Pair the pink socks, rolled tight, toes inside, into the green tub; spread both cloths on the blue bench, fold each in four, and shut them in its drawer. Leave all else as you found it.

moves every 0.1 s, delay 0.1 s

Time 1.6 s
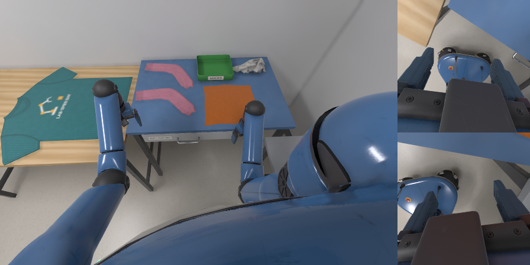C558 R556691358500600500592500539094e546652281 L419663357500600500592500539094e433630282 E477558

hold
R500497500 L500497500
R500491500e500492500 L500491500e500492500
R500484500e500483500 L500484500e500483500
R500477500e500479500 L500477499e500479500
R500474499e500479501 L500474499e500479501
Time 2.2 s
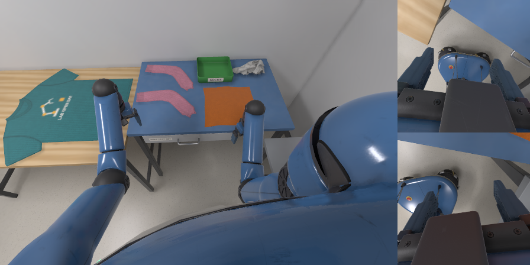C558 R556690358500600500592500539094e546652281 L419662357500600500592500539094e433630282 E477558

R500476499e500480501 L500476500e500479501
R500480500e500480500 L500480500e500480500
R500482500e500480500 L500481500e500480499
R500481500e500480500 L500481500e500480500
R500480499e500480500 L500480500e500480500
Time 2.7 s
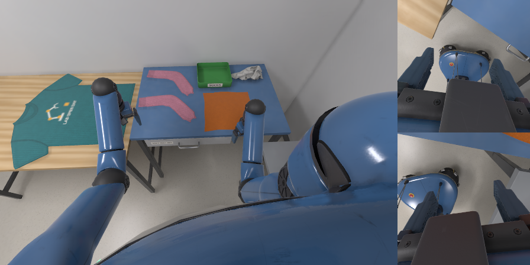C558 R556689358500600500592500539094e546652282 L419661357500600500592500539094e433629283 E477558

R500483499e500480499 L500483499e500481499
R500490500e500484498 L500490499e501485498
R500497500
hold
hold
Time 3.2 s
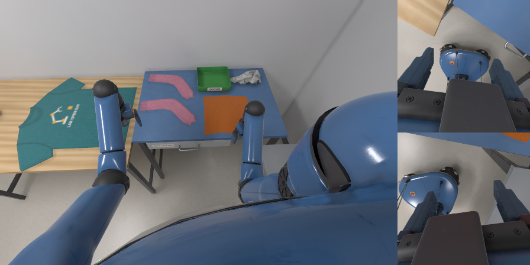C558 R556691358500600500592500539094e546652281 L419663357500600500592500539094e433630282 E477558

hold
hold
hold
B503500498
B506499496
L500500501 B510498494
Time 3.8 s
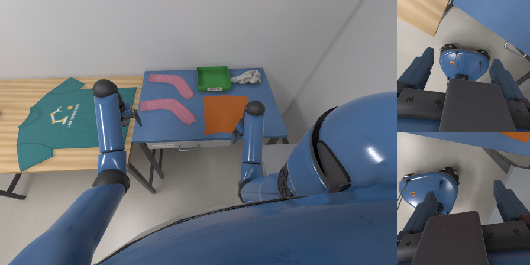C558 R556690358500600500592500539094e546652282 L419663357500600500592500539094e433630284 E477558

B513498492
B516498490
B518498488
B521497486
B523497484
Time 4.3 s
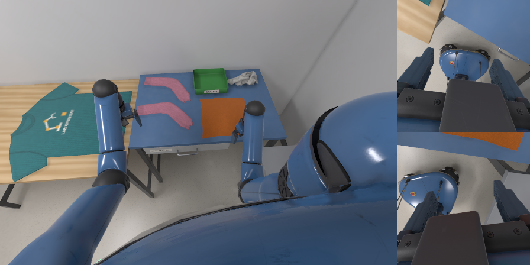C558 R556691358500600500592500539094e546652281 L419663357500600500592500539094e433630282 E477558

B525496483
B527496482
B530495480
B532495479
B533495478
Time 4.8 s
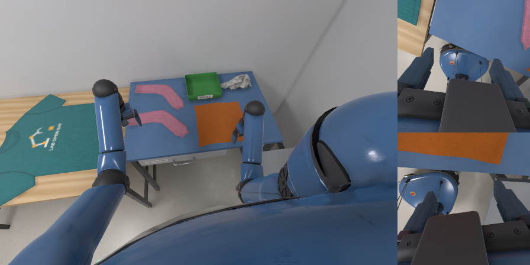C558 R556690358500600500592500539094e546652283 L419663357500600500592500539094e433630285 E477558

B534495477
B535495477
B536495477
B536495476
B536494475
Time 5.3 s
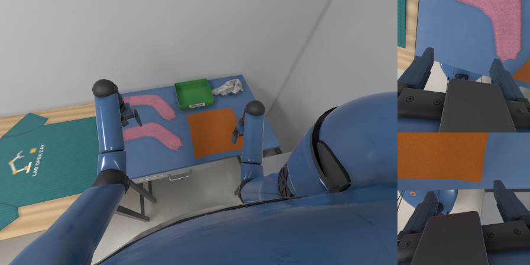C558 R556691358500600500592500539094e546652283 L419663357500600500592500539094e433630285 E477558

B536494476
B535495477
B535495477
B534495477
B533495478
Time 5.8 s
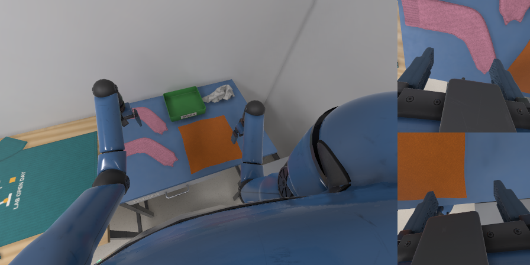C558 R556691358500600500592500539094e546652283 L419663357500600500592500539094e433630285 E477558

B531495480
B529495481
B527496482
B525497483
B523497484
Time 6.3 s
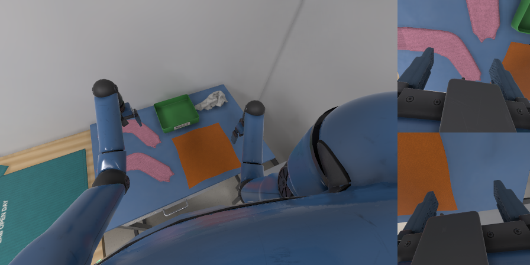C558 R556691358500600500592500539094e546652282 L419663357500600500592500539094e433630284 E477558

B520497486
B517498489
B515498491
B512498492
B509499494
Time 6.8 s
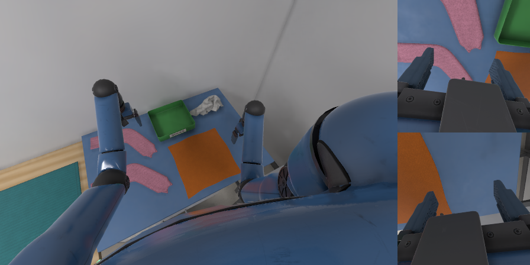C558 R556691358500600500592500539094e546652281 L419663357500600500592500539094e433630282 E477558

B505500496
B502500498
hold
hold
hold
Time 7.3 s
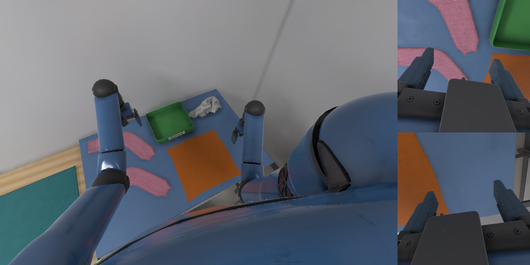C558 R556691358500600500592500539094e547652281 L419663357500600500592500539094e433630282 E477558

hold
hold
E506503
E527512
E555526
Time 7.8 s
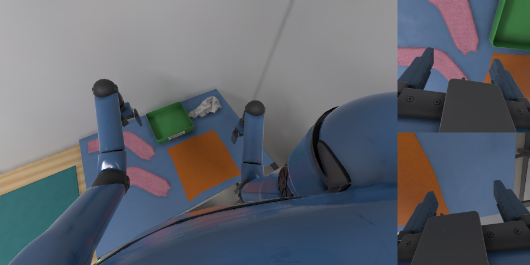C559 R558690357500600500593500537094e547652280 L421663358500600500593500537094e434630283 E478559

E578536
E580538
E560528
hold
hold
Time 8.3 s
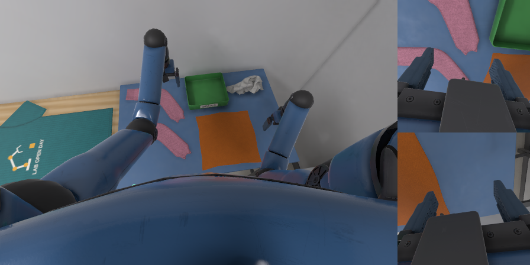C568 R597688332500600500600500503094e561649264 L469660380500600500600500503094e456627306 E498568

hold
hold
hold
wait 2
R500503500e500503500 L500503500e500503500
R500510500e500510500 L500510500e500510500
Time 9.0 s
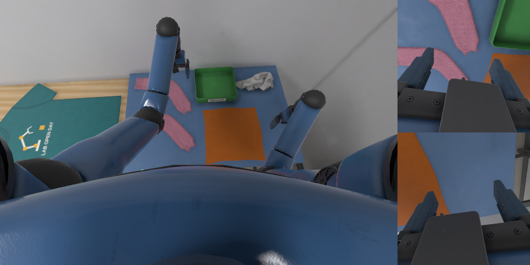C569 R600688330500600500600500500094e562649262 L473660382500600500600500500094e458627307 E500569

R500516500e500517500 L500516499e500517500
R500517500e500519500 L500517500e500518500
R500512500e500514500 L500512500e500513500
hold
L500500500
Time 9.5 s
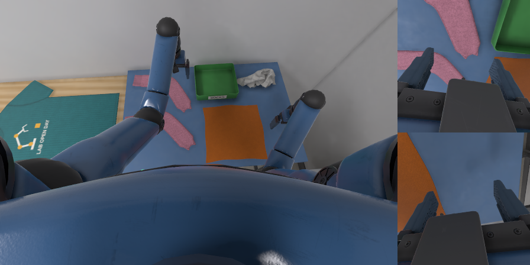C569 R600687330500600500600500500094e562649262 L473660381500600500600500500094e458627307 E500569

hold
hold
hold
R492491502505502498500 L492500501508500499500
R481482504509505496460 L483501501514500498460
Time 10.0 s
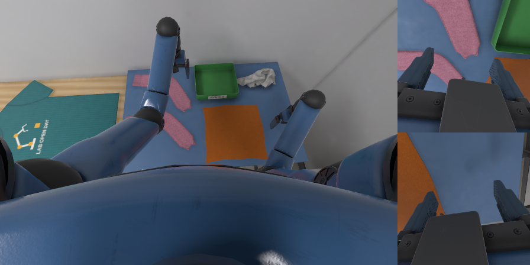C569 R600687330500600501600500500094e561649261 L473660382500600502600500500094e457629305 E500569

R464477507509508497460 L472502501510501498460
R449478511508512500460 L464504503503501500460
R441487514505514503500 L463508505501501500500
R438496515503515505460 L465510505503501500460
R437500516502515506460 L467510505506501500469
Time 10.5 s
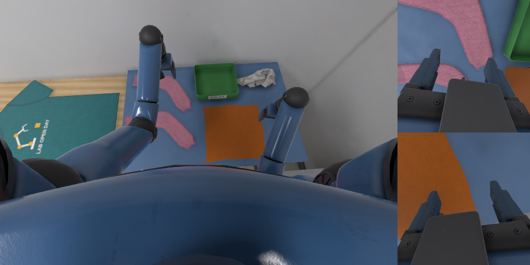C569 R576677336504599514598499479069e555650256 L456663384503599515600498498060e449634300 E500569

R437500515501515507500 L467509504507501500500
R437500514500515507500 L466509503508501499500
R436500514500515506500 L466508503508501499500
R436500515498515505500 L466509503508501499500
R437500515496514505500 L466510504508501499500
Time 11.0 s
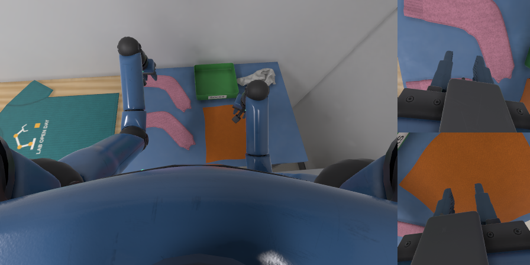C569 R541677343498599515587509452036e551649263 L438668386504596528600497496036e441638293 E500569

R437500516496514504500 L467510505508501500500
R437500515495515503500 L467509504508501500500
R438500515494515501500 L467508503508501500500
R438500514494515500500 L467508503508500499500
R437499514496515500500 L467510503508500499500
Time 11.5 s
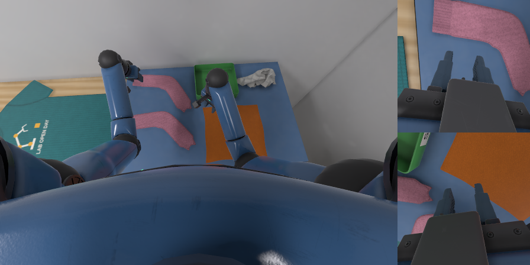C569 R506678351497600506570506429036e537643280 L419673388506591542600496493036e434640287 E500569

R439499514498515501500 L468510504507501500500
R448499513499513501500 L473507503506501500500
R461500510500510501500 L480504502505500500500
R479500505 L490502501503500500500
R494499502 L497500500
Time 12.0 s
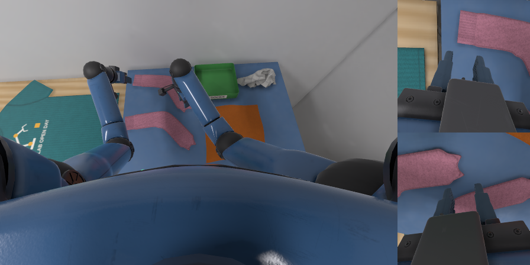C569 R480678357498600504552504415036e525634290 L405678389507585552600496492036e430640285 E500569

R500499500
hold
hold
hold
R503511503 L502510511
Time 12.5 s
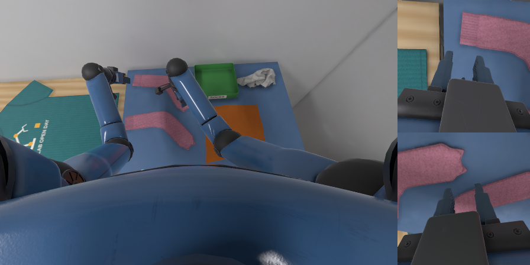C569 R479678358498600504552504415036e524634290 L404678389507585552600496492036e430640285 E500569

R506523506 L503521523
R508532509 L504529533500499500500
R509536511 L505533538
R509534510 L505531535
R507527508500500500500 L503526529
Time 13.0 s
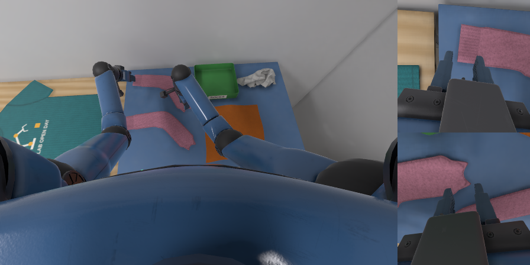C569 R482693362498600503552504414036e526634292 L406691405507585552600496493036e428631300 E500569

R504516504 L502515517
hold
hold
hold
L500500500
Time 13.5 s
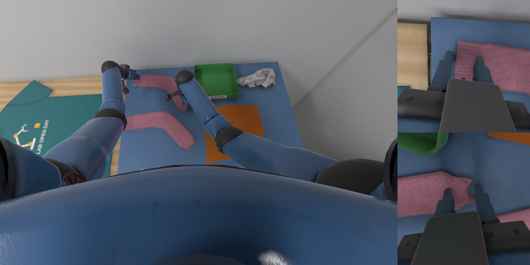C569 R484698363498600503552504415036e526633293 L407697411507585553600496493036e427626306 E500569

R500500501
R500501501 L500501501
R500503500 L500502500
R500504500 L500504500
R500504500 L500505500501499500500
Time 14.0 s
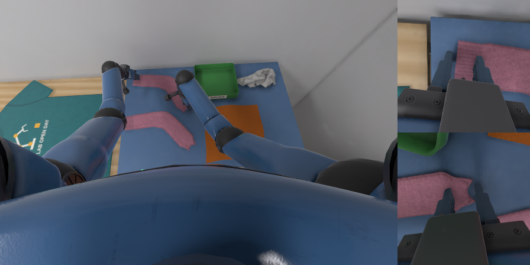C569 R484700363498600503552504414036e526633293 L407698411507585552600496493036e426625307 E500569

R500505500 L500505499
R500506500 L500505499501500500500
R500505500 L500505500502500500500
R500505500 L500506500
R500500499 L500500499499500500500
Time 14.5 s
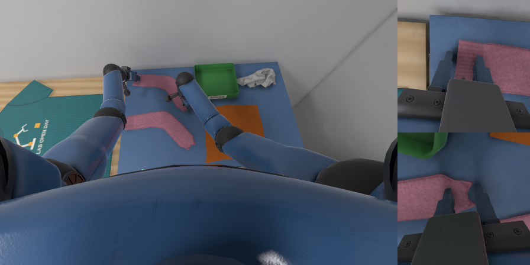C569 R484702364498600504552504415036e525632294 L407700411507583555600496493036e426625307 E500569

hold
hold
hold
hold
hold
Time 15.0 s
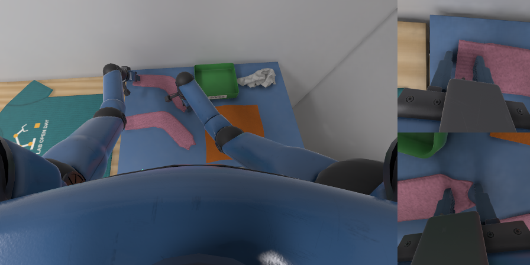C569 R484702364498600503552504414036e526633293 L407700411507584554600496493036e426625307 E500569

R500501499500499500500 L500502497496499501500
R500502498500499500490 L500503494492499501493
R500502499500499500490 L501503495493500500500
R499502501500500500490 L502503498497500499486
R498502502501500501500 L504503499
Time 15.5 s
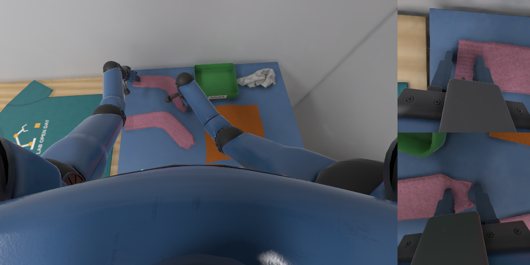C569 R484702364498600504553504415031e525633294 L407700410506588547600496495029e426623310 E500569

R498502503501499501490 L504503499500500499490
R498502504501500501500 L504503499499500498490
R498501504501500501492 L504503500499501499494
R498501504 L504503500
R498502504500500500495 L504503499500500500495
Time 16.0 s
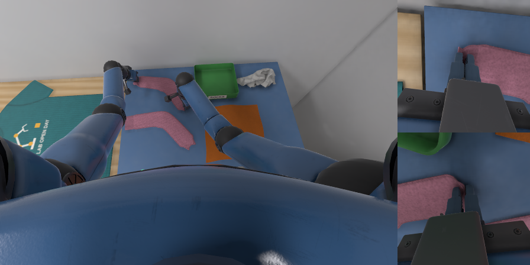C569 R482702365496600506553507416006e525632294 L409700410508588547600494494005e427624309 E500569

L504503499
R499501501
hold
hold
hold
hold
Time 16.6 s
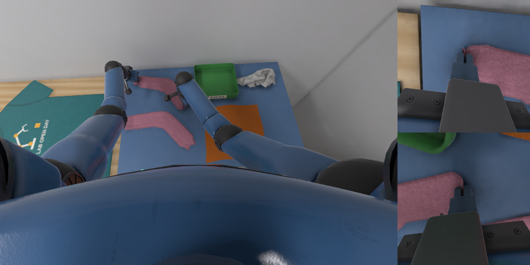C569 R482702366496600506553507416003e525632295 L410700409508588547600494494002e427624309 E500569

hold
R501487498 L502488495498500499500
R501470494501499501500 L502472489496499498500
R502454490501498501500 L502456484496499498500
R504444486501498501500 L503447478495498498500
R505443482501497501500 L504445472492498497500
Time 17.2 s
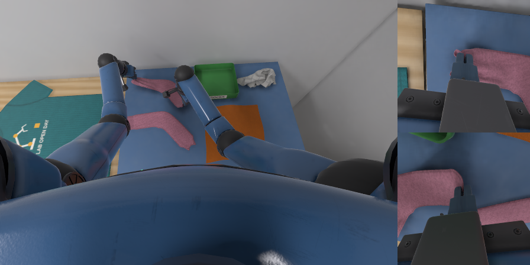C569 R483683362494600508555510417003e528636289 L411683402510590542600491497002e429631301 E500569

R505449478502496501500 L504450465490497495500
R507465472504495503500 L505466454487496494500
R509481466506494504500 L506483443484495494500
R510492462506494504500 L507493438489493495500
R509499461504494503500 L507498438495493496500
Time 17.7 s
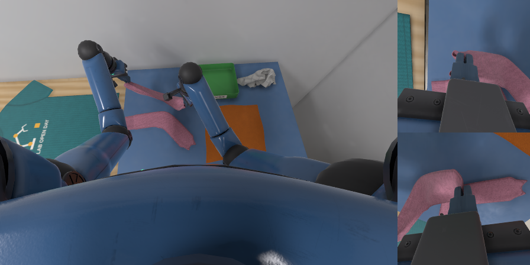C569 R487667347488598515561519423003e533642280 L414667379515596524598483507002e430635295 E500569

R505509462503495503500 L504508443497495495500
R501518465504496503500 L500518451497497493500
R497526470506498505500 L495527462496499490500
R494531474507499507500 L492531472495500489500
R493532477507500507500 L491532477495501489500
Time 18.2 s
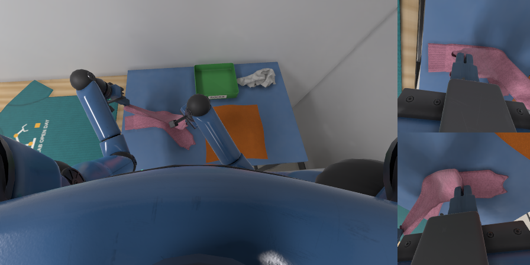C569 R487678328478595524564532430003e547650255 L413678352528594518594469515002e432646273 E500569

R494531478506500506500 L491532478494502489500
R495531479506500506500 L491531480494502490500
R496530480505500505500 L491529482494502491500
R497526483504499504500 L493526485496501494500
R499521487503499503525 L493521489499500497526
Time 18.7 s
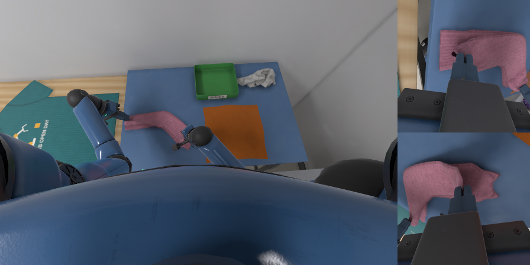C569 R485694317469589533560545434003e560650242 L409694341546589508587454516002e429645272 E500569

R504512488 L489512493
R509502488 L486502496
R511496488 L484496497501500501500
R511493488498500498500 L484492497501500503500
R509485491495500495500 L487485498502499508500
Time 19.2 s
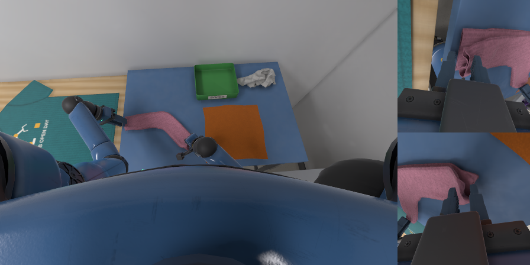C569 R489695310469589533560546434028e566649236 L401696338545589509588454515028e426645271 E500569

R508478493493501493500 L492479499503498513524
R511471497495502489500 L504484500499499516500
R515468499497502485500 L515493502495500517500
R517466500498502483500 L519497504493501518500
R516468500498502484500 L518498504493500517500
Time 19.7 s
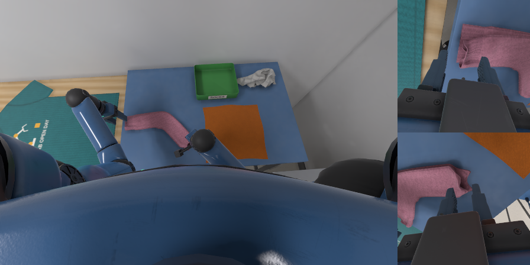C569 R496680308491596527566526430028e559650243 L404689339516599505597483517052e434647268 E500569

R509480500498502490500 L511498502495500510500
R503493500 L504499500
R500499500500500498500 L500500500500500500500
hold
hold
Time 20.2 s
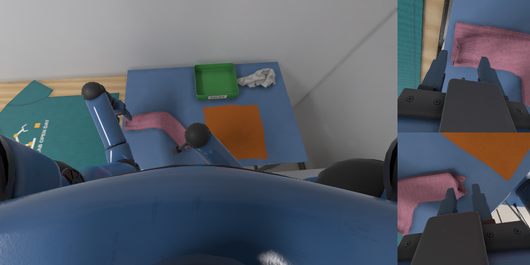C569 R498675308500597526567519428028e555650247 L407689340507600501598493518052e436647268 E500569

R509506516505484498540 L501514501500500500503
R517513531511467495540 L501527502500500501500
R524515537514460491540 L501529502
R529514538517458487540 L500524501501500500491
R533513536519458483538 L501515500
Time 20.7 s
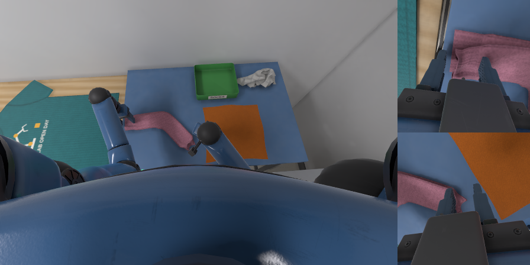C569 R506680321494592540594519471039e559650241 L407700340507600501598493518055e437648267 E500569

R534511531520459479500 L503505500500500500478
R536508527521460475500 L505502501500500499500
R538505523521463472500 L505502501500499498500
R539504518520466470500 L505502501500499498490
R539501513519469467500 L506502501501500497500
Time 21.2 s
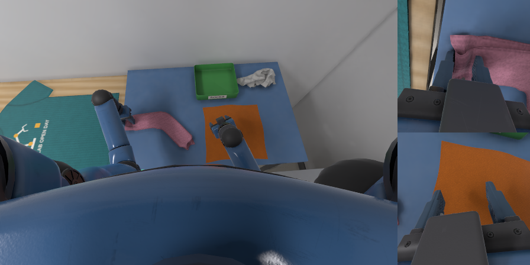C569 R528685337492573568582466547070e563647224 L410701341509600502598491519024e437648267 E500569

R538499508519472465500 L505502500501501497490
R537497503517475464500 L505502500500500497490
R535495500516478463500 L505502500500500497493
R533494496515481462500 L505502500500500497493
R531494493514484462500 L504502500
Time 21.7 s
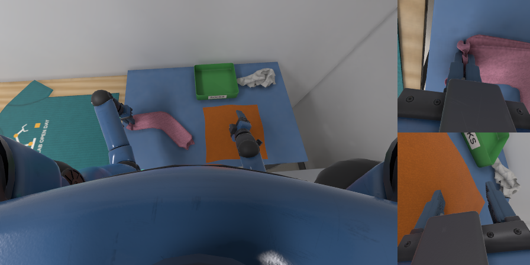C569 R547684338499552585514415552070e559642210 L412701342515599503597485518007e437648267 E500569

R529491493512486460500 L503502500
R528486497510488454500
R525482501508490450500
R519479504506491451500
R512478506504492454500
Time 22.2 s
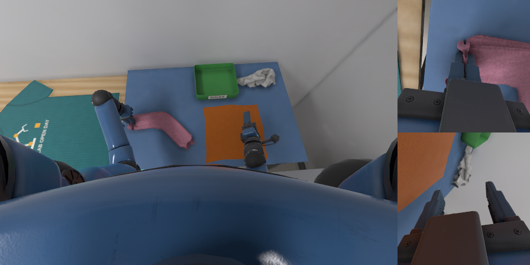C569 R561676337514530594432434531070e554639204 L413701342515599503597485518007e437648267 E500569

R507484504503495470500 L501502499500501500500
R503493502502498489500
hold
hold
hold
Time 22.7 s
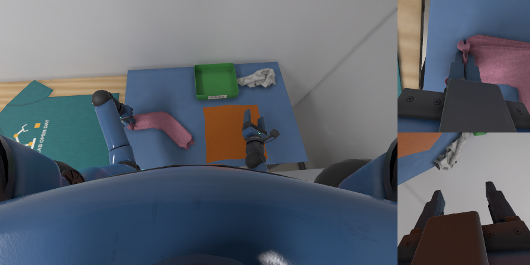C569 R563671338516523596415454526070e554639204 L413701342515599503597485518007e437648267 E500569

hold
R499491502501496480500 L510490501501499500500
R495483504502491462500 L520478502503498500500
R480484505504484466500 L527468504505498501500
R466488504504479478500 L531461504506498501500
R474494502502485489500 L533459504506497500500
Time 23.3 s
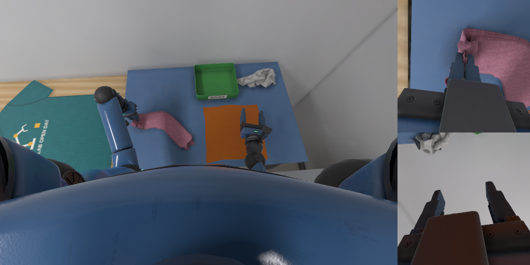C569 R555665340503513599400497504070e555639204 L424688343514599510597485520006e441649263 E500569

R489498501 L533458505506497500500
L533459505509497500500
R500500500500500500500 L533459505512497500500
L533459504513497500500
L534459504512497499500
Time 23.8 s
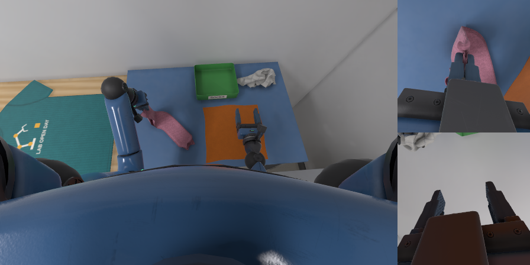C569 R552665340499512599400500499070e555639204 L442665345511595529596482522006e444650259 E500569

L536460505512497498500
L536461506511497498500
L537464506510497498500
L539467506509497497500
L540469506508498497500
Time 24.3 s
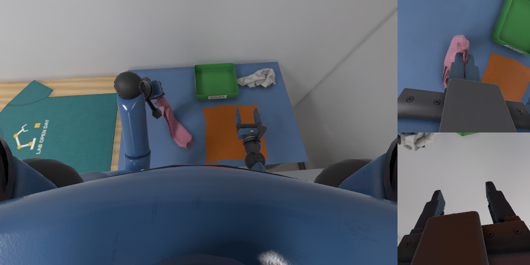C569 R552665340499512599400500499070e555639204 L463645348512586549594474524006e448649262 E500569

L541472506508498498500
L542474506507497498500
L542477506506497497500
L542478506507497497500
L543478506507497498500
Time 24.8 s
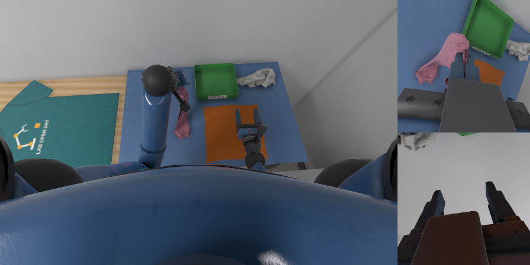C569 R552665340499512599400500499070e555639204 L486631352512579561591467525006e457647271 E500569

L543477506506497499500
R499501500 L542477507505497499500
R493507497499498500500 L543478507504497499500
R485514494497495500500 L543478506504497500500
R480520490495493500500 L542478505504497501500
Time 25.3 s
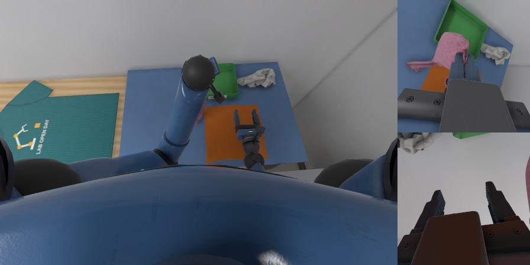C569 R550667339497514599400500497070e556639204 L508619355509573568589464527006e470642278 E500569

R477524487495492499500 L542478505504497501500
R477525486494492499500 L538480505503497500500
R478524485495492500500 L531483505503498501500
R481521486495493499500 L518490503502499501500
R485518487496494499500
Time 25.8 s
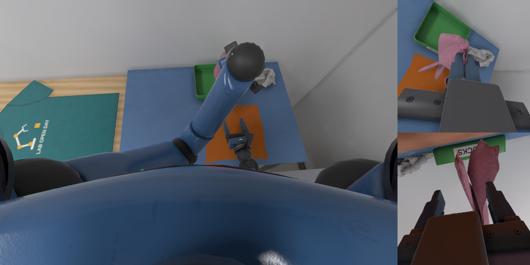C569 R537681332482524595402500481070e563638203 L528609358504569572588464530006e488631283 E500569

R491511492497496500500
R496504497 L499500500500500499500
hold
hold
hold
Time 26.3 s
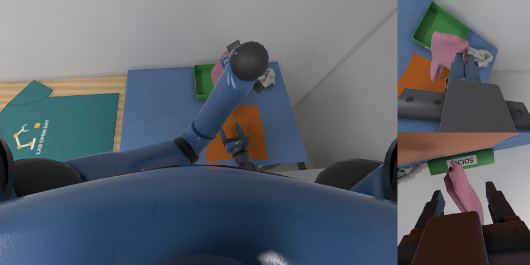C569 R535684329479527594402500478070e564637202 L528609358504569572588463530006e488631283 E500569

hold
hold
L499499499
hold
hold
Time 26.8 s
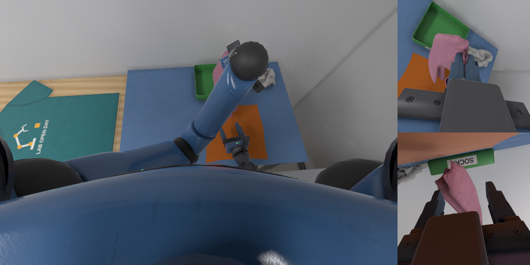C569 R535684329479527594402500478070e564637202 L528609358504569572588463530006e488631283 E500569

hold
hold
hold
hold
hold
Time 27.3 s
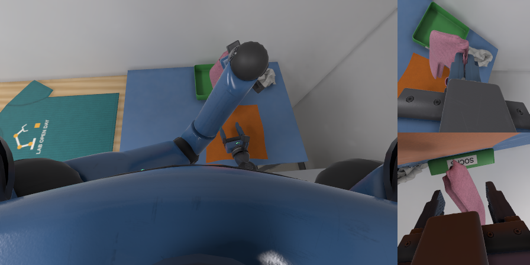C569 R535684329479527594402500478070e564637202 L528609358504569572588463530006e488631283 E500569

hold
hold
hold
hold
hold
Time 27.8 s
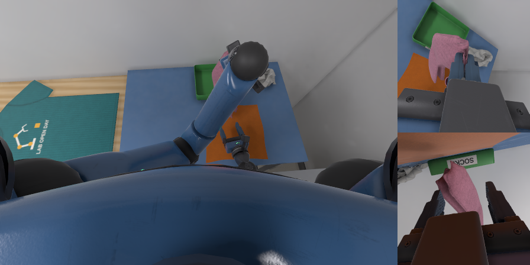C569 R534684329479527594402500478070e564637202 L528609358504569572588463530006e488631283 E500569

hold
hold
hold
hold
hold
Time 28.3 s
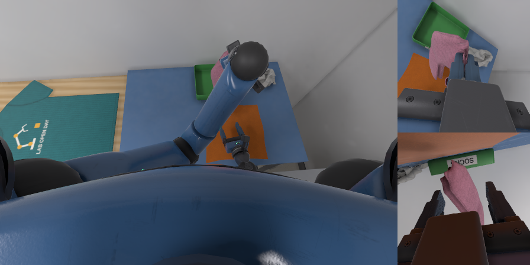C569 R535684329479527594402500478070e564637202 L528609358504569572588463530006e488631283 E500569

hold
hold
hold
hold
hold
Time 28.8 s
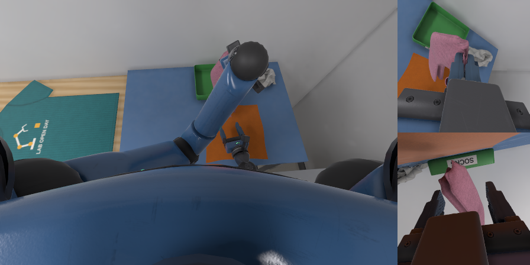C569 R535684329479527594402500478070e564637202 L528609358504569572588463530006e488631283 E500569

hold
hold
hold
hold
hold
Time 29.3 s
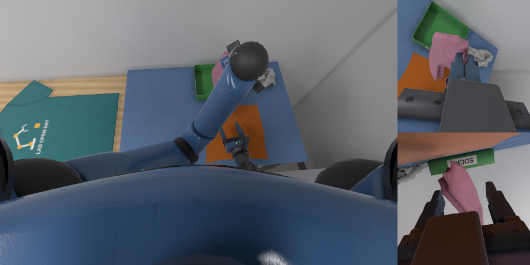C569 R535684329479527594402500478070e564637202 L528609358504569572588463530006e488631283 E500569

hold
hold
hold
hold
hold
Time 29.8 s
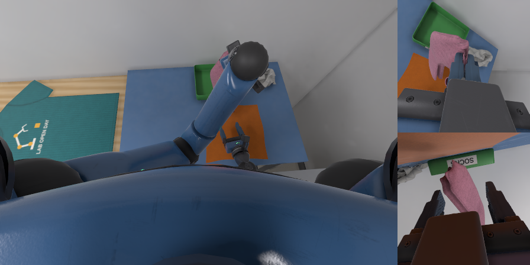C569 R535684329479527594402500478070e564637202 L528609358504569572588463530006e488631283 E500569

hold
hold
hold
hold
hold
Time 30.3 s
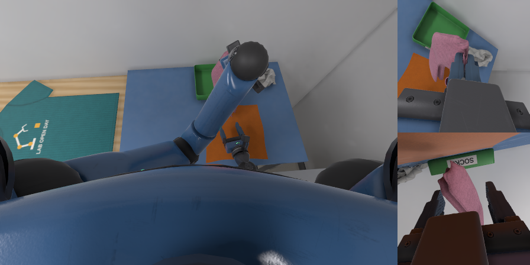C569 R535684329479527594402500478070e564637202 L528609358504569572588463530006e488631283 E500569

hold
hold
hold
hold
hold
hold
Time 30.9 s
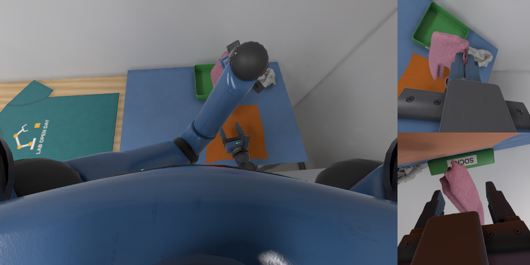C569 R535684329479527594402500478070e564637202 L528609358504569572588463530006e488631283 E500569

hold
hold
hold
hold
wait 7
L500500500500503504500
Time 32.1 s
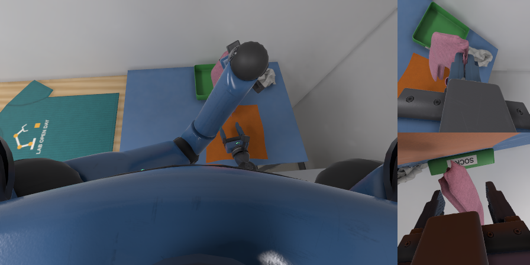C569 R535684329479527594402500478070e564637202 L528609358504569572588463530006e488631283 E500569

L500500500500507508500
L500500500501509509500
L500500500501508508500
L500499500500505505500
L500499500
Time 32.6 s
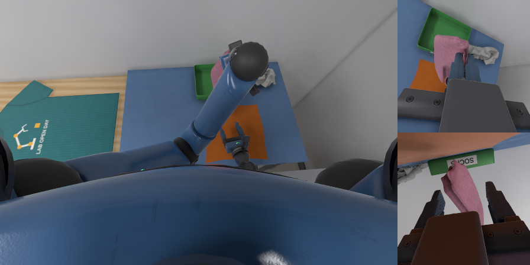C569 R535684329479527594402500478070e564637202 L528609358504569572595475518006e488631283 E500569

hold
hold
hold
hold
hold
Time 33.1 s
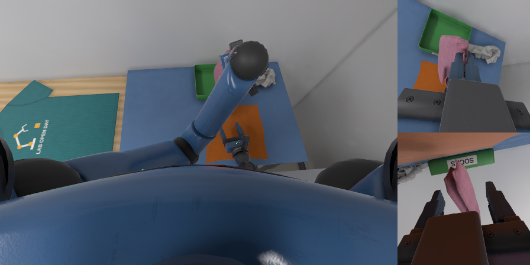C569 R534684329479527594402500478070e564637202 L528609358504569572595476518006e488631284 E500569

hold
hold
hold
hold
hold
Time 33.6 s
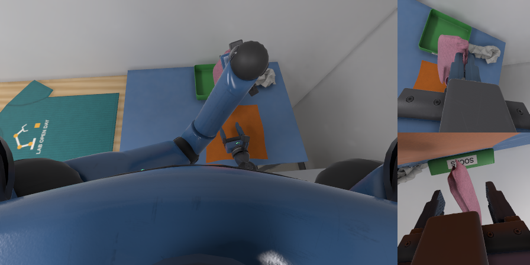C569 R535684329479527594402500478070e564637202 L528609358504569572595476518006e488631284 E500569

hold
hold
hold
hold
R500501511501500500510
R499503524502501501500
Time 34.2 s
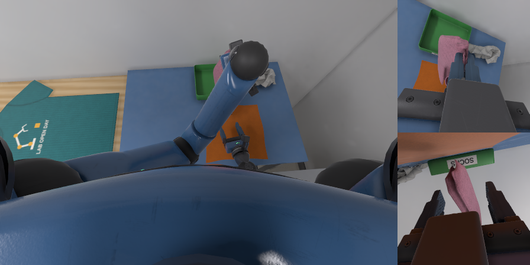C569 R534684330479527594402500478070e564637202 L528609358504569572595476518006e488631284 E500569

R499504533502502501500
R499505537502502500500
R497507537
R495509535501501500500
R494507530
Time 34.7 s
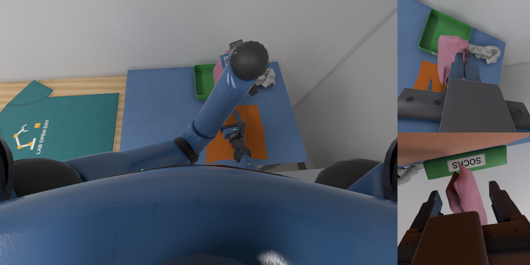C569 R533687351481523595402500481080e559646221 L528609358504569572595476518006e488631283 E500569

R495505524500500500474
R497504513
R499502504500500501460
R500500499500500501460
R500500499500500500460
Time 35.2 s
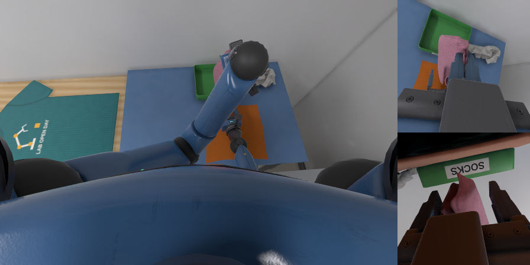C569 R532688358481523595402499481070e557648228 L528609358504569572595476518006e488631283 E500569

R500500499500500500460
R500500500500500500460
R500500500500500500460
hold
hold
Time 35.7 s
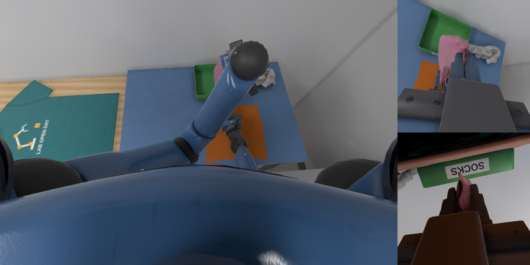C569 R532689358481523595402499481009e557648228 L528609358504569572595476518006e488631283 E500569

hold
hold
hold
R500499500500500499500
hold
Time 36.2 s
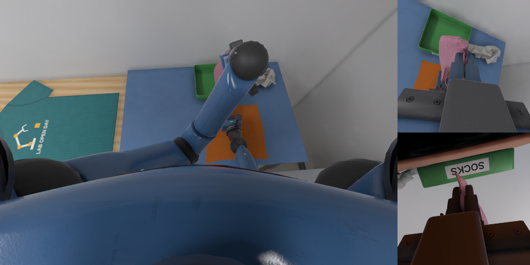C569 R532688358481523596402500481008e557648228 L528609358504569572595476518006e488631284 E500569

hold
hold
hold
R500500500
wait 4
R500497500498502511508 L501499500499500500500
R499495501496505523500 L503498501497501499500
R499493502494508535500 L504498502498502497500
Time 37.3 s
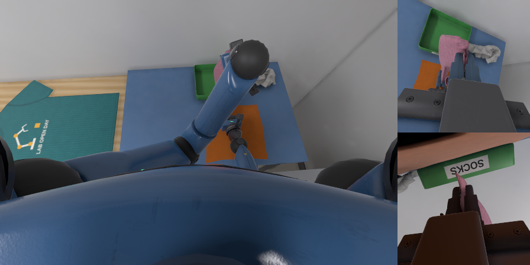C569 R532688358481522596403482484009e557648228 L529608358505571571595476518006e489630285 E500569

R500491503493510545500 L505498502499503495500
R500491503492510550500 L505497502498504495500
R499491502492510550500 L506496502497503496500
R499490502492510549500 L506497502496503496500
R500490502492510550500 L506497502496503496500
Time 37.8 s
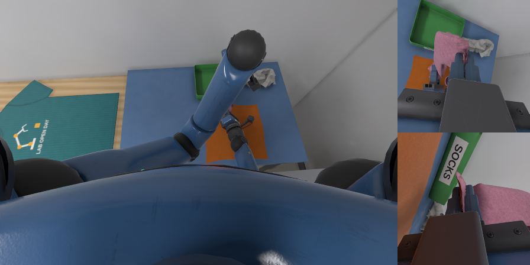C569 R531683359481518596455411508009e557648228 L532607359515573567594469513006e489629288 E500569

R500491502492509550500 L504498502498503495500
R500491502492509550500 L503499502499504494500
R500490502492508550500 L502500501498504494500
R499491502492508550500 L500500501497503495500
R499491502492507551500 L500501501497503496500
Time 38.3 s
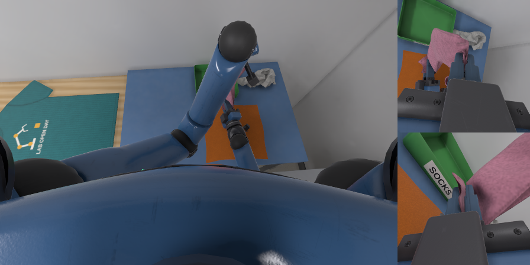C569 R531678361481515597550416523009e557648228 L533607360526574562591460509006e486629290 E500569

R500491502492507551500 L499501501497503496500
R500491502492507550500 L496502500497503495500
R500490501492506550500 L491502499496504494500
R499490501492506551500 L487502498496504494500
R499491501492506551500 L484503498497503494500
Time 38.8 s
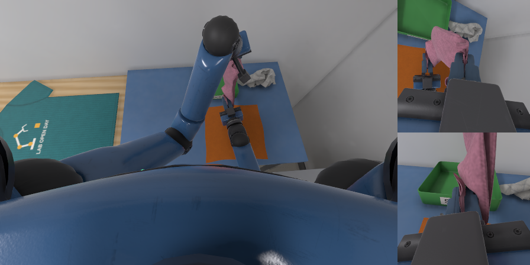C569 R531673361481511598598499520009e557648228 L530608360537575555587452506006e480630292 E500569

R499491502492505551500 L483504498497504494500
R500491502492505550500 L482505498497504494500
R500490501492504551500 L481506497497504493500
R500490501492504551500 L481507497497503493500
R499491501492504551500 L481508495497502496500
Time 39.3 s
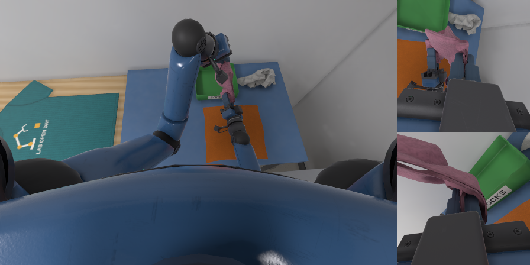C569 R531668362481508598563577506009e557648228 L521611359549573548582443504006e472634292 E500569

R499491501492503551500 L481509494497502499500
R499490501492503551500 L482511493497501499500
R500491501492503551500 L483512493
R500493500492502551500 L484515494498501499500
R500494500491502551500 L485518495497501499500
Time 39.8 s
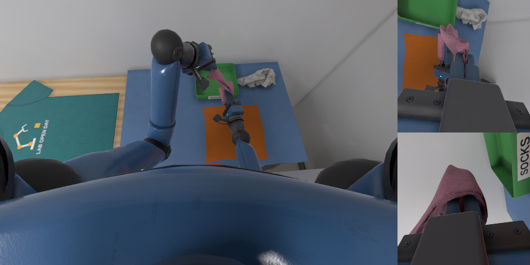C569 R531663363481504598461591488009e557648228 L510618355553573543580440504006e461640287 E500569

R500497500491502550500 L487522495495502501500
R500499500491502550500 L488525496493502502500
R500500500490502551500 L490527498492502502500
R500500500490502551500 L492526498492502502500
R500499500490502551500 L494527497492502502500
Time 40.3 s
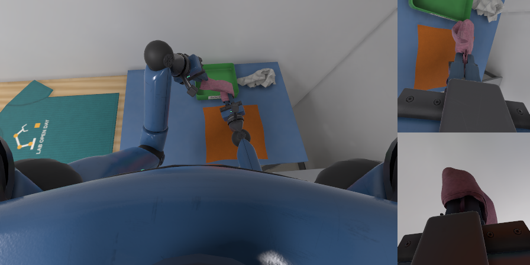C569 R531662363481504598403516480009e557648228 L504632354552579532581443509006e457643282 E500569

R500499500490502550500 L496527497492502501500
R500499500490502550500 L498526499492502501500
R500500500490502551500 L501526499492502502500
R500500500490501551500 L504525500492502502500
R500500500490501549500 L506524500492502501500
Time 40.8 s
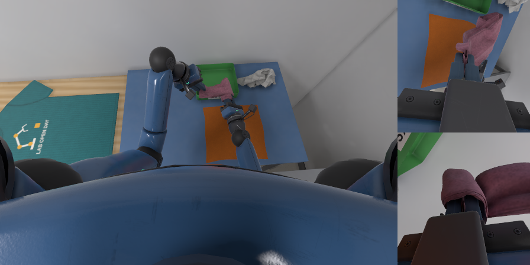C569 R531662363480503598434426489009e557648228 L504647353551584517583447514006e456643281 E500569

R500500500492502541500 L506518500495501500500
R500499500493501533500 L505513500498500499500
R500499499494501530500 L505511500500500498500
R500500499493501534500 L508513501500501497500
R500500500492502542500 L511514501500501497500
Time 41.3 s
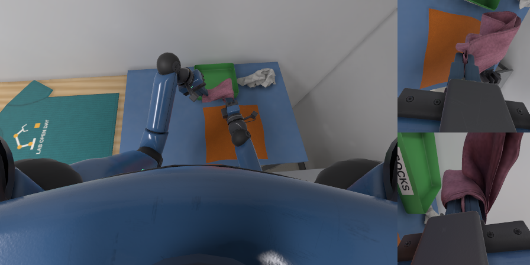C569 R531662363480503598498400503009e557648228 L508655354554584512582445516006e455644279 E500569

R500500501491502543500 L512513502500500498500
R500500500493501535500 L510509502500500498500
R500499500496501521500 L508509501500500499524
R500499500498500509500 L507512501
R500499500500500502500 L503501500500500500500
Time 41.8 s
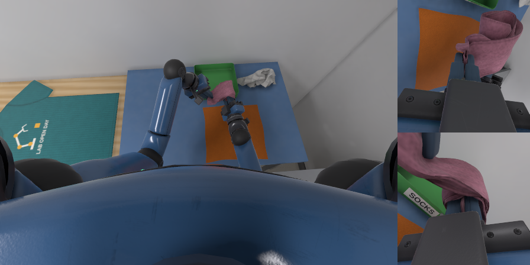C569 R530662363481504598549414513009e557648228 L513662354556582512581443516006e456644278 E500569

L497477499
L498460502501499503540
L504454508504498507540
L518465517505498515540
L533486526505497523538
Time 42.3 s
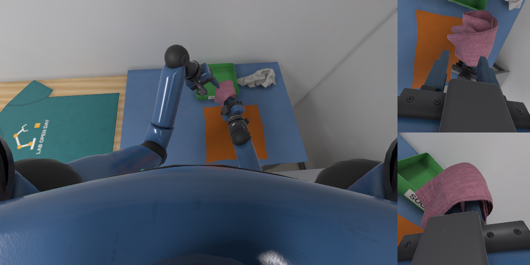C569 R531662363481503598549414513009e558648228 L516644358546587517586452515062e464639288 E500569

L539500527503497525500
L533503522501498522500
L521502514500499516500
hold
L500500501
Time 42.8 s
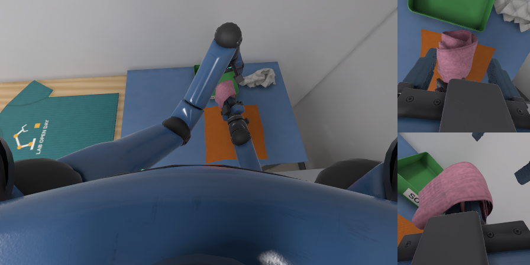C569 R530662363481503598549414513009e557648228 L529645368513597520597483517086e481626298 E500569

L498500500
hold
hold
hold
R501500500 L501500500
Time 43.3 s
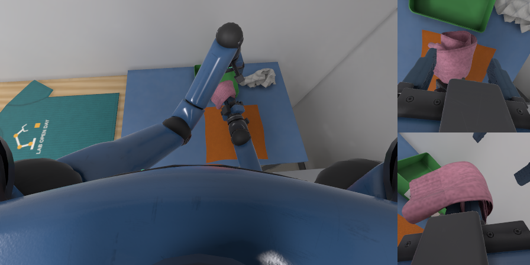C569 R531662363481503598549414513009e557648228 L530645368514597520597483517086e481626298 E500569

hold
hold
hold
hold
L501500500
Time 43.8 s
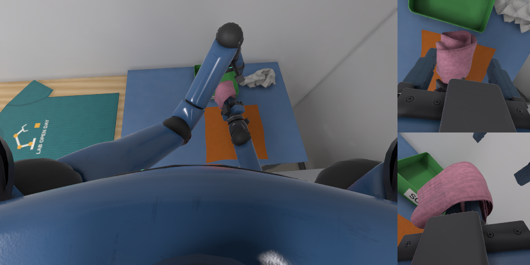C569 R531662363481503598549414513009e557648228 L530645368514597520597482517086e481626298 E500569

hold
hold
hold
hold
hold
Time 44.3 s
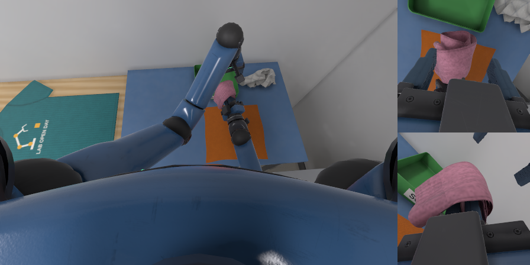C569 R531662363481503598549414513009e557648228 L530645368514597520597482517086e481626298 E500569

hold
hold
L500510499498500502500
L500521499495500504500
L500527500493500505500
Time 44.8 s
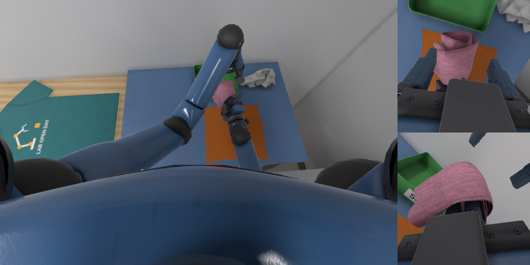C569 R531662363481503598549414512009e557648228 L530648368512598517597485518086e481626299 E500569

L500528501493499505500
L499528500493499505500
L500527500494500504500
L500526500494500504500
L499523499494500504478
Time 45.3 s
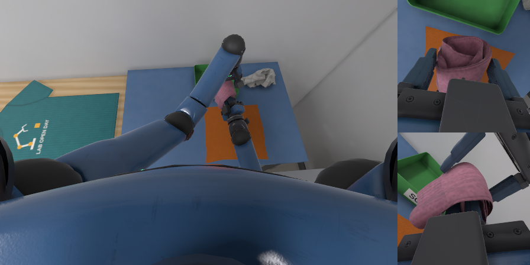C569 R531662363481503598549414513009e557648228 L530665368502600503598498520086e484622302 E500569

L500513500
L500504500499501501490
L500499500500500500490
L500499500501500500490
L500500500501500500490
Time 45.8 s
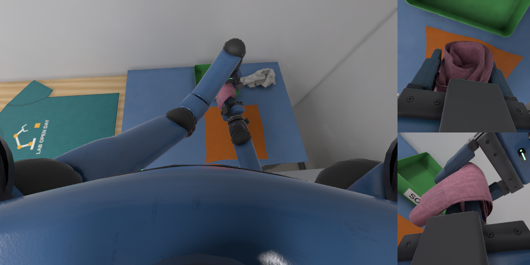C569 R531662363481503598549414513009e557648228 L530669368500600500598500519076e484620303 E500569

L500499500500500500490
L500499500500500500490
L500500500500500500490
L500500499500500500490
L500499499500500500490
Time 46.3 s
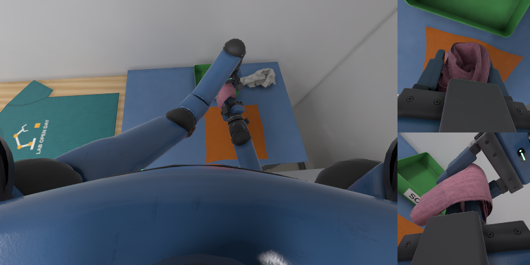C569 R531662363481503598549414512009e557648228 L530669368500600500598500519063e484620303 E500569

L500499500500500500490
L500500500500500500490
L500500500500500500490
L501499500500500500490
L501499500500500499490
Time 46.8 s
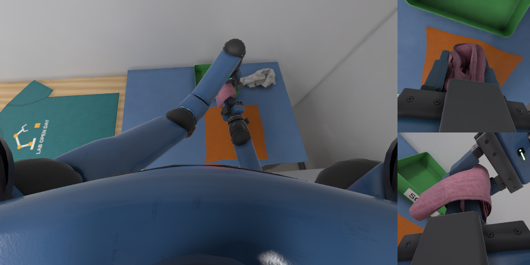C569 R531662363481503598549413512009e557648228 L530669368499600500598501519044e485620303 E500569

L501500499500500499490
L500500498500500500490
L500500498499500500490
L501500498499500500490
L501500497500500500490
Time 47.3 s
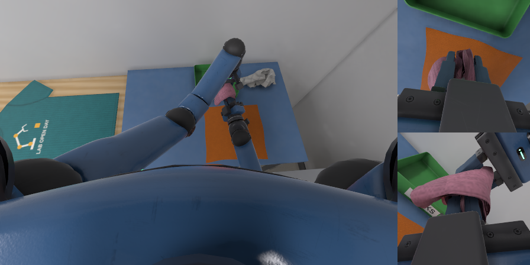C569 R531662362480503598548413513009e557648227 L530669369500600500598500519026e485620303 E500569

L500500497500500500490
L500500497499500500490
L500500497499500500490
L500500497500500500490
L500500497500500500490
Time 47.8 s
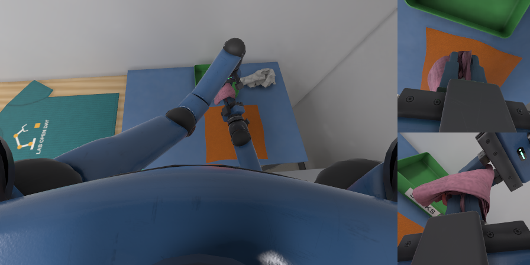C569 R531662362480503598549413513009e557648227 L530668369500600501598500520020e485620303 E500569

R500499503500500500510 L501500497499500500496
R500499503500500500506
hold
L500501497500500500506
L500501497500500500506
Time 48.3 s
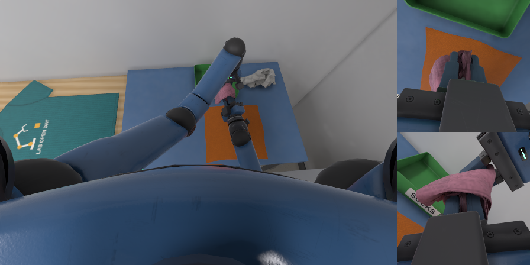C569 R531662362480503598548413513014e557648227 L530668369500600501598500520020e485620303 E500569

hold
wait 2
L500501497
R502498498 L499500501
R503496491 L498498505
R503495486 L497497509
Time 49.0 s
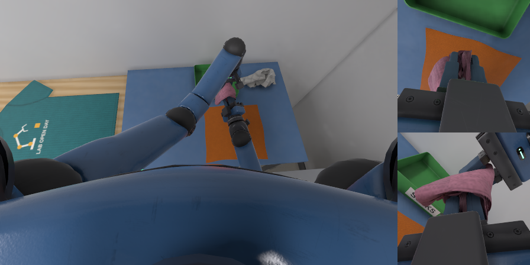C569 R531662360480503598549413512014e558647225 L530668370500600500598500520019e485619304 E500569

R504494481 L497496511
R505493480 L498495512500500500506
R504493481 L498495511
R504494484 L498497506
R503494486500500500525 L499499503
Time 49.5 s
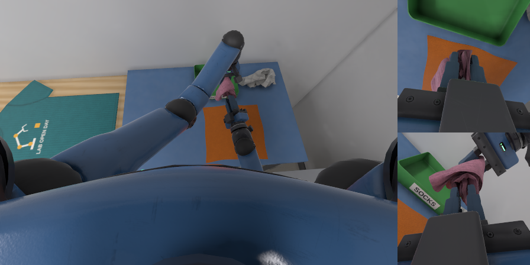C569 R533659351480503598549413513015e560644215 L528666375499600500598500520019e485614308 E500569

R495488490506496491500 L499501509503494498500
R484481493514492478500 L497503519506487496500
R479482496517490466500 L495505529509480493500
R478487498518490458500 L494506537511475491500
R483493502517493453500 L493507541511473489500
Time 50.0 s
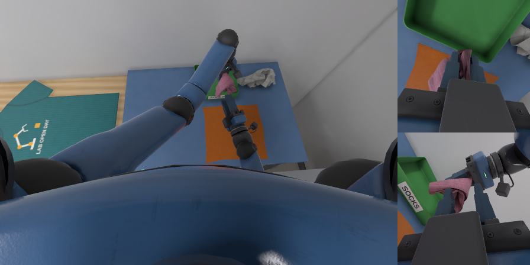C569 R526651347466493594503400494040e560644214 L527668387507599513588488546019e482614310 E500569

R491497506517497450500 L493506542511472487500
R497500508517499449500 L494506542511472485500
R500503509516500448500 L494506541510473484506
R504505511515501448500 L494505535508478486500
R507506511513501450500 L496504528506483488500
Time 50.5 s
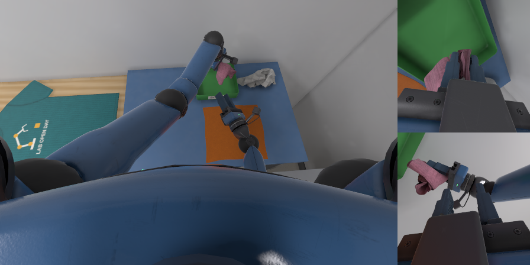C569 R524651352461501592421448467040e557645218 L523672409519591537550459576018e478610316 E500569

R506504507508501466500 L498502517504489492500
R503501503503501487500 L499500505502496497506
L500499500
hold
hold
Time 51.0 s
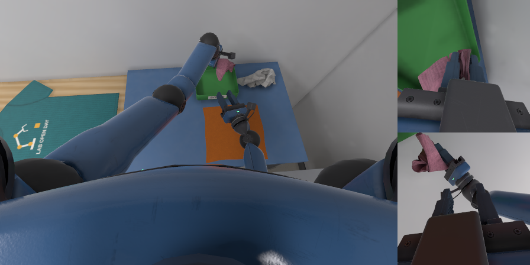C569 R525652354463506593409477465040e557646220 L522673414522588542539453579017e477609317 E500569

hold
hold
hold
hold
R499500499 L499499499
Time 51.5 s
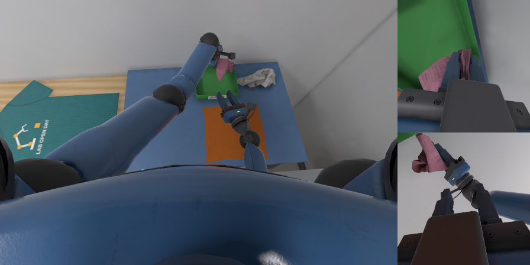C569 R525652354463506593409476466040e557646220 L522673414522588542539453579017e477609317 E500569

hold
hold
hold
hold
hold
L500499500
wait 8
R507503504505501477500 L500514501505500497500
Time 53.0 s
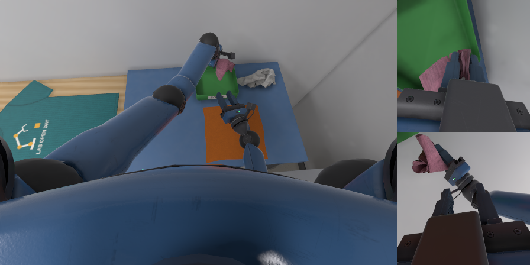C569 R525653354463506593409476466040e557646220 L522673414522588542540453579017e477610317 E500569

R516505509510502454500 L500529501510499495500
R522504512511502447500 L498535498510499495500
R525503513509502447500 L497532495508500496500
R526504514505501447500 L494530490503500499500
R524507512501498448500 L492526485498500501500
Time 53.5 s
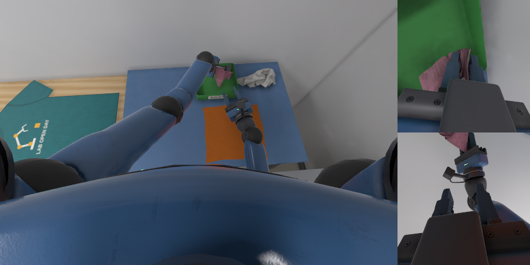C569 R535655359476518596424558471040e555647224 L521688412527580553536440572017e474619310 E500569

R520510509496492449500 L492520483495500502500
R516513506491486449500 L491515482494500503523
R517514503489482450500 L491504483496500502500
R518513499488479452500 L491494483
R520511494487476454500 L491489481
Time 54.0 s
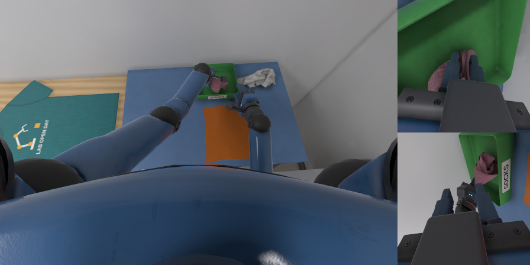C569 R545661363485544589503590456040e553649232 L517696404524585548538447576017e471624305 E500569

R523509490486474456500 L490484479
R525507486484471458500 L489470478
R525505483483468460500 L488456477
R524503479482467465500 L487449475
R523500477482467469500 L487448473
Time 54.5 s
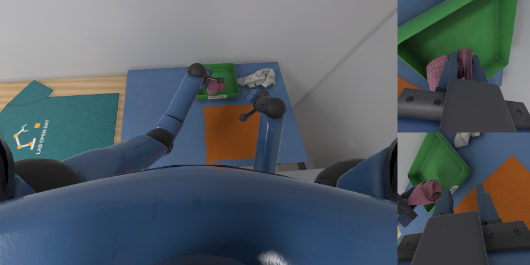C569 R559665356494578563589532468040e553650247 L510679391524585548538447576036e464638289 E500569

R520497477484470476500 L488456475
R518498481486475483496 L489467479
R518503499493485491500 L494482488
R521508518500495497500
R527513531503499500500
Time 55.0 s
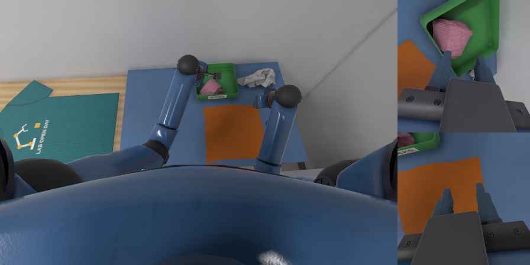C569 R570666350500590544600497507036e556650257 L505661380524584548538446576040e462641284 E500569

R534516539505500501497
R537517542506500502500 L500500501
R538517542507500502500
R538517542507500501500
R538517542506500501500
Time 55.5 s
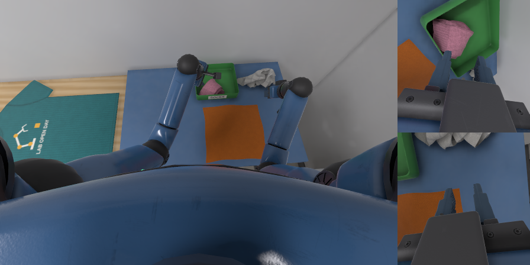C569 R590675371497585552600499508033e563646271 L505662380524585547538447576040e461641284 E500569

R537517542506500501500
R536516541506500501500
R531513534506500501500
R523510525505501501500
R512505514
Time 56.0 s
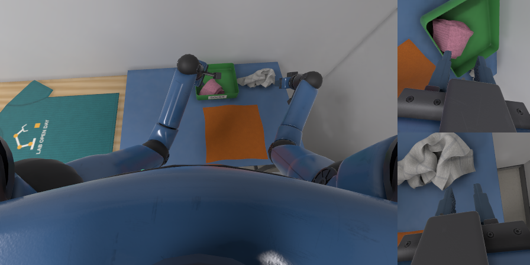C569 R607683391494580559600500509033e573640285 L505662380524585547538447576040e461641284 E500569

hold
hold
hold
hold
hold
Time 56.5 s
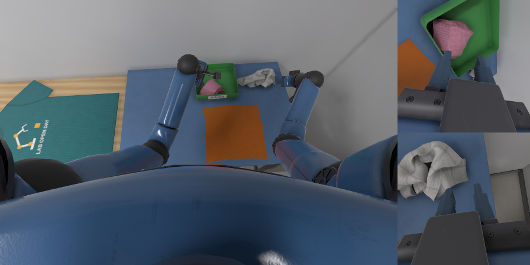C569 R610684395495579561600501508033e575638288 L505662381524585547538447576040e462641284 E500569

R489489504498500501479 L494498496501508505520
R477478507495501502500 L486496491503517509500
R463473510494502502500 L480495487505524512500
R451475512493503502500 L476494485506529515500
R443484514494504503500 L475494484507532516500
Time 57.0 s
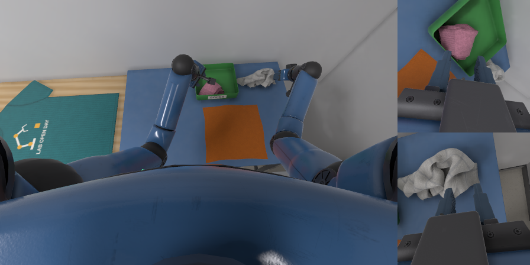C569 R598676398494583556600504506020e570636293 L498660376524586545565451558051e458643281 E500569

R440494514496504504500 L475494484507532515500
R440501513496504503500 L476495485506532515500
R440502513496504503500 L477494485507532515500
R440502512497505504500 L476494484507532515500
R440501512497505503500 L476494485507532514500
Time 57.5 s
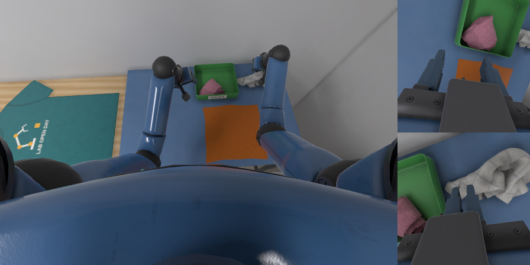C569 R565674406493587549599510497012e558634299 L485657367526587542596471501060e452646275 E500569

R439501512497504503500 L480495487506528512500
R439502513497504503500 L484496490505521509500
R444510512497504503500 L491498494502511505500
R450517511497503503500 L498500498500504502500
R465526507498502502500
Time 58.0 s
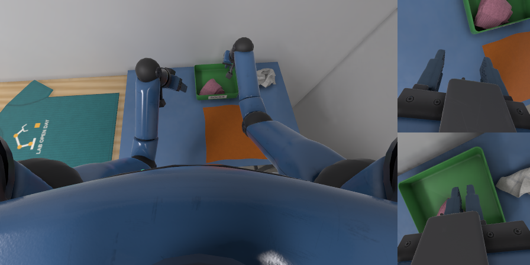C569 R535676412493589544598514488012e548629306 L477655362527588539592488463060e450646273 E500569

R480533504
R489537502
R493536500500500500500 L500499500
R493525492497500500500
R491513484493500499500
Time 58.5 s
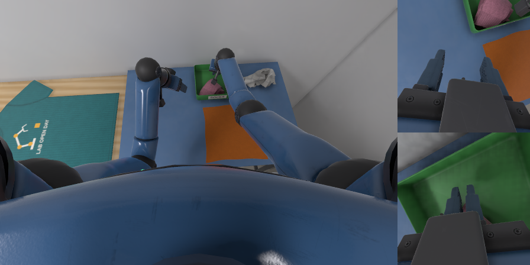C569 R522695414492591542598515485012e541621313 L477655362527588538592488462060e450646274 E500569

R491506479490500498500
R491501478490500498500
R490500478490500499500
R491500480490500499500
R498492492494500499500
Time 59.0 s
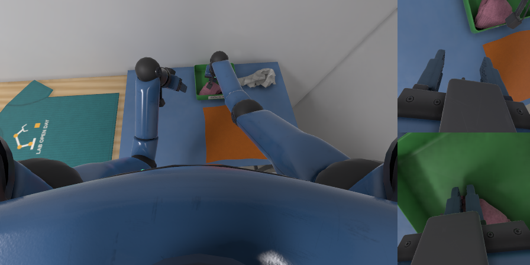C569 R517698402495597525598510483012e538621312 L477655362527588538592488462060e450646274 E500569

R504483504
R507468506
R510455501500500500521
R520452496501499500500
R532457494503497500500
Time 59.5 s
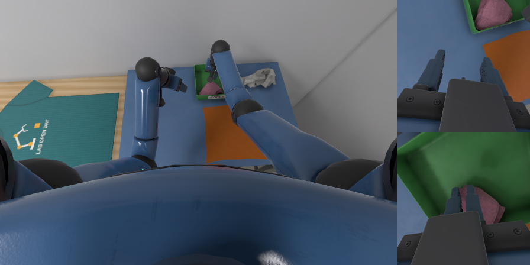C569 R521682402495597522598508483012e541624310 L477655362527588538592488462060e450646273 E500569

R546474493506496499500
R556491494507495499500
R560499494508494499500
R560500494509494498500
R559501493509495498500
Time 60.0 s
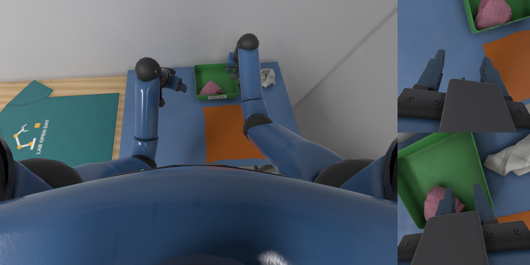C569 R548672399494594534599509493033e554634299 L477655362527588538592488462060e450646273 E500569

R559500493508495498500
R559500493508495497500
R559500494509495497500
R559503495509495498500
R559507496509496498500
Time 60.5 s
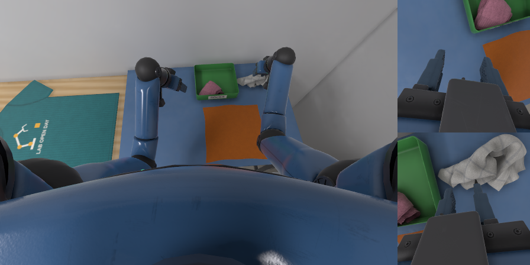C569 R578672396494588547600505504033e564638292 L477655362527588538592488462060e450646274 E500569

R556516498508498498500
R550524500507499498500
R540524502507500499500
R529520503505500499500
R515512502
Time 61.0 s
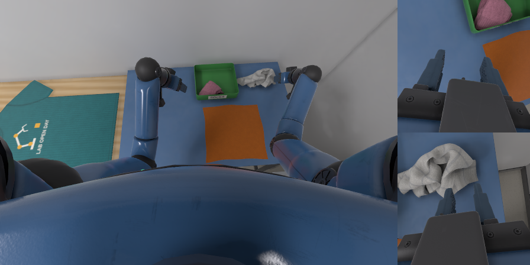C569 R608683395494580560600502509033e575637289 L477655362527588538592488462060e450646274 E500569

R504503500501500500500
R500499500
hold
R499501501500501500500 L499500498501500500480
R498508510499503500500 L495504488506499499500
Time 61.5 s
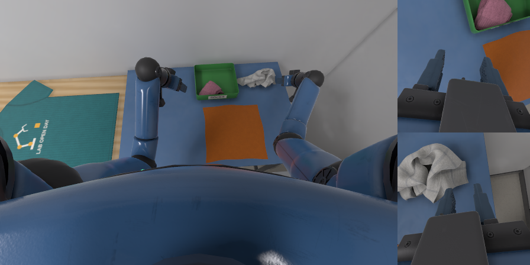C569 R610685396494579561600501509033e576637290 L477655362527588538592488462060e450647273 E500569

R497515519498505500500 L489507476513498498500
R497520524498506499500 L483509466518498497500
R497524524498506499500 L480511460520499496500
R497523517498505500500 L480511458522499495500
R499520508 L481511459522498495500
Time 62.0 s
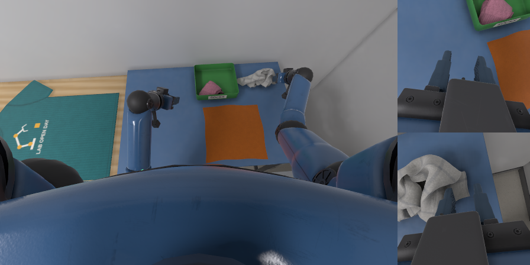C569 R609695407500581559600501499033e578628302 L469660346530572562592494462040e445649231 E500569

R499516503500501500494 L482511461521498496500
R498508501 L485509466518498497500
R497504499500500500487 L488507476513498498500
R497504499 L494504491
R496504500499499500490 L499502500
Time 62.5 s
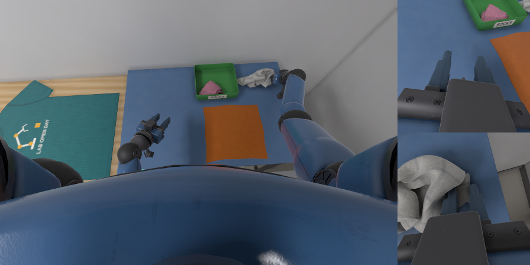C569 R608700409501580559600501497020e578626305 L461664329532547582593500464040e451637201 E500569

R495504500499500500490 L500500502500500500500
R496504499499500500497
R496504499
R497504499499500500495
L501500501
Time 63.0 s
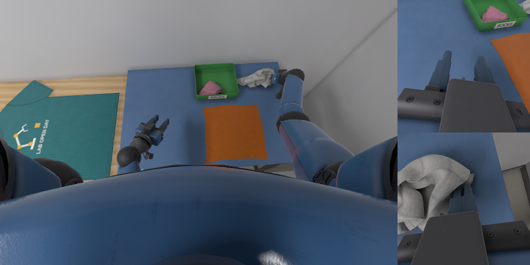C569 R607700409501581559600501498004e577627305 L461664329532547583593500464040e451637201 E500569

R498504499
hold
hold
hold
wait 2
R495490498499500501508
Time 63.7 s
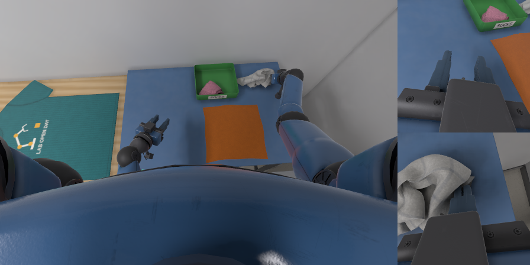C569 R606700409501581559600500498002e577627304 L461664329532547583593500464040e451637201 E500569

R490475496
R488462497
R486455496500499500500
R483452495500497501500
R480450495499495502500
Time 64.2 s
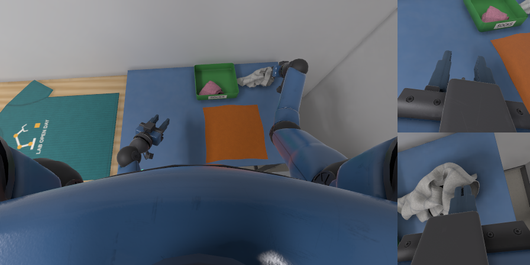C569 R599679407499581558600502499002e572633297 L461664329532547582593500464040e451637201 E500569

R476448495499493503500
R473446494499490504500
R472446493499489504500
R471445493499489504500
R470445493500489505500
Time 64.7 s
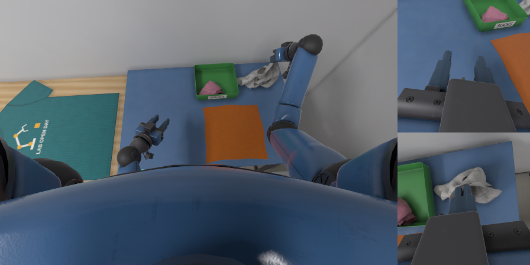C569 R584650403485582556598508516002e570632300 L461665329532547582593500464040e451637201 E500569

R468445493501490506500
R467446493502491506500
R466447492503492507500
R464448491504493508500
R463448491505495508500
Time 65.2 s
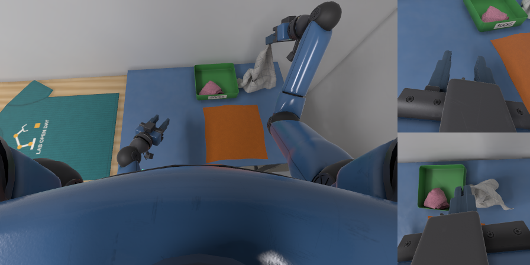C569 R566621398467576556593518531002e569627306 L461665329532547582593500464040e451637200 E500569

R462448491506496509500
R461450491506496509500
R458456490504498509500
R453463489502500509500
R453474488500503508500
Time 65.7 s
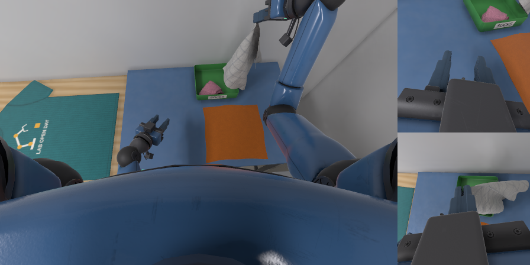C569 R543596393453565560588530537002e563623312 L461664329532547582593500464040e450637201 E500569

R454484488499505508500
R455493489497507508500
R455498489496509507500
R455501489495510507500
R455503489495510507500
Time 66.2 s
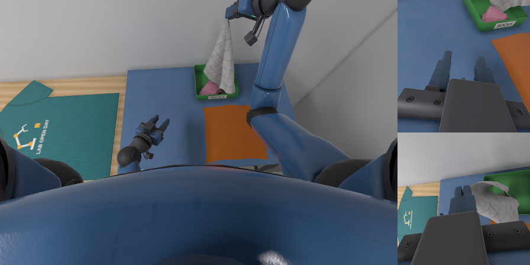C569 R518592387454562563587544521002e548625310 L461665329532547582593500464040e451637201 E500569

R455503489495510507500
R455503488495510508500
R455503488495510508500
R455503489496509507500
R455503489496509507500
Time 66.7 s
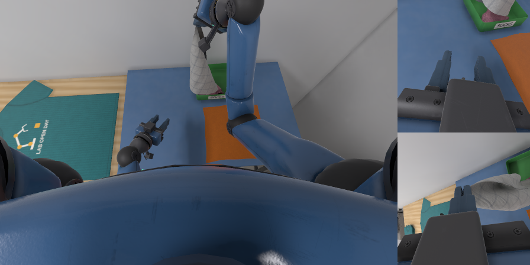C569 R493594381457562566582557500002e532627304 L461665329532547582593500464040e451637201 E500569

R456503489496510508500
R460502490496509507500
R467502491497507505500
R481501495499504503500
hold
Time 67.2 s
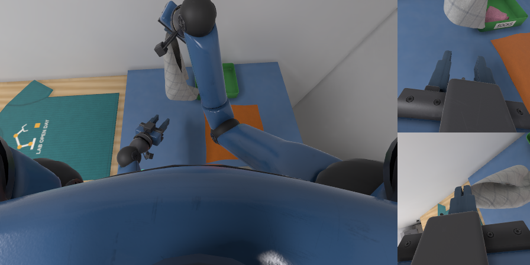C569 R474596376461561569575565485002e521627299 L461665329532547582593500464040e451637201 E500569

hold
R502499500
hold
hold
hold
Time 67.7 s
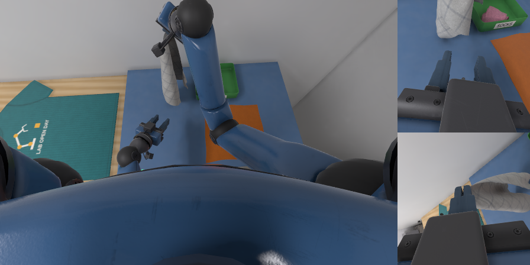C569 R474596376461561569574565485002e520627299 L461665329532547582593500464040e450637200 E500569

hold
R500500500
hold
hold
hold
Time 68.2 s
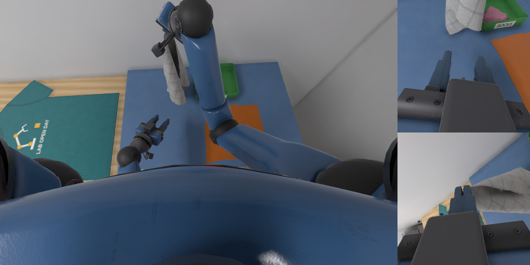C569 R474596376461561569575565485002e520627299 L461665329532547582593500464040e451637201 E500569

hold
hold
hold
hold
hold
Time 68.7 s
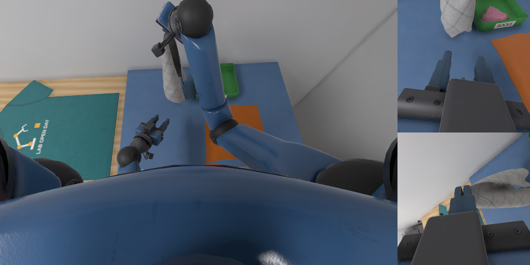C569 R474596376461561569575565485002e520627299 L461665329532547582593500464040e451637201 E500569

hold
hold
hold
hold
hold
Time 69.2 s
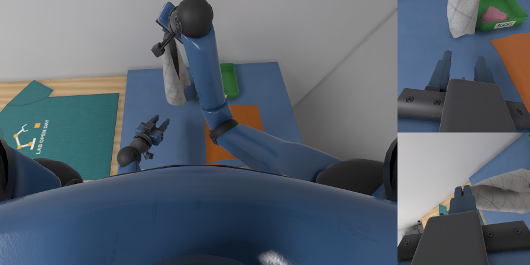C569 R474596376461561569575565485002e520627299 L461665329532547582593500464040e451637201 E500569

hold
hold
hold
hold
hold
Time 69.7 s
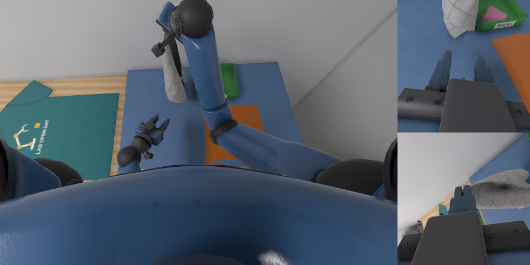C569 R474596376461561569575565485002e520627299 L461665329532547582593500464040e451637201 E500569

hold
hold
hold
hold
hold
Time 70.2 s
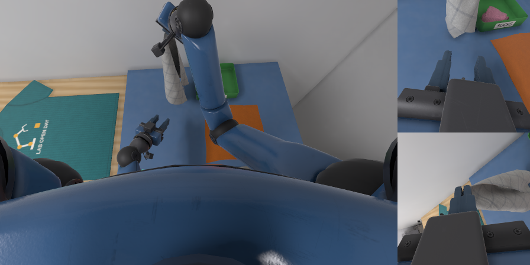C569 R474596376461561569575565485002e520627299 L461665329532547582593500464040e451637201 E500569

hold
hold
hold
hold
hold
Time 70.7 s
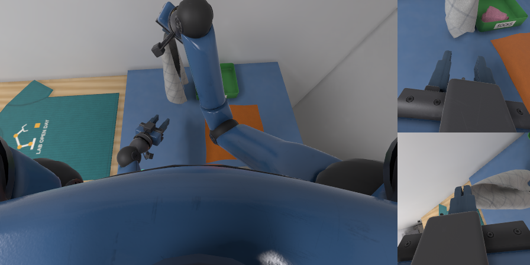C569 R474596376461561569575565485002e520627299 L461665329532547582593500464040e451637201 E500569

hold
hold
hold
hold
hold
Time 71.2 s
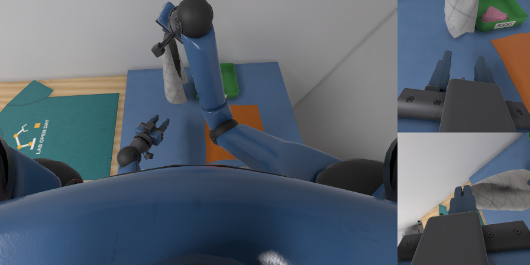C569 R474596376461561569575565485002e520627299 L461665329532547582593500464040e451637201 E500569

hold
hold
hold
hold
hold
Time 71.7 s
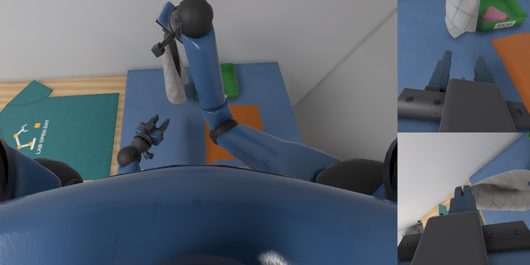C569 R474596376461561569575565485002e520627299 L461665329532547582593500464040e451637201 E500569

hold
hold
hold
hold
hold
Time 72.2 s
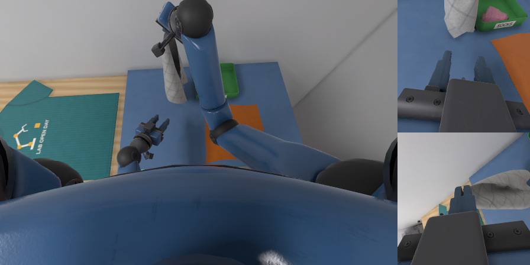C569 R474596376461561569575565485002e520627299 L461665329532547582593500464040e451637201 E500569

hold
hold
hold
hold
hold
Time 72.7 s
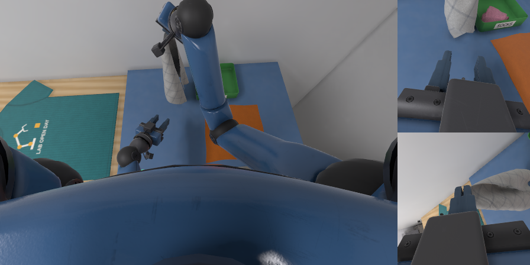C569 R474596376461561569575565485002e520627299 L461665329532547582593500464040e451637201 E500569

hold
hold
hold
hold
hold
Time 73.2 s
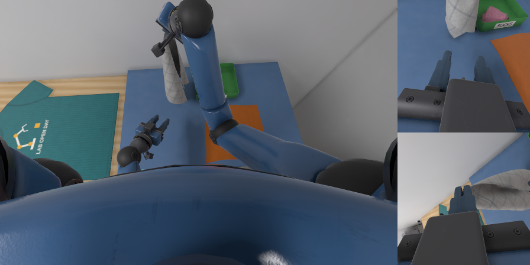C569 R474596376461561569575565485002e520627299 L461665329532547582593500464040e451637201 E500569

hold
hold
hold
hold
hold
R500499500497504505500 L505500501499496500500
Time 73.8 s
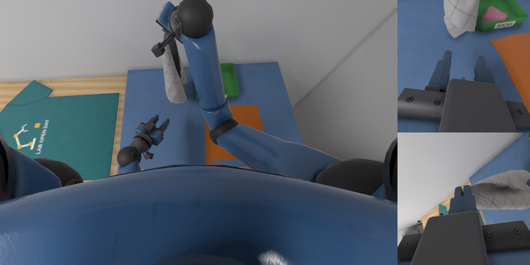C569 R474596376461561569575565485002e520627299 L461665329532547582593500464040e451637201 E500569

R499499500494508509500 L511499503499493501500
R498499500494510510500 L514497504500493500500
R497499499494510510500 L513497504500492500500
R498499499494509511500 L513497504499492500500
R499499500494509511500 L513497504500492500500
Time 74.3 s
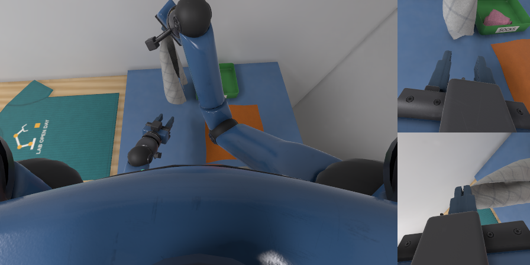C569 R473595376461562568559574467002e520626299 L467664330521548585597500476040e432638204 E500569

R500499500494510511500 L513498504501491500500
R499499500494510511500 L513497505501491500500
R498499500494509510500 L512497505501492500500
R498499500494508509500 L511497504501492500500
R499500500497505506500 L507498502
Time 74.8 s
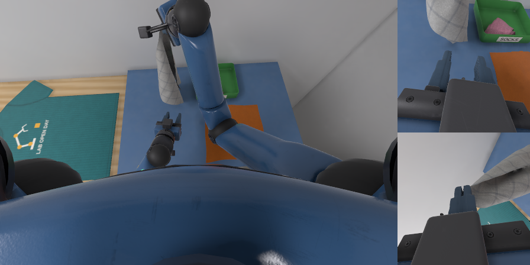C569 R472595376461562568536579450002e519626299 L474662333507547588600501491040e423642218 E500569

R500500499499502502500
hold
L500500499
hold
hold
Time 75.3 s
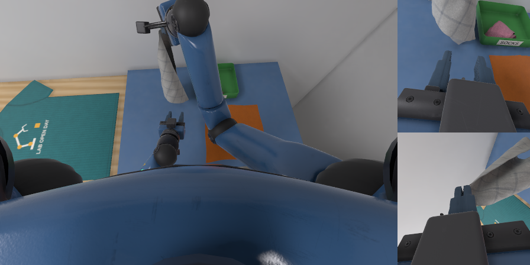C569 R472595375461562568532579447002e519626299 L475662333505547588600501494040e423643219 E500569

hold
hold
hold
hold
hold
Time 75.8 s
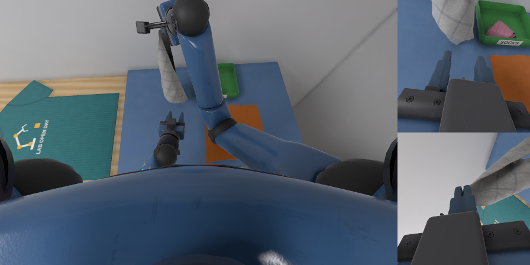C569 R472595375461562568532579447002e519626299 L475662333505547588600501494040e423643219 E500569

hold
hold
hold
hold
hold
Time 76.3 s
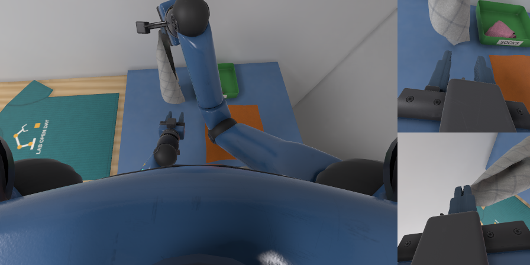C569 R472595375461562568532579447002e519626299 L475662333505547588600501494040e423643219 E500569

hold
hold
hold
hold
hold
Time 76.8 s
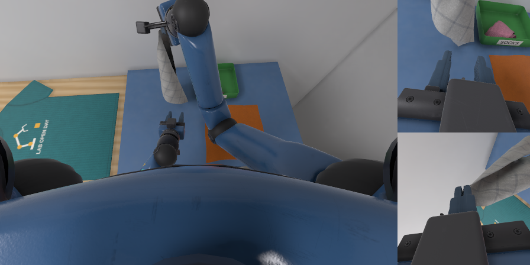C569 R472595375461562568532579447002e519626299 L475662333505547588600501494040e423643219 E500569

hold
hold
hold
hold
hold
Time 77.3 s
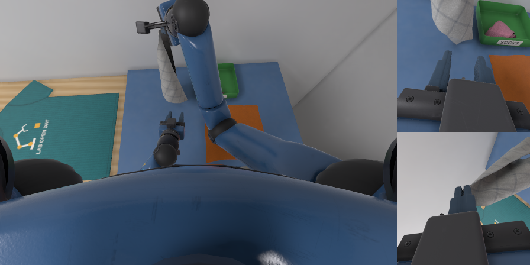C569 R472595375461562568532579447002e519626299 L475662333505547588600501494040e423643219 E500569

hold
hold
hold
hold
hold
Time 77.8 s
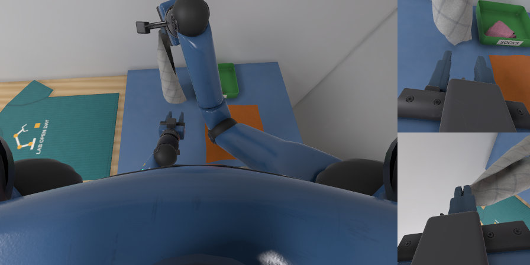C569 R472595375461562568532579447002e519626299 L475662333505547588600501494040e423643219 E500569

hold
hold
hold
hold
hold
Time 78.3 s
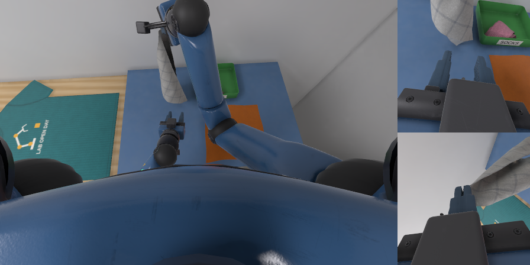C569 R472595375461562568532579447002e519626299 L475662333505547588600501494040e423643219 E500569

hold
hold
hold
hold
hold
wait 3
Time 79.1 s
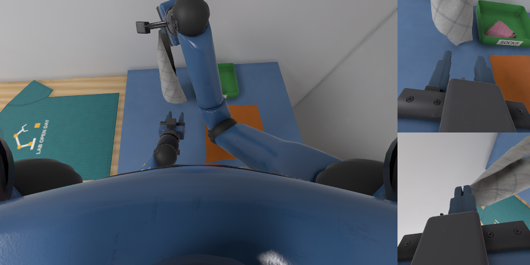C569 R472595375461562568532579447002e519626299 L475662333505547588600501494040e423643219 E500569

hold
R500500501499508500500
R500499502498515499500
R499499502498518498500
R499499502499519499500
R499499503501520500500
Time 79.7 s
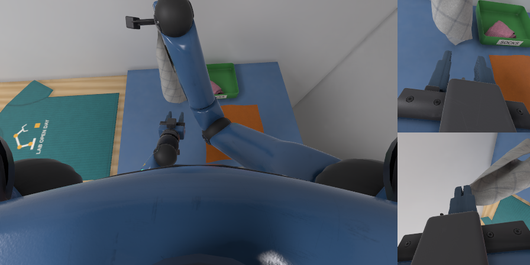C569 R472595377480564574518577439002e512623298 L475662333505547588600501494040e423643219 E500569

R500500503501520500500
R501499502501519500500
R500499502500519500500
R499500502499519500500
R500499502500519500500
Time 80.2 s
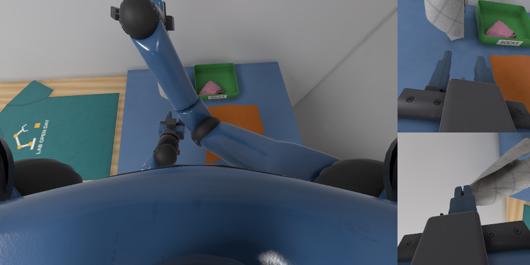C569 R472595378509564577494577436002e504618296 L475662333505547588600501494040e423643219 E500569

R500499502500519499500
R500500502500519499500
R499499502502518499500
R500499501503516499500
R500499500502510500500
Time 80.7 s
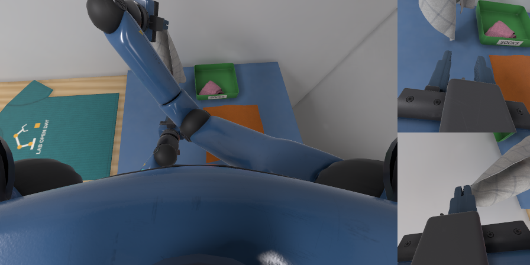C569 R472595379536562570474579444002e497610297 L475662333505547588600501494040e423643219 E500569

hold
R501500500
hold
hold
hold
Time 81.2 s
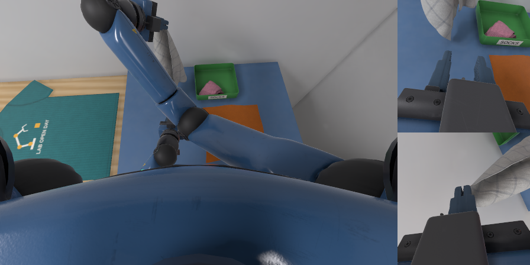C569 R472595379538561569472579445002e496609298 L475662333505547588600501494040e423643219 E500569

hold
hold
hold
hold
hold
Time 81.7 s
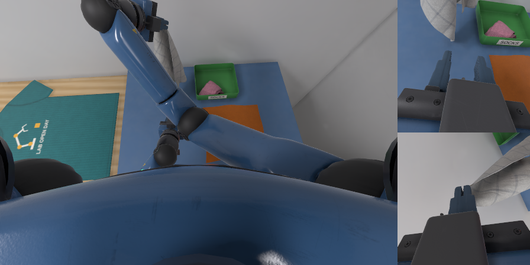C569 R472595379538561569472579445002e496609298 L475662333505547588600501494040e423643219 E500569

hold
hold
hold
hold
hold
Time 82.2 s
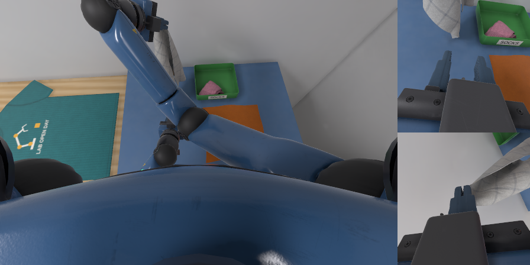C569 R472595379538561569472579445002e496609298 L475662333505547588600501494040e423643219 E500569

hold
hold
hold
hold
hold
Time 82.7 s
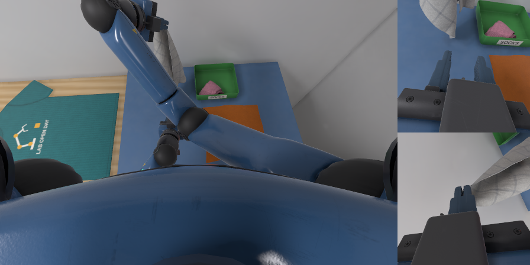C569 R472595379538561569472579445002e496609298 L475662333505547588600501494040e423643219 E500569

hold
hold
hold
hold
hold
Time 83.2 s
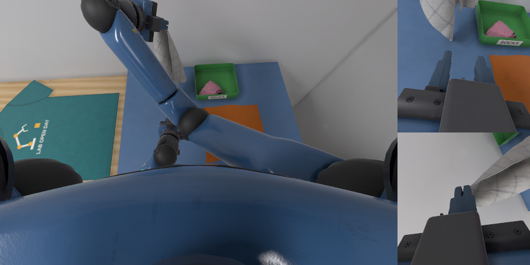C569 R472595379538561569472579445002e496609298 L475662333505547588600501494040e423643219 E500569

hold
hold
hold
hold
hold
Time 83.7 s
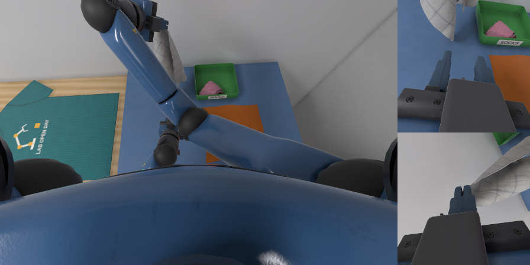C569 R472595379538561569472579445002e496609298 L475662333505547588600501494040e423643219 E500569

hold
hold
hold
hold
hold
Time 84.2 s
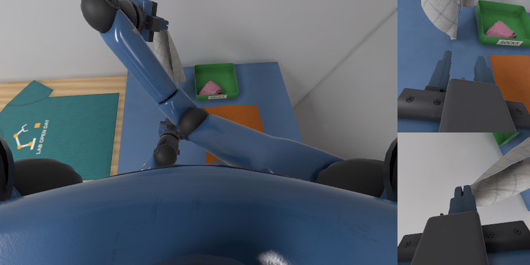C569 R472595379538561569472579445002e496609298 L475662333505547588600501494040e423643219 E500569

hold
hold
hold
hold
hold
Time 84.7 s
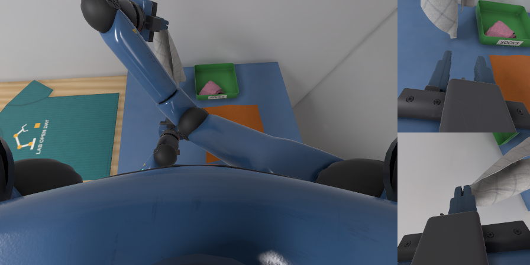C569 R472595379538561569472579445002e496609298 L475662333505547588600501494040e423643219 E500569

L509503512498491499497
L518506525496481499500
L523507537496474499500
L523508544497470499497
L514507544499470500500
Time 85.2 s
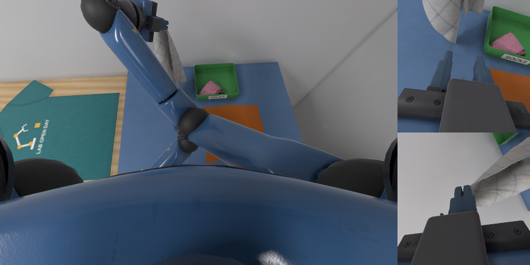C569 R472595379538561569472579445002e496609298 L484665348475551582595499530034e443650245 E500569

L502505542499473500500
L494504538500477500500
L492504533501481501500
L494503521501489501500
L497501507500496500500
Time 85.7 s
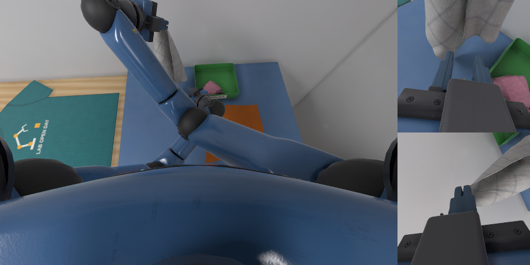C569 R472595379538561569472579445002e496609297 L482668367444550566576500565034e464646268 E500569

hold
L501499499
hold
hold
hold
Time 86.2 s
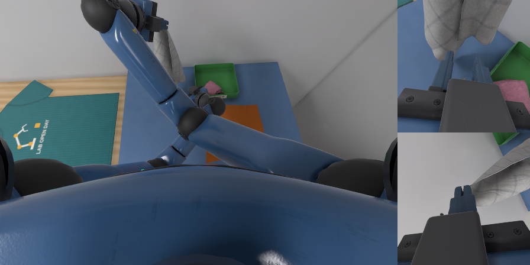C569 R472595379538561569472579445002e496609298 L482668367444550566576500565034e464646268 E500569

hold
hold
hold
hold
hold
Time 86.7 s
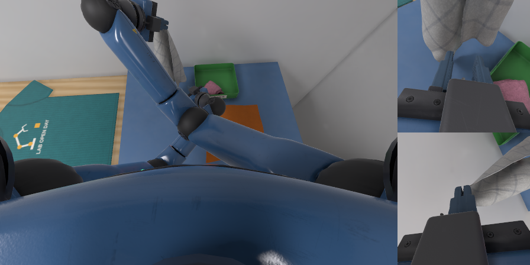C569 R472595379538561569472579445002e496609298 L482668367444550566576500565034e464646268 E500569

hold
hold
hold
hold
hold
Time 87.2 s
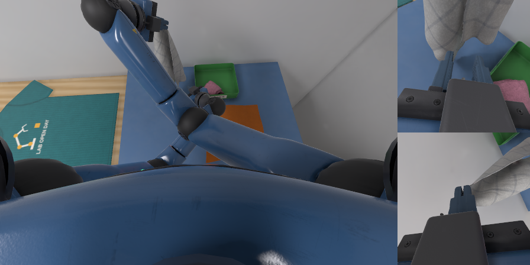C569 R472595379538561569472579445002e496609298 L482668367444550566576500565034e464646268 E500569

hold
hold
hold
hold
hold
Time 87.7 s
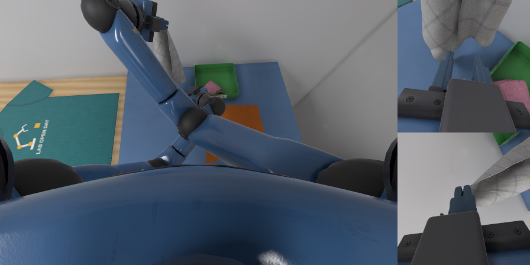C569 R472595379538561569472579445002e496609298 L482668367444550566576500565034e464646268 E500569

hold
hold
hold
hold
hold
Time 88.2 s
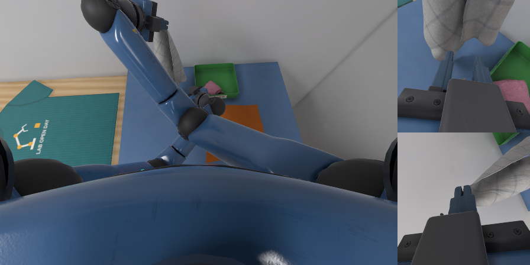C569 R472595379538561569472579445002e496609298 L482668367444550566576500565034e464646268 E500569

hold
L498502502499507499496
L496503504498515499500
L494504505499520499500
L494505506500523500500
L494504505502520501500
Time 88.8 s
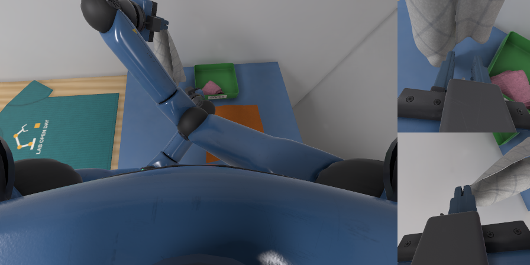C569 R472595379538561569472579445002e496609298 L480670370465552578591500541030e455649260 E500569

L495502504502515501500
L492501503501508500500
L489500502501503500500
L490500501
L492500503
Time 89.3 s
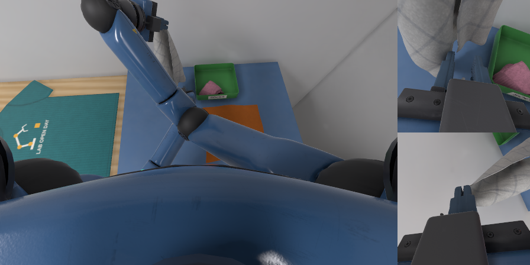C569 R472595379538561569472579445002e496609298 L476671371476550583596500527030e449650254 E500569

L493500510
L494500517
L495500517
L497500513500500500485
L499499507
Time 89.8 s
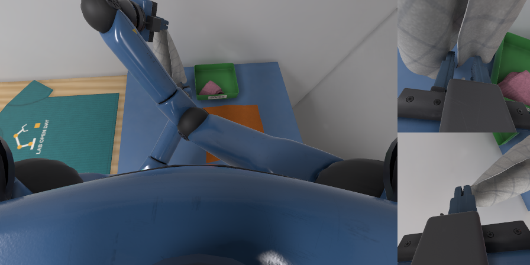C569 R472595379538561569472579445002e496609297 L472671379476550583596500528030e451649258 E500569

hold
hold
hold
L500500500
L500500500500500500485
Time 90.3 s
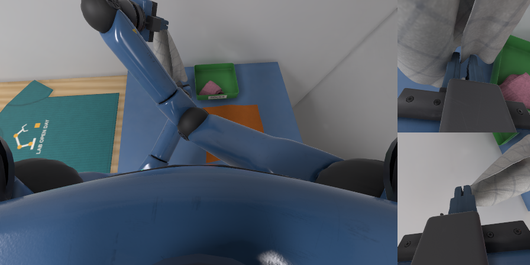C569 R472595379538561569472579445002e496609298 L472671379476550583596500528015e451649259 E500569

hold
hold
hold
hold
hold
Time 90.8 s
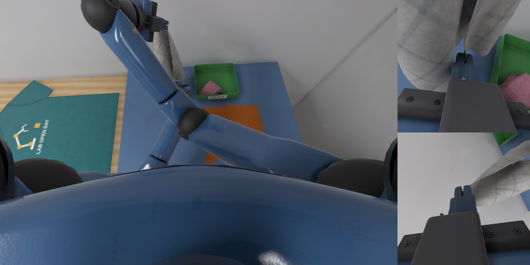C569 R472595379538561569472579445002e496609298 L472671379476550583596500528002e451649259 E500569

hold
hold
hold
hold
hold
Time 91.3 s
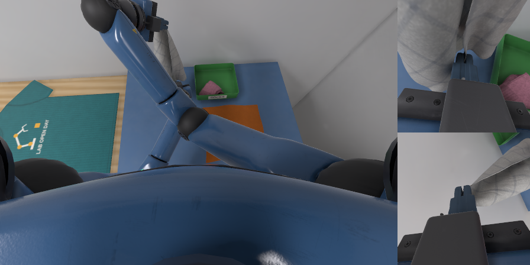C569 R472595379538561569472579445002e496609298 L472671379476550583596500528002e451649259 E500569

hold
hold
hold
hold
hold
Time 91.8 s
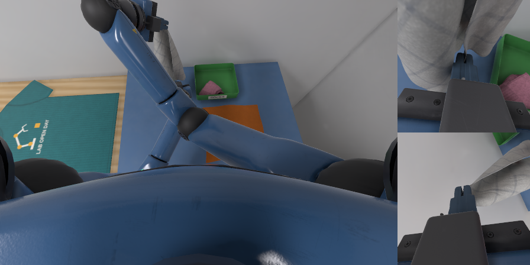C569 R472595379538561569472579445002e496609298 L472671379476550583596500528002e451649259 E500569

hold
hold
hold
hold
hold
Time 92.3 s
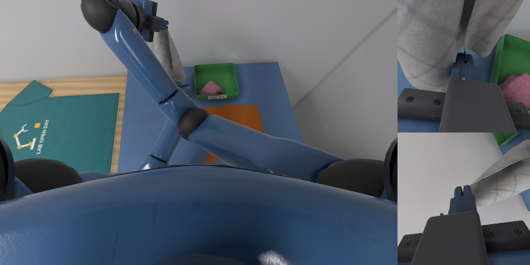C569 R472595379538561569472579445002e496609298 L472671379476550583596500528002e451649259 E500569

hold
hold
hold
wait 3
R501501507498492497500 L498488500499503500508
R503503516496482493500 L495477501497507501500
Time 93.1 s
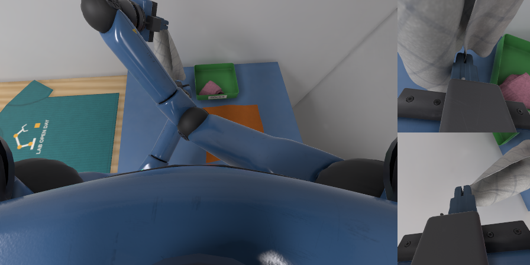C569 R472595380537561570474579444002e497610298 L472670379477550583596500527002e451649258 E500569

R507504522494473489500 L492476502496510503500
R510504525493467486500 L490478504496513505500
R510504526495464483500 L489479505496514506500
R510505527497463481500 L488479506496515507500
R510505525498464479500 L486479507496515509500
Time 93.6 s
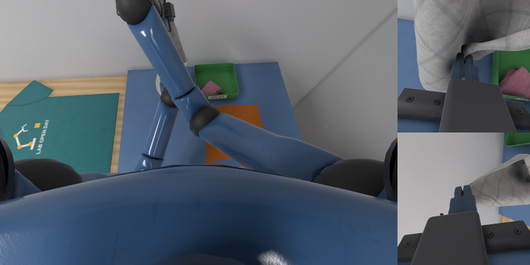C569 R476597393510563577530572437002e508615303 L467658381492555583600508504002e449649260 E500569

R509505523500465476500 L483479509497514511500
R508506520500468473500 L480478513496514514500
R508507517500471470500 L477479515496513517500
R507507515500471468500 L476479517496512519500
R507508514499472468500 L475479517496512520500
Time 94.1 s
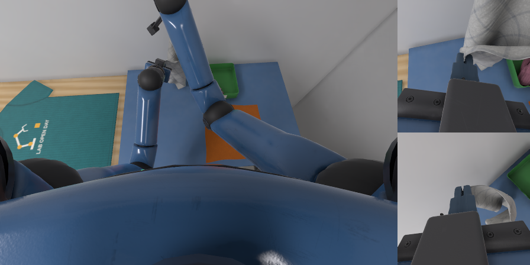C569 R481601404494564577588539474002e516616309 L456646388499560580592533477002e448647272 E500569

R508508514499473468500 L475479517495513520500
R507508514499472468500 L475479517495513520500
R506508513499471469500 L476479518495514519500
R506509511500471469500 L478479518495514518500
R505511509500471469500 L480479518495514518500
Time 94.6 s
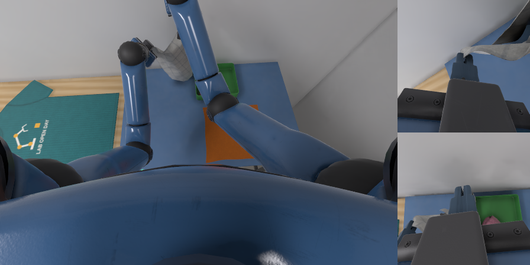C569 R485606412494569572595481526002e519612313 L443634397495567575565559452002e445640289 E500569

R504512508500471470500 L481479518495515517500
R503512507500470470500 L482480518495516516500
R503513506500470470500 L483480518496516516500
R502513506500470471500 L484480518496516516500
R502512506500471473500 L485481517496515515500
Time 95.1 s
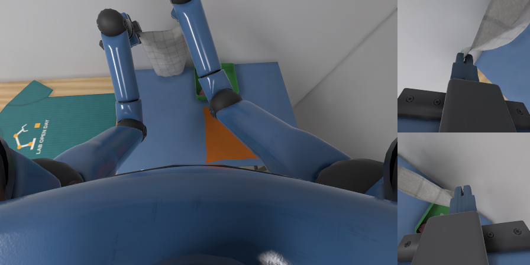C569 R486613416495572569542439567002e520611314 L433623408494571570527568432002e441629305 E500569

R502510504500476478500 L487484514496512512500
R502507503500483484500 L491488510497509508500
R502503501500491491500 L495493505499505504500
R501500500 L498497501
hold
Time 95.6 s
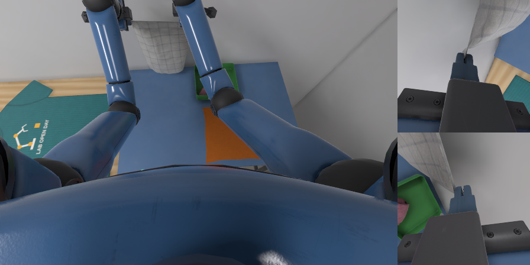C569 R487617418495574567498433574002e521611315 L428617414495574567503567426002e438623312 E500569

R501499499500500500500
hold
hold
hold
R500500500
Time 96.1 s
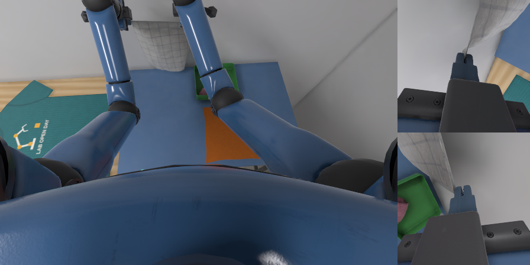C569 R487617418494574567498433574002e521611315 L428617414495574567503567426002e438623312 E500569

hold
hold
hold
hold
hold
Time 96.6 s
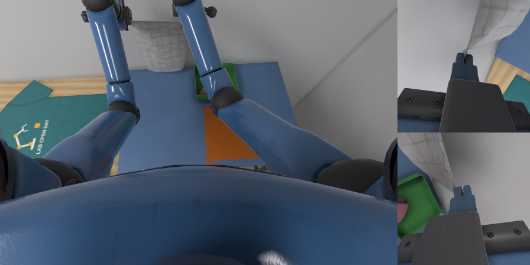C569 R487617418495574567498433574002e521611315 L428617414495574567503567426002e438623312 E500569

hold
hold
hold
hold
hold
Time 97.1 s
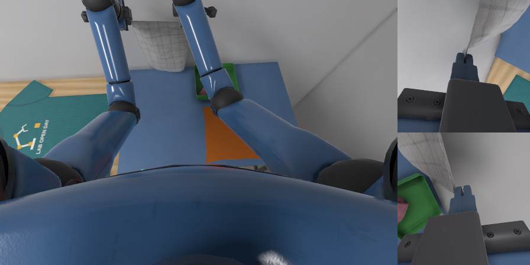C569 R487617418495574567498433574002e521611315 L428617414495574567503567426002e438623312 E500569

hold
hold
hold
hold
hold
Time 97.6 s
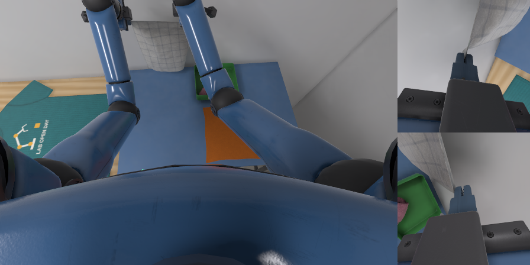C569 R487617418495574567498433574002e521611315 L428617414495574567503567426002e438623312 E500569

hold
hold
hold
hold
hold
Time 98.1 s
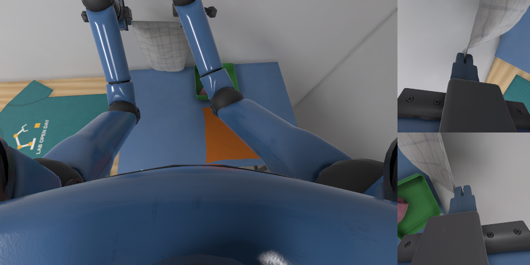C569 R487617418495574567498433574002e521611315 L428617414495574567503567426002e438623312 E500569

hold
hold
R501500500499507506500
R501500500499515513500
R500499499499523521500 L499500499
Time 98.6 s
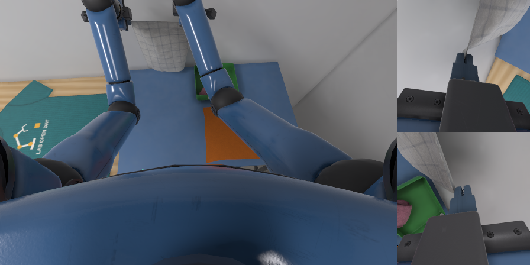C569 R487617418495574567508434574002e521611315 L428617414495574567503567426002e438623312 E500569

R500499499498529527500 L498500499
R500499500497533530500 L498499500
R500499500497535532500 L499499500
R500500499498536533500 L499499500
R500500499498536533500 L499500499
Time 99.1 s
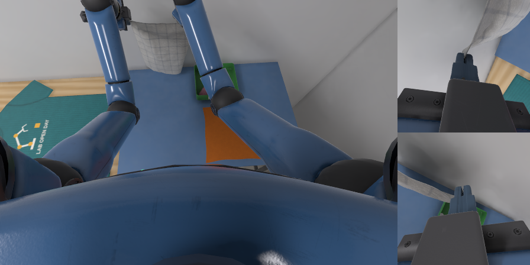C569 R487617418494574567583466544002e521611315 L427617414495574567503567426002e438623312 E500569

R500499500497536533500 L499500499
R500499500497536533500 L498500499
R500500500497536533500
R500500499498536533500 L499499500
R500499499498537533500 L499499500
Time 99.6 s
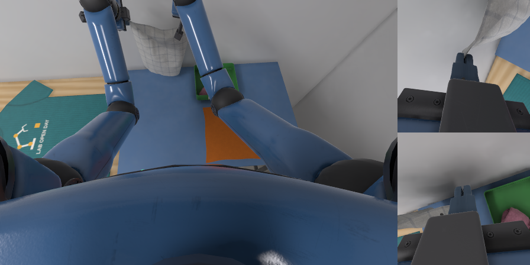C569 R487617418494574567594527479002e521611315 L426617413495574567503567426002e437623312 E500569

R500499500497536533500 L499499499
R500499500497536533500 L499500499
R500500500498536533500 L498500500
R500500499498536533500
R500500499497537533500 L499499499
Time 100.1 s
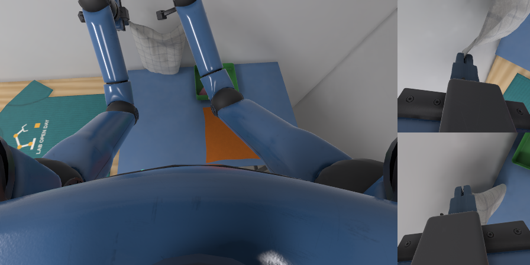C569 R487617418494573568537564433002e521611315 L425617414495574567503567426002e437623312 E500569

R500499500497537533500 L499499499
R500499500498536533500 L498500500
R500499499498534532500 L498500500
R500500499498532529500
R501500500498526523500 L499499499500501501500
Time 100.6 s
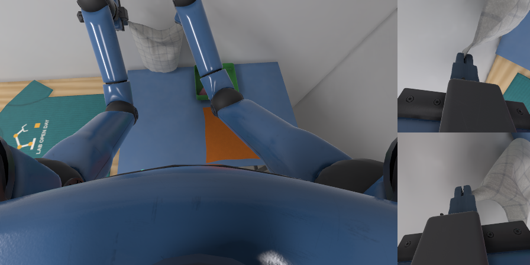C569 R487617418495574567443553438002e521611315 L424617413495574567503567426002e436623312 E500569

R500499500499518516500
R500499500499510509500 L499500499500500500500
hold
L500499500
hold
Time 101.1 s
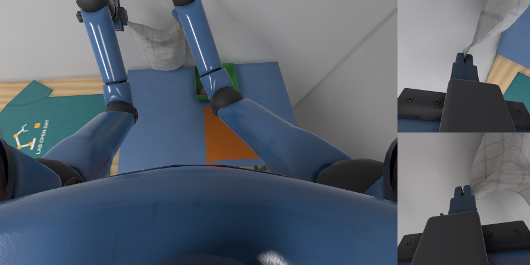C569 R487617419495574567425542449002e521611315 L424617413495574567503567426002e436623312 E500569

hold
hold
hold
hold
hold
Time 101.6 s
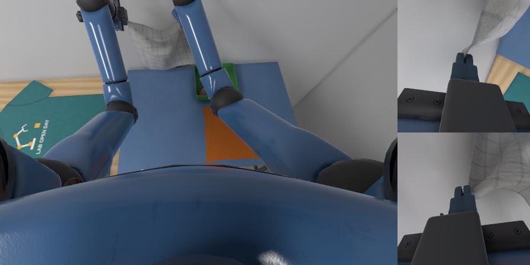C569 R487617419495574567425542448002e521611315 L424617413495574567502567426002e436623312 E500569

hold
hold
hold
hold
hold
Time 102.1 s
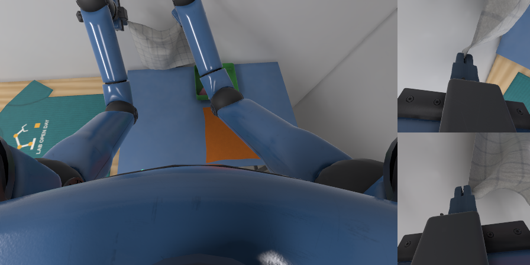C569 R487617419495574567425542448002e521611315 L424617413495574567502567426002e436623312 E500569

hold
hold
hold
hold
hold
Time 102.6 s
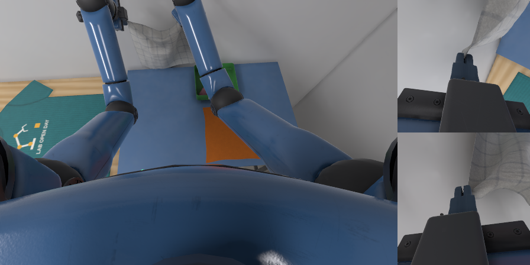C569 R487617419495574567425542448002e521611315 L424617413495574567502567426002e436623312 E500569

hold
hold
hold
hold
hold
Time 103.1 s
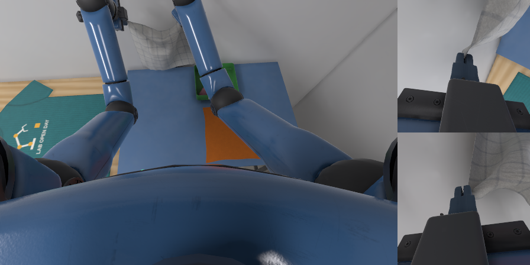C569 R487617419495574567425542448002e521611315 L424617413495574567502567426002e436623312 E500569

hold
hold
hold
hold
hold
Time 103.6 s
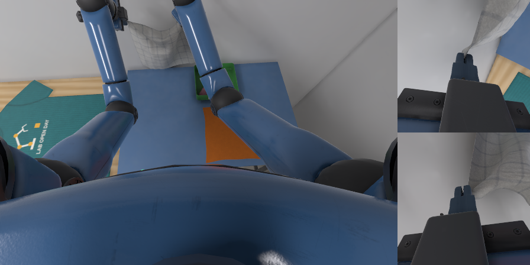C569 R487617419495574567425542448002e521611315 L424617413495574567502567426002e436623312 E500569

hold
hold
hold
hold
hold
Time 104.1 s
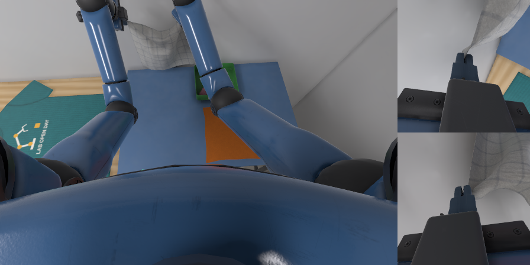C569 R487617419495574567425542448002e521611315 L424617413495574567502567426002e436623312 E500569

hold
hold
hold
hold
hold
B494500501
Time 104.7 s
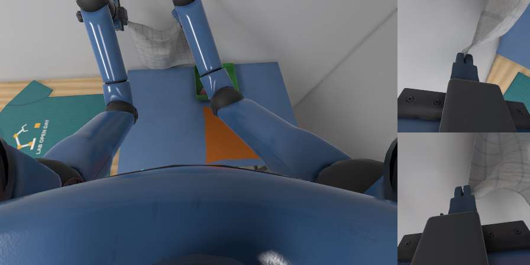C569 R487617419495574567425542448002e521611315 L424617413495574567502567426002e436623312 E500569

B482499504
B468498507
B455497510
B446497512
B441497514
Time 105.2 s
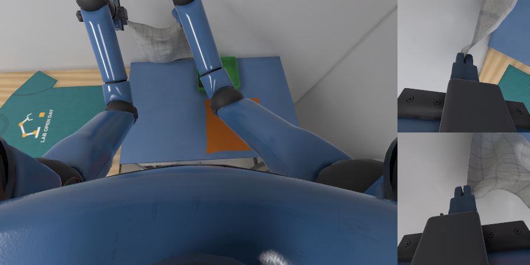C569 R487617418495574567425542448002e521610314 L424618413495574567502567426002e436623311 E500569

B441497514
B446497513
B454497511
B464498508
B476499505
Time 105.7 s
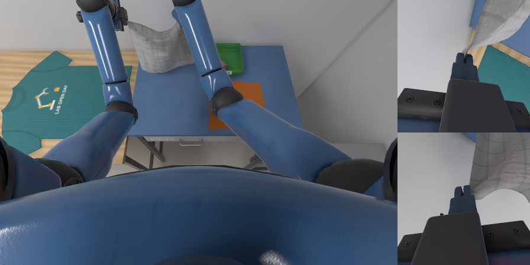C569 R487616419495574567425542449002e521611316 L424617414495574567503567426002e436623313 E500569

B490500502
hold
hold
hold
hold
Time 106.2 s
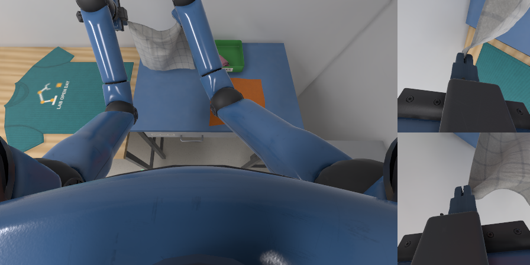C569 R487618418495574567425542448002e521611314 L424618413495574567503567426002e436623310 E500569

hold
hold
hold
hold
hold
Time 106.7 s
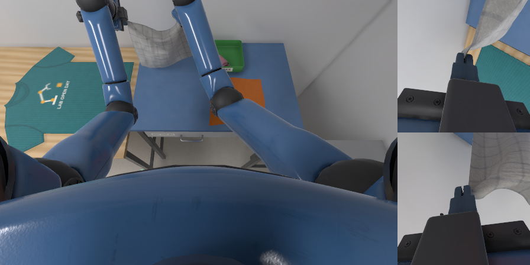C569 R487617419495574567425542448002e521611316 L424617414495574567502567426002e436623312 E500569

hold
hold
hold
hold
hold
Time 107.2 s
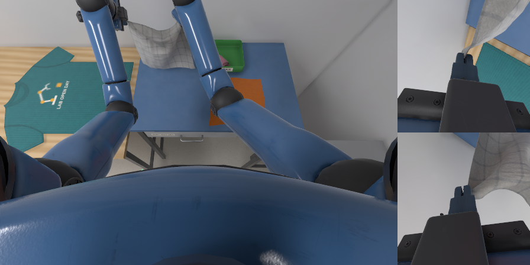C569 R487617419495574567425542448002e521611315 L424617413495574567502567426002e436623312 E500569

hold
hold
hold
hold
hold
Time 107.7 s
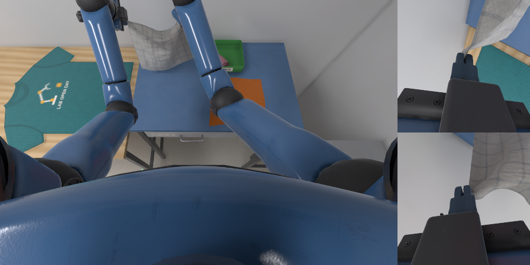C569 R487617418495574567425542448002e521611315 L424617413495574567502567426002e436623312 E500569

hold
hold
hold
hold
hold
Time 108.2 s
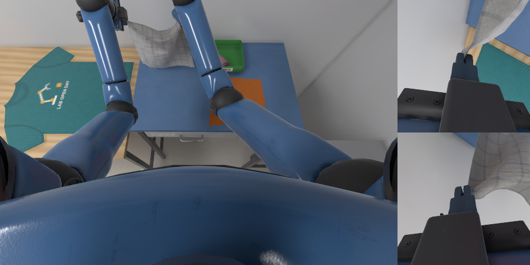C569 R487617418495574567425542448002e521611315 L424617413495574567502567426002e436623312 E500569

hold
hold
hold
hold
hold
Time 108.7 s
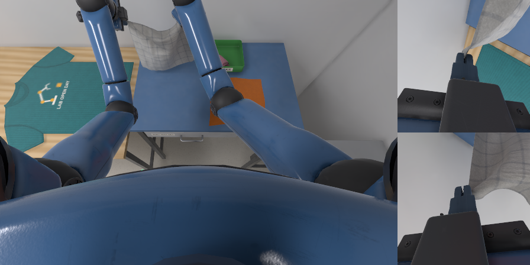C569 R487617419495574567425542448002e521611315 L424617413495574567502567426002e436623312 E500569

hold
hold
hold
hold
hold
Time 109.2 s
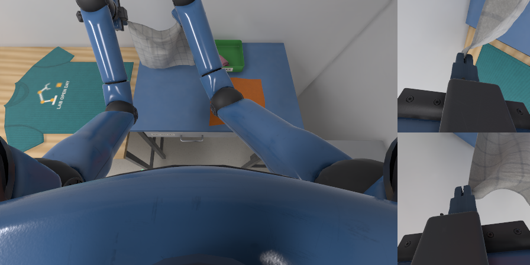C569 R487617419495574567425542448002e521611315 L424617413495574567502567426002e436623312 E500569

hold
hold
hold
hold
hold
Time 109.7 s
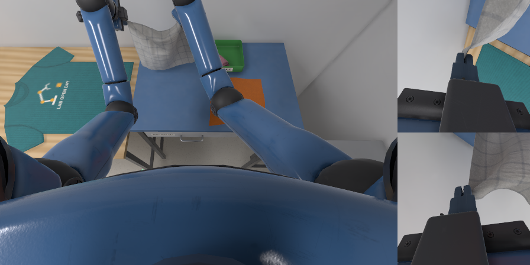C569 R487617419495574567425542448002e521611315 L424617413495574567502567426002e436623312 E500569

hold
hold
hold
hold
hold
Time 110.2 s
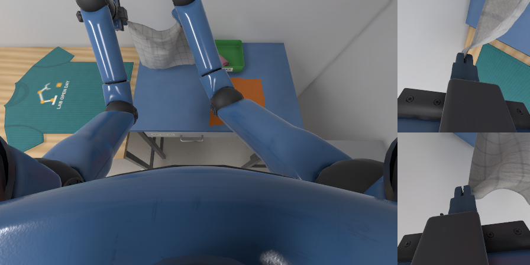C569 R487617419495574567425542448002e521611315 L424617413495574567502567426002e436623312 E500569

hold
hold
hold
hold
hold
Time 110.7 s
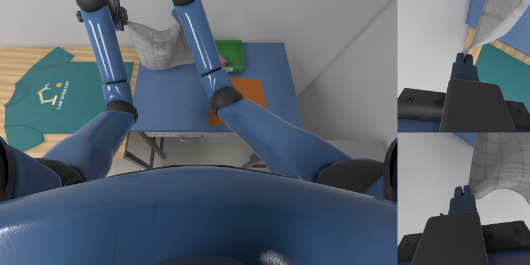C569 R487617419495574567425542448002e521611315 L424617413495574567502567426002e436623312 E500569

hold
R500501501500500501500 L500501501
R503508506499499507500 L500508510500500499500
R506516511497499514500 L500515519500501498500
R507521514496499518500 L500520524500501497500
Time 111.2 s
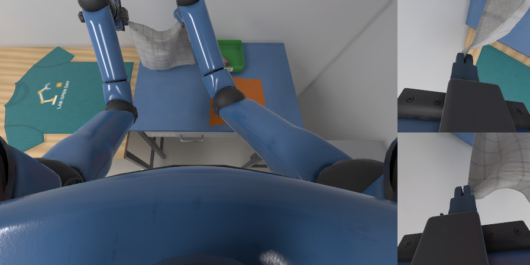C569 R488621421487574565422533447002e524611317 L424621418496574567503567426002e436622313 E500569

R507524512496499518500 L500524522500501497500
R506531496496498516500 L500530504499501498500
R503536478496498513500 L499535482499501498500
R501537468497499510500 L499537468499500499500
R499536463498499509500 L500537463499500500500
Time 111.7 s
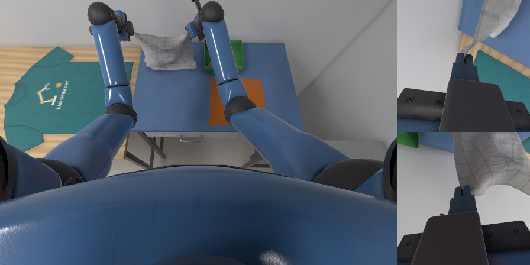C569 R491639416465573559418506444002e534623309 L423638416500576565505565424002e436628305 E500569

R499537463498498509500 L500537463498500500500
R500538464497498508500 L500538464498500500500
R501539465497498508500 L500538465498500500500
R501539465497498508500 L500538465497500500500
R500537464497499507500 L499537464
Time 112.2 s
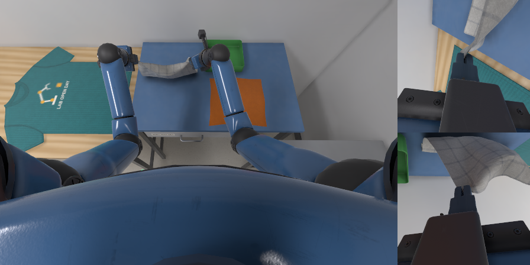C569 R491660396452569554420490441002e541639289 L423660396500578562505562422002e438642285 E500569

R500535463497499506500 L499536463498500500500
R500534464497500506500 L500535464498500500500
R500533465498500505500 L500534465498500500500
R500533465498500505500 L500533466498500500500
R500532465497500505500 L500533465497500500500
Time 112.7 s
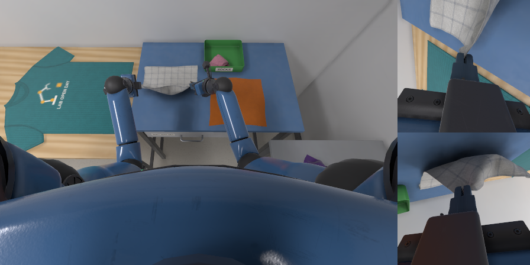C569 R491679376444566551422479442002e547647270 L423679376500580560505560420002e441648265 E500569

R500531465497501504500 L499532464497500500500
R500529464498501503500 L499530464498500500500
R500524464499500502500 L500525464498500500500
R501519465 L500520465497500500500
R501516467 L500517467
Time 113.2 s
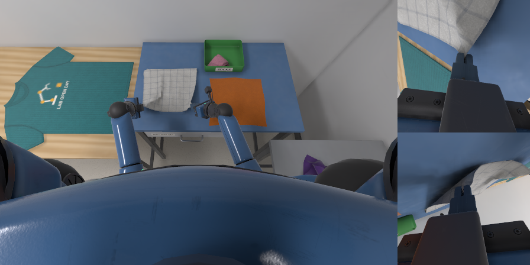C569 R491693357442564550422473443002e552650252 L423694357500583556505556417002e446650247 E500569

R501513470499500500524 L500514470498500500524
R506508475499499499500 L498507475
R511502480500499498500 L495502478
R513500482500498497500 L495499479
R513497482500497495500 L495496479499500500500
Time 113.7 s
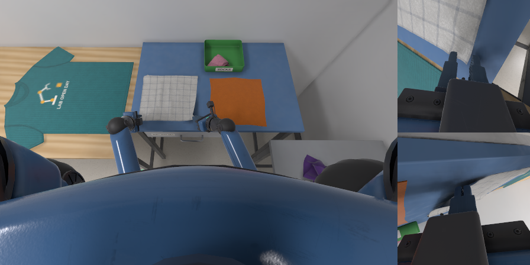C569 R495697343443566548422475442015e556650240 L422698342500584555505554416026e450649235 E500569

R513488482502493487500 L495487481495500500500
R513479484505486478519 L495480483492500500519
R509479493509477473500 L497481493491500500500
R503485504512469471500 L499486505491500501500
R499491514513463472500 L500491515492500501500
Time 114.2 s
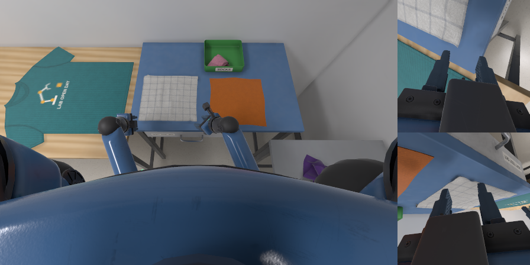C569 R500689338457580542444513418045e556650241 L420689337500590543504543410045e449650239 E500569

R496494520513459474500 L501494520493501500500
R495496520513457475500 L502495521494501500500
R495496519513455476500 L503495520494501500500
R495495519511454478500 L502495519494501500500
R496495519510454479500 L502495520494500500500
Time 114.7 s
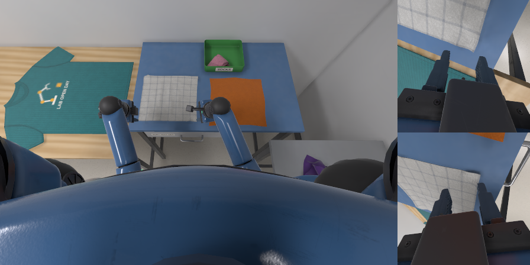C569 R498686348467589531533541415045e549650258 L421687347500595532503532405045e444650254 E500569

R496496520510454480500 L502495520494500500500
R495496520509453481500 L502495520494501500500
R495495520507452482500 L502495521494501500500
R496495520506452483500 L502495520494501500500
R496496519506451484500 L502495520494500500500
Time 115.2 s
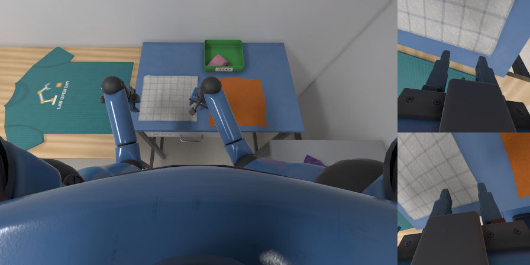C569 R496684359477595520595526484045e541645276 L422684359500598520502520402045e440647271 E500569

R495496519505450485500 L502495520494500500500
R495495519504450486500 L502495520494501500500
R496495519502450488500 L502495520494501500500
R495496519501450489500 L502495520495500500500
R496496520500450490500 L502495519495500500500
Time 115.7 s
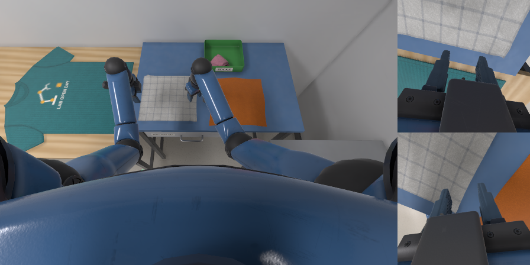C569 R493682369487599510576504565045e534638290 L423682369500600510501510400045e438642285 E500569

R496495518499452492500 L502495518494501500500
R496495516499456493500 L502496517495501500500
R497497513499465495500 L501497514496500500500
R498497509499475497500 L501497509497500500500
R499498504499487499500 L501498504
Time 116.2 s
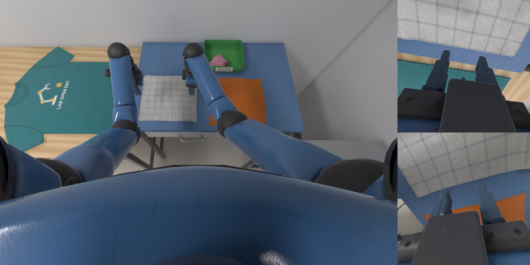C569 R491680378496600500504500600045e527624305 L424680378500600500500500400045e437633300 E500569

R499499501500496500500
hold
hold
R500513502500501503500 L500513503
R500527504500501506500 L500527506500501501500
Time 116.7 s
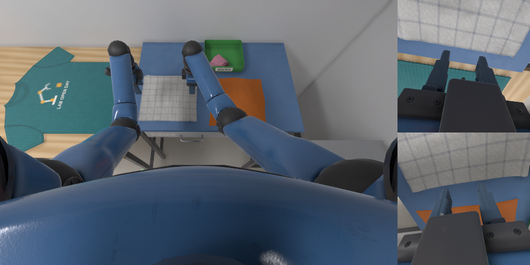C569 R491682379494600500500500600045e527624307 L424682379500600500500500400045e437632301 E500569

R500538506500501508500 L500538508
R499541507501500509500 L500542508
R499535504501500506500 L500536505501500500500
R500526501500501503491 L500526502501501500491
R500513500 L500513500
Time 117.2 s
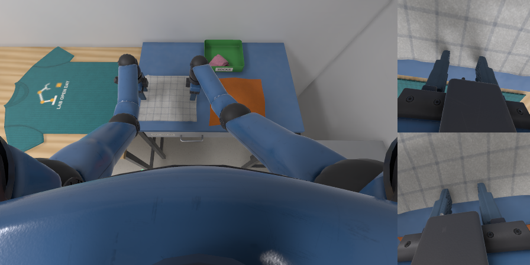C569 R490700381483599500501500600045e529622308 L424700382500600500499500400045e436630303 E500569

R500503500501500500482 L500503500501500500482
L500503499
R500504500500500500490 L500503500500500500490
R500504500499500500490 L499503501500500500490
R500504500499500500490 L500503501500500500490
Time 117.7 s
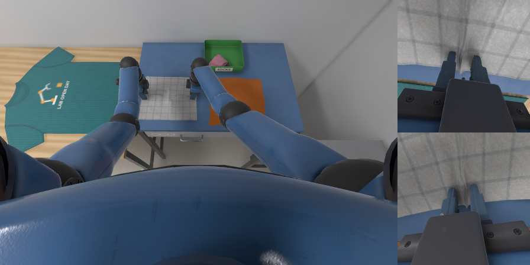C569 R490701382483599500502500600018e528620311 L424702383499600500499500400027e436630305 E500569

R500504500500500500491 L500503501500500500490
R500503500500500500493 L500503500499500500490
L500503500500500499490
L500503500500500499490
L499503500500500500491
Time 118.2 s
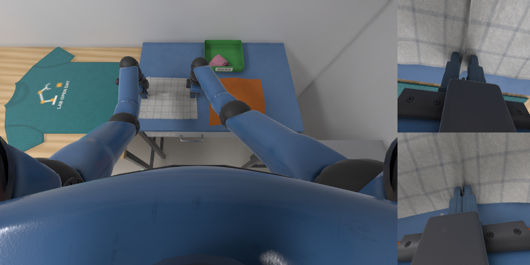C569 R490701382483598501502500600004e528620311 L424702383500600500499500400023e436630305 E500569

L499503500500500500490
L500503500500500500490
L500503500500500500494
hold
L500503499499500500493
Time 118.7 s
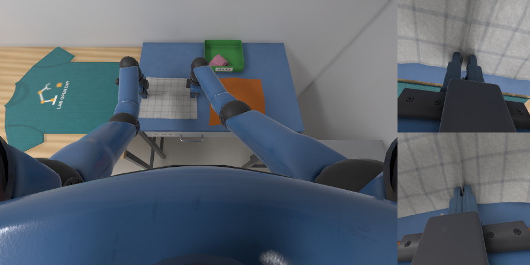C569 R490701382483598501502500600004e528620311 L424702383499600501499501400010e436630305 E500569

L500503500499500500495
hold
hold
hold
hold
R500490505502499497497 L500490504502499499497
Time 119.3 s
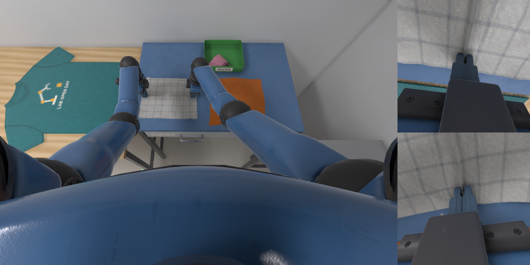C569 R490701382483598501502500600004e528620311 L424702383499600500498500400003e436630305 E500569

R500476511504500494500 L500475510504499499500
R499460516506500492500 L499459516506500500500
R500450519508500491506 L499449519508500500506
R500446523509500492506 L500445522509499499500
R499447525510500493500 L500447524510499499500
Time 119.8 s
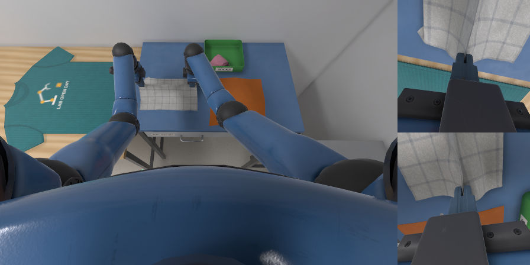C569 R490680391496599513500487599003e525619311 L424679392500599513500513401003e436629305 E500569

R499457520512500496500 L499457519512500500500
R499471511514500498500 L498471509514500500500
R499497491512500499500 L499496490512500500500
R500518473509500500500 L500518473509500500500
R501528465508500500500 L500528466508500500500
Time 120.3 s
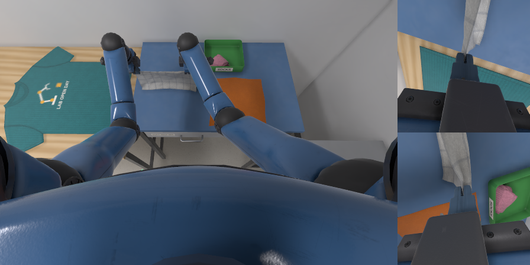C569 R490669393500595532500468595003e525623305 L423669393500595532500532405003e436633300 E500569

R500529465507500500500 L500529466508500500500
R500530467507500500500 L500530467507500500500
R500531469507500500500 L500530468507500500500
R500531468507500500500 L500530468507500500500
R500529467507500500500 L500529467507500500500
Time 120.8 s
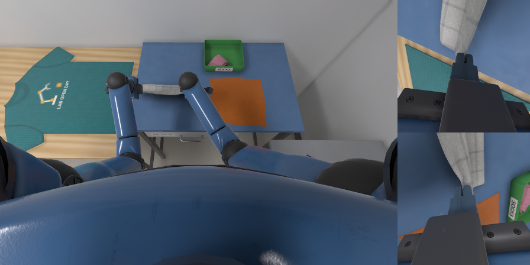C569 R490685375500589545500455589003e531640283 L423685375500589545500545411003e440646274 E500569

R500525467507500500500 L500525467506500500500
R500521468505500500500 L500521468505500500500
R500518471503500500500 L500518471504500500500
R500515474502500500525 L500515473503500500525
R500508477 L500508477
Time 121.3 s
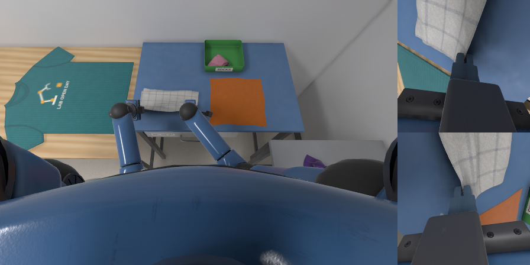C569 R490698357501584554500446584003e541648263 L423698356501584554500554416003e446650248 E500569

R500500479 L500500480
R500493480498500500500 L500493480498500500500
R500488480496500500540 L500488480495499499527
R502481486492500500527 L500482486491493497500
R505477495487500500500 L500478495487486493500
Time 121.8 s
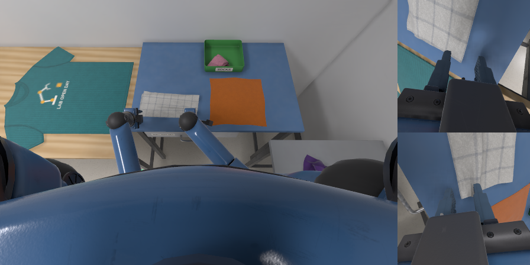C569 R490693346500587549500451587045e544649259 L423693346500587549505549413045e447650242 E500569

R507480508487500500500 L499483508487479489500
R508487518489500500500 L499492518489472487500
R509491522489500500500 L499495522489469488500
R510491522489500500500 L499494522489469489500
R510491521490500500500 L500493522490468490500
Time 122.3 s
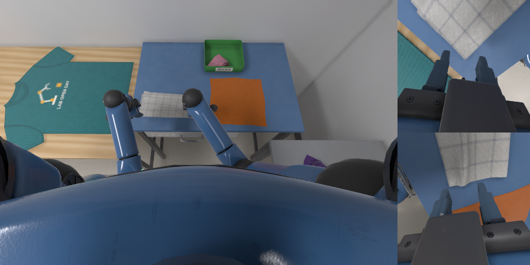C569 R495686354500596528500472596045e538646272 L423688354501596529557523421045e442649261 E500569

R509490521490500500500 L500494521490467491500
R509490521490500500500 L500494521490467493500
R510490522490500500500 L499494521490468494500
R510491521491500500500 L499494521490468495500
R509491520491500500500 L499494521490468496500
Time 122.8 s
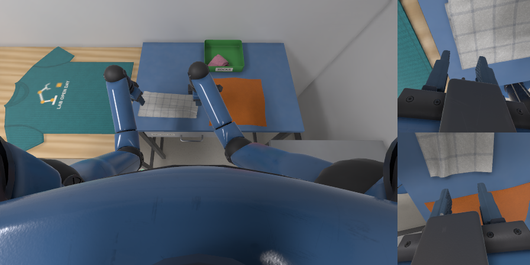C569 R500681366500600509500491600045e534638289 L422685366502599510595501468045e438643283 E500569

R508492517492500499500 L500495518491472498500
R506493513494500500500 L500496513493479499500
R503496507497500500500 L500497506497488499500
L500498501
hold
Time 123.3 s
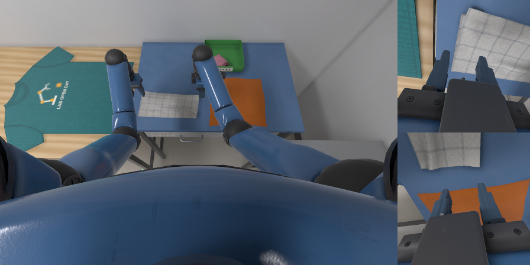C569 R503678372500600500499500600045e532632298 L422683372503600500600497501045e436637294 E500569

R500499499
hold
hold
L501512498500502500507
L502524495499503500500
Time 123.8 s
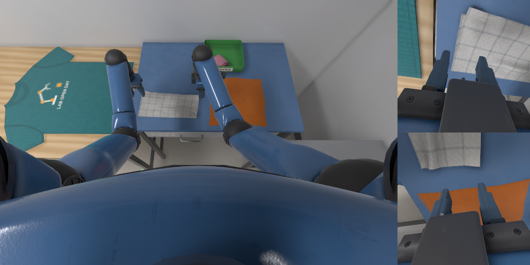C569 R503678372500600500499500600045e532632298 L422685371503600501600497499045e436637293 E500569

L502532493499503501500
L502535494500503501500
L502531496
L501523498500501500490
L502512499
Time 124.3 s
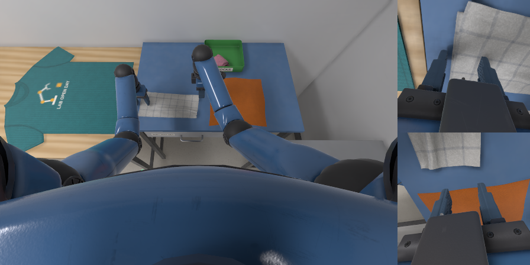C569 R503678372500600500499500600045e532632299 L423702369502600499600498495052e437639291 E500569

L503503499501500499479
L504503499
L504503499500499500490
L506503499499500499490
L506503499499500499490
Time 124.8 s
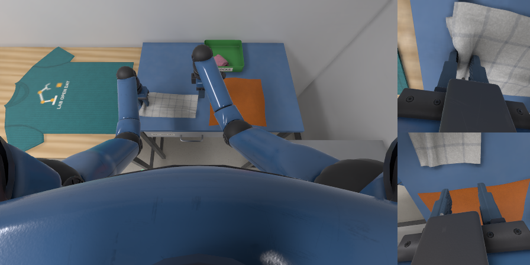C569 R503678372500600500499500600045e532632299 L426702369504600500600496495021e438639291 E500569

L506503499500500499490
L506503499500500499492
L506503499499500499493
L505503499499500499494
L503503499500500500494
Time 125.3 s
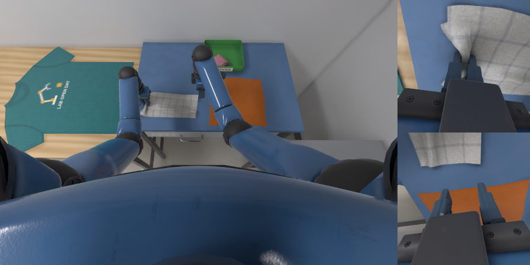C569 R503678372500600500499500600045e532632299 L428702369505600500600495495012e438639291 E500569

hold
hold
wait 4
R515501501500500500491 L508490499499500502500
R533501502500501500500 L516477498500500505500
R548502501 L521469498500500507500
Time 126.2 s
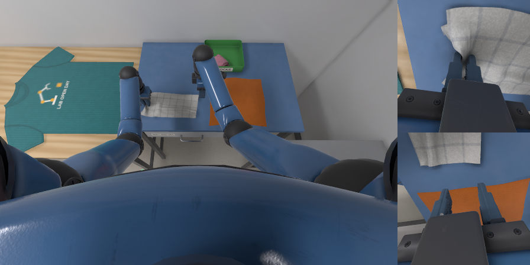C569 R508678372501600500500500600045e536633298 L431699369503600500600497495004e441640289 E500569

R558503501 L525465498500500508500
R561503501500501500500 L530465498500500508500
R561503501 L534468498500500508500
R561503501 L537473498502500509500
R561503502499501500500 L539479498504500510500
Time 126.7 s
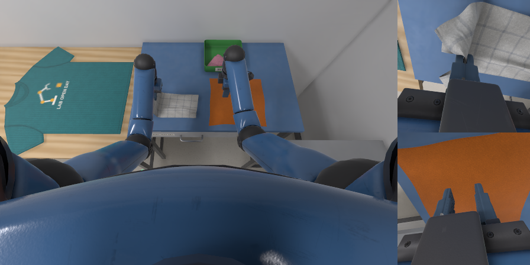C569 R539680373500600500501500600036e549637295 L447681368487599501599513495004e450640289 E500569

R562503502 L539491498503500512500
R562503502 L539503498501500513500
R561502502501501499500 L536515498498500514500
R559502502 L533522498497499514500
R549503501 L529524499499500513500
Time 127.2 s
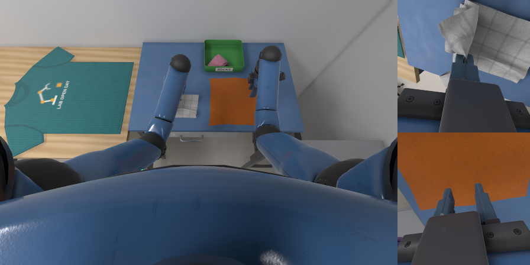C569 R573681374500600500503500600036e562635297 L467681367463593502593537496004e463637291 E500569

R537502501 L527523499500500512500
R520500500 L524522498500500511500
R506499500 L522521498501500510500
L520521499501500508500
R499500500500501500500 L518519500501500507520
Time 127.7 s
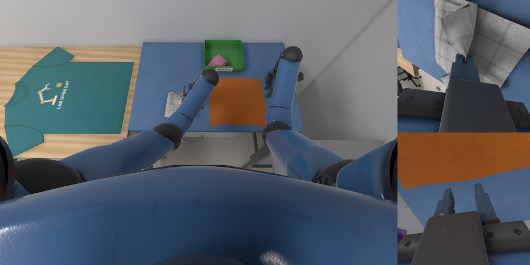C569 R587682374500600500503500600036e566634298 L481694366443582502582557496004e476628298 E500569

L513511499501501504500
L508504498
L504501499501500499500
L504500499
L504501499501501499500
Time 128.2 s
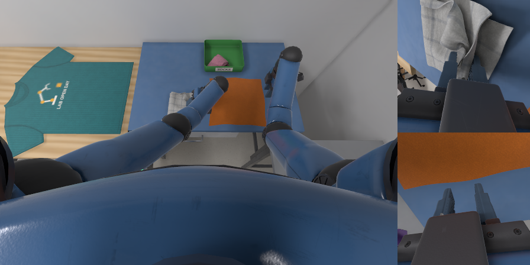C569 R587682374500600500504500600036e567634298 L487698366439579504579561497024e481624301 E500569

L505500500501501498500
L507501499499500491500
L511502499496499482500
L515503499496499473500
L520501499498500469500
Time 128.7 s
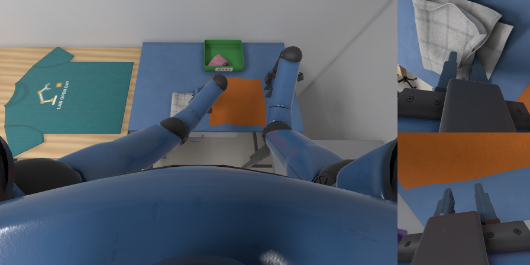C569 R587682374500600500504500600036e566634298 L492699365456590502590544496024e475630297 E500569

L525495498499500472500
L527487498499500478500
L519475500499502485500
L509467501499506490512
L508474504499517492500
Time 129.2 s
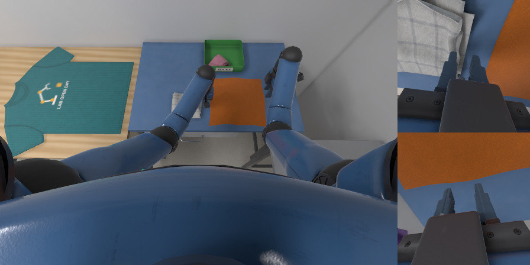C569 R587682374500600500504500600036e567634298 L503691365497600500600503493024e469634293 E500569

L511484507499528494500
L513492509500534495500
L514496509502535495500
L514498509503535495500
L515498509503535495500
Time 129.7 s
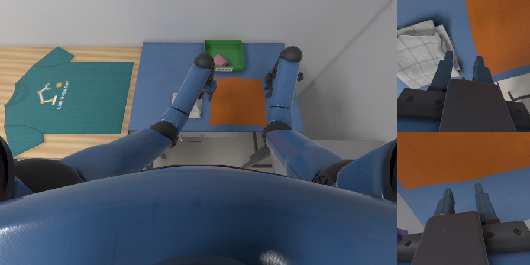C569 R587682374500600500504500600036e567634298 L510684369508600499580493440036e470631298 E500569

L514498508504535495500
L514497508505536495500
L514498508505535495500
L514497509505534495500
L512498507505529496500
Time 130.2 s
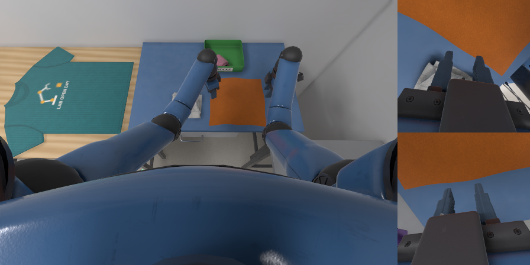C569 R587682374500600500504500600036e567634298 L518683374517599498524494403036e473625304 E500569

L510498506505522497500
L505499503503513498500
hold
hold
hold
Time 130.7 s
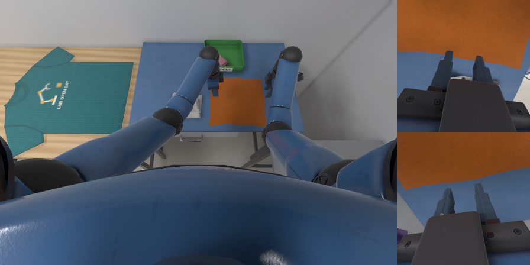C569 R587682374500600500504500600036e567634298 L521683376521598498496499400036e474624305 E500569

hold
hold
R499511500500499500509 L500511499500500500509
R498524499 L500523499
R497534499 L501532500501499500500
R498537500 L501534500
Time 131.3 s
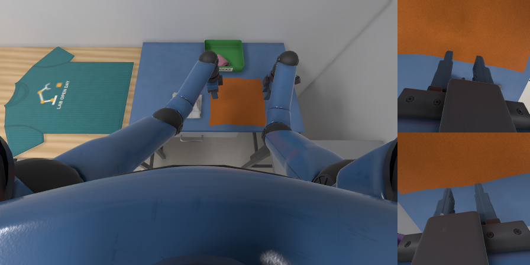C569 R586689374500600500503500600036e566634297 L521690376521598499496499400036e474624305 E500569

R499533500 L500531499
R499523500500500500491 L500523500500500500491
R499512500 L500512500
R500503500500500500482 L499504499501500500483
hold
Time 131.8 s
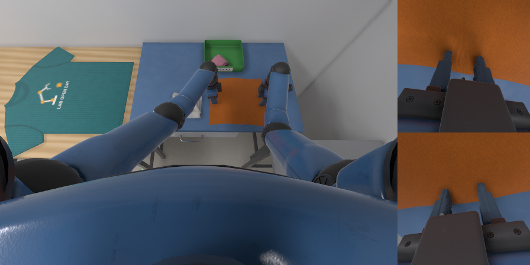C569 R586702375500600500503500600043e566634299 L522701377521598500497501400028e476621308 E500569

R500503500500500500490 L500504500499500500490
R500503500500500500490
R500502500499500500490 L499504499500500500491
R500502500499500500490
R500503500500500500490
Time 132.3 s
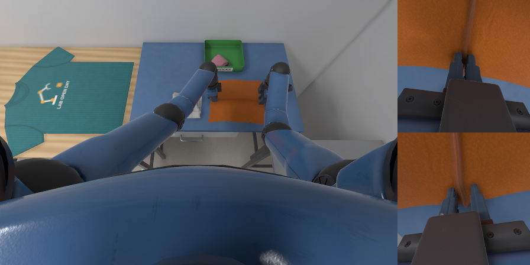C569 R586702375500600500503500600018e566634298 L522701377521598500497501400009e476621308 E500569

R500503500500500500491 L499504499499500501495
R501502500500500500491
R501502500499500500492
hold
R500502500500500500495
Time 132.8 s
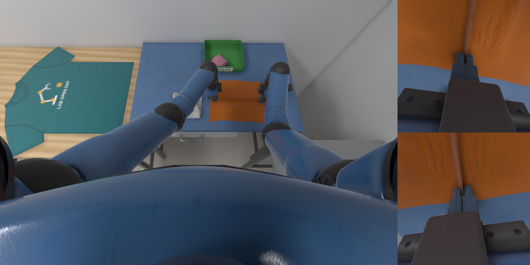C569 R586702375500600499503501600005e566634299 L522701377520598500497500400003e476620308 E500569

L500504500500501500490
L500504500500500500500
hold
hold
R502489507501500501506 L501491506501500503506
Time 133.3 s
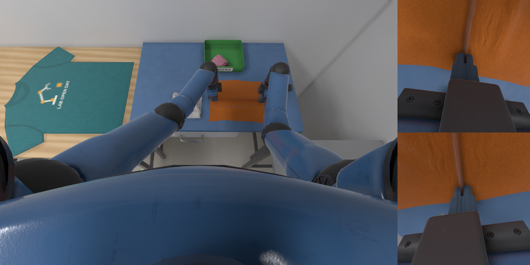C569 R586702375501600500503500600003e566634298 L522701377520598500497501400002e476620309 E500569

R503475515504499501500 L502477514503499506500
R505460523506499500500 L504461522506499508500
R506451527507500500500 L505453525508499510500
R507447530509500500500 L506449528509498510500
R508449532510499500500 L507450530509498508500
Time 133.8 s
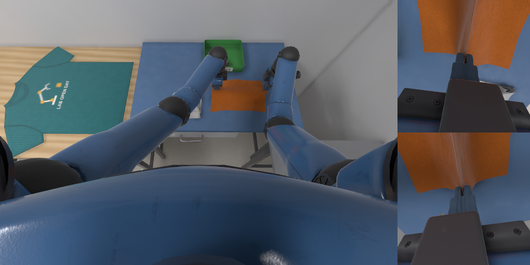C569 R588680387500599512502488599003e568630303 L524680388505599512498512401003e482612312 E500569

R510455532511498500500 L508455529511498505500
R510464527513498500500 L509464524513498502500
R507490503512499499500 L506491501512499501500
R503515477510500499500 L502516476510500500500
R500528464509500500500 L499528464509500500500
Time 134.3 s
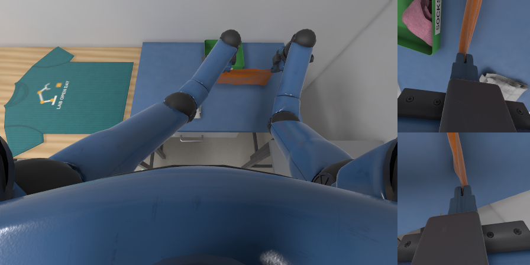C569 R592670392500595532500468595003e569632299 L528670392501595532500532405003e484617306 E500569

R500529463508500500500 L498529464508499500500
R500530465507500500500 L499531465507500500500
R500531468507500500500 L500532467507500501500
R501532468508500500500 L500531467508500501500
R500530467508500500500 L499530467508500500500
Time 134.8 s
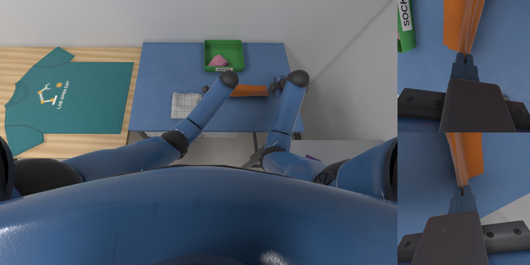C569 R592686374499589546499454589003e564646273 L528686374500589546500546411003e477636285 E500569

R500526466506501500500 L499527466506500500500
R500522467505500499500 L499522467505500500500
R500519469504500499500 L499518470504500500500
R500515473503500500525 L499515473502500500525
R500508477 L500508477501500500500
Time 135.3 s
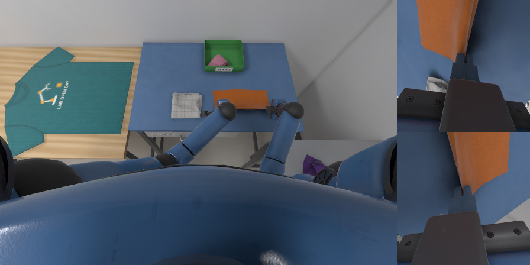C569 R592698357499584554500446584003e556650254 L528698357501584554500554416003e469644270 E500569

R501500480 L500500480
R500493480498500500500 L499494480498500500500
R500488480495501501533 L500488480496500500540
R500482486491507504500 L498481486491500500528
R500479494487514507500 L496476494487500500500
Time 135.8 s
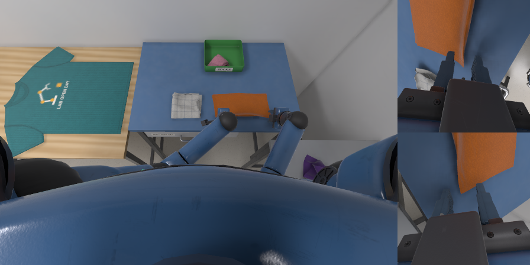C569 R592693347499588548505452587046e554650249 L527694346501588548500548412044e466646266 E500569

R501483507487521510500 L493480507487500500500
R501491518489528512500 L491488518489500501500
R501495523490531513500 L490491523490500501500
R501494522490531512500 L489490522490500500500
R501493521489532510500 L489490521490500500500
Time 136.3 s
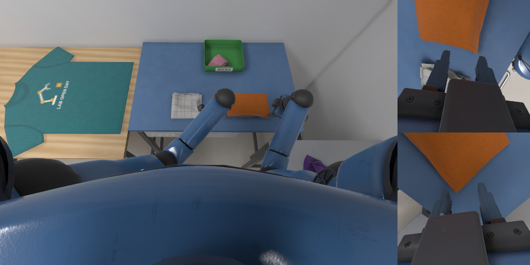C569 R593688353499595531551474582046e560649262 L523686353500595530500530405045e470643274 E500569

R501493521489532509500 L490490521490500500500
R500494521490532507500 L490491521490499500500
R501494521490533506500 L490491521490499500500
R501494521490533505500 L490491521490500500500
R501494521490532503500 L490491521490500500500
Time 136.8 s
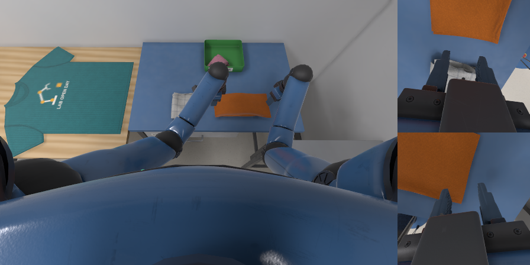C569 R593684366498599510595499532046e568640286 L516681366500600509500509400045e474633293 E500569

R500495517491528502500 L491491517492500500500
R501496513494521501500 L493493513494500500500
R501497507497512501500 L496496507
hold
L501499498500500500500
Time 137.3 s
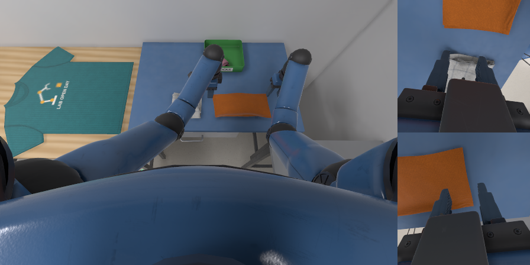C569 R594683372497600500600503500046e570634297 L513678372500600499500499400045e475626302 E500569

hold
R499502499500500500507 L500500500
R497512497
R495523495500499499500
R494531493500498499500
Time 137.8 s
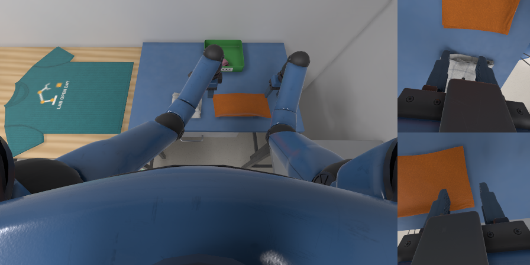C569 R592688371497600500600503501053e569635295 L513678372500600499500499400045e475626302 E500569

R495535493500498500500
R497532495500499500500
R498523498500500500489
R497512499
R496503500500500500479
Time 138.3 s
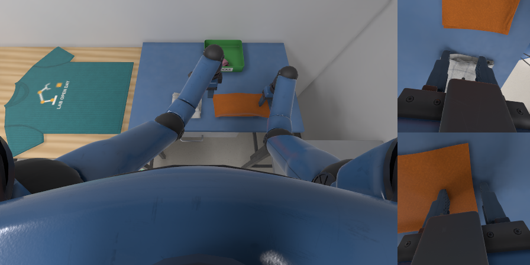C569 R590702369497600500600503502046e568637293 L513678372500600499500499400045e475626302 E500569

R495502499500499501500
R495502499500499501490
R495502499500500502500
R495502499500501503490
R494502499499500503490
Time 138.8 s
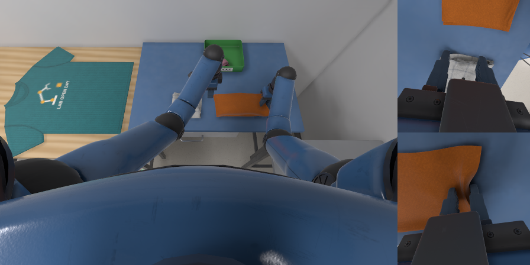C569 R588702369494600501600506503013e567637293 L513678372500600499500499400045e475626302 E500569

R494502499499499502494
R495502499500500501494
R497502499
R498502499
hold
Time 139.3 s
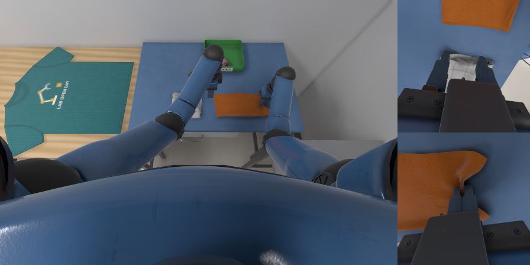C569 R586702369492600501600508503005e567637293 L513678372500600499500499400045e475626302 E500569

R499502499
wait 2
R492490499499500497497 L494503490502500499497
R485477499499500494500 L487507478503500497500
R480468499499500491500 L479511467505500496500
R476465498500501490507 L475512460506500495497
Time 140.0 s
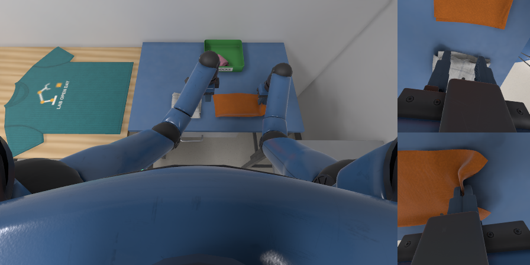C569 R580694368500600499600500503004e562639290 L508681363504600504500504400042e468636291 E500569

R471466498500501491507 L473513455506500494500
R467470499500500491500 L473514456507500494500
R464474500500500490500 L473515457507500494500
R463480499499500490500 L474514457506500494500
R462491499500500488500 L474514456506500494500
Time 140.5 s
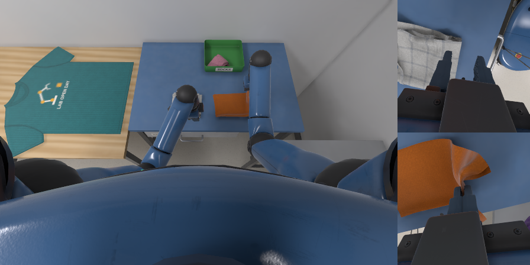C569 R562678368519598500598481502004e552639291 L494688339516597517502517401039e451649259 E500569

R462503499500500486500 L473514456507500494497
R465514499500500486500 L473514457507501495500
R468520500501500486500 L475513459506500495500
R472523499501500487500 L480511466505500495500
R474523500500499488500 L485509475504500497500
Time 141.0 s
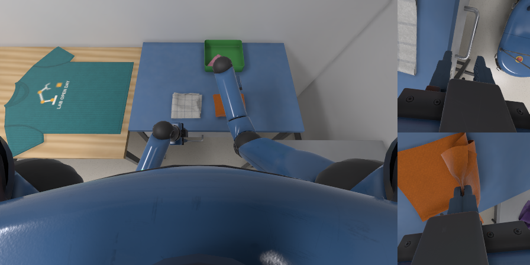C569 R543685368545589500589455501004e540638292 L480695317526592529504529404036e438647225 E500569

R477522500500499489500 L492505486502500499500
R479521500500500491500
R480520500501500492500
R482518500501500493520
R487511499500500496500
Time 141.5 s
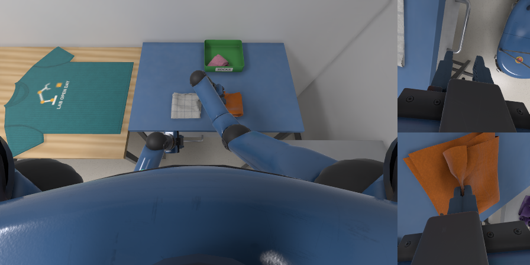C569 R531697367560580501580440502004e530632297 L478697313527591530504530405036e436645220 E500569

R493503500
R496500500
R496500499
R495500500
R495500500500500501500
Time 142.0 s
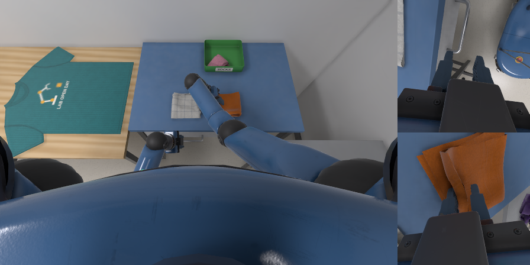C569 R528698368561579500579439502024e527630299 L478697313527592530504530405036e436645220 E500569

R493500500500500509500
R489501500500500519500
R485502499499500527500
R480501499499500531500
R474496499499500529500
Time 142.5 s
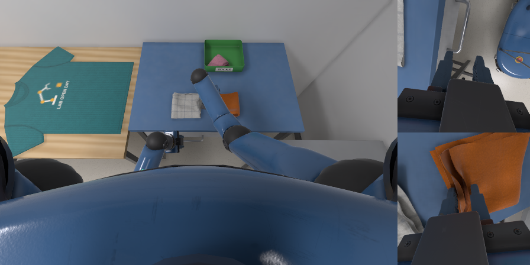C569 R521699367528596500596472502024e535635294 L478697313527592530504530405036e436646220 E500569

R473488500500500523500
R483476500500498515500
R496467498499495509512
R509473494499483505500
R518484490500471503500
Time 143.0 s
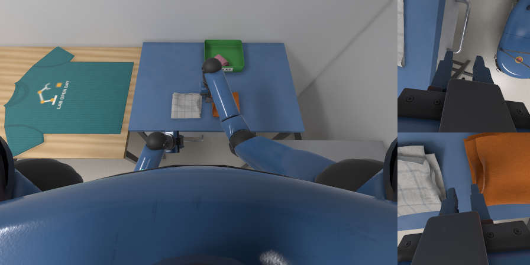C569 R515686366501600500599499515024e539638291 L478697313527591530504530405036e436645220 E500569

R521492489501466501500
R521497489501464500500
R521498489500464499500
R521498489500464498500
R520498489501464498500
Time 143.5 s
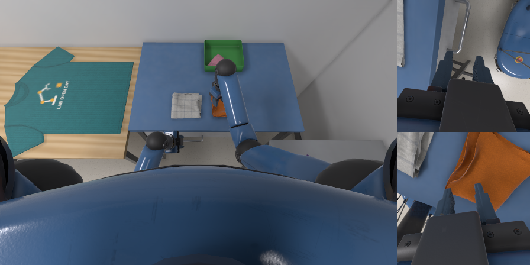C569 R527684360500600501568499573036e545642283 L478697313527592530504530405036e436646220 E500569

R520498489501464499500
R521498489501464499500
R521499489501465499500
R518499491501470498500
R513499493501477498500
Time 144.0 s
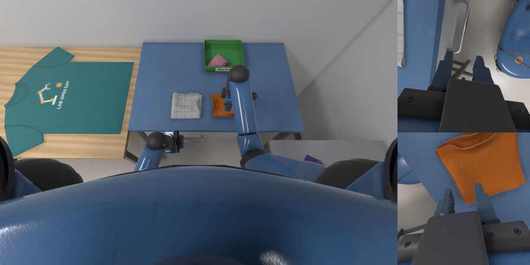C569 R537683355500600504514496599036e548645277 L478697313527592530504530405036e436646220 E500569

R507499496500487499500
hold
hold
hold
L503511504500500499496
L507524509
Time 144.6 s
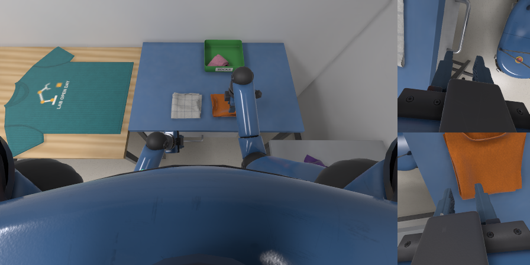C569 R539683353501600504498496600036e550646275 L478697314527591530504530405036e436646221 E500569

L510534513
L512540515
L511537514501500500500
L509531511
L507526509
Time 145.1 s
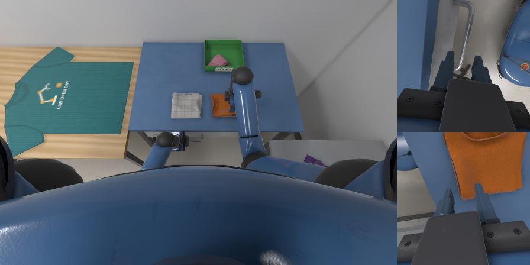C569 R539683353501600504498496600036e549646275 L484717321527591531504531405032e439648230 E500569

L506522506500500500497
L504512499499500500500
L501503491498500500500
L500500482497500500500
L500500474496501500497
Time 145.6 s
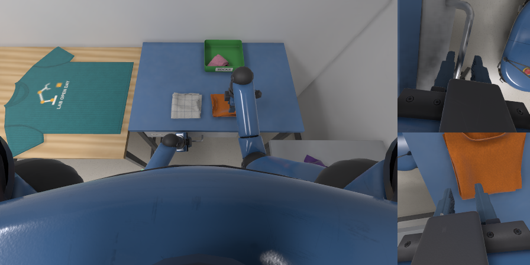C569 R539683353501600504498496600036e549646275 L486724321527592530504529405029e439649233 E500569

R500499499 L500501463494501500500
L500501457492501500497
L500501451490501500500
L500501449489501500497
L499501448488502500500
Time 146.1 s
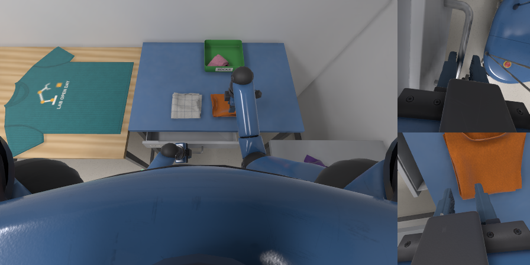C569 R539682353501600504498496600036e550646275 L486724300528595517503516401022e431646222 E500569

L499501448488502500497
L499501447489502500500
L499500448489502500497
L500500453490501500500
L500498463492501500509
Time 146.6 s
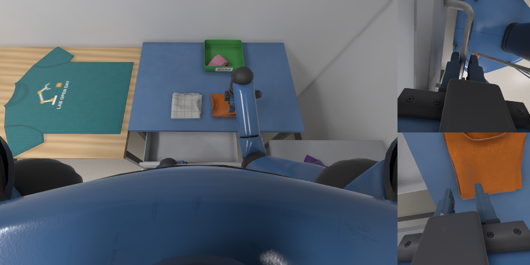C569 R539683353501600504498496600036e549646275 L486724274528596498500498400017e421642218 E500569

L500490480495501499500
L500479495
L501462503500500500500
L501448507502500501526
L500444517503500501500
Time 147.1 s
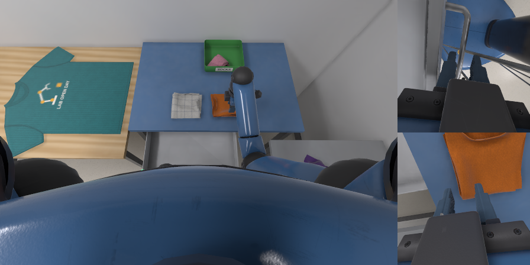C569 R539682353501600504498496600036e549646275 L486712265528596491499491400033e413638216 E500569

L499449529503500502500
L499464545503500504500
L498480558502500506500
L498488565502500506500
L498490567503501506500
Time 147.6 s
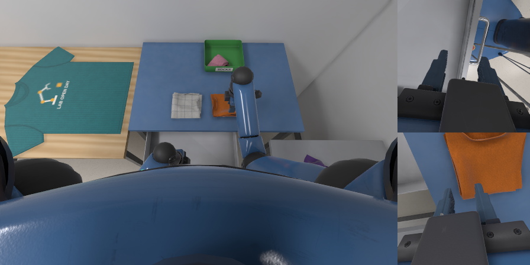C569 R539682353501600504498496600036e549646275 L485691288522598496499496400052e433647226 E500569

L497491566503501507500
L496491565503500507500
L497490564503500506500
L497490564503501506500
L497491564504501507500
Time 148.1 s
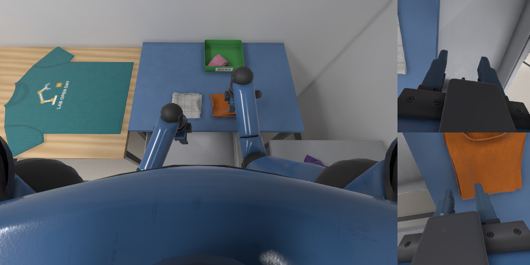C569 R539682353501600504498496600036e550646275 L484686323510599500498500400052e449650255 E500569

L497491562503500506500
L498492553503500505500
L498493540503500504500
L499496521
L500498506501500501500
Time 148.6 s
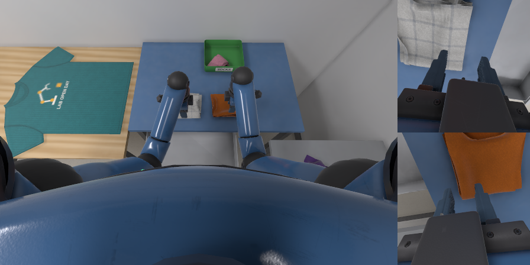C569 R539683353501600504498496600036e549646274 L482682351501600504497504400052e456645276 E500569

hold
hold
hold
hold
R496511500500499500516 L500512501
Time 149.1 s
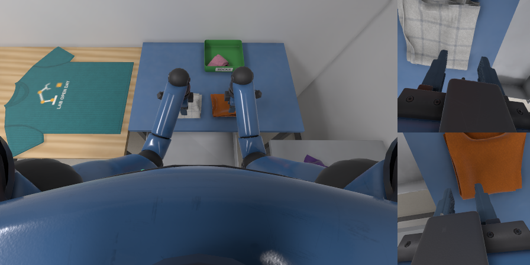C569 R539682353501600504498496600036e549646275 L482682351500600505497505400052e456645276 E500569

R493524501500498501500 L501525502500499500500
R491533501501498501500 L501534502
R491536501501498501500 L501537502500499500500
R494532500 L500532501
R498523500500499500489 L500523500500500500490
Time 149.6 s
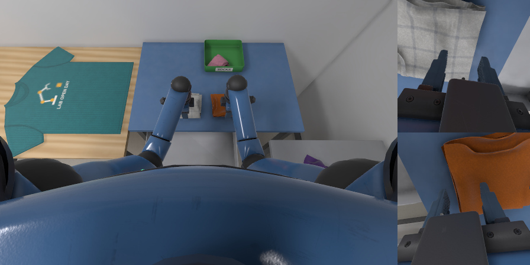C569 R535698354500600504495496600052e549647273 L483698353500600504499504400052e456646275 E500569

R500512501 L500512501
R500503503501500500479 L500504503501500500479
R500502505501500500500 L500503505501499500500
R500502506501499500490 L500503505501499500490
R500502506502500500490 L500503506502500500500
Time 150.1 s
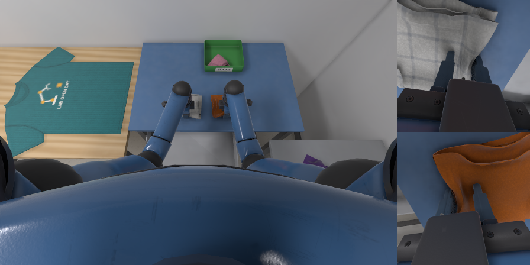C569 R535702356500600506494494600028e549646274 L483702355500600507499507400024e456645276 E500569

R500502506502501500490 L500503505502501500490
R500502506502500500490 L500503506502500500500
R500502506502499500491 L500503506501499500493
R500502506501500500493 L500503506501500500493
R500502505500501500494 L500502505500501500494
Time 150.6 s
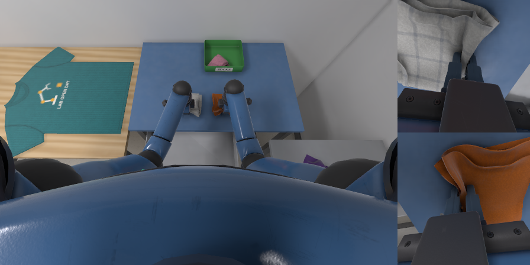C569 R535702359499599511494489599011e549646275 L483702358500599511499511401012e456645277 E500569

R501502503500500500495 L499502503499500500494
R501502501500500500495
R500502500500500500495
L500503500
R501502501499501500500
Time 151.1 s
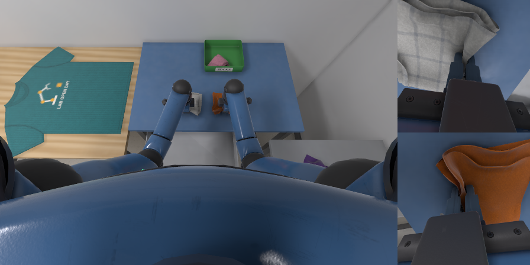C569 R535701360499599511494489599010e549646275 L483701359500599510499510401008e456645277 E500569

hold
hold
hold
R499494490503500500507 L497494492503500500500
R496485480506500499500 L495485482506500500500
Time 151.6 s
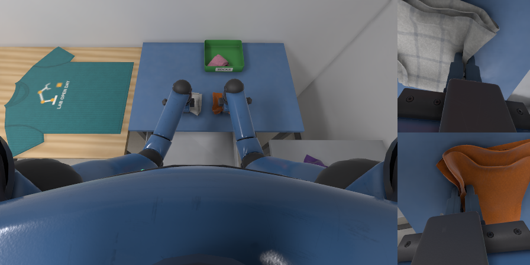C569 R535701359499599511495489599010e549647272 L482701358500599511499511401007e455646274 E500569

R494482472507501499500 L493482474508500500500
R492484467507501500500 L490484470508500500500
R490492464507501500500 L488492466507500500500
R489500464506502500500 L487500464505500500500
R488504464504502500500 L487504463504500500500
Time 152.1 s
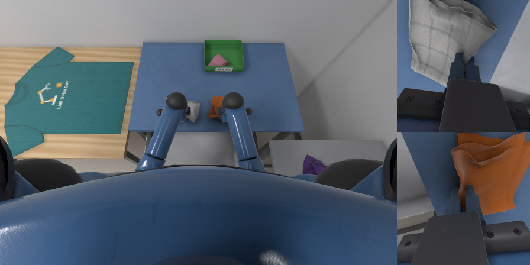C569 R531695344500597523496477597011e552650255 L478695344500597524499524403006e449650257 E500569

R488506464504501501500 L487505464505500500500
R489508464504501501500 L487508464504500500500
R490510464503501500500 L488511464503500500500
R491515467 L491515468502500500500
R493521471500500501500 L492521472
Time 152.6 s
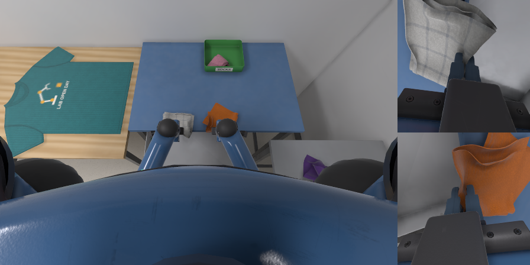C569 R524699322501595531499469595011e562649232 L471699322500595531499531405006e437648229 E500569

R494525474 L494524474
R495526476499501500500 L495526475499500500500
R496525477498501500500 L496525477498500500500
R498524477 L497524478498500500500
R499524477498500501500 L499524478498500500500
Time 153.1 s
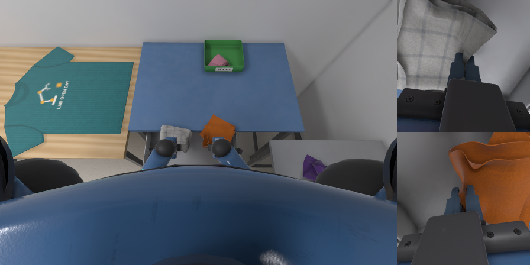C569 R521713308501595530500470595011e570646227 L468713308500595530499530405006e431645219 E500569

R500524478497500501500 L500523478498500500500
R500521479496500500500 L500521478497500500500
R500517479496500500519 L500517479495500500524
R500508480495500500500 L500508481495500500500
R500496483495500500500 L500497483496500500500
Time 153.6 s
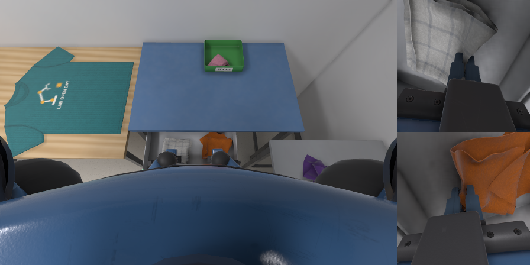C569 R522724296501597524500476597011e574645226 L468724296500597524499524403006e426643217 E500569

R500482488496500500500 L500482488496500500500
R500470493496500500500 L500469493496500500500
R500459500496500500500 L500459500496500500500
R500451506497500500500 L500452506497500500500
R499445511498500500500 L500445511498500500500
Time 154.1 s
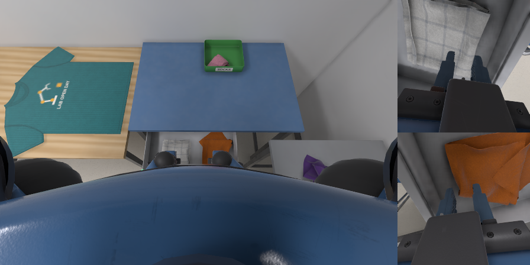C569 R522709293500599517500483599030e575645224 L468709293500599517499517401030e426642215 E500569

R500444513498500500500 L500443512498500500500
R500451511498500500500 L500451511498500500500
R500462509 L500462509498500500500
R500479505499500499500 L500479506
R500493502 L500493502
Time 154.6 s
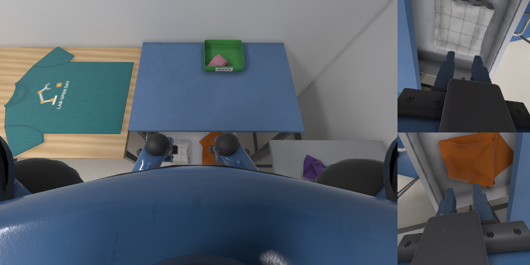C569 R521683298500599514500486599030e568647229 L468683298501599514499514401030e432645221 E500569

hold
hold
R497504499499508501512
R494508498499517502500
R491512497498525503500
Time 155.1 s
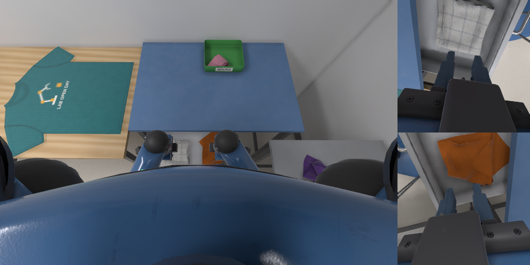C569 R521684298501599513509487599030e568647230 L467683298500599514499514401030e432645221 E500569

R488515495497532503500
R487517495497537503500
R486518495497539503500
R486518494497540502500
R486519494497540502500
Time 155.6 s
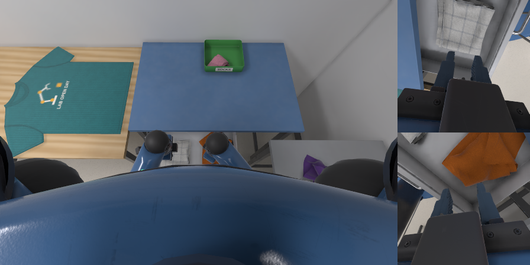C569 R514693295502600507568494573042e566648234 L467683298500599514499514401030e432645221 E500569

R487522494497540501500
R488528495497539501500
R492539497499532501500
R496546498500524500500
R499542499500517500500
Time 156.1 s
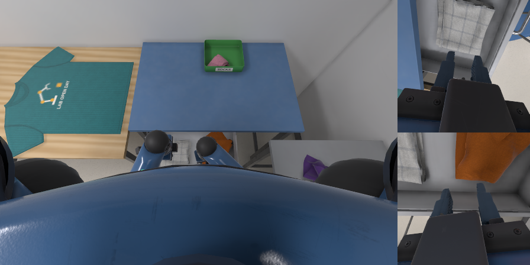C569 R508710292503600501599496514042e564649238 L468683298500599514499514401030e432645221 E500569

R500532500500511501500
R500517500500505501500
hold
hold
hold
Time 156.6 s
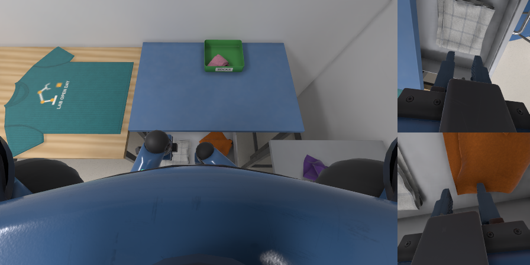C569 R508722292503600500600497500042e563649238 L467683298500599514499514401030e432645221 E500569

R500500500
R500502500
R500504500
R500505500
R500505500
R500505500
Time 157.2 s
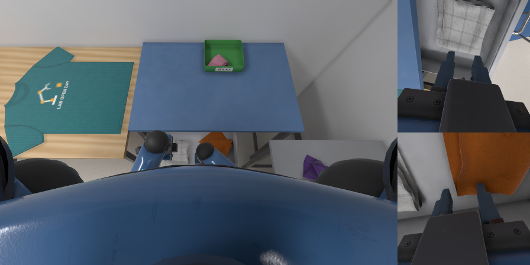C569 R508723292503600500600497501042e563649239 L467683298500599514499514401030e432645221 E500569

R500505500
R500505500
R500505500
R500505500
R500505500
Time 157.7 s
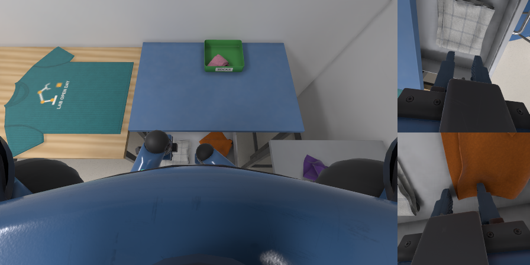C569 R508726292503600500600497501042e563649239 L467683298500599514499514401030e432645221 E500569

R500505500
R500505500
R500505500
R500500500
hold
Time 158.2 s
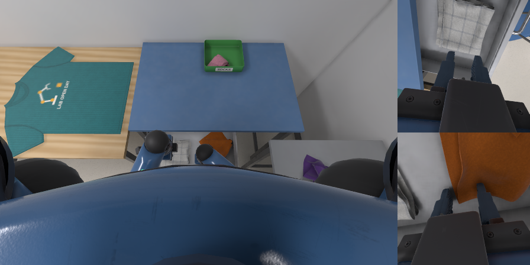C569 R508728293503600500600497500042e562650240 L467683298500599514499514401030e432645221 E500569

hold
hold
R500500499
hold
R500501500500501500500
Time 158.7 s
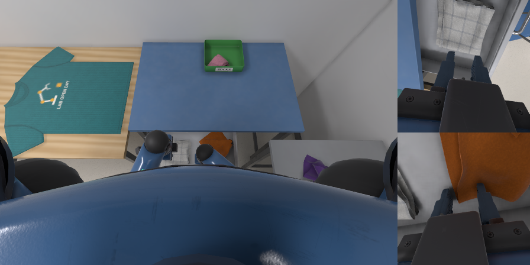C569 R508728292503600500600497500042e562649239 L467683298500599514499514401030e432645221 E500569

R500502500
R501502500500500500491
R502502500500500500500
R504502499500500500483
R505502499500500499500
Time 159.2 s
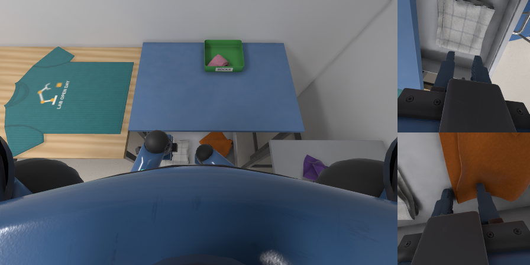C569 R508728292504600500600496500028e563649239 L468683298500599514499514401030e432645221 E500569

R505503500500500499490
R506502500500500499500
R506502499499500499492
R506502499
R505503499
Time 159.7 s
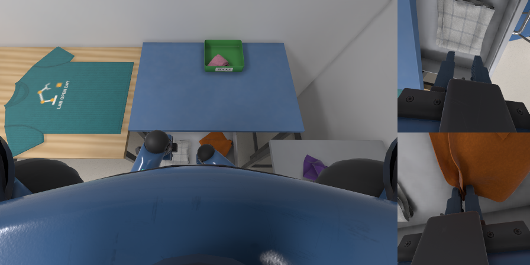C569 R511728293505600500600495500007e563649238 L467683298500599514499514401030e432645221 E500569

R504503499500500499495
hold
hold
hold
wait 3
R506491499499500501506 L503500501501496499500
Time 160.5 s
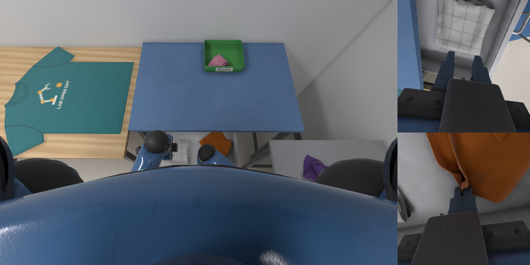C569 R511728293506600501600494500003e564649238 L468683298500599514499514401030e432645221 E500569

R510478499499500503500 L506500502501491499500
R511470499500501504500 L508500502501487498500
R514468498499502504500 L510502503502483497500
R519468498499504504500 L514504504503477496500
R523471497500506504500 L517506505504472495500
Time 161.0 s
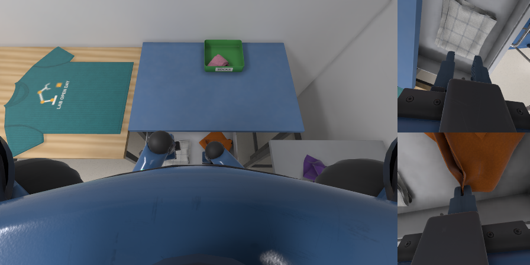C569 R517714292499600499600501497003e568647229 L471684299500599517524516404030e430646224 E500569

R525474496500506504500 L519507506504470494500
R526476496500507504500 L519509505504469493508
R526479495500508504500 L520511505504469493500
R525484494500508504500 L520513506504469492500
R524488493500508503500 L519516506504469491500
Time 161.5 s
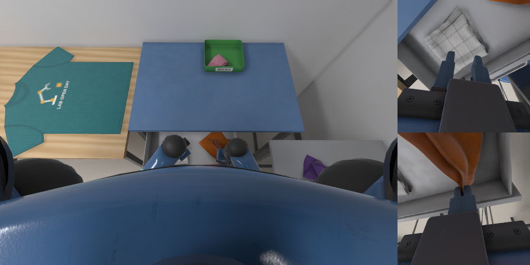C569 R531701289490600500598509484003e565643214 L482689302500597525574517435034e429647230 E500569

R523491492500508503500 L518518505504469491500
R523493492500508503500 L519518505504469490500
R522493493500508503500 L519518505504470490500
R518494494500507502500 L516515505504475492500
R514495495500505502500 L512511503503481493500
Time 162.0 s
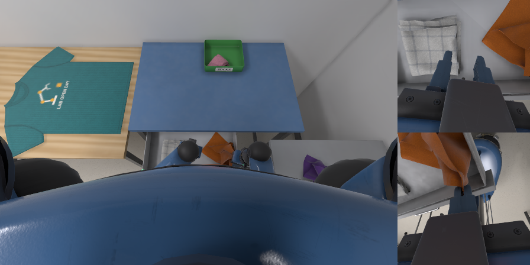C569 R544696285484599502594516469003e553639204 L493699305500595532599505487038e431648236 E500569

R508497497500503501500 L506506502501490496500
L501502500500497498500
L500499500
L500499500
hold
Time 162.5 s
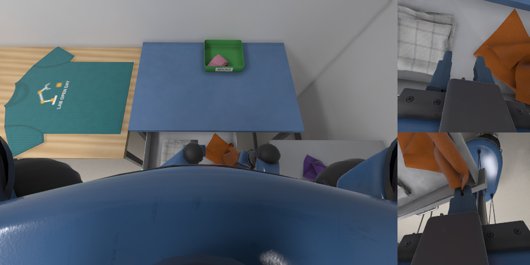C569 R547695284483599503592517466003e549639203 L495701306500594534600500500038e432649237 E500569

hold
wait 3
L502501500499509503497
L504502499497519507500
L506503499495528509500
L507504499493536511500
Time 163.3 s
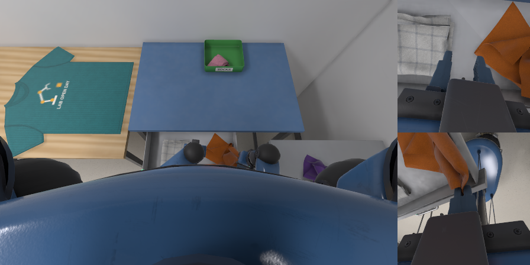C569 R547695284483599503593517466003e550639203 L496701306500595531598506480035e434649238 E500569

L508504499492542511500
L509504498492544510500
L509505498492545509500
L509504498492546507500
L509504499493546505500
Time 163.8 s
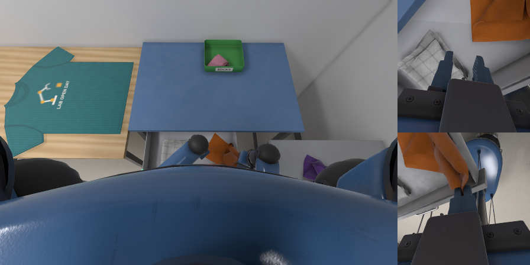C569 R547695284483599503593517466003e549639203 L501704305501599516550513414035e441650243 E500569

L508506499493546504500
L509514499494544504500
L510524500496542503500
L510536502498538501500
L510544503500531500500
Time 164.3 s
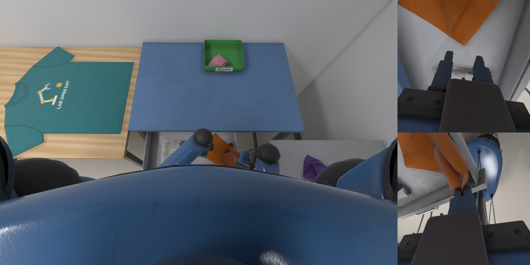C569 R547695284483599503593517466003e549639203 L506713305502600503469504405035e447650249 E500569

L506540502501519500500
L503529501501508500493
L501515501
L501504502501500500486
L501503502
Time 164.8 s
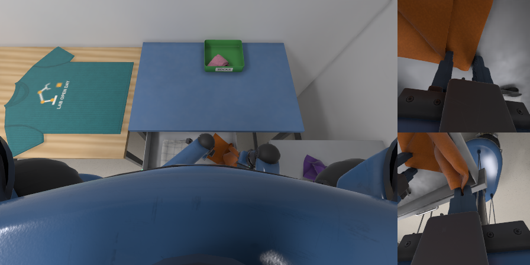C569 R547695284483599503593517466003e549639203 L509728306503600504447505415023e450650252 E500569

L501503502500499500490
L501503503501500499500
L500503503501500499493
L501503503500500500494
L501503503
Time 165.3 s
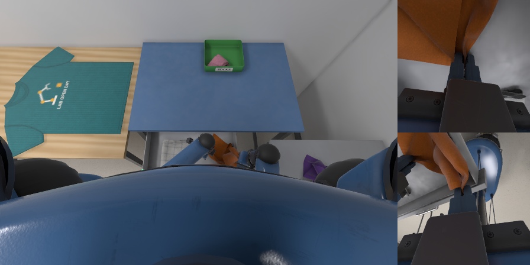C569 R547695284483599503593517466003e549639203 L510728308504600505447507416006e451650252 E500569

hold
hold
hold
L499503501500499500500
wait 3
R501493507500506499490 L495490497498497501500
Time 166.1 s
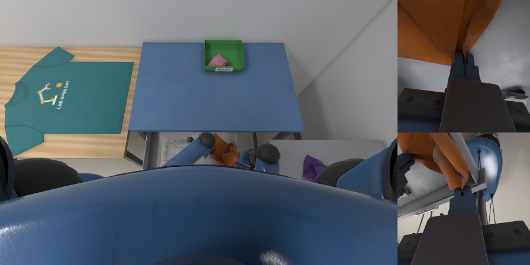C569 R547695284483599503593517466003e549639203 L510728309503600505447506415006e451650253 E500569

R503486514500511499500 L491476494497494501500
R504481519500514498500 L490466494498492501495
R505479520501516498500 L489460494498491502500
R506478521503517498500 L488457497500490501500
R507477522504518498500 L489456500502490501500
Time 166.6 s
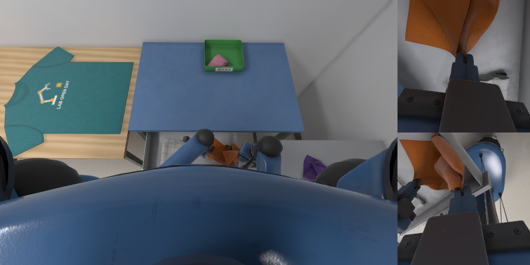C569 R549686293487599508582515445003e551642211 L505712306501600502458502409003e447650248 E500569

R508476523506518499500 L489455503505489501500
R509476523507517499500 L489455506506489500500
R509476524505517499500 L490454507507489499500
R509475524504517500500 L491454508508489498500
R510475526505517501500 L492455514510490496500
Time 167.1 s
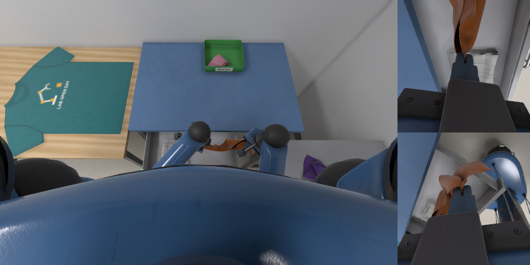C569 R553673306494598520560520423003e551646222 L500687308501599513477513403003e444650246 E500569

R511476529507518501500 L495457520512490494500
R511477531508517502500 L499460526512491493500
R510478532508516504500 L502463532511493494500
R510479533508515504500 L504465535509494495500
R511481535508514504500 L505469536507495495500
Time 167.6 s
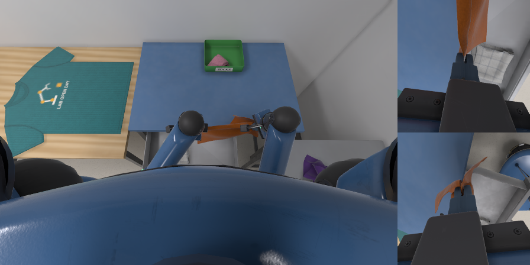C569 R559660322498594534532533411003e552650238 L499665322508594533495534406003e450650252 E500569

R511486540506512503500 L506477541505496497500
R511491545503508502500 L507485546503497498500
R510496548501505501500 L508493548
R510499549500503501500 L508499550500499501500
R510500549499502500500 L508500550
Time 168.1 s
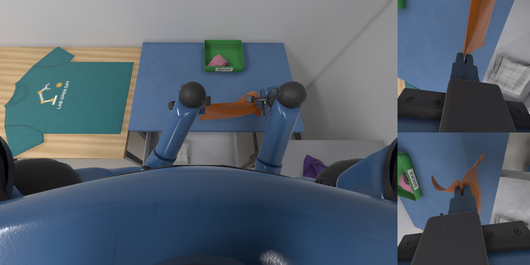C569 R564655346499591541515541410003e556649262 L503655346511591539502539408003e461646270 E500569

R511500549499502500500 L509500549499500501500
R511500550499502500500 L509500549499500502500
R510500550499502500500 L509500549
R510500549499502500500 L508500550500500501500
R510500548500502500500 L508501549499499501500
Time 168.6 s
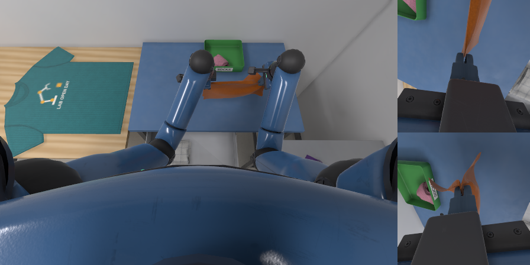C569 R570655374499592538511538408003e560641286 L508655373508592538501538407003e469636291 E500569

R509500542500502500500 L507501542
R507500533 L505500533500500501500
R505500518 L502500518
hold
L499500498
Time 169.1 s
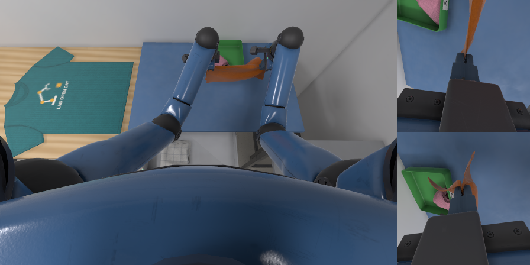C569 R573655391499593538509538408003e562635297 L511655391507593536501536407003e473627301 E500569

hold
hold
hold
hold
hold
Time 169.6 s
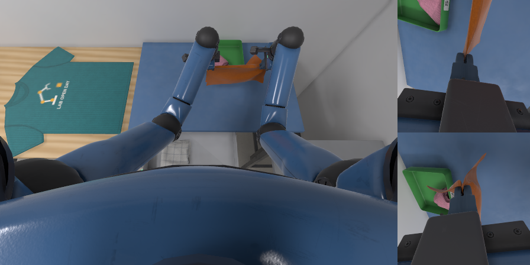C569 R573654391499592538509538408003e562635298 L511655391507593537501537407003e473627302 E500569

hold
hold
hold
hold
hold
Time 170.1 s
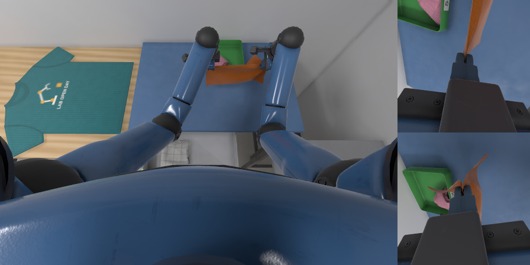C569 R573654391499592538509538408003e562635298 L511655391507593537501537407003e473627302 E500569

hold
hold
hold
hold
hold
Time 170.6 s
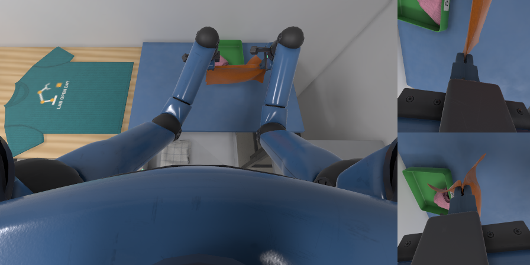C569 R573654391499592538509538408003e562635298 L511655391507593537501537407003e473627302 E500569

hold
hold
hold
hold
hold
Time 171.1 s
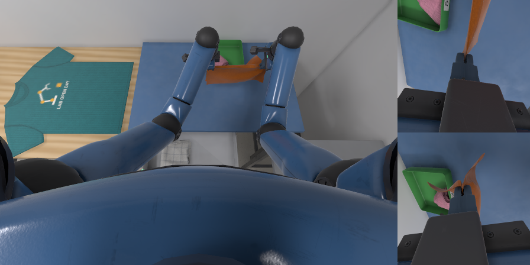C569 R573654391499592538509538408003e562635298 L511655391507593537501537407003e473627302 E500569

hold
R501502502498498507506 L500502502499500501506
R500503506496496516500 L500503505498500502500
R501504509496495522500 L501504508498499502500
R501505510496494526500 L501505510498499502500
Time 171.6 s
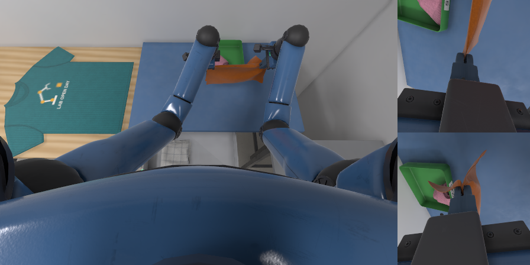C569 R573655393483592534506536407003e568631302 L511656393506593535501535406003e474625305 E500569

R501504510496493528500 L501505511498500502500
R500503509497493527500 L501503510498500502500
R500503508498494524500 L501502508498499502500
R499502506498495520500 L501502507498500501500
R499501503499498511500 L500501504499500501500
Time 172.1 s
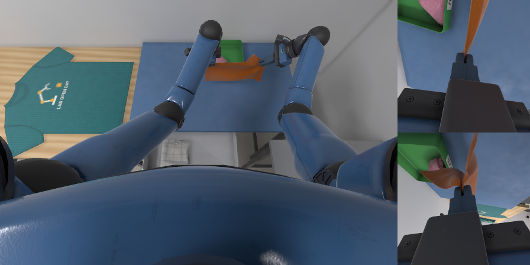C569 R573657398441577525501531405003e578621310 L511658398502595532501532405003e475619309 E500569

hold
hold
hold
R500499499 L500499499
hold
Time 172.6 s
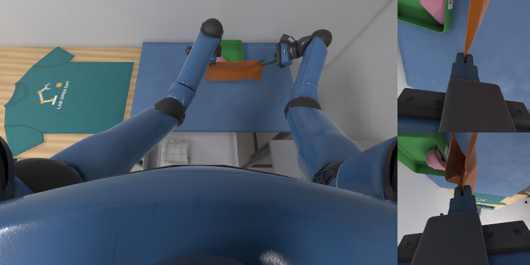C569 R573657399434571523500531405003e581617312 L511658399502595531500531405003e476618310 E500569

hold
hold
hold
hold
hold
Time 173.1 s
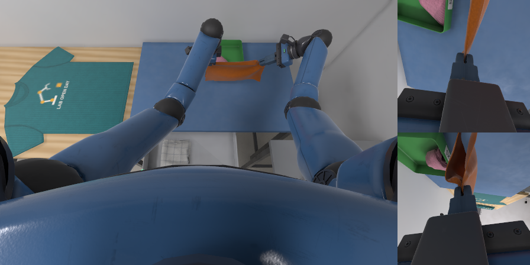C569 R573657399434571523500531405003e581618312 L511658399502595531500531405003e476618310 E500569

hold
hold
hold
hold
hold
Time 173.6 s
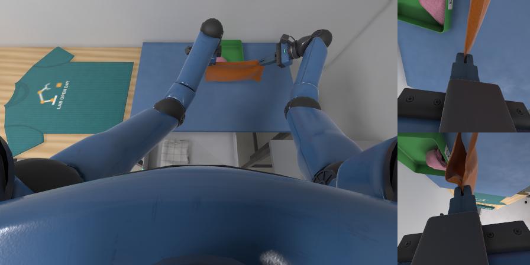C569 R573657399434571523500531405003e581618312 L511658399502595531500531405003e476618310 E500569

hold
hold
hold
hold
hold
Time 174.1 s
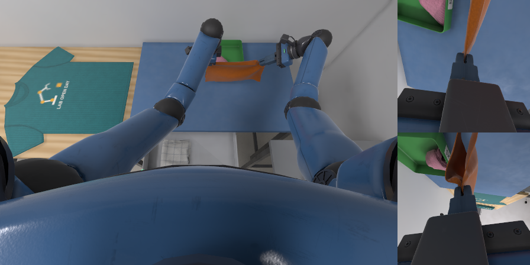C569 R573657399434571523500531405003e581618312 L511658399502595531500531405003e476618310 E500569

hold
hold
hold
R500510491501499501500 L500510491501500500500
R500521483502499501500 L500521482503500500500
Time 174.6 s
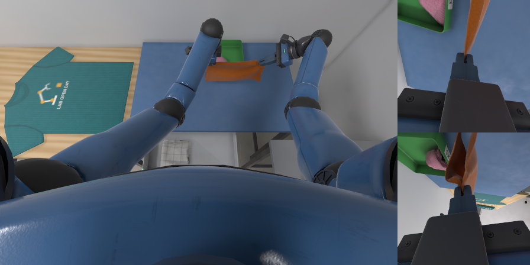C569 R573659398433571523501531405003e581619311 L511659398502595531500531405003e476619309 E500569

R500528477504500502500 L500528476504500501500
R500529474504500501500 L500529474504500501500
R500530472504500501500 L499530473505500501500
R500530472505499501500 L499531472506500500500
R499530470505499501500 L499531470506500500500
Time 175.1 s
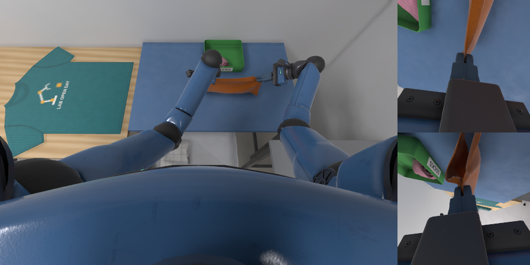C569 R573674385432568527500538407003e578630299 L511674385500592539500539408003e472632296 E500569

R500529469505500500500 L500530469507500500500
R500528468506500500500 L500529468507500500500
R500527467506500500500 L500528467507500500500
R499524467505500500500 L500525467506500500500
R500521469504500500500 L500522468505500500500
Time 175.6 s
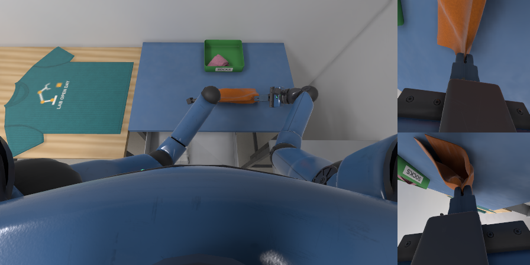C569 R573691366431564535500548412003e572643278 L511692366500586551500551414003e463645272 E500569

R500518471503500500500 L500518471504500500500
R501514473502500500525 L499514474502500500525
R505506479 L499507478501500500500
R509499484499500499500 L499500481
R512496485499500497500 L498497482499500500500
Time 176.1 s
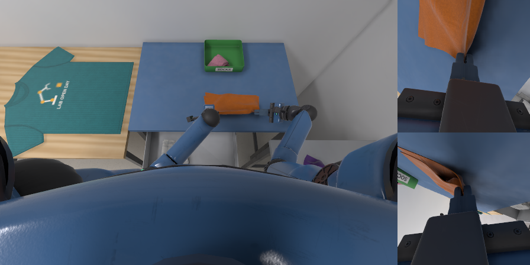C569 R575696353432563537501551414013e568647268 L511697352501584555500555416003e457649260 E500569

R512493485499500495500 L497494483498500500500
R514484486499498488500 L497485484494500500500
R514477488501494481517 L496479487491500500518
R509480498503486477500 L494479498489500500500
R501488509504480476500 L491483510488500500500
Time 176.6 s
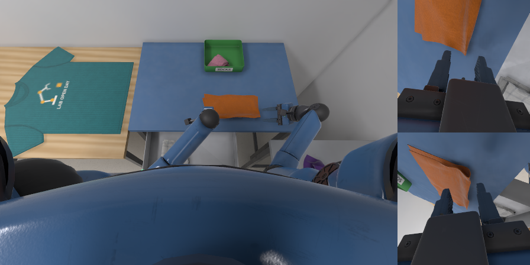C569 R582688347448579532523549416045e566648265 L509689346501590544500544410046e456649260 E500569

R497493517504476477500 L490487519488500500500
R496495521504474479500 L489490522488500501500
R495496521503473481500 L489490522488500501500
R495496520501473482500 L489490521489500500500
R495495520500472482500 L489489521489500500500
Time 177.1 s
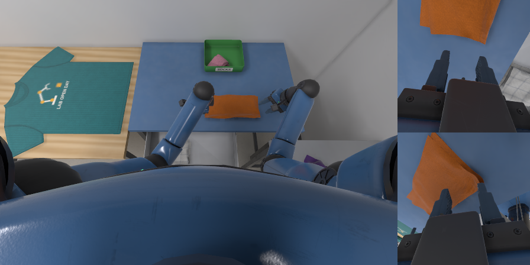C569 R580685357471594517576534445045e565645275 L503683356500597523500523403046e462644276 E500569

R494495520499472483500 L489490521489500500500
R494495520497471484500 L490490521490500500500
R495496519495472485500 L490490520490500500500
R496496517495476488500 L491491518491500500500
R497497512496482492500 L493493513493500500500
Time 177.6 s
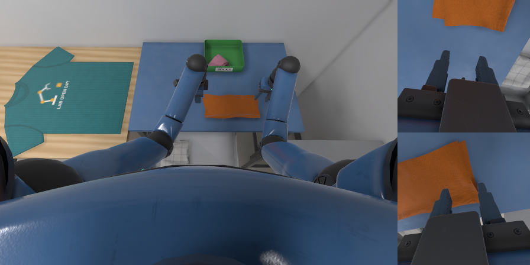C569 R577683368494600501599506491045e563639290 L497678367501600503500503400046e466635293 E500569

R498498506498490496500 L496496506
L499498501
hold
L500499500500500500500
hold
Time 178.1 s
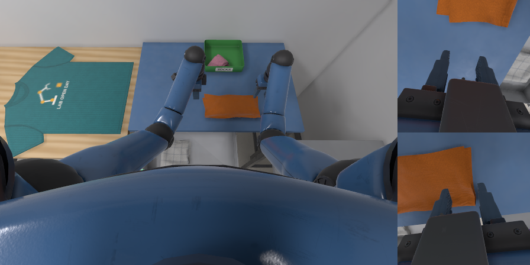C569 R577682370498600499600502500045e562638293 L496677370501600500500500400046e466633297 E500569

hold
hold
hold
R501511496500500500507
R501524493
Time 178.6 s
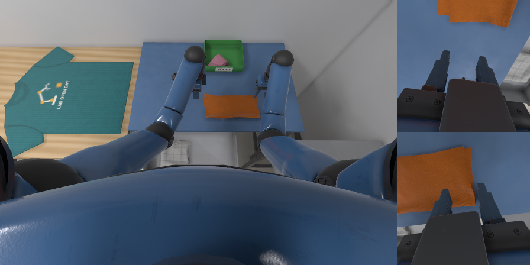C569 R577684369498600499600502500045e562638292 L496677370501600500500500400046e466633297 E500569

R501533492501501500500
R501537492
R500532495
R500524498500500500490
R498512499
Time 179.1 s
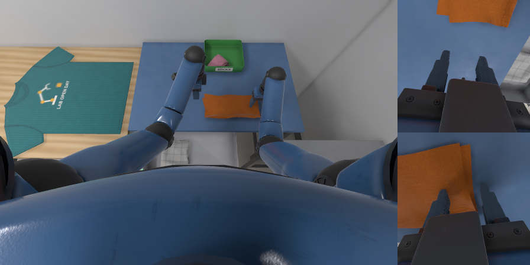C569 R577702366498600500600502499052e562640288 L496677370501600500500500400046e466633297 E500569

R497503500501500500479
R495502500500500501500
R495502500500499501490
R494502500500500502490 L501500500
R494502499500501503490
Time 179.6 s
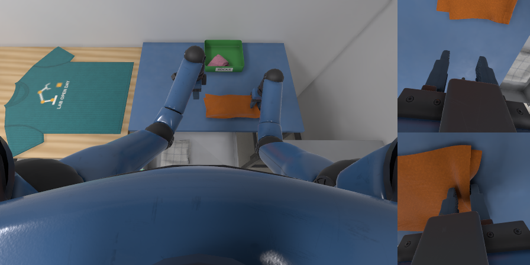C569 R575702366495600501600505499021e562641288 L496677370501600500500500400046e466633297 E500569

R494501499500500503490
R494501499500499502493
R495501500500499501494
R496501500499500501495
R497501500499500500495
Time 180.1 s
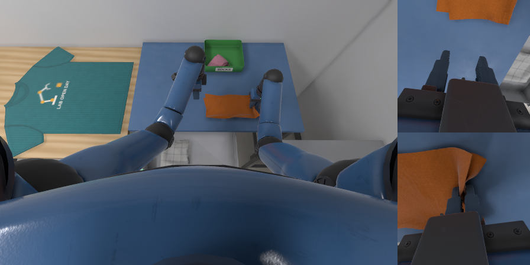C569 R572702366492600500600508499009e561641288 L496677369501600500500500400046e466633297 E500569

hold
hold
hold
hold
R492490500500501497500 L489501491501500500497
R485477500500501494500 L476502481
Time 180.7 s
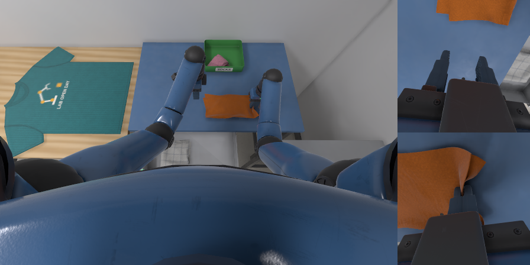C569 R571701366493600500600507499004e561641288 L496677369501600500500500400046e466633297 E500569

R480469500500500492500 L464503471503500500500
R476466499500500491500 L457503465505499499497
R471467499500500491500 L455503462506499499500
R468470500500500491500 L457503463506500500497
R466474501502500490500 L464503469504500501500
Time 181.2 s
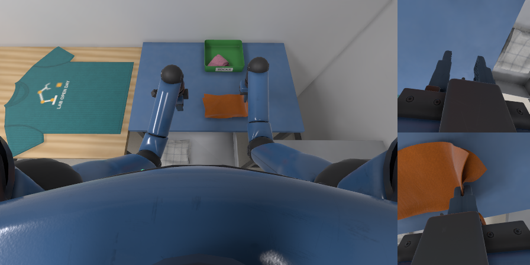C569 R557683366511599501599489499004e553641288 L473679350502599510500510401037e452647271 E500569

R464480501503500489500 L472503477502500501500
R462492500502500488500 L485502488
R463503501500500486500
R466513501498501485500
R469520501496501485500
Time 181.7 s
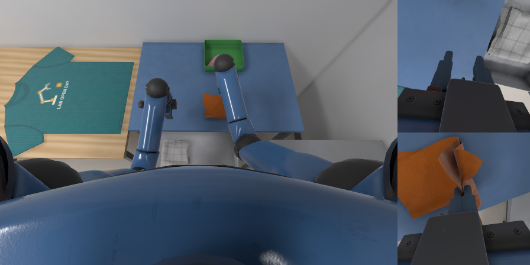C569 R537681366535594502594465498004e540639290 L465679343501599512500512401037e449649263 E500569

R472522501497500487500 L500500500
R474521500499500489500
R477521499500500490500
R479520500501500491500
R481519500501500492500
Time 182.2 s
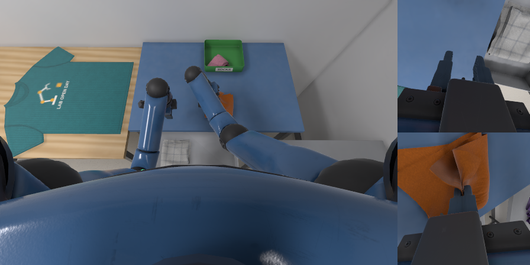C569 R523693366555583499583445498004e527631297 L465679343501599512500512401037e449649263 E500569

R482518500500499493521
R487511500500499496500
R493503500501500499500
R496501499
R496500499501499501500
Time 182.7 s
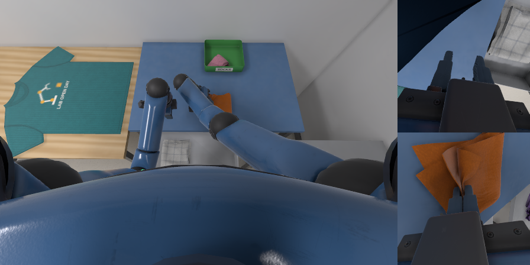C569 R517698366561579500579439498021e520624302 L465680343501599512500512401037e449649263 E500569

R496500500502499501500
R495501500501500502500
R492501500499500509500
R489501500497500518500
R485502500498501527500
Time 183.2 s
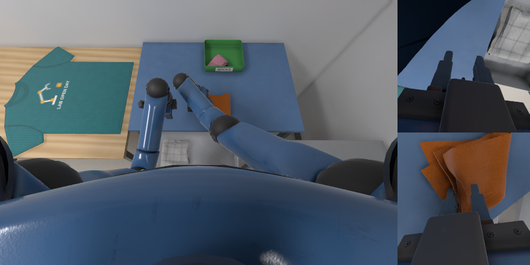C569 R513698366549587500587451499025e523628299 L465680343501599512500512401037e449649263 E500569

R480501500500501531500
R475495500500500528500
R473487500500499522500
R483476500500498515500
R497468498500495509512
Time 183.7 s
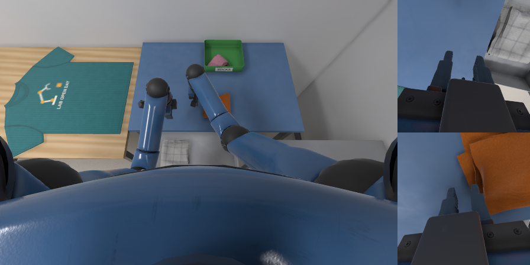C569 R501693367505600500600495500025e531634294 L465680343501599512500512401037e449649263 E500569

R509473494500483505500
R517484490500471503500
R521493488500466501500
R521496489500464499500
R520498489501464499500
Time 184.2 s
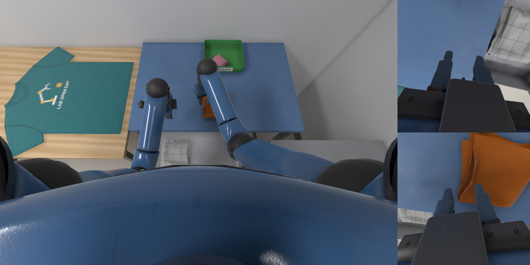C569 R508684362499600502590500543037e536639289 L465680343501599512500512401037e449649263 E500569

R519499489501464499500
R520498489501464498500
R521498488501464498500
R520498488501464499500
R519498489501465499500
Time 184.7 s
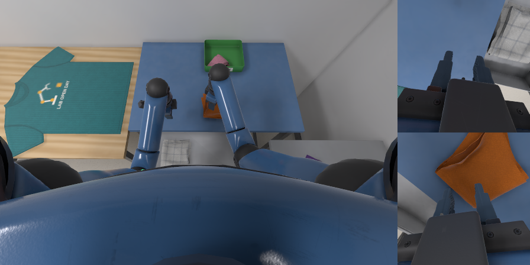C569 R519683356500600503542497591037e542643281 L465680343501599512500512401037e449649263 E500569

R516498491500470498500
R513499493500477498500
R507500496500487499500
hold
hold
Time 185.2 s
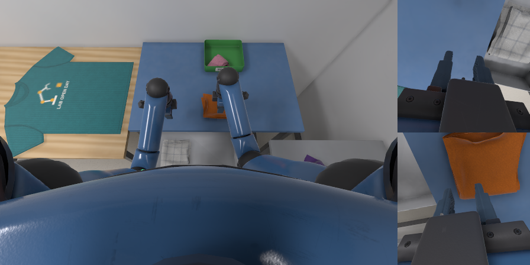C569 R526682352500600504501496600037e546645276 L465680343501599512500512401037e449649263 E500569

R498511499500500500518
R496524499501499500500
R495533498
R495536498500498500500
R496532499
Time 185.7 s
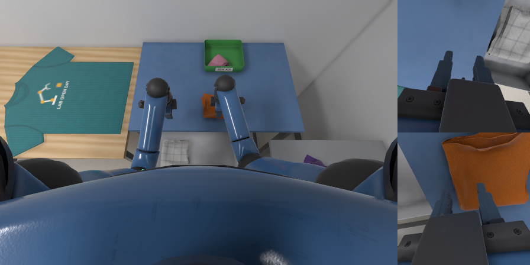C569 R524696352500600504499496600055e546646273 L465680343501599512500512401037e449649263 E500569

R498524500500500500489
R499512502501500500500
R500503504501500500478
R501502505501500500500
R501502507502499500469
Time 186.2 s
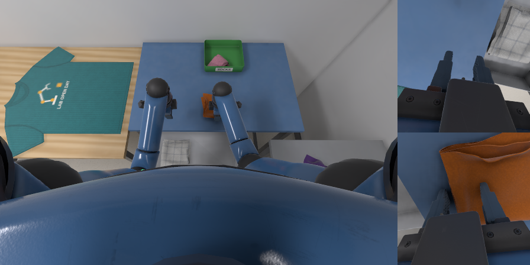C569 R523702354500600506499494600038e546646274 L465679344501599512500512401037e449649263 E500569

R500502506502500500500
R500502504501501500490
R500502505502500500490
R501502506502499500492
R501502505501500500493
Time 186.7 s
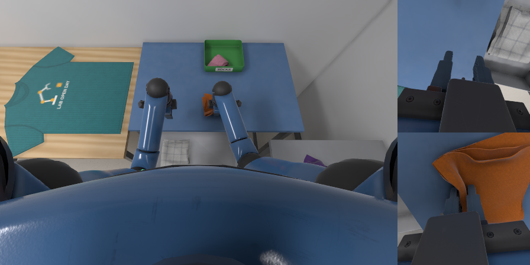C569 R523702357500599510498490599012e546646275 L465679344501599512500512401037e449649263 E500569

R500503505500501500494
R500502503500500500494
R501503501500499500495
R501503500500500500495
R501503499499501500495
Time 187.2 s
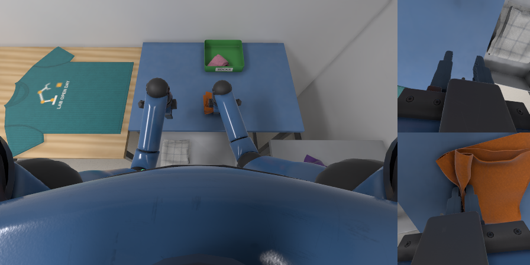C569 R523701358500599511498489599009e546646275 L465679344501599512500512401037e449649263 E500569

hold
R500503500
hold
hold
hold
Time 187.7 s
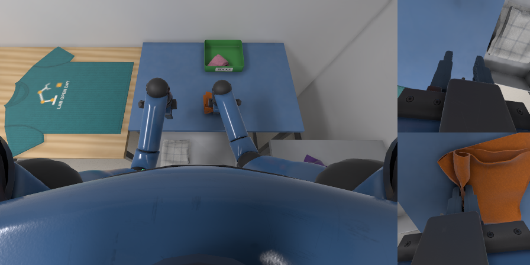C569 R523701358500599511499489599007e545646275 L465679344501599512500512401037e449649263 E500569

hold
R501496492502500500500
R501489485505500500500
R500486481506500500500
R499485478506500500500
R499489475506500501500
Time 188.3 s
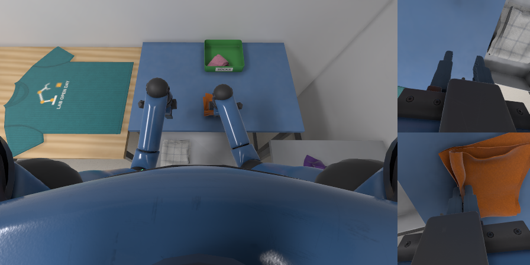C569 R523697351500598518499482598007e548649263 L465680343501599512500512401037e449649263 E500569

R499495474505500501500
R498499475503500500500
R498501478502500500500
R499501487502501500500
R500500496
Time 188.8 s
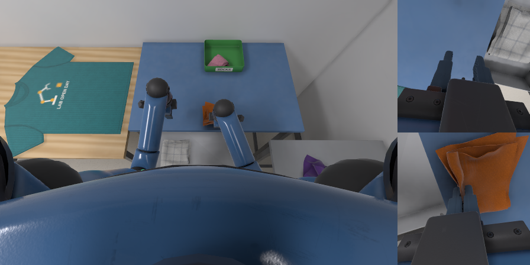C569 R522695339499597525499475597007e552650251 L465679343501599512500512401037e449649263 E500569

hold
hold
hold
R498501488501500500500 L501501489500500500496
R496503476503500500500 L502501477
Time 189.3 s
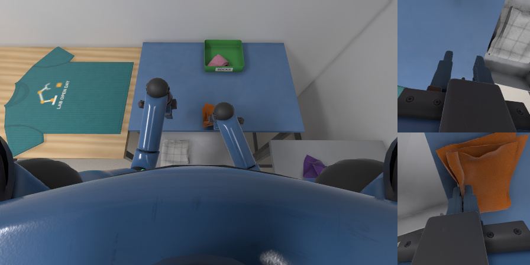C569 R522695337500597526500474597007e553650248 L465680343501599512500512401037e449649261 E500569

R496504470504500500500 L502501471
R496506469504500500500 L502501470
R497510470 L503502470
R498515473501500500500 L503503471500500500500
R499519476 L503503473
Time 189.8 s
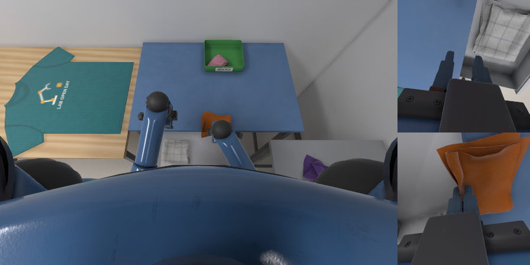C569 R520699322500595531500469595007e562649234 L466681327501599512500512401033e445650246 E500569

R500521478 L503502472500500500500
R500522479499500500500 L502502471
R500522479498500500500 L502502471501500501500
R500522479 L503502471
R500521480498500500500 L503502472
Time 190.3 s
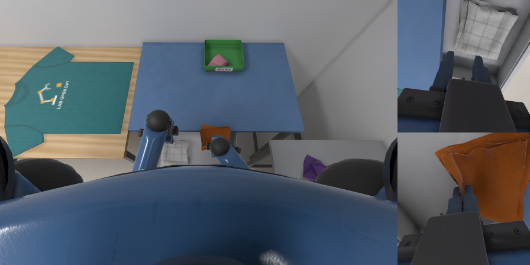C569 R520711309500595530500470595007e569647228 L468682311500599514500514401033e439649231 E500569

R500521480 L503502472
R500521480498500501500 L502503472
R500519481496500501500 L502502472
R500515481495499500524 L502502475
R499506481496499500500 L501501485
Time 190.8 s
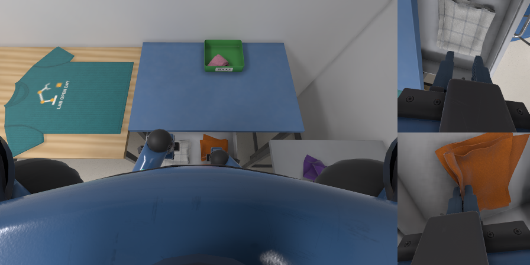C569 R520722299500597525500475597007e573646227 L469683296500599514500514401033e429644220 E500569

R499496483496500500500
R500482489496500500500
R501470494496500500500
R500459500496500500500
R500451506497500500500
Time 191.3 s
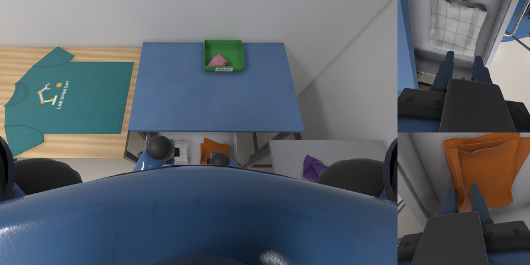C569 R520713292500598518499482598031e575645225 L469683293500599514500514401033e428644219 E500569

R499445510498500500500
R499443512498500500500
R500451511498500499500
R500462509498500499500
R500479506
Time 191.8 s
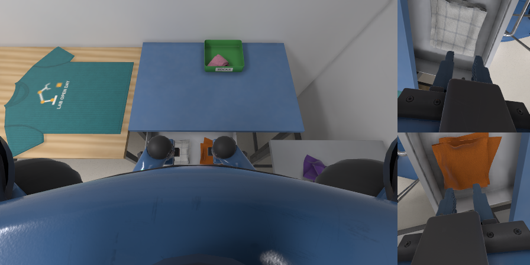C569 R520685297500599514499486599031e568647229 L470683293500599513500513401033e428644220 E500569

hold
hold
hold
R511497508500505501500 L505505492498500498500
R523494518500509501500 L510511484496501495500
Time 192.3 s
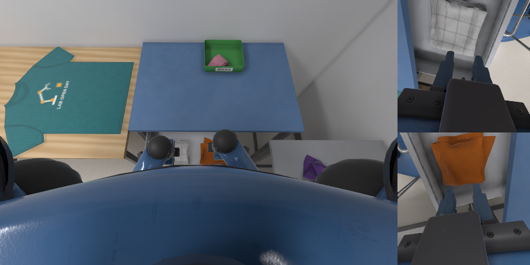C569 R520682298500599513500487599031e566648230 L470684293500599513500513401033e427644219 E500569

R534491526500513502500 L514515476495501493500
R541489531501516502500 L517519471493501492500
R545488534503517502500 L518521469492501491500
R546488535504517502500 L519521468492500490500
R546489535505518502500 L520522468492500490500
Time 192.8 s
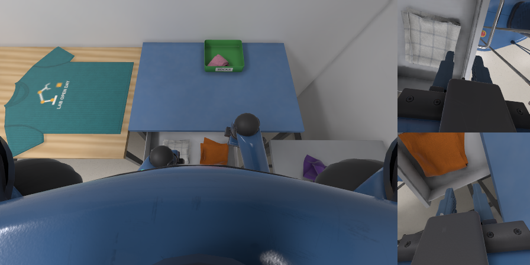C569 R541677314499599516528485595031e556649234 L479694278514599501500501400033e419640215 E500569

R545489534504517502500 L519524470492501491500
R535491527500513501500 L514530476494501493500
R523494518495509500500 L509536484496500495500
R512497509496505500500 L505538492498500497500
R504500503 L502536498
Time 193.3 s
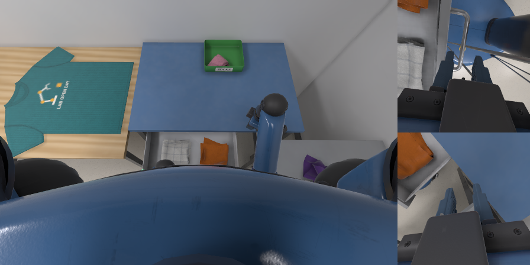C569 R559672327500599516549486586031e553650247 L486708266526596491499491400033e413639217 E500569

L500533499
R500500500 L499529501500500500482
L500517511501500500500
L500505523503500500500
R500500501499500500500 L500500534506499500500
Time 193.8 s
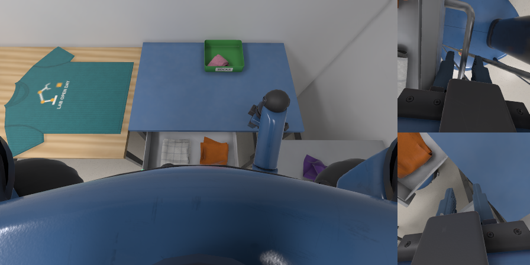C569 R560672329500599515551487585031e554650249 L486725269527596491499491400023e420642219 E500569

L501499543509499500494
L501499547511499500500
L500499550512498500500
R500500500 L500499551513498500500
L500499551513498500500
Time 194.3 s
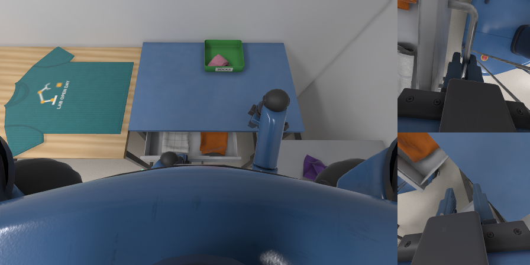C569 R560672328500599514551488585031e554650249 L486724292528596509501509400013e431645223 E500569

L500499550512498500500
L500499548512498500500
L500499537509499500500
L500499524505500500500
L500500515
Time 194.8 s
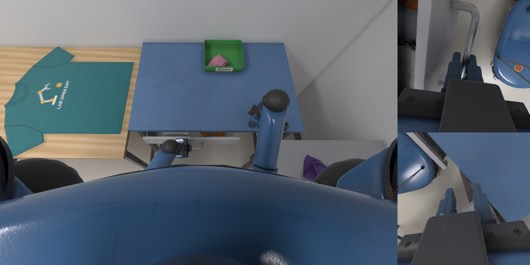C569 R560672328500599514551488585031e554650249 L486724316527592528504528404012e437648230 E500569

L500500511501499500500
L500499509501499500500
L500499510
L500499511501500500500
L500499510
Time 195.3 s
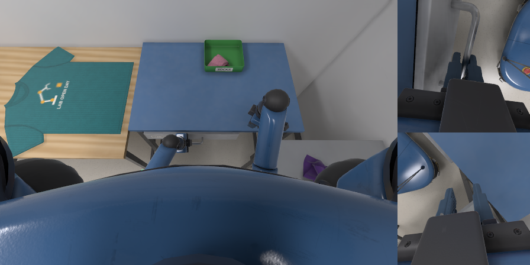C569 R560672328500599514551488585031e554650249 L486724322527591530504530405013e440649234 E500569

hold
L500500501500500500503
hold
hold
hold
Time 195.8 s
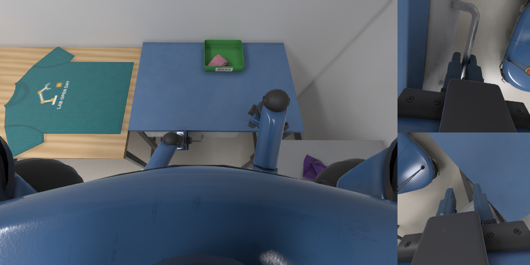C569 R560672328500599514551488585031e554650249 L486724324527591531504531405013e440649235 E500569

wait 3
L500500499
hold
L500500499
L500500499
hold
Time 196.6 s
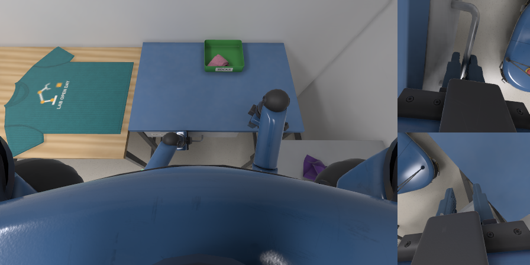C569 R560672328500599514551488585031e554650249 L486724324527591531504531405015e440649235 E500569

hold
L499492495500499500517
L496482491499499500540
L488468487498497501540
L480456485496493502540
L475451487493487504540
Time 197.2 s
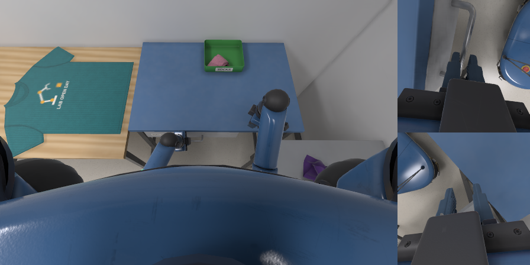C569 R560672328500599514551488585031e554650249 L483714319525592530507529405025e438648227 E500569

L472449490489482506528
L471448492488479507500
L471450494490479508500
L475458494492482507500
L481468495494486506500
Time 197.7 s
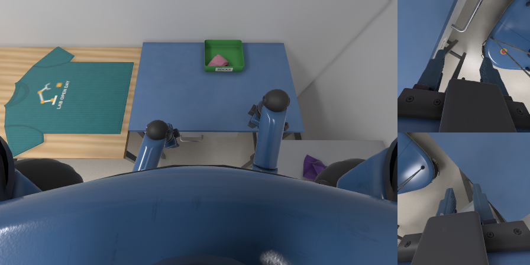C569 R560672328500599514551488585031e553650249 L467686314506598518537515408060e440648230 E500569

L490482497496492504500
L497494499
hold
hold
hold
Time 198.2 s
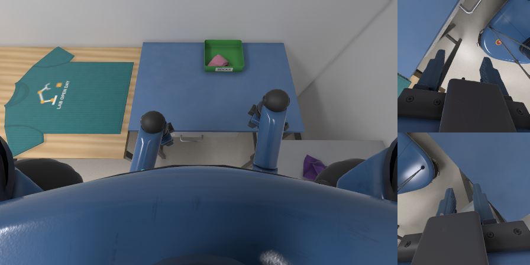C569 R560672328500599514551488585031e554650249 L464680313500599514546512412060e441649233 E500569

hold
L500500501
L500499502
hold
hold
L500500500
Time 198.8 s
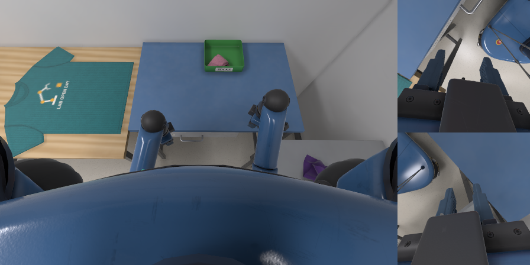C569 R560672328500599514551488585031e554650249 L464680313500599514546512412060e441649234 E500569

hold
hold
hold
hold
hold
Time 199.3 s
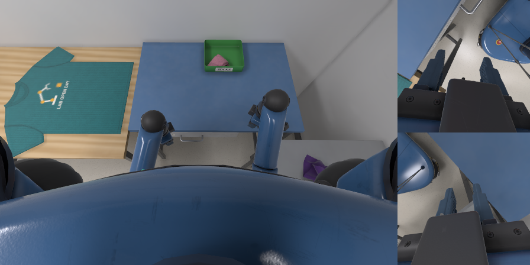C569 R560672328500599514551488585031e554650249 L464680314500599514546512412060e441649234 E500569

hold
hold
hold
hold
hold
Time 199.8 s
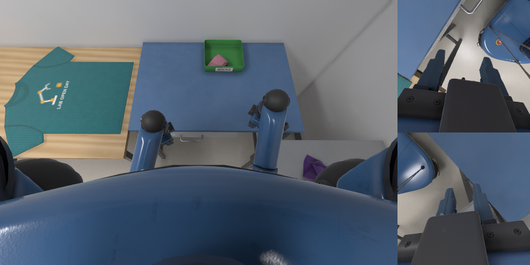C569 R560672328500599514551488585031e554650249 L464680313500599514546512412060e441649234 E500569

done
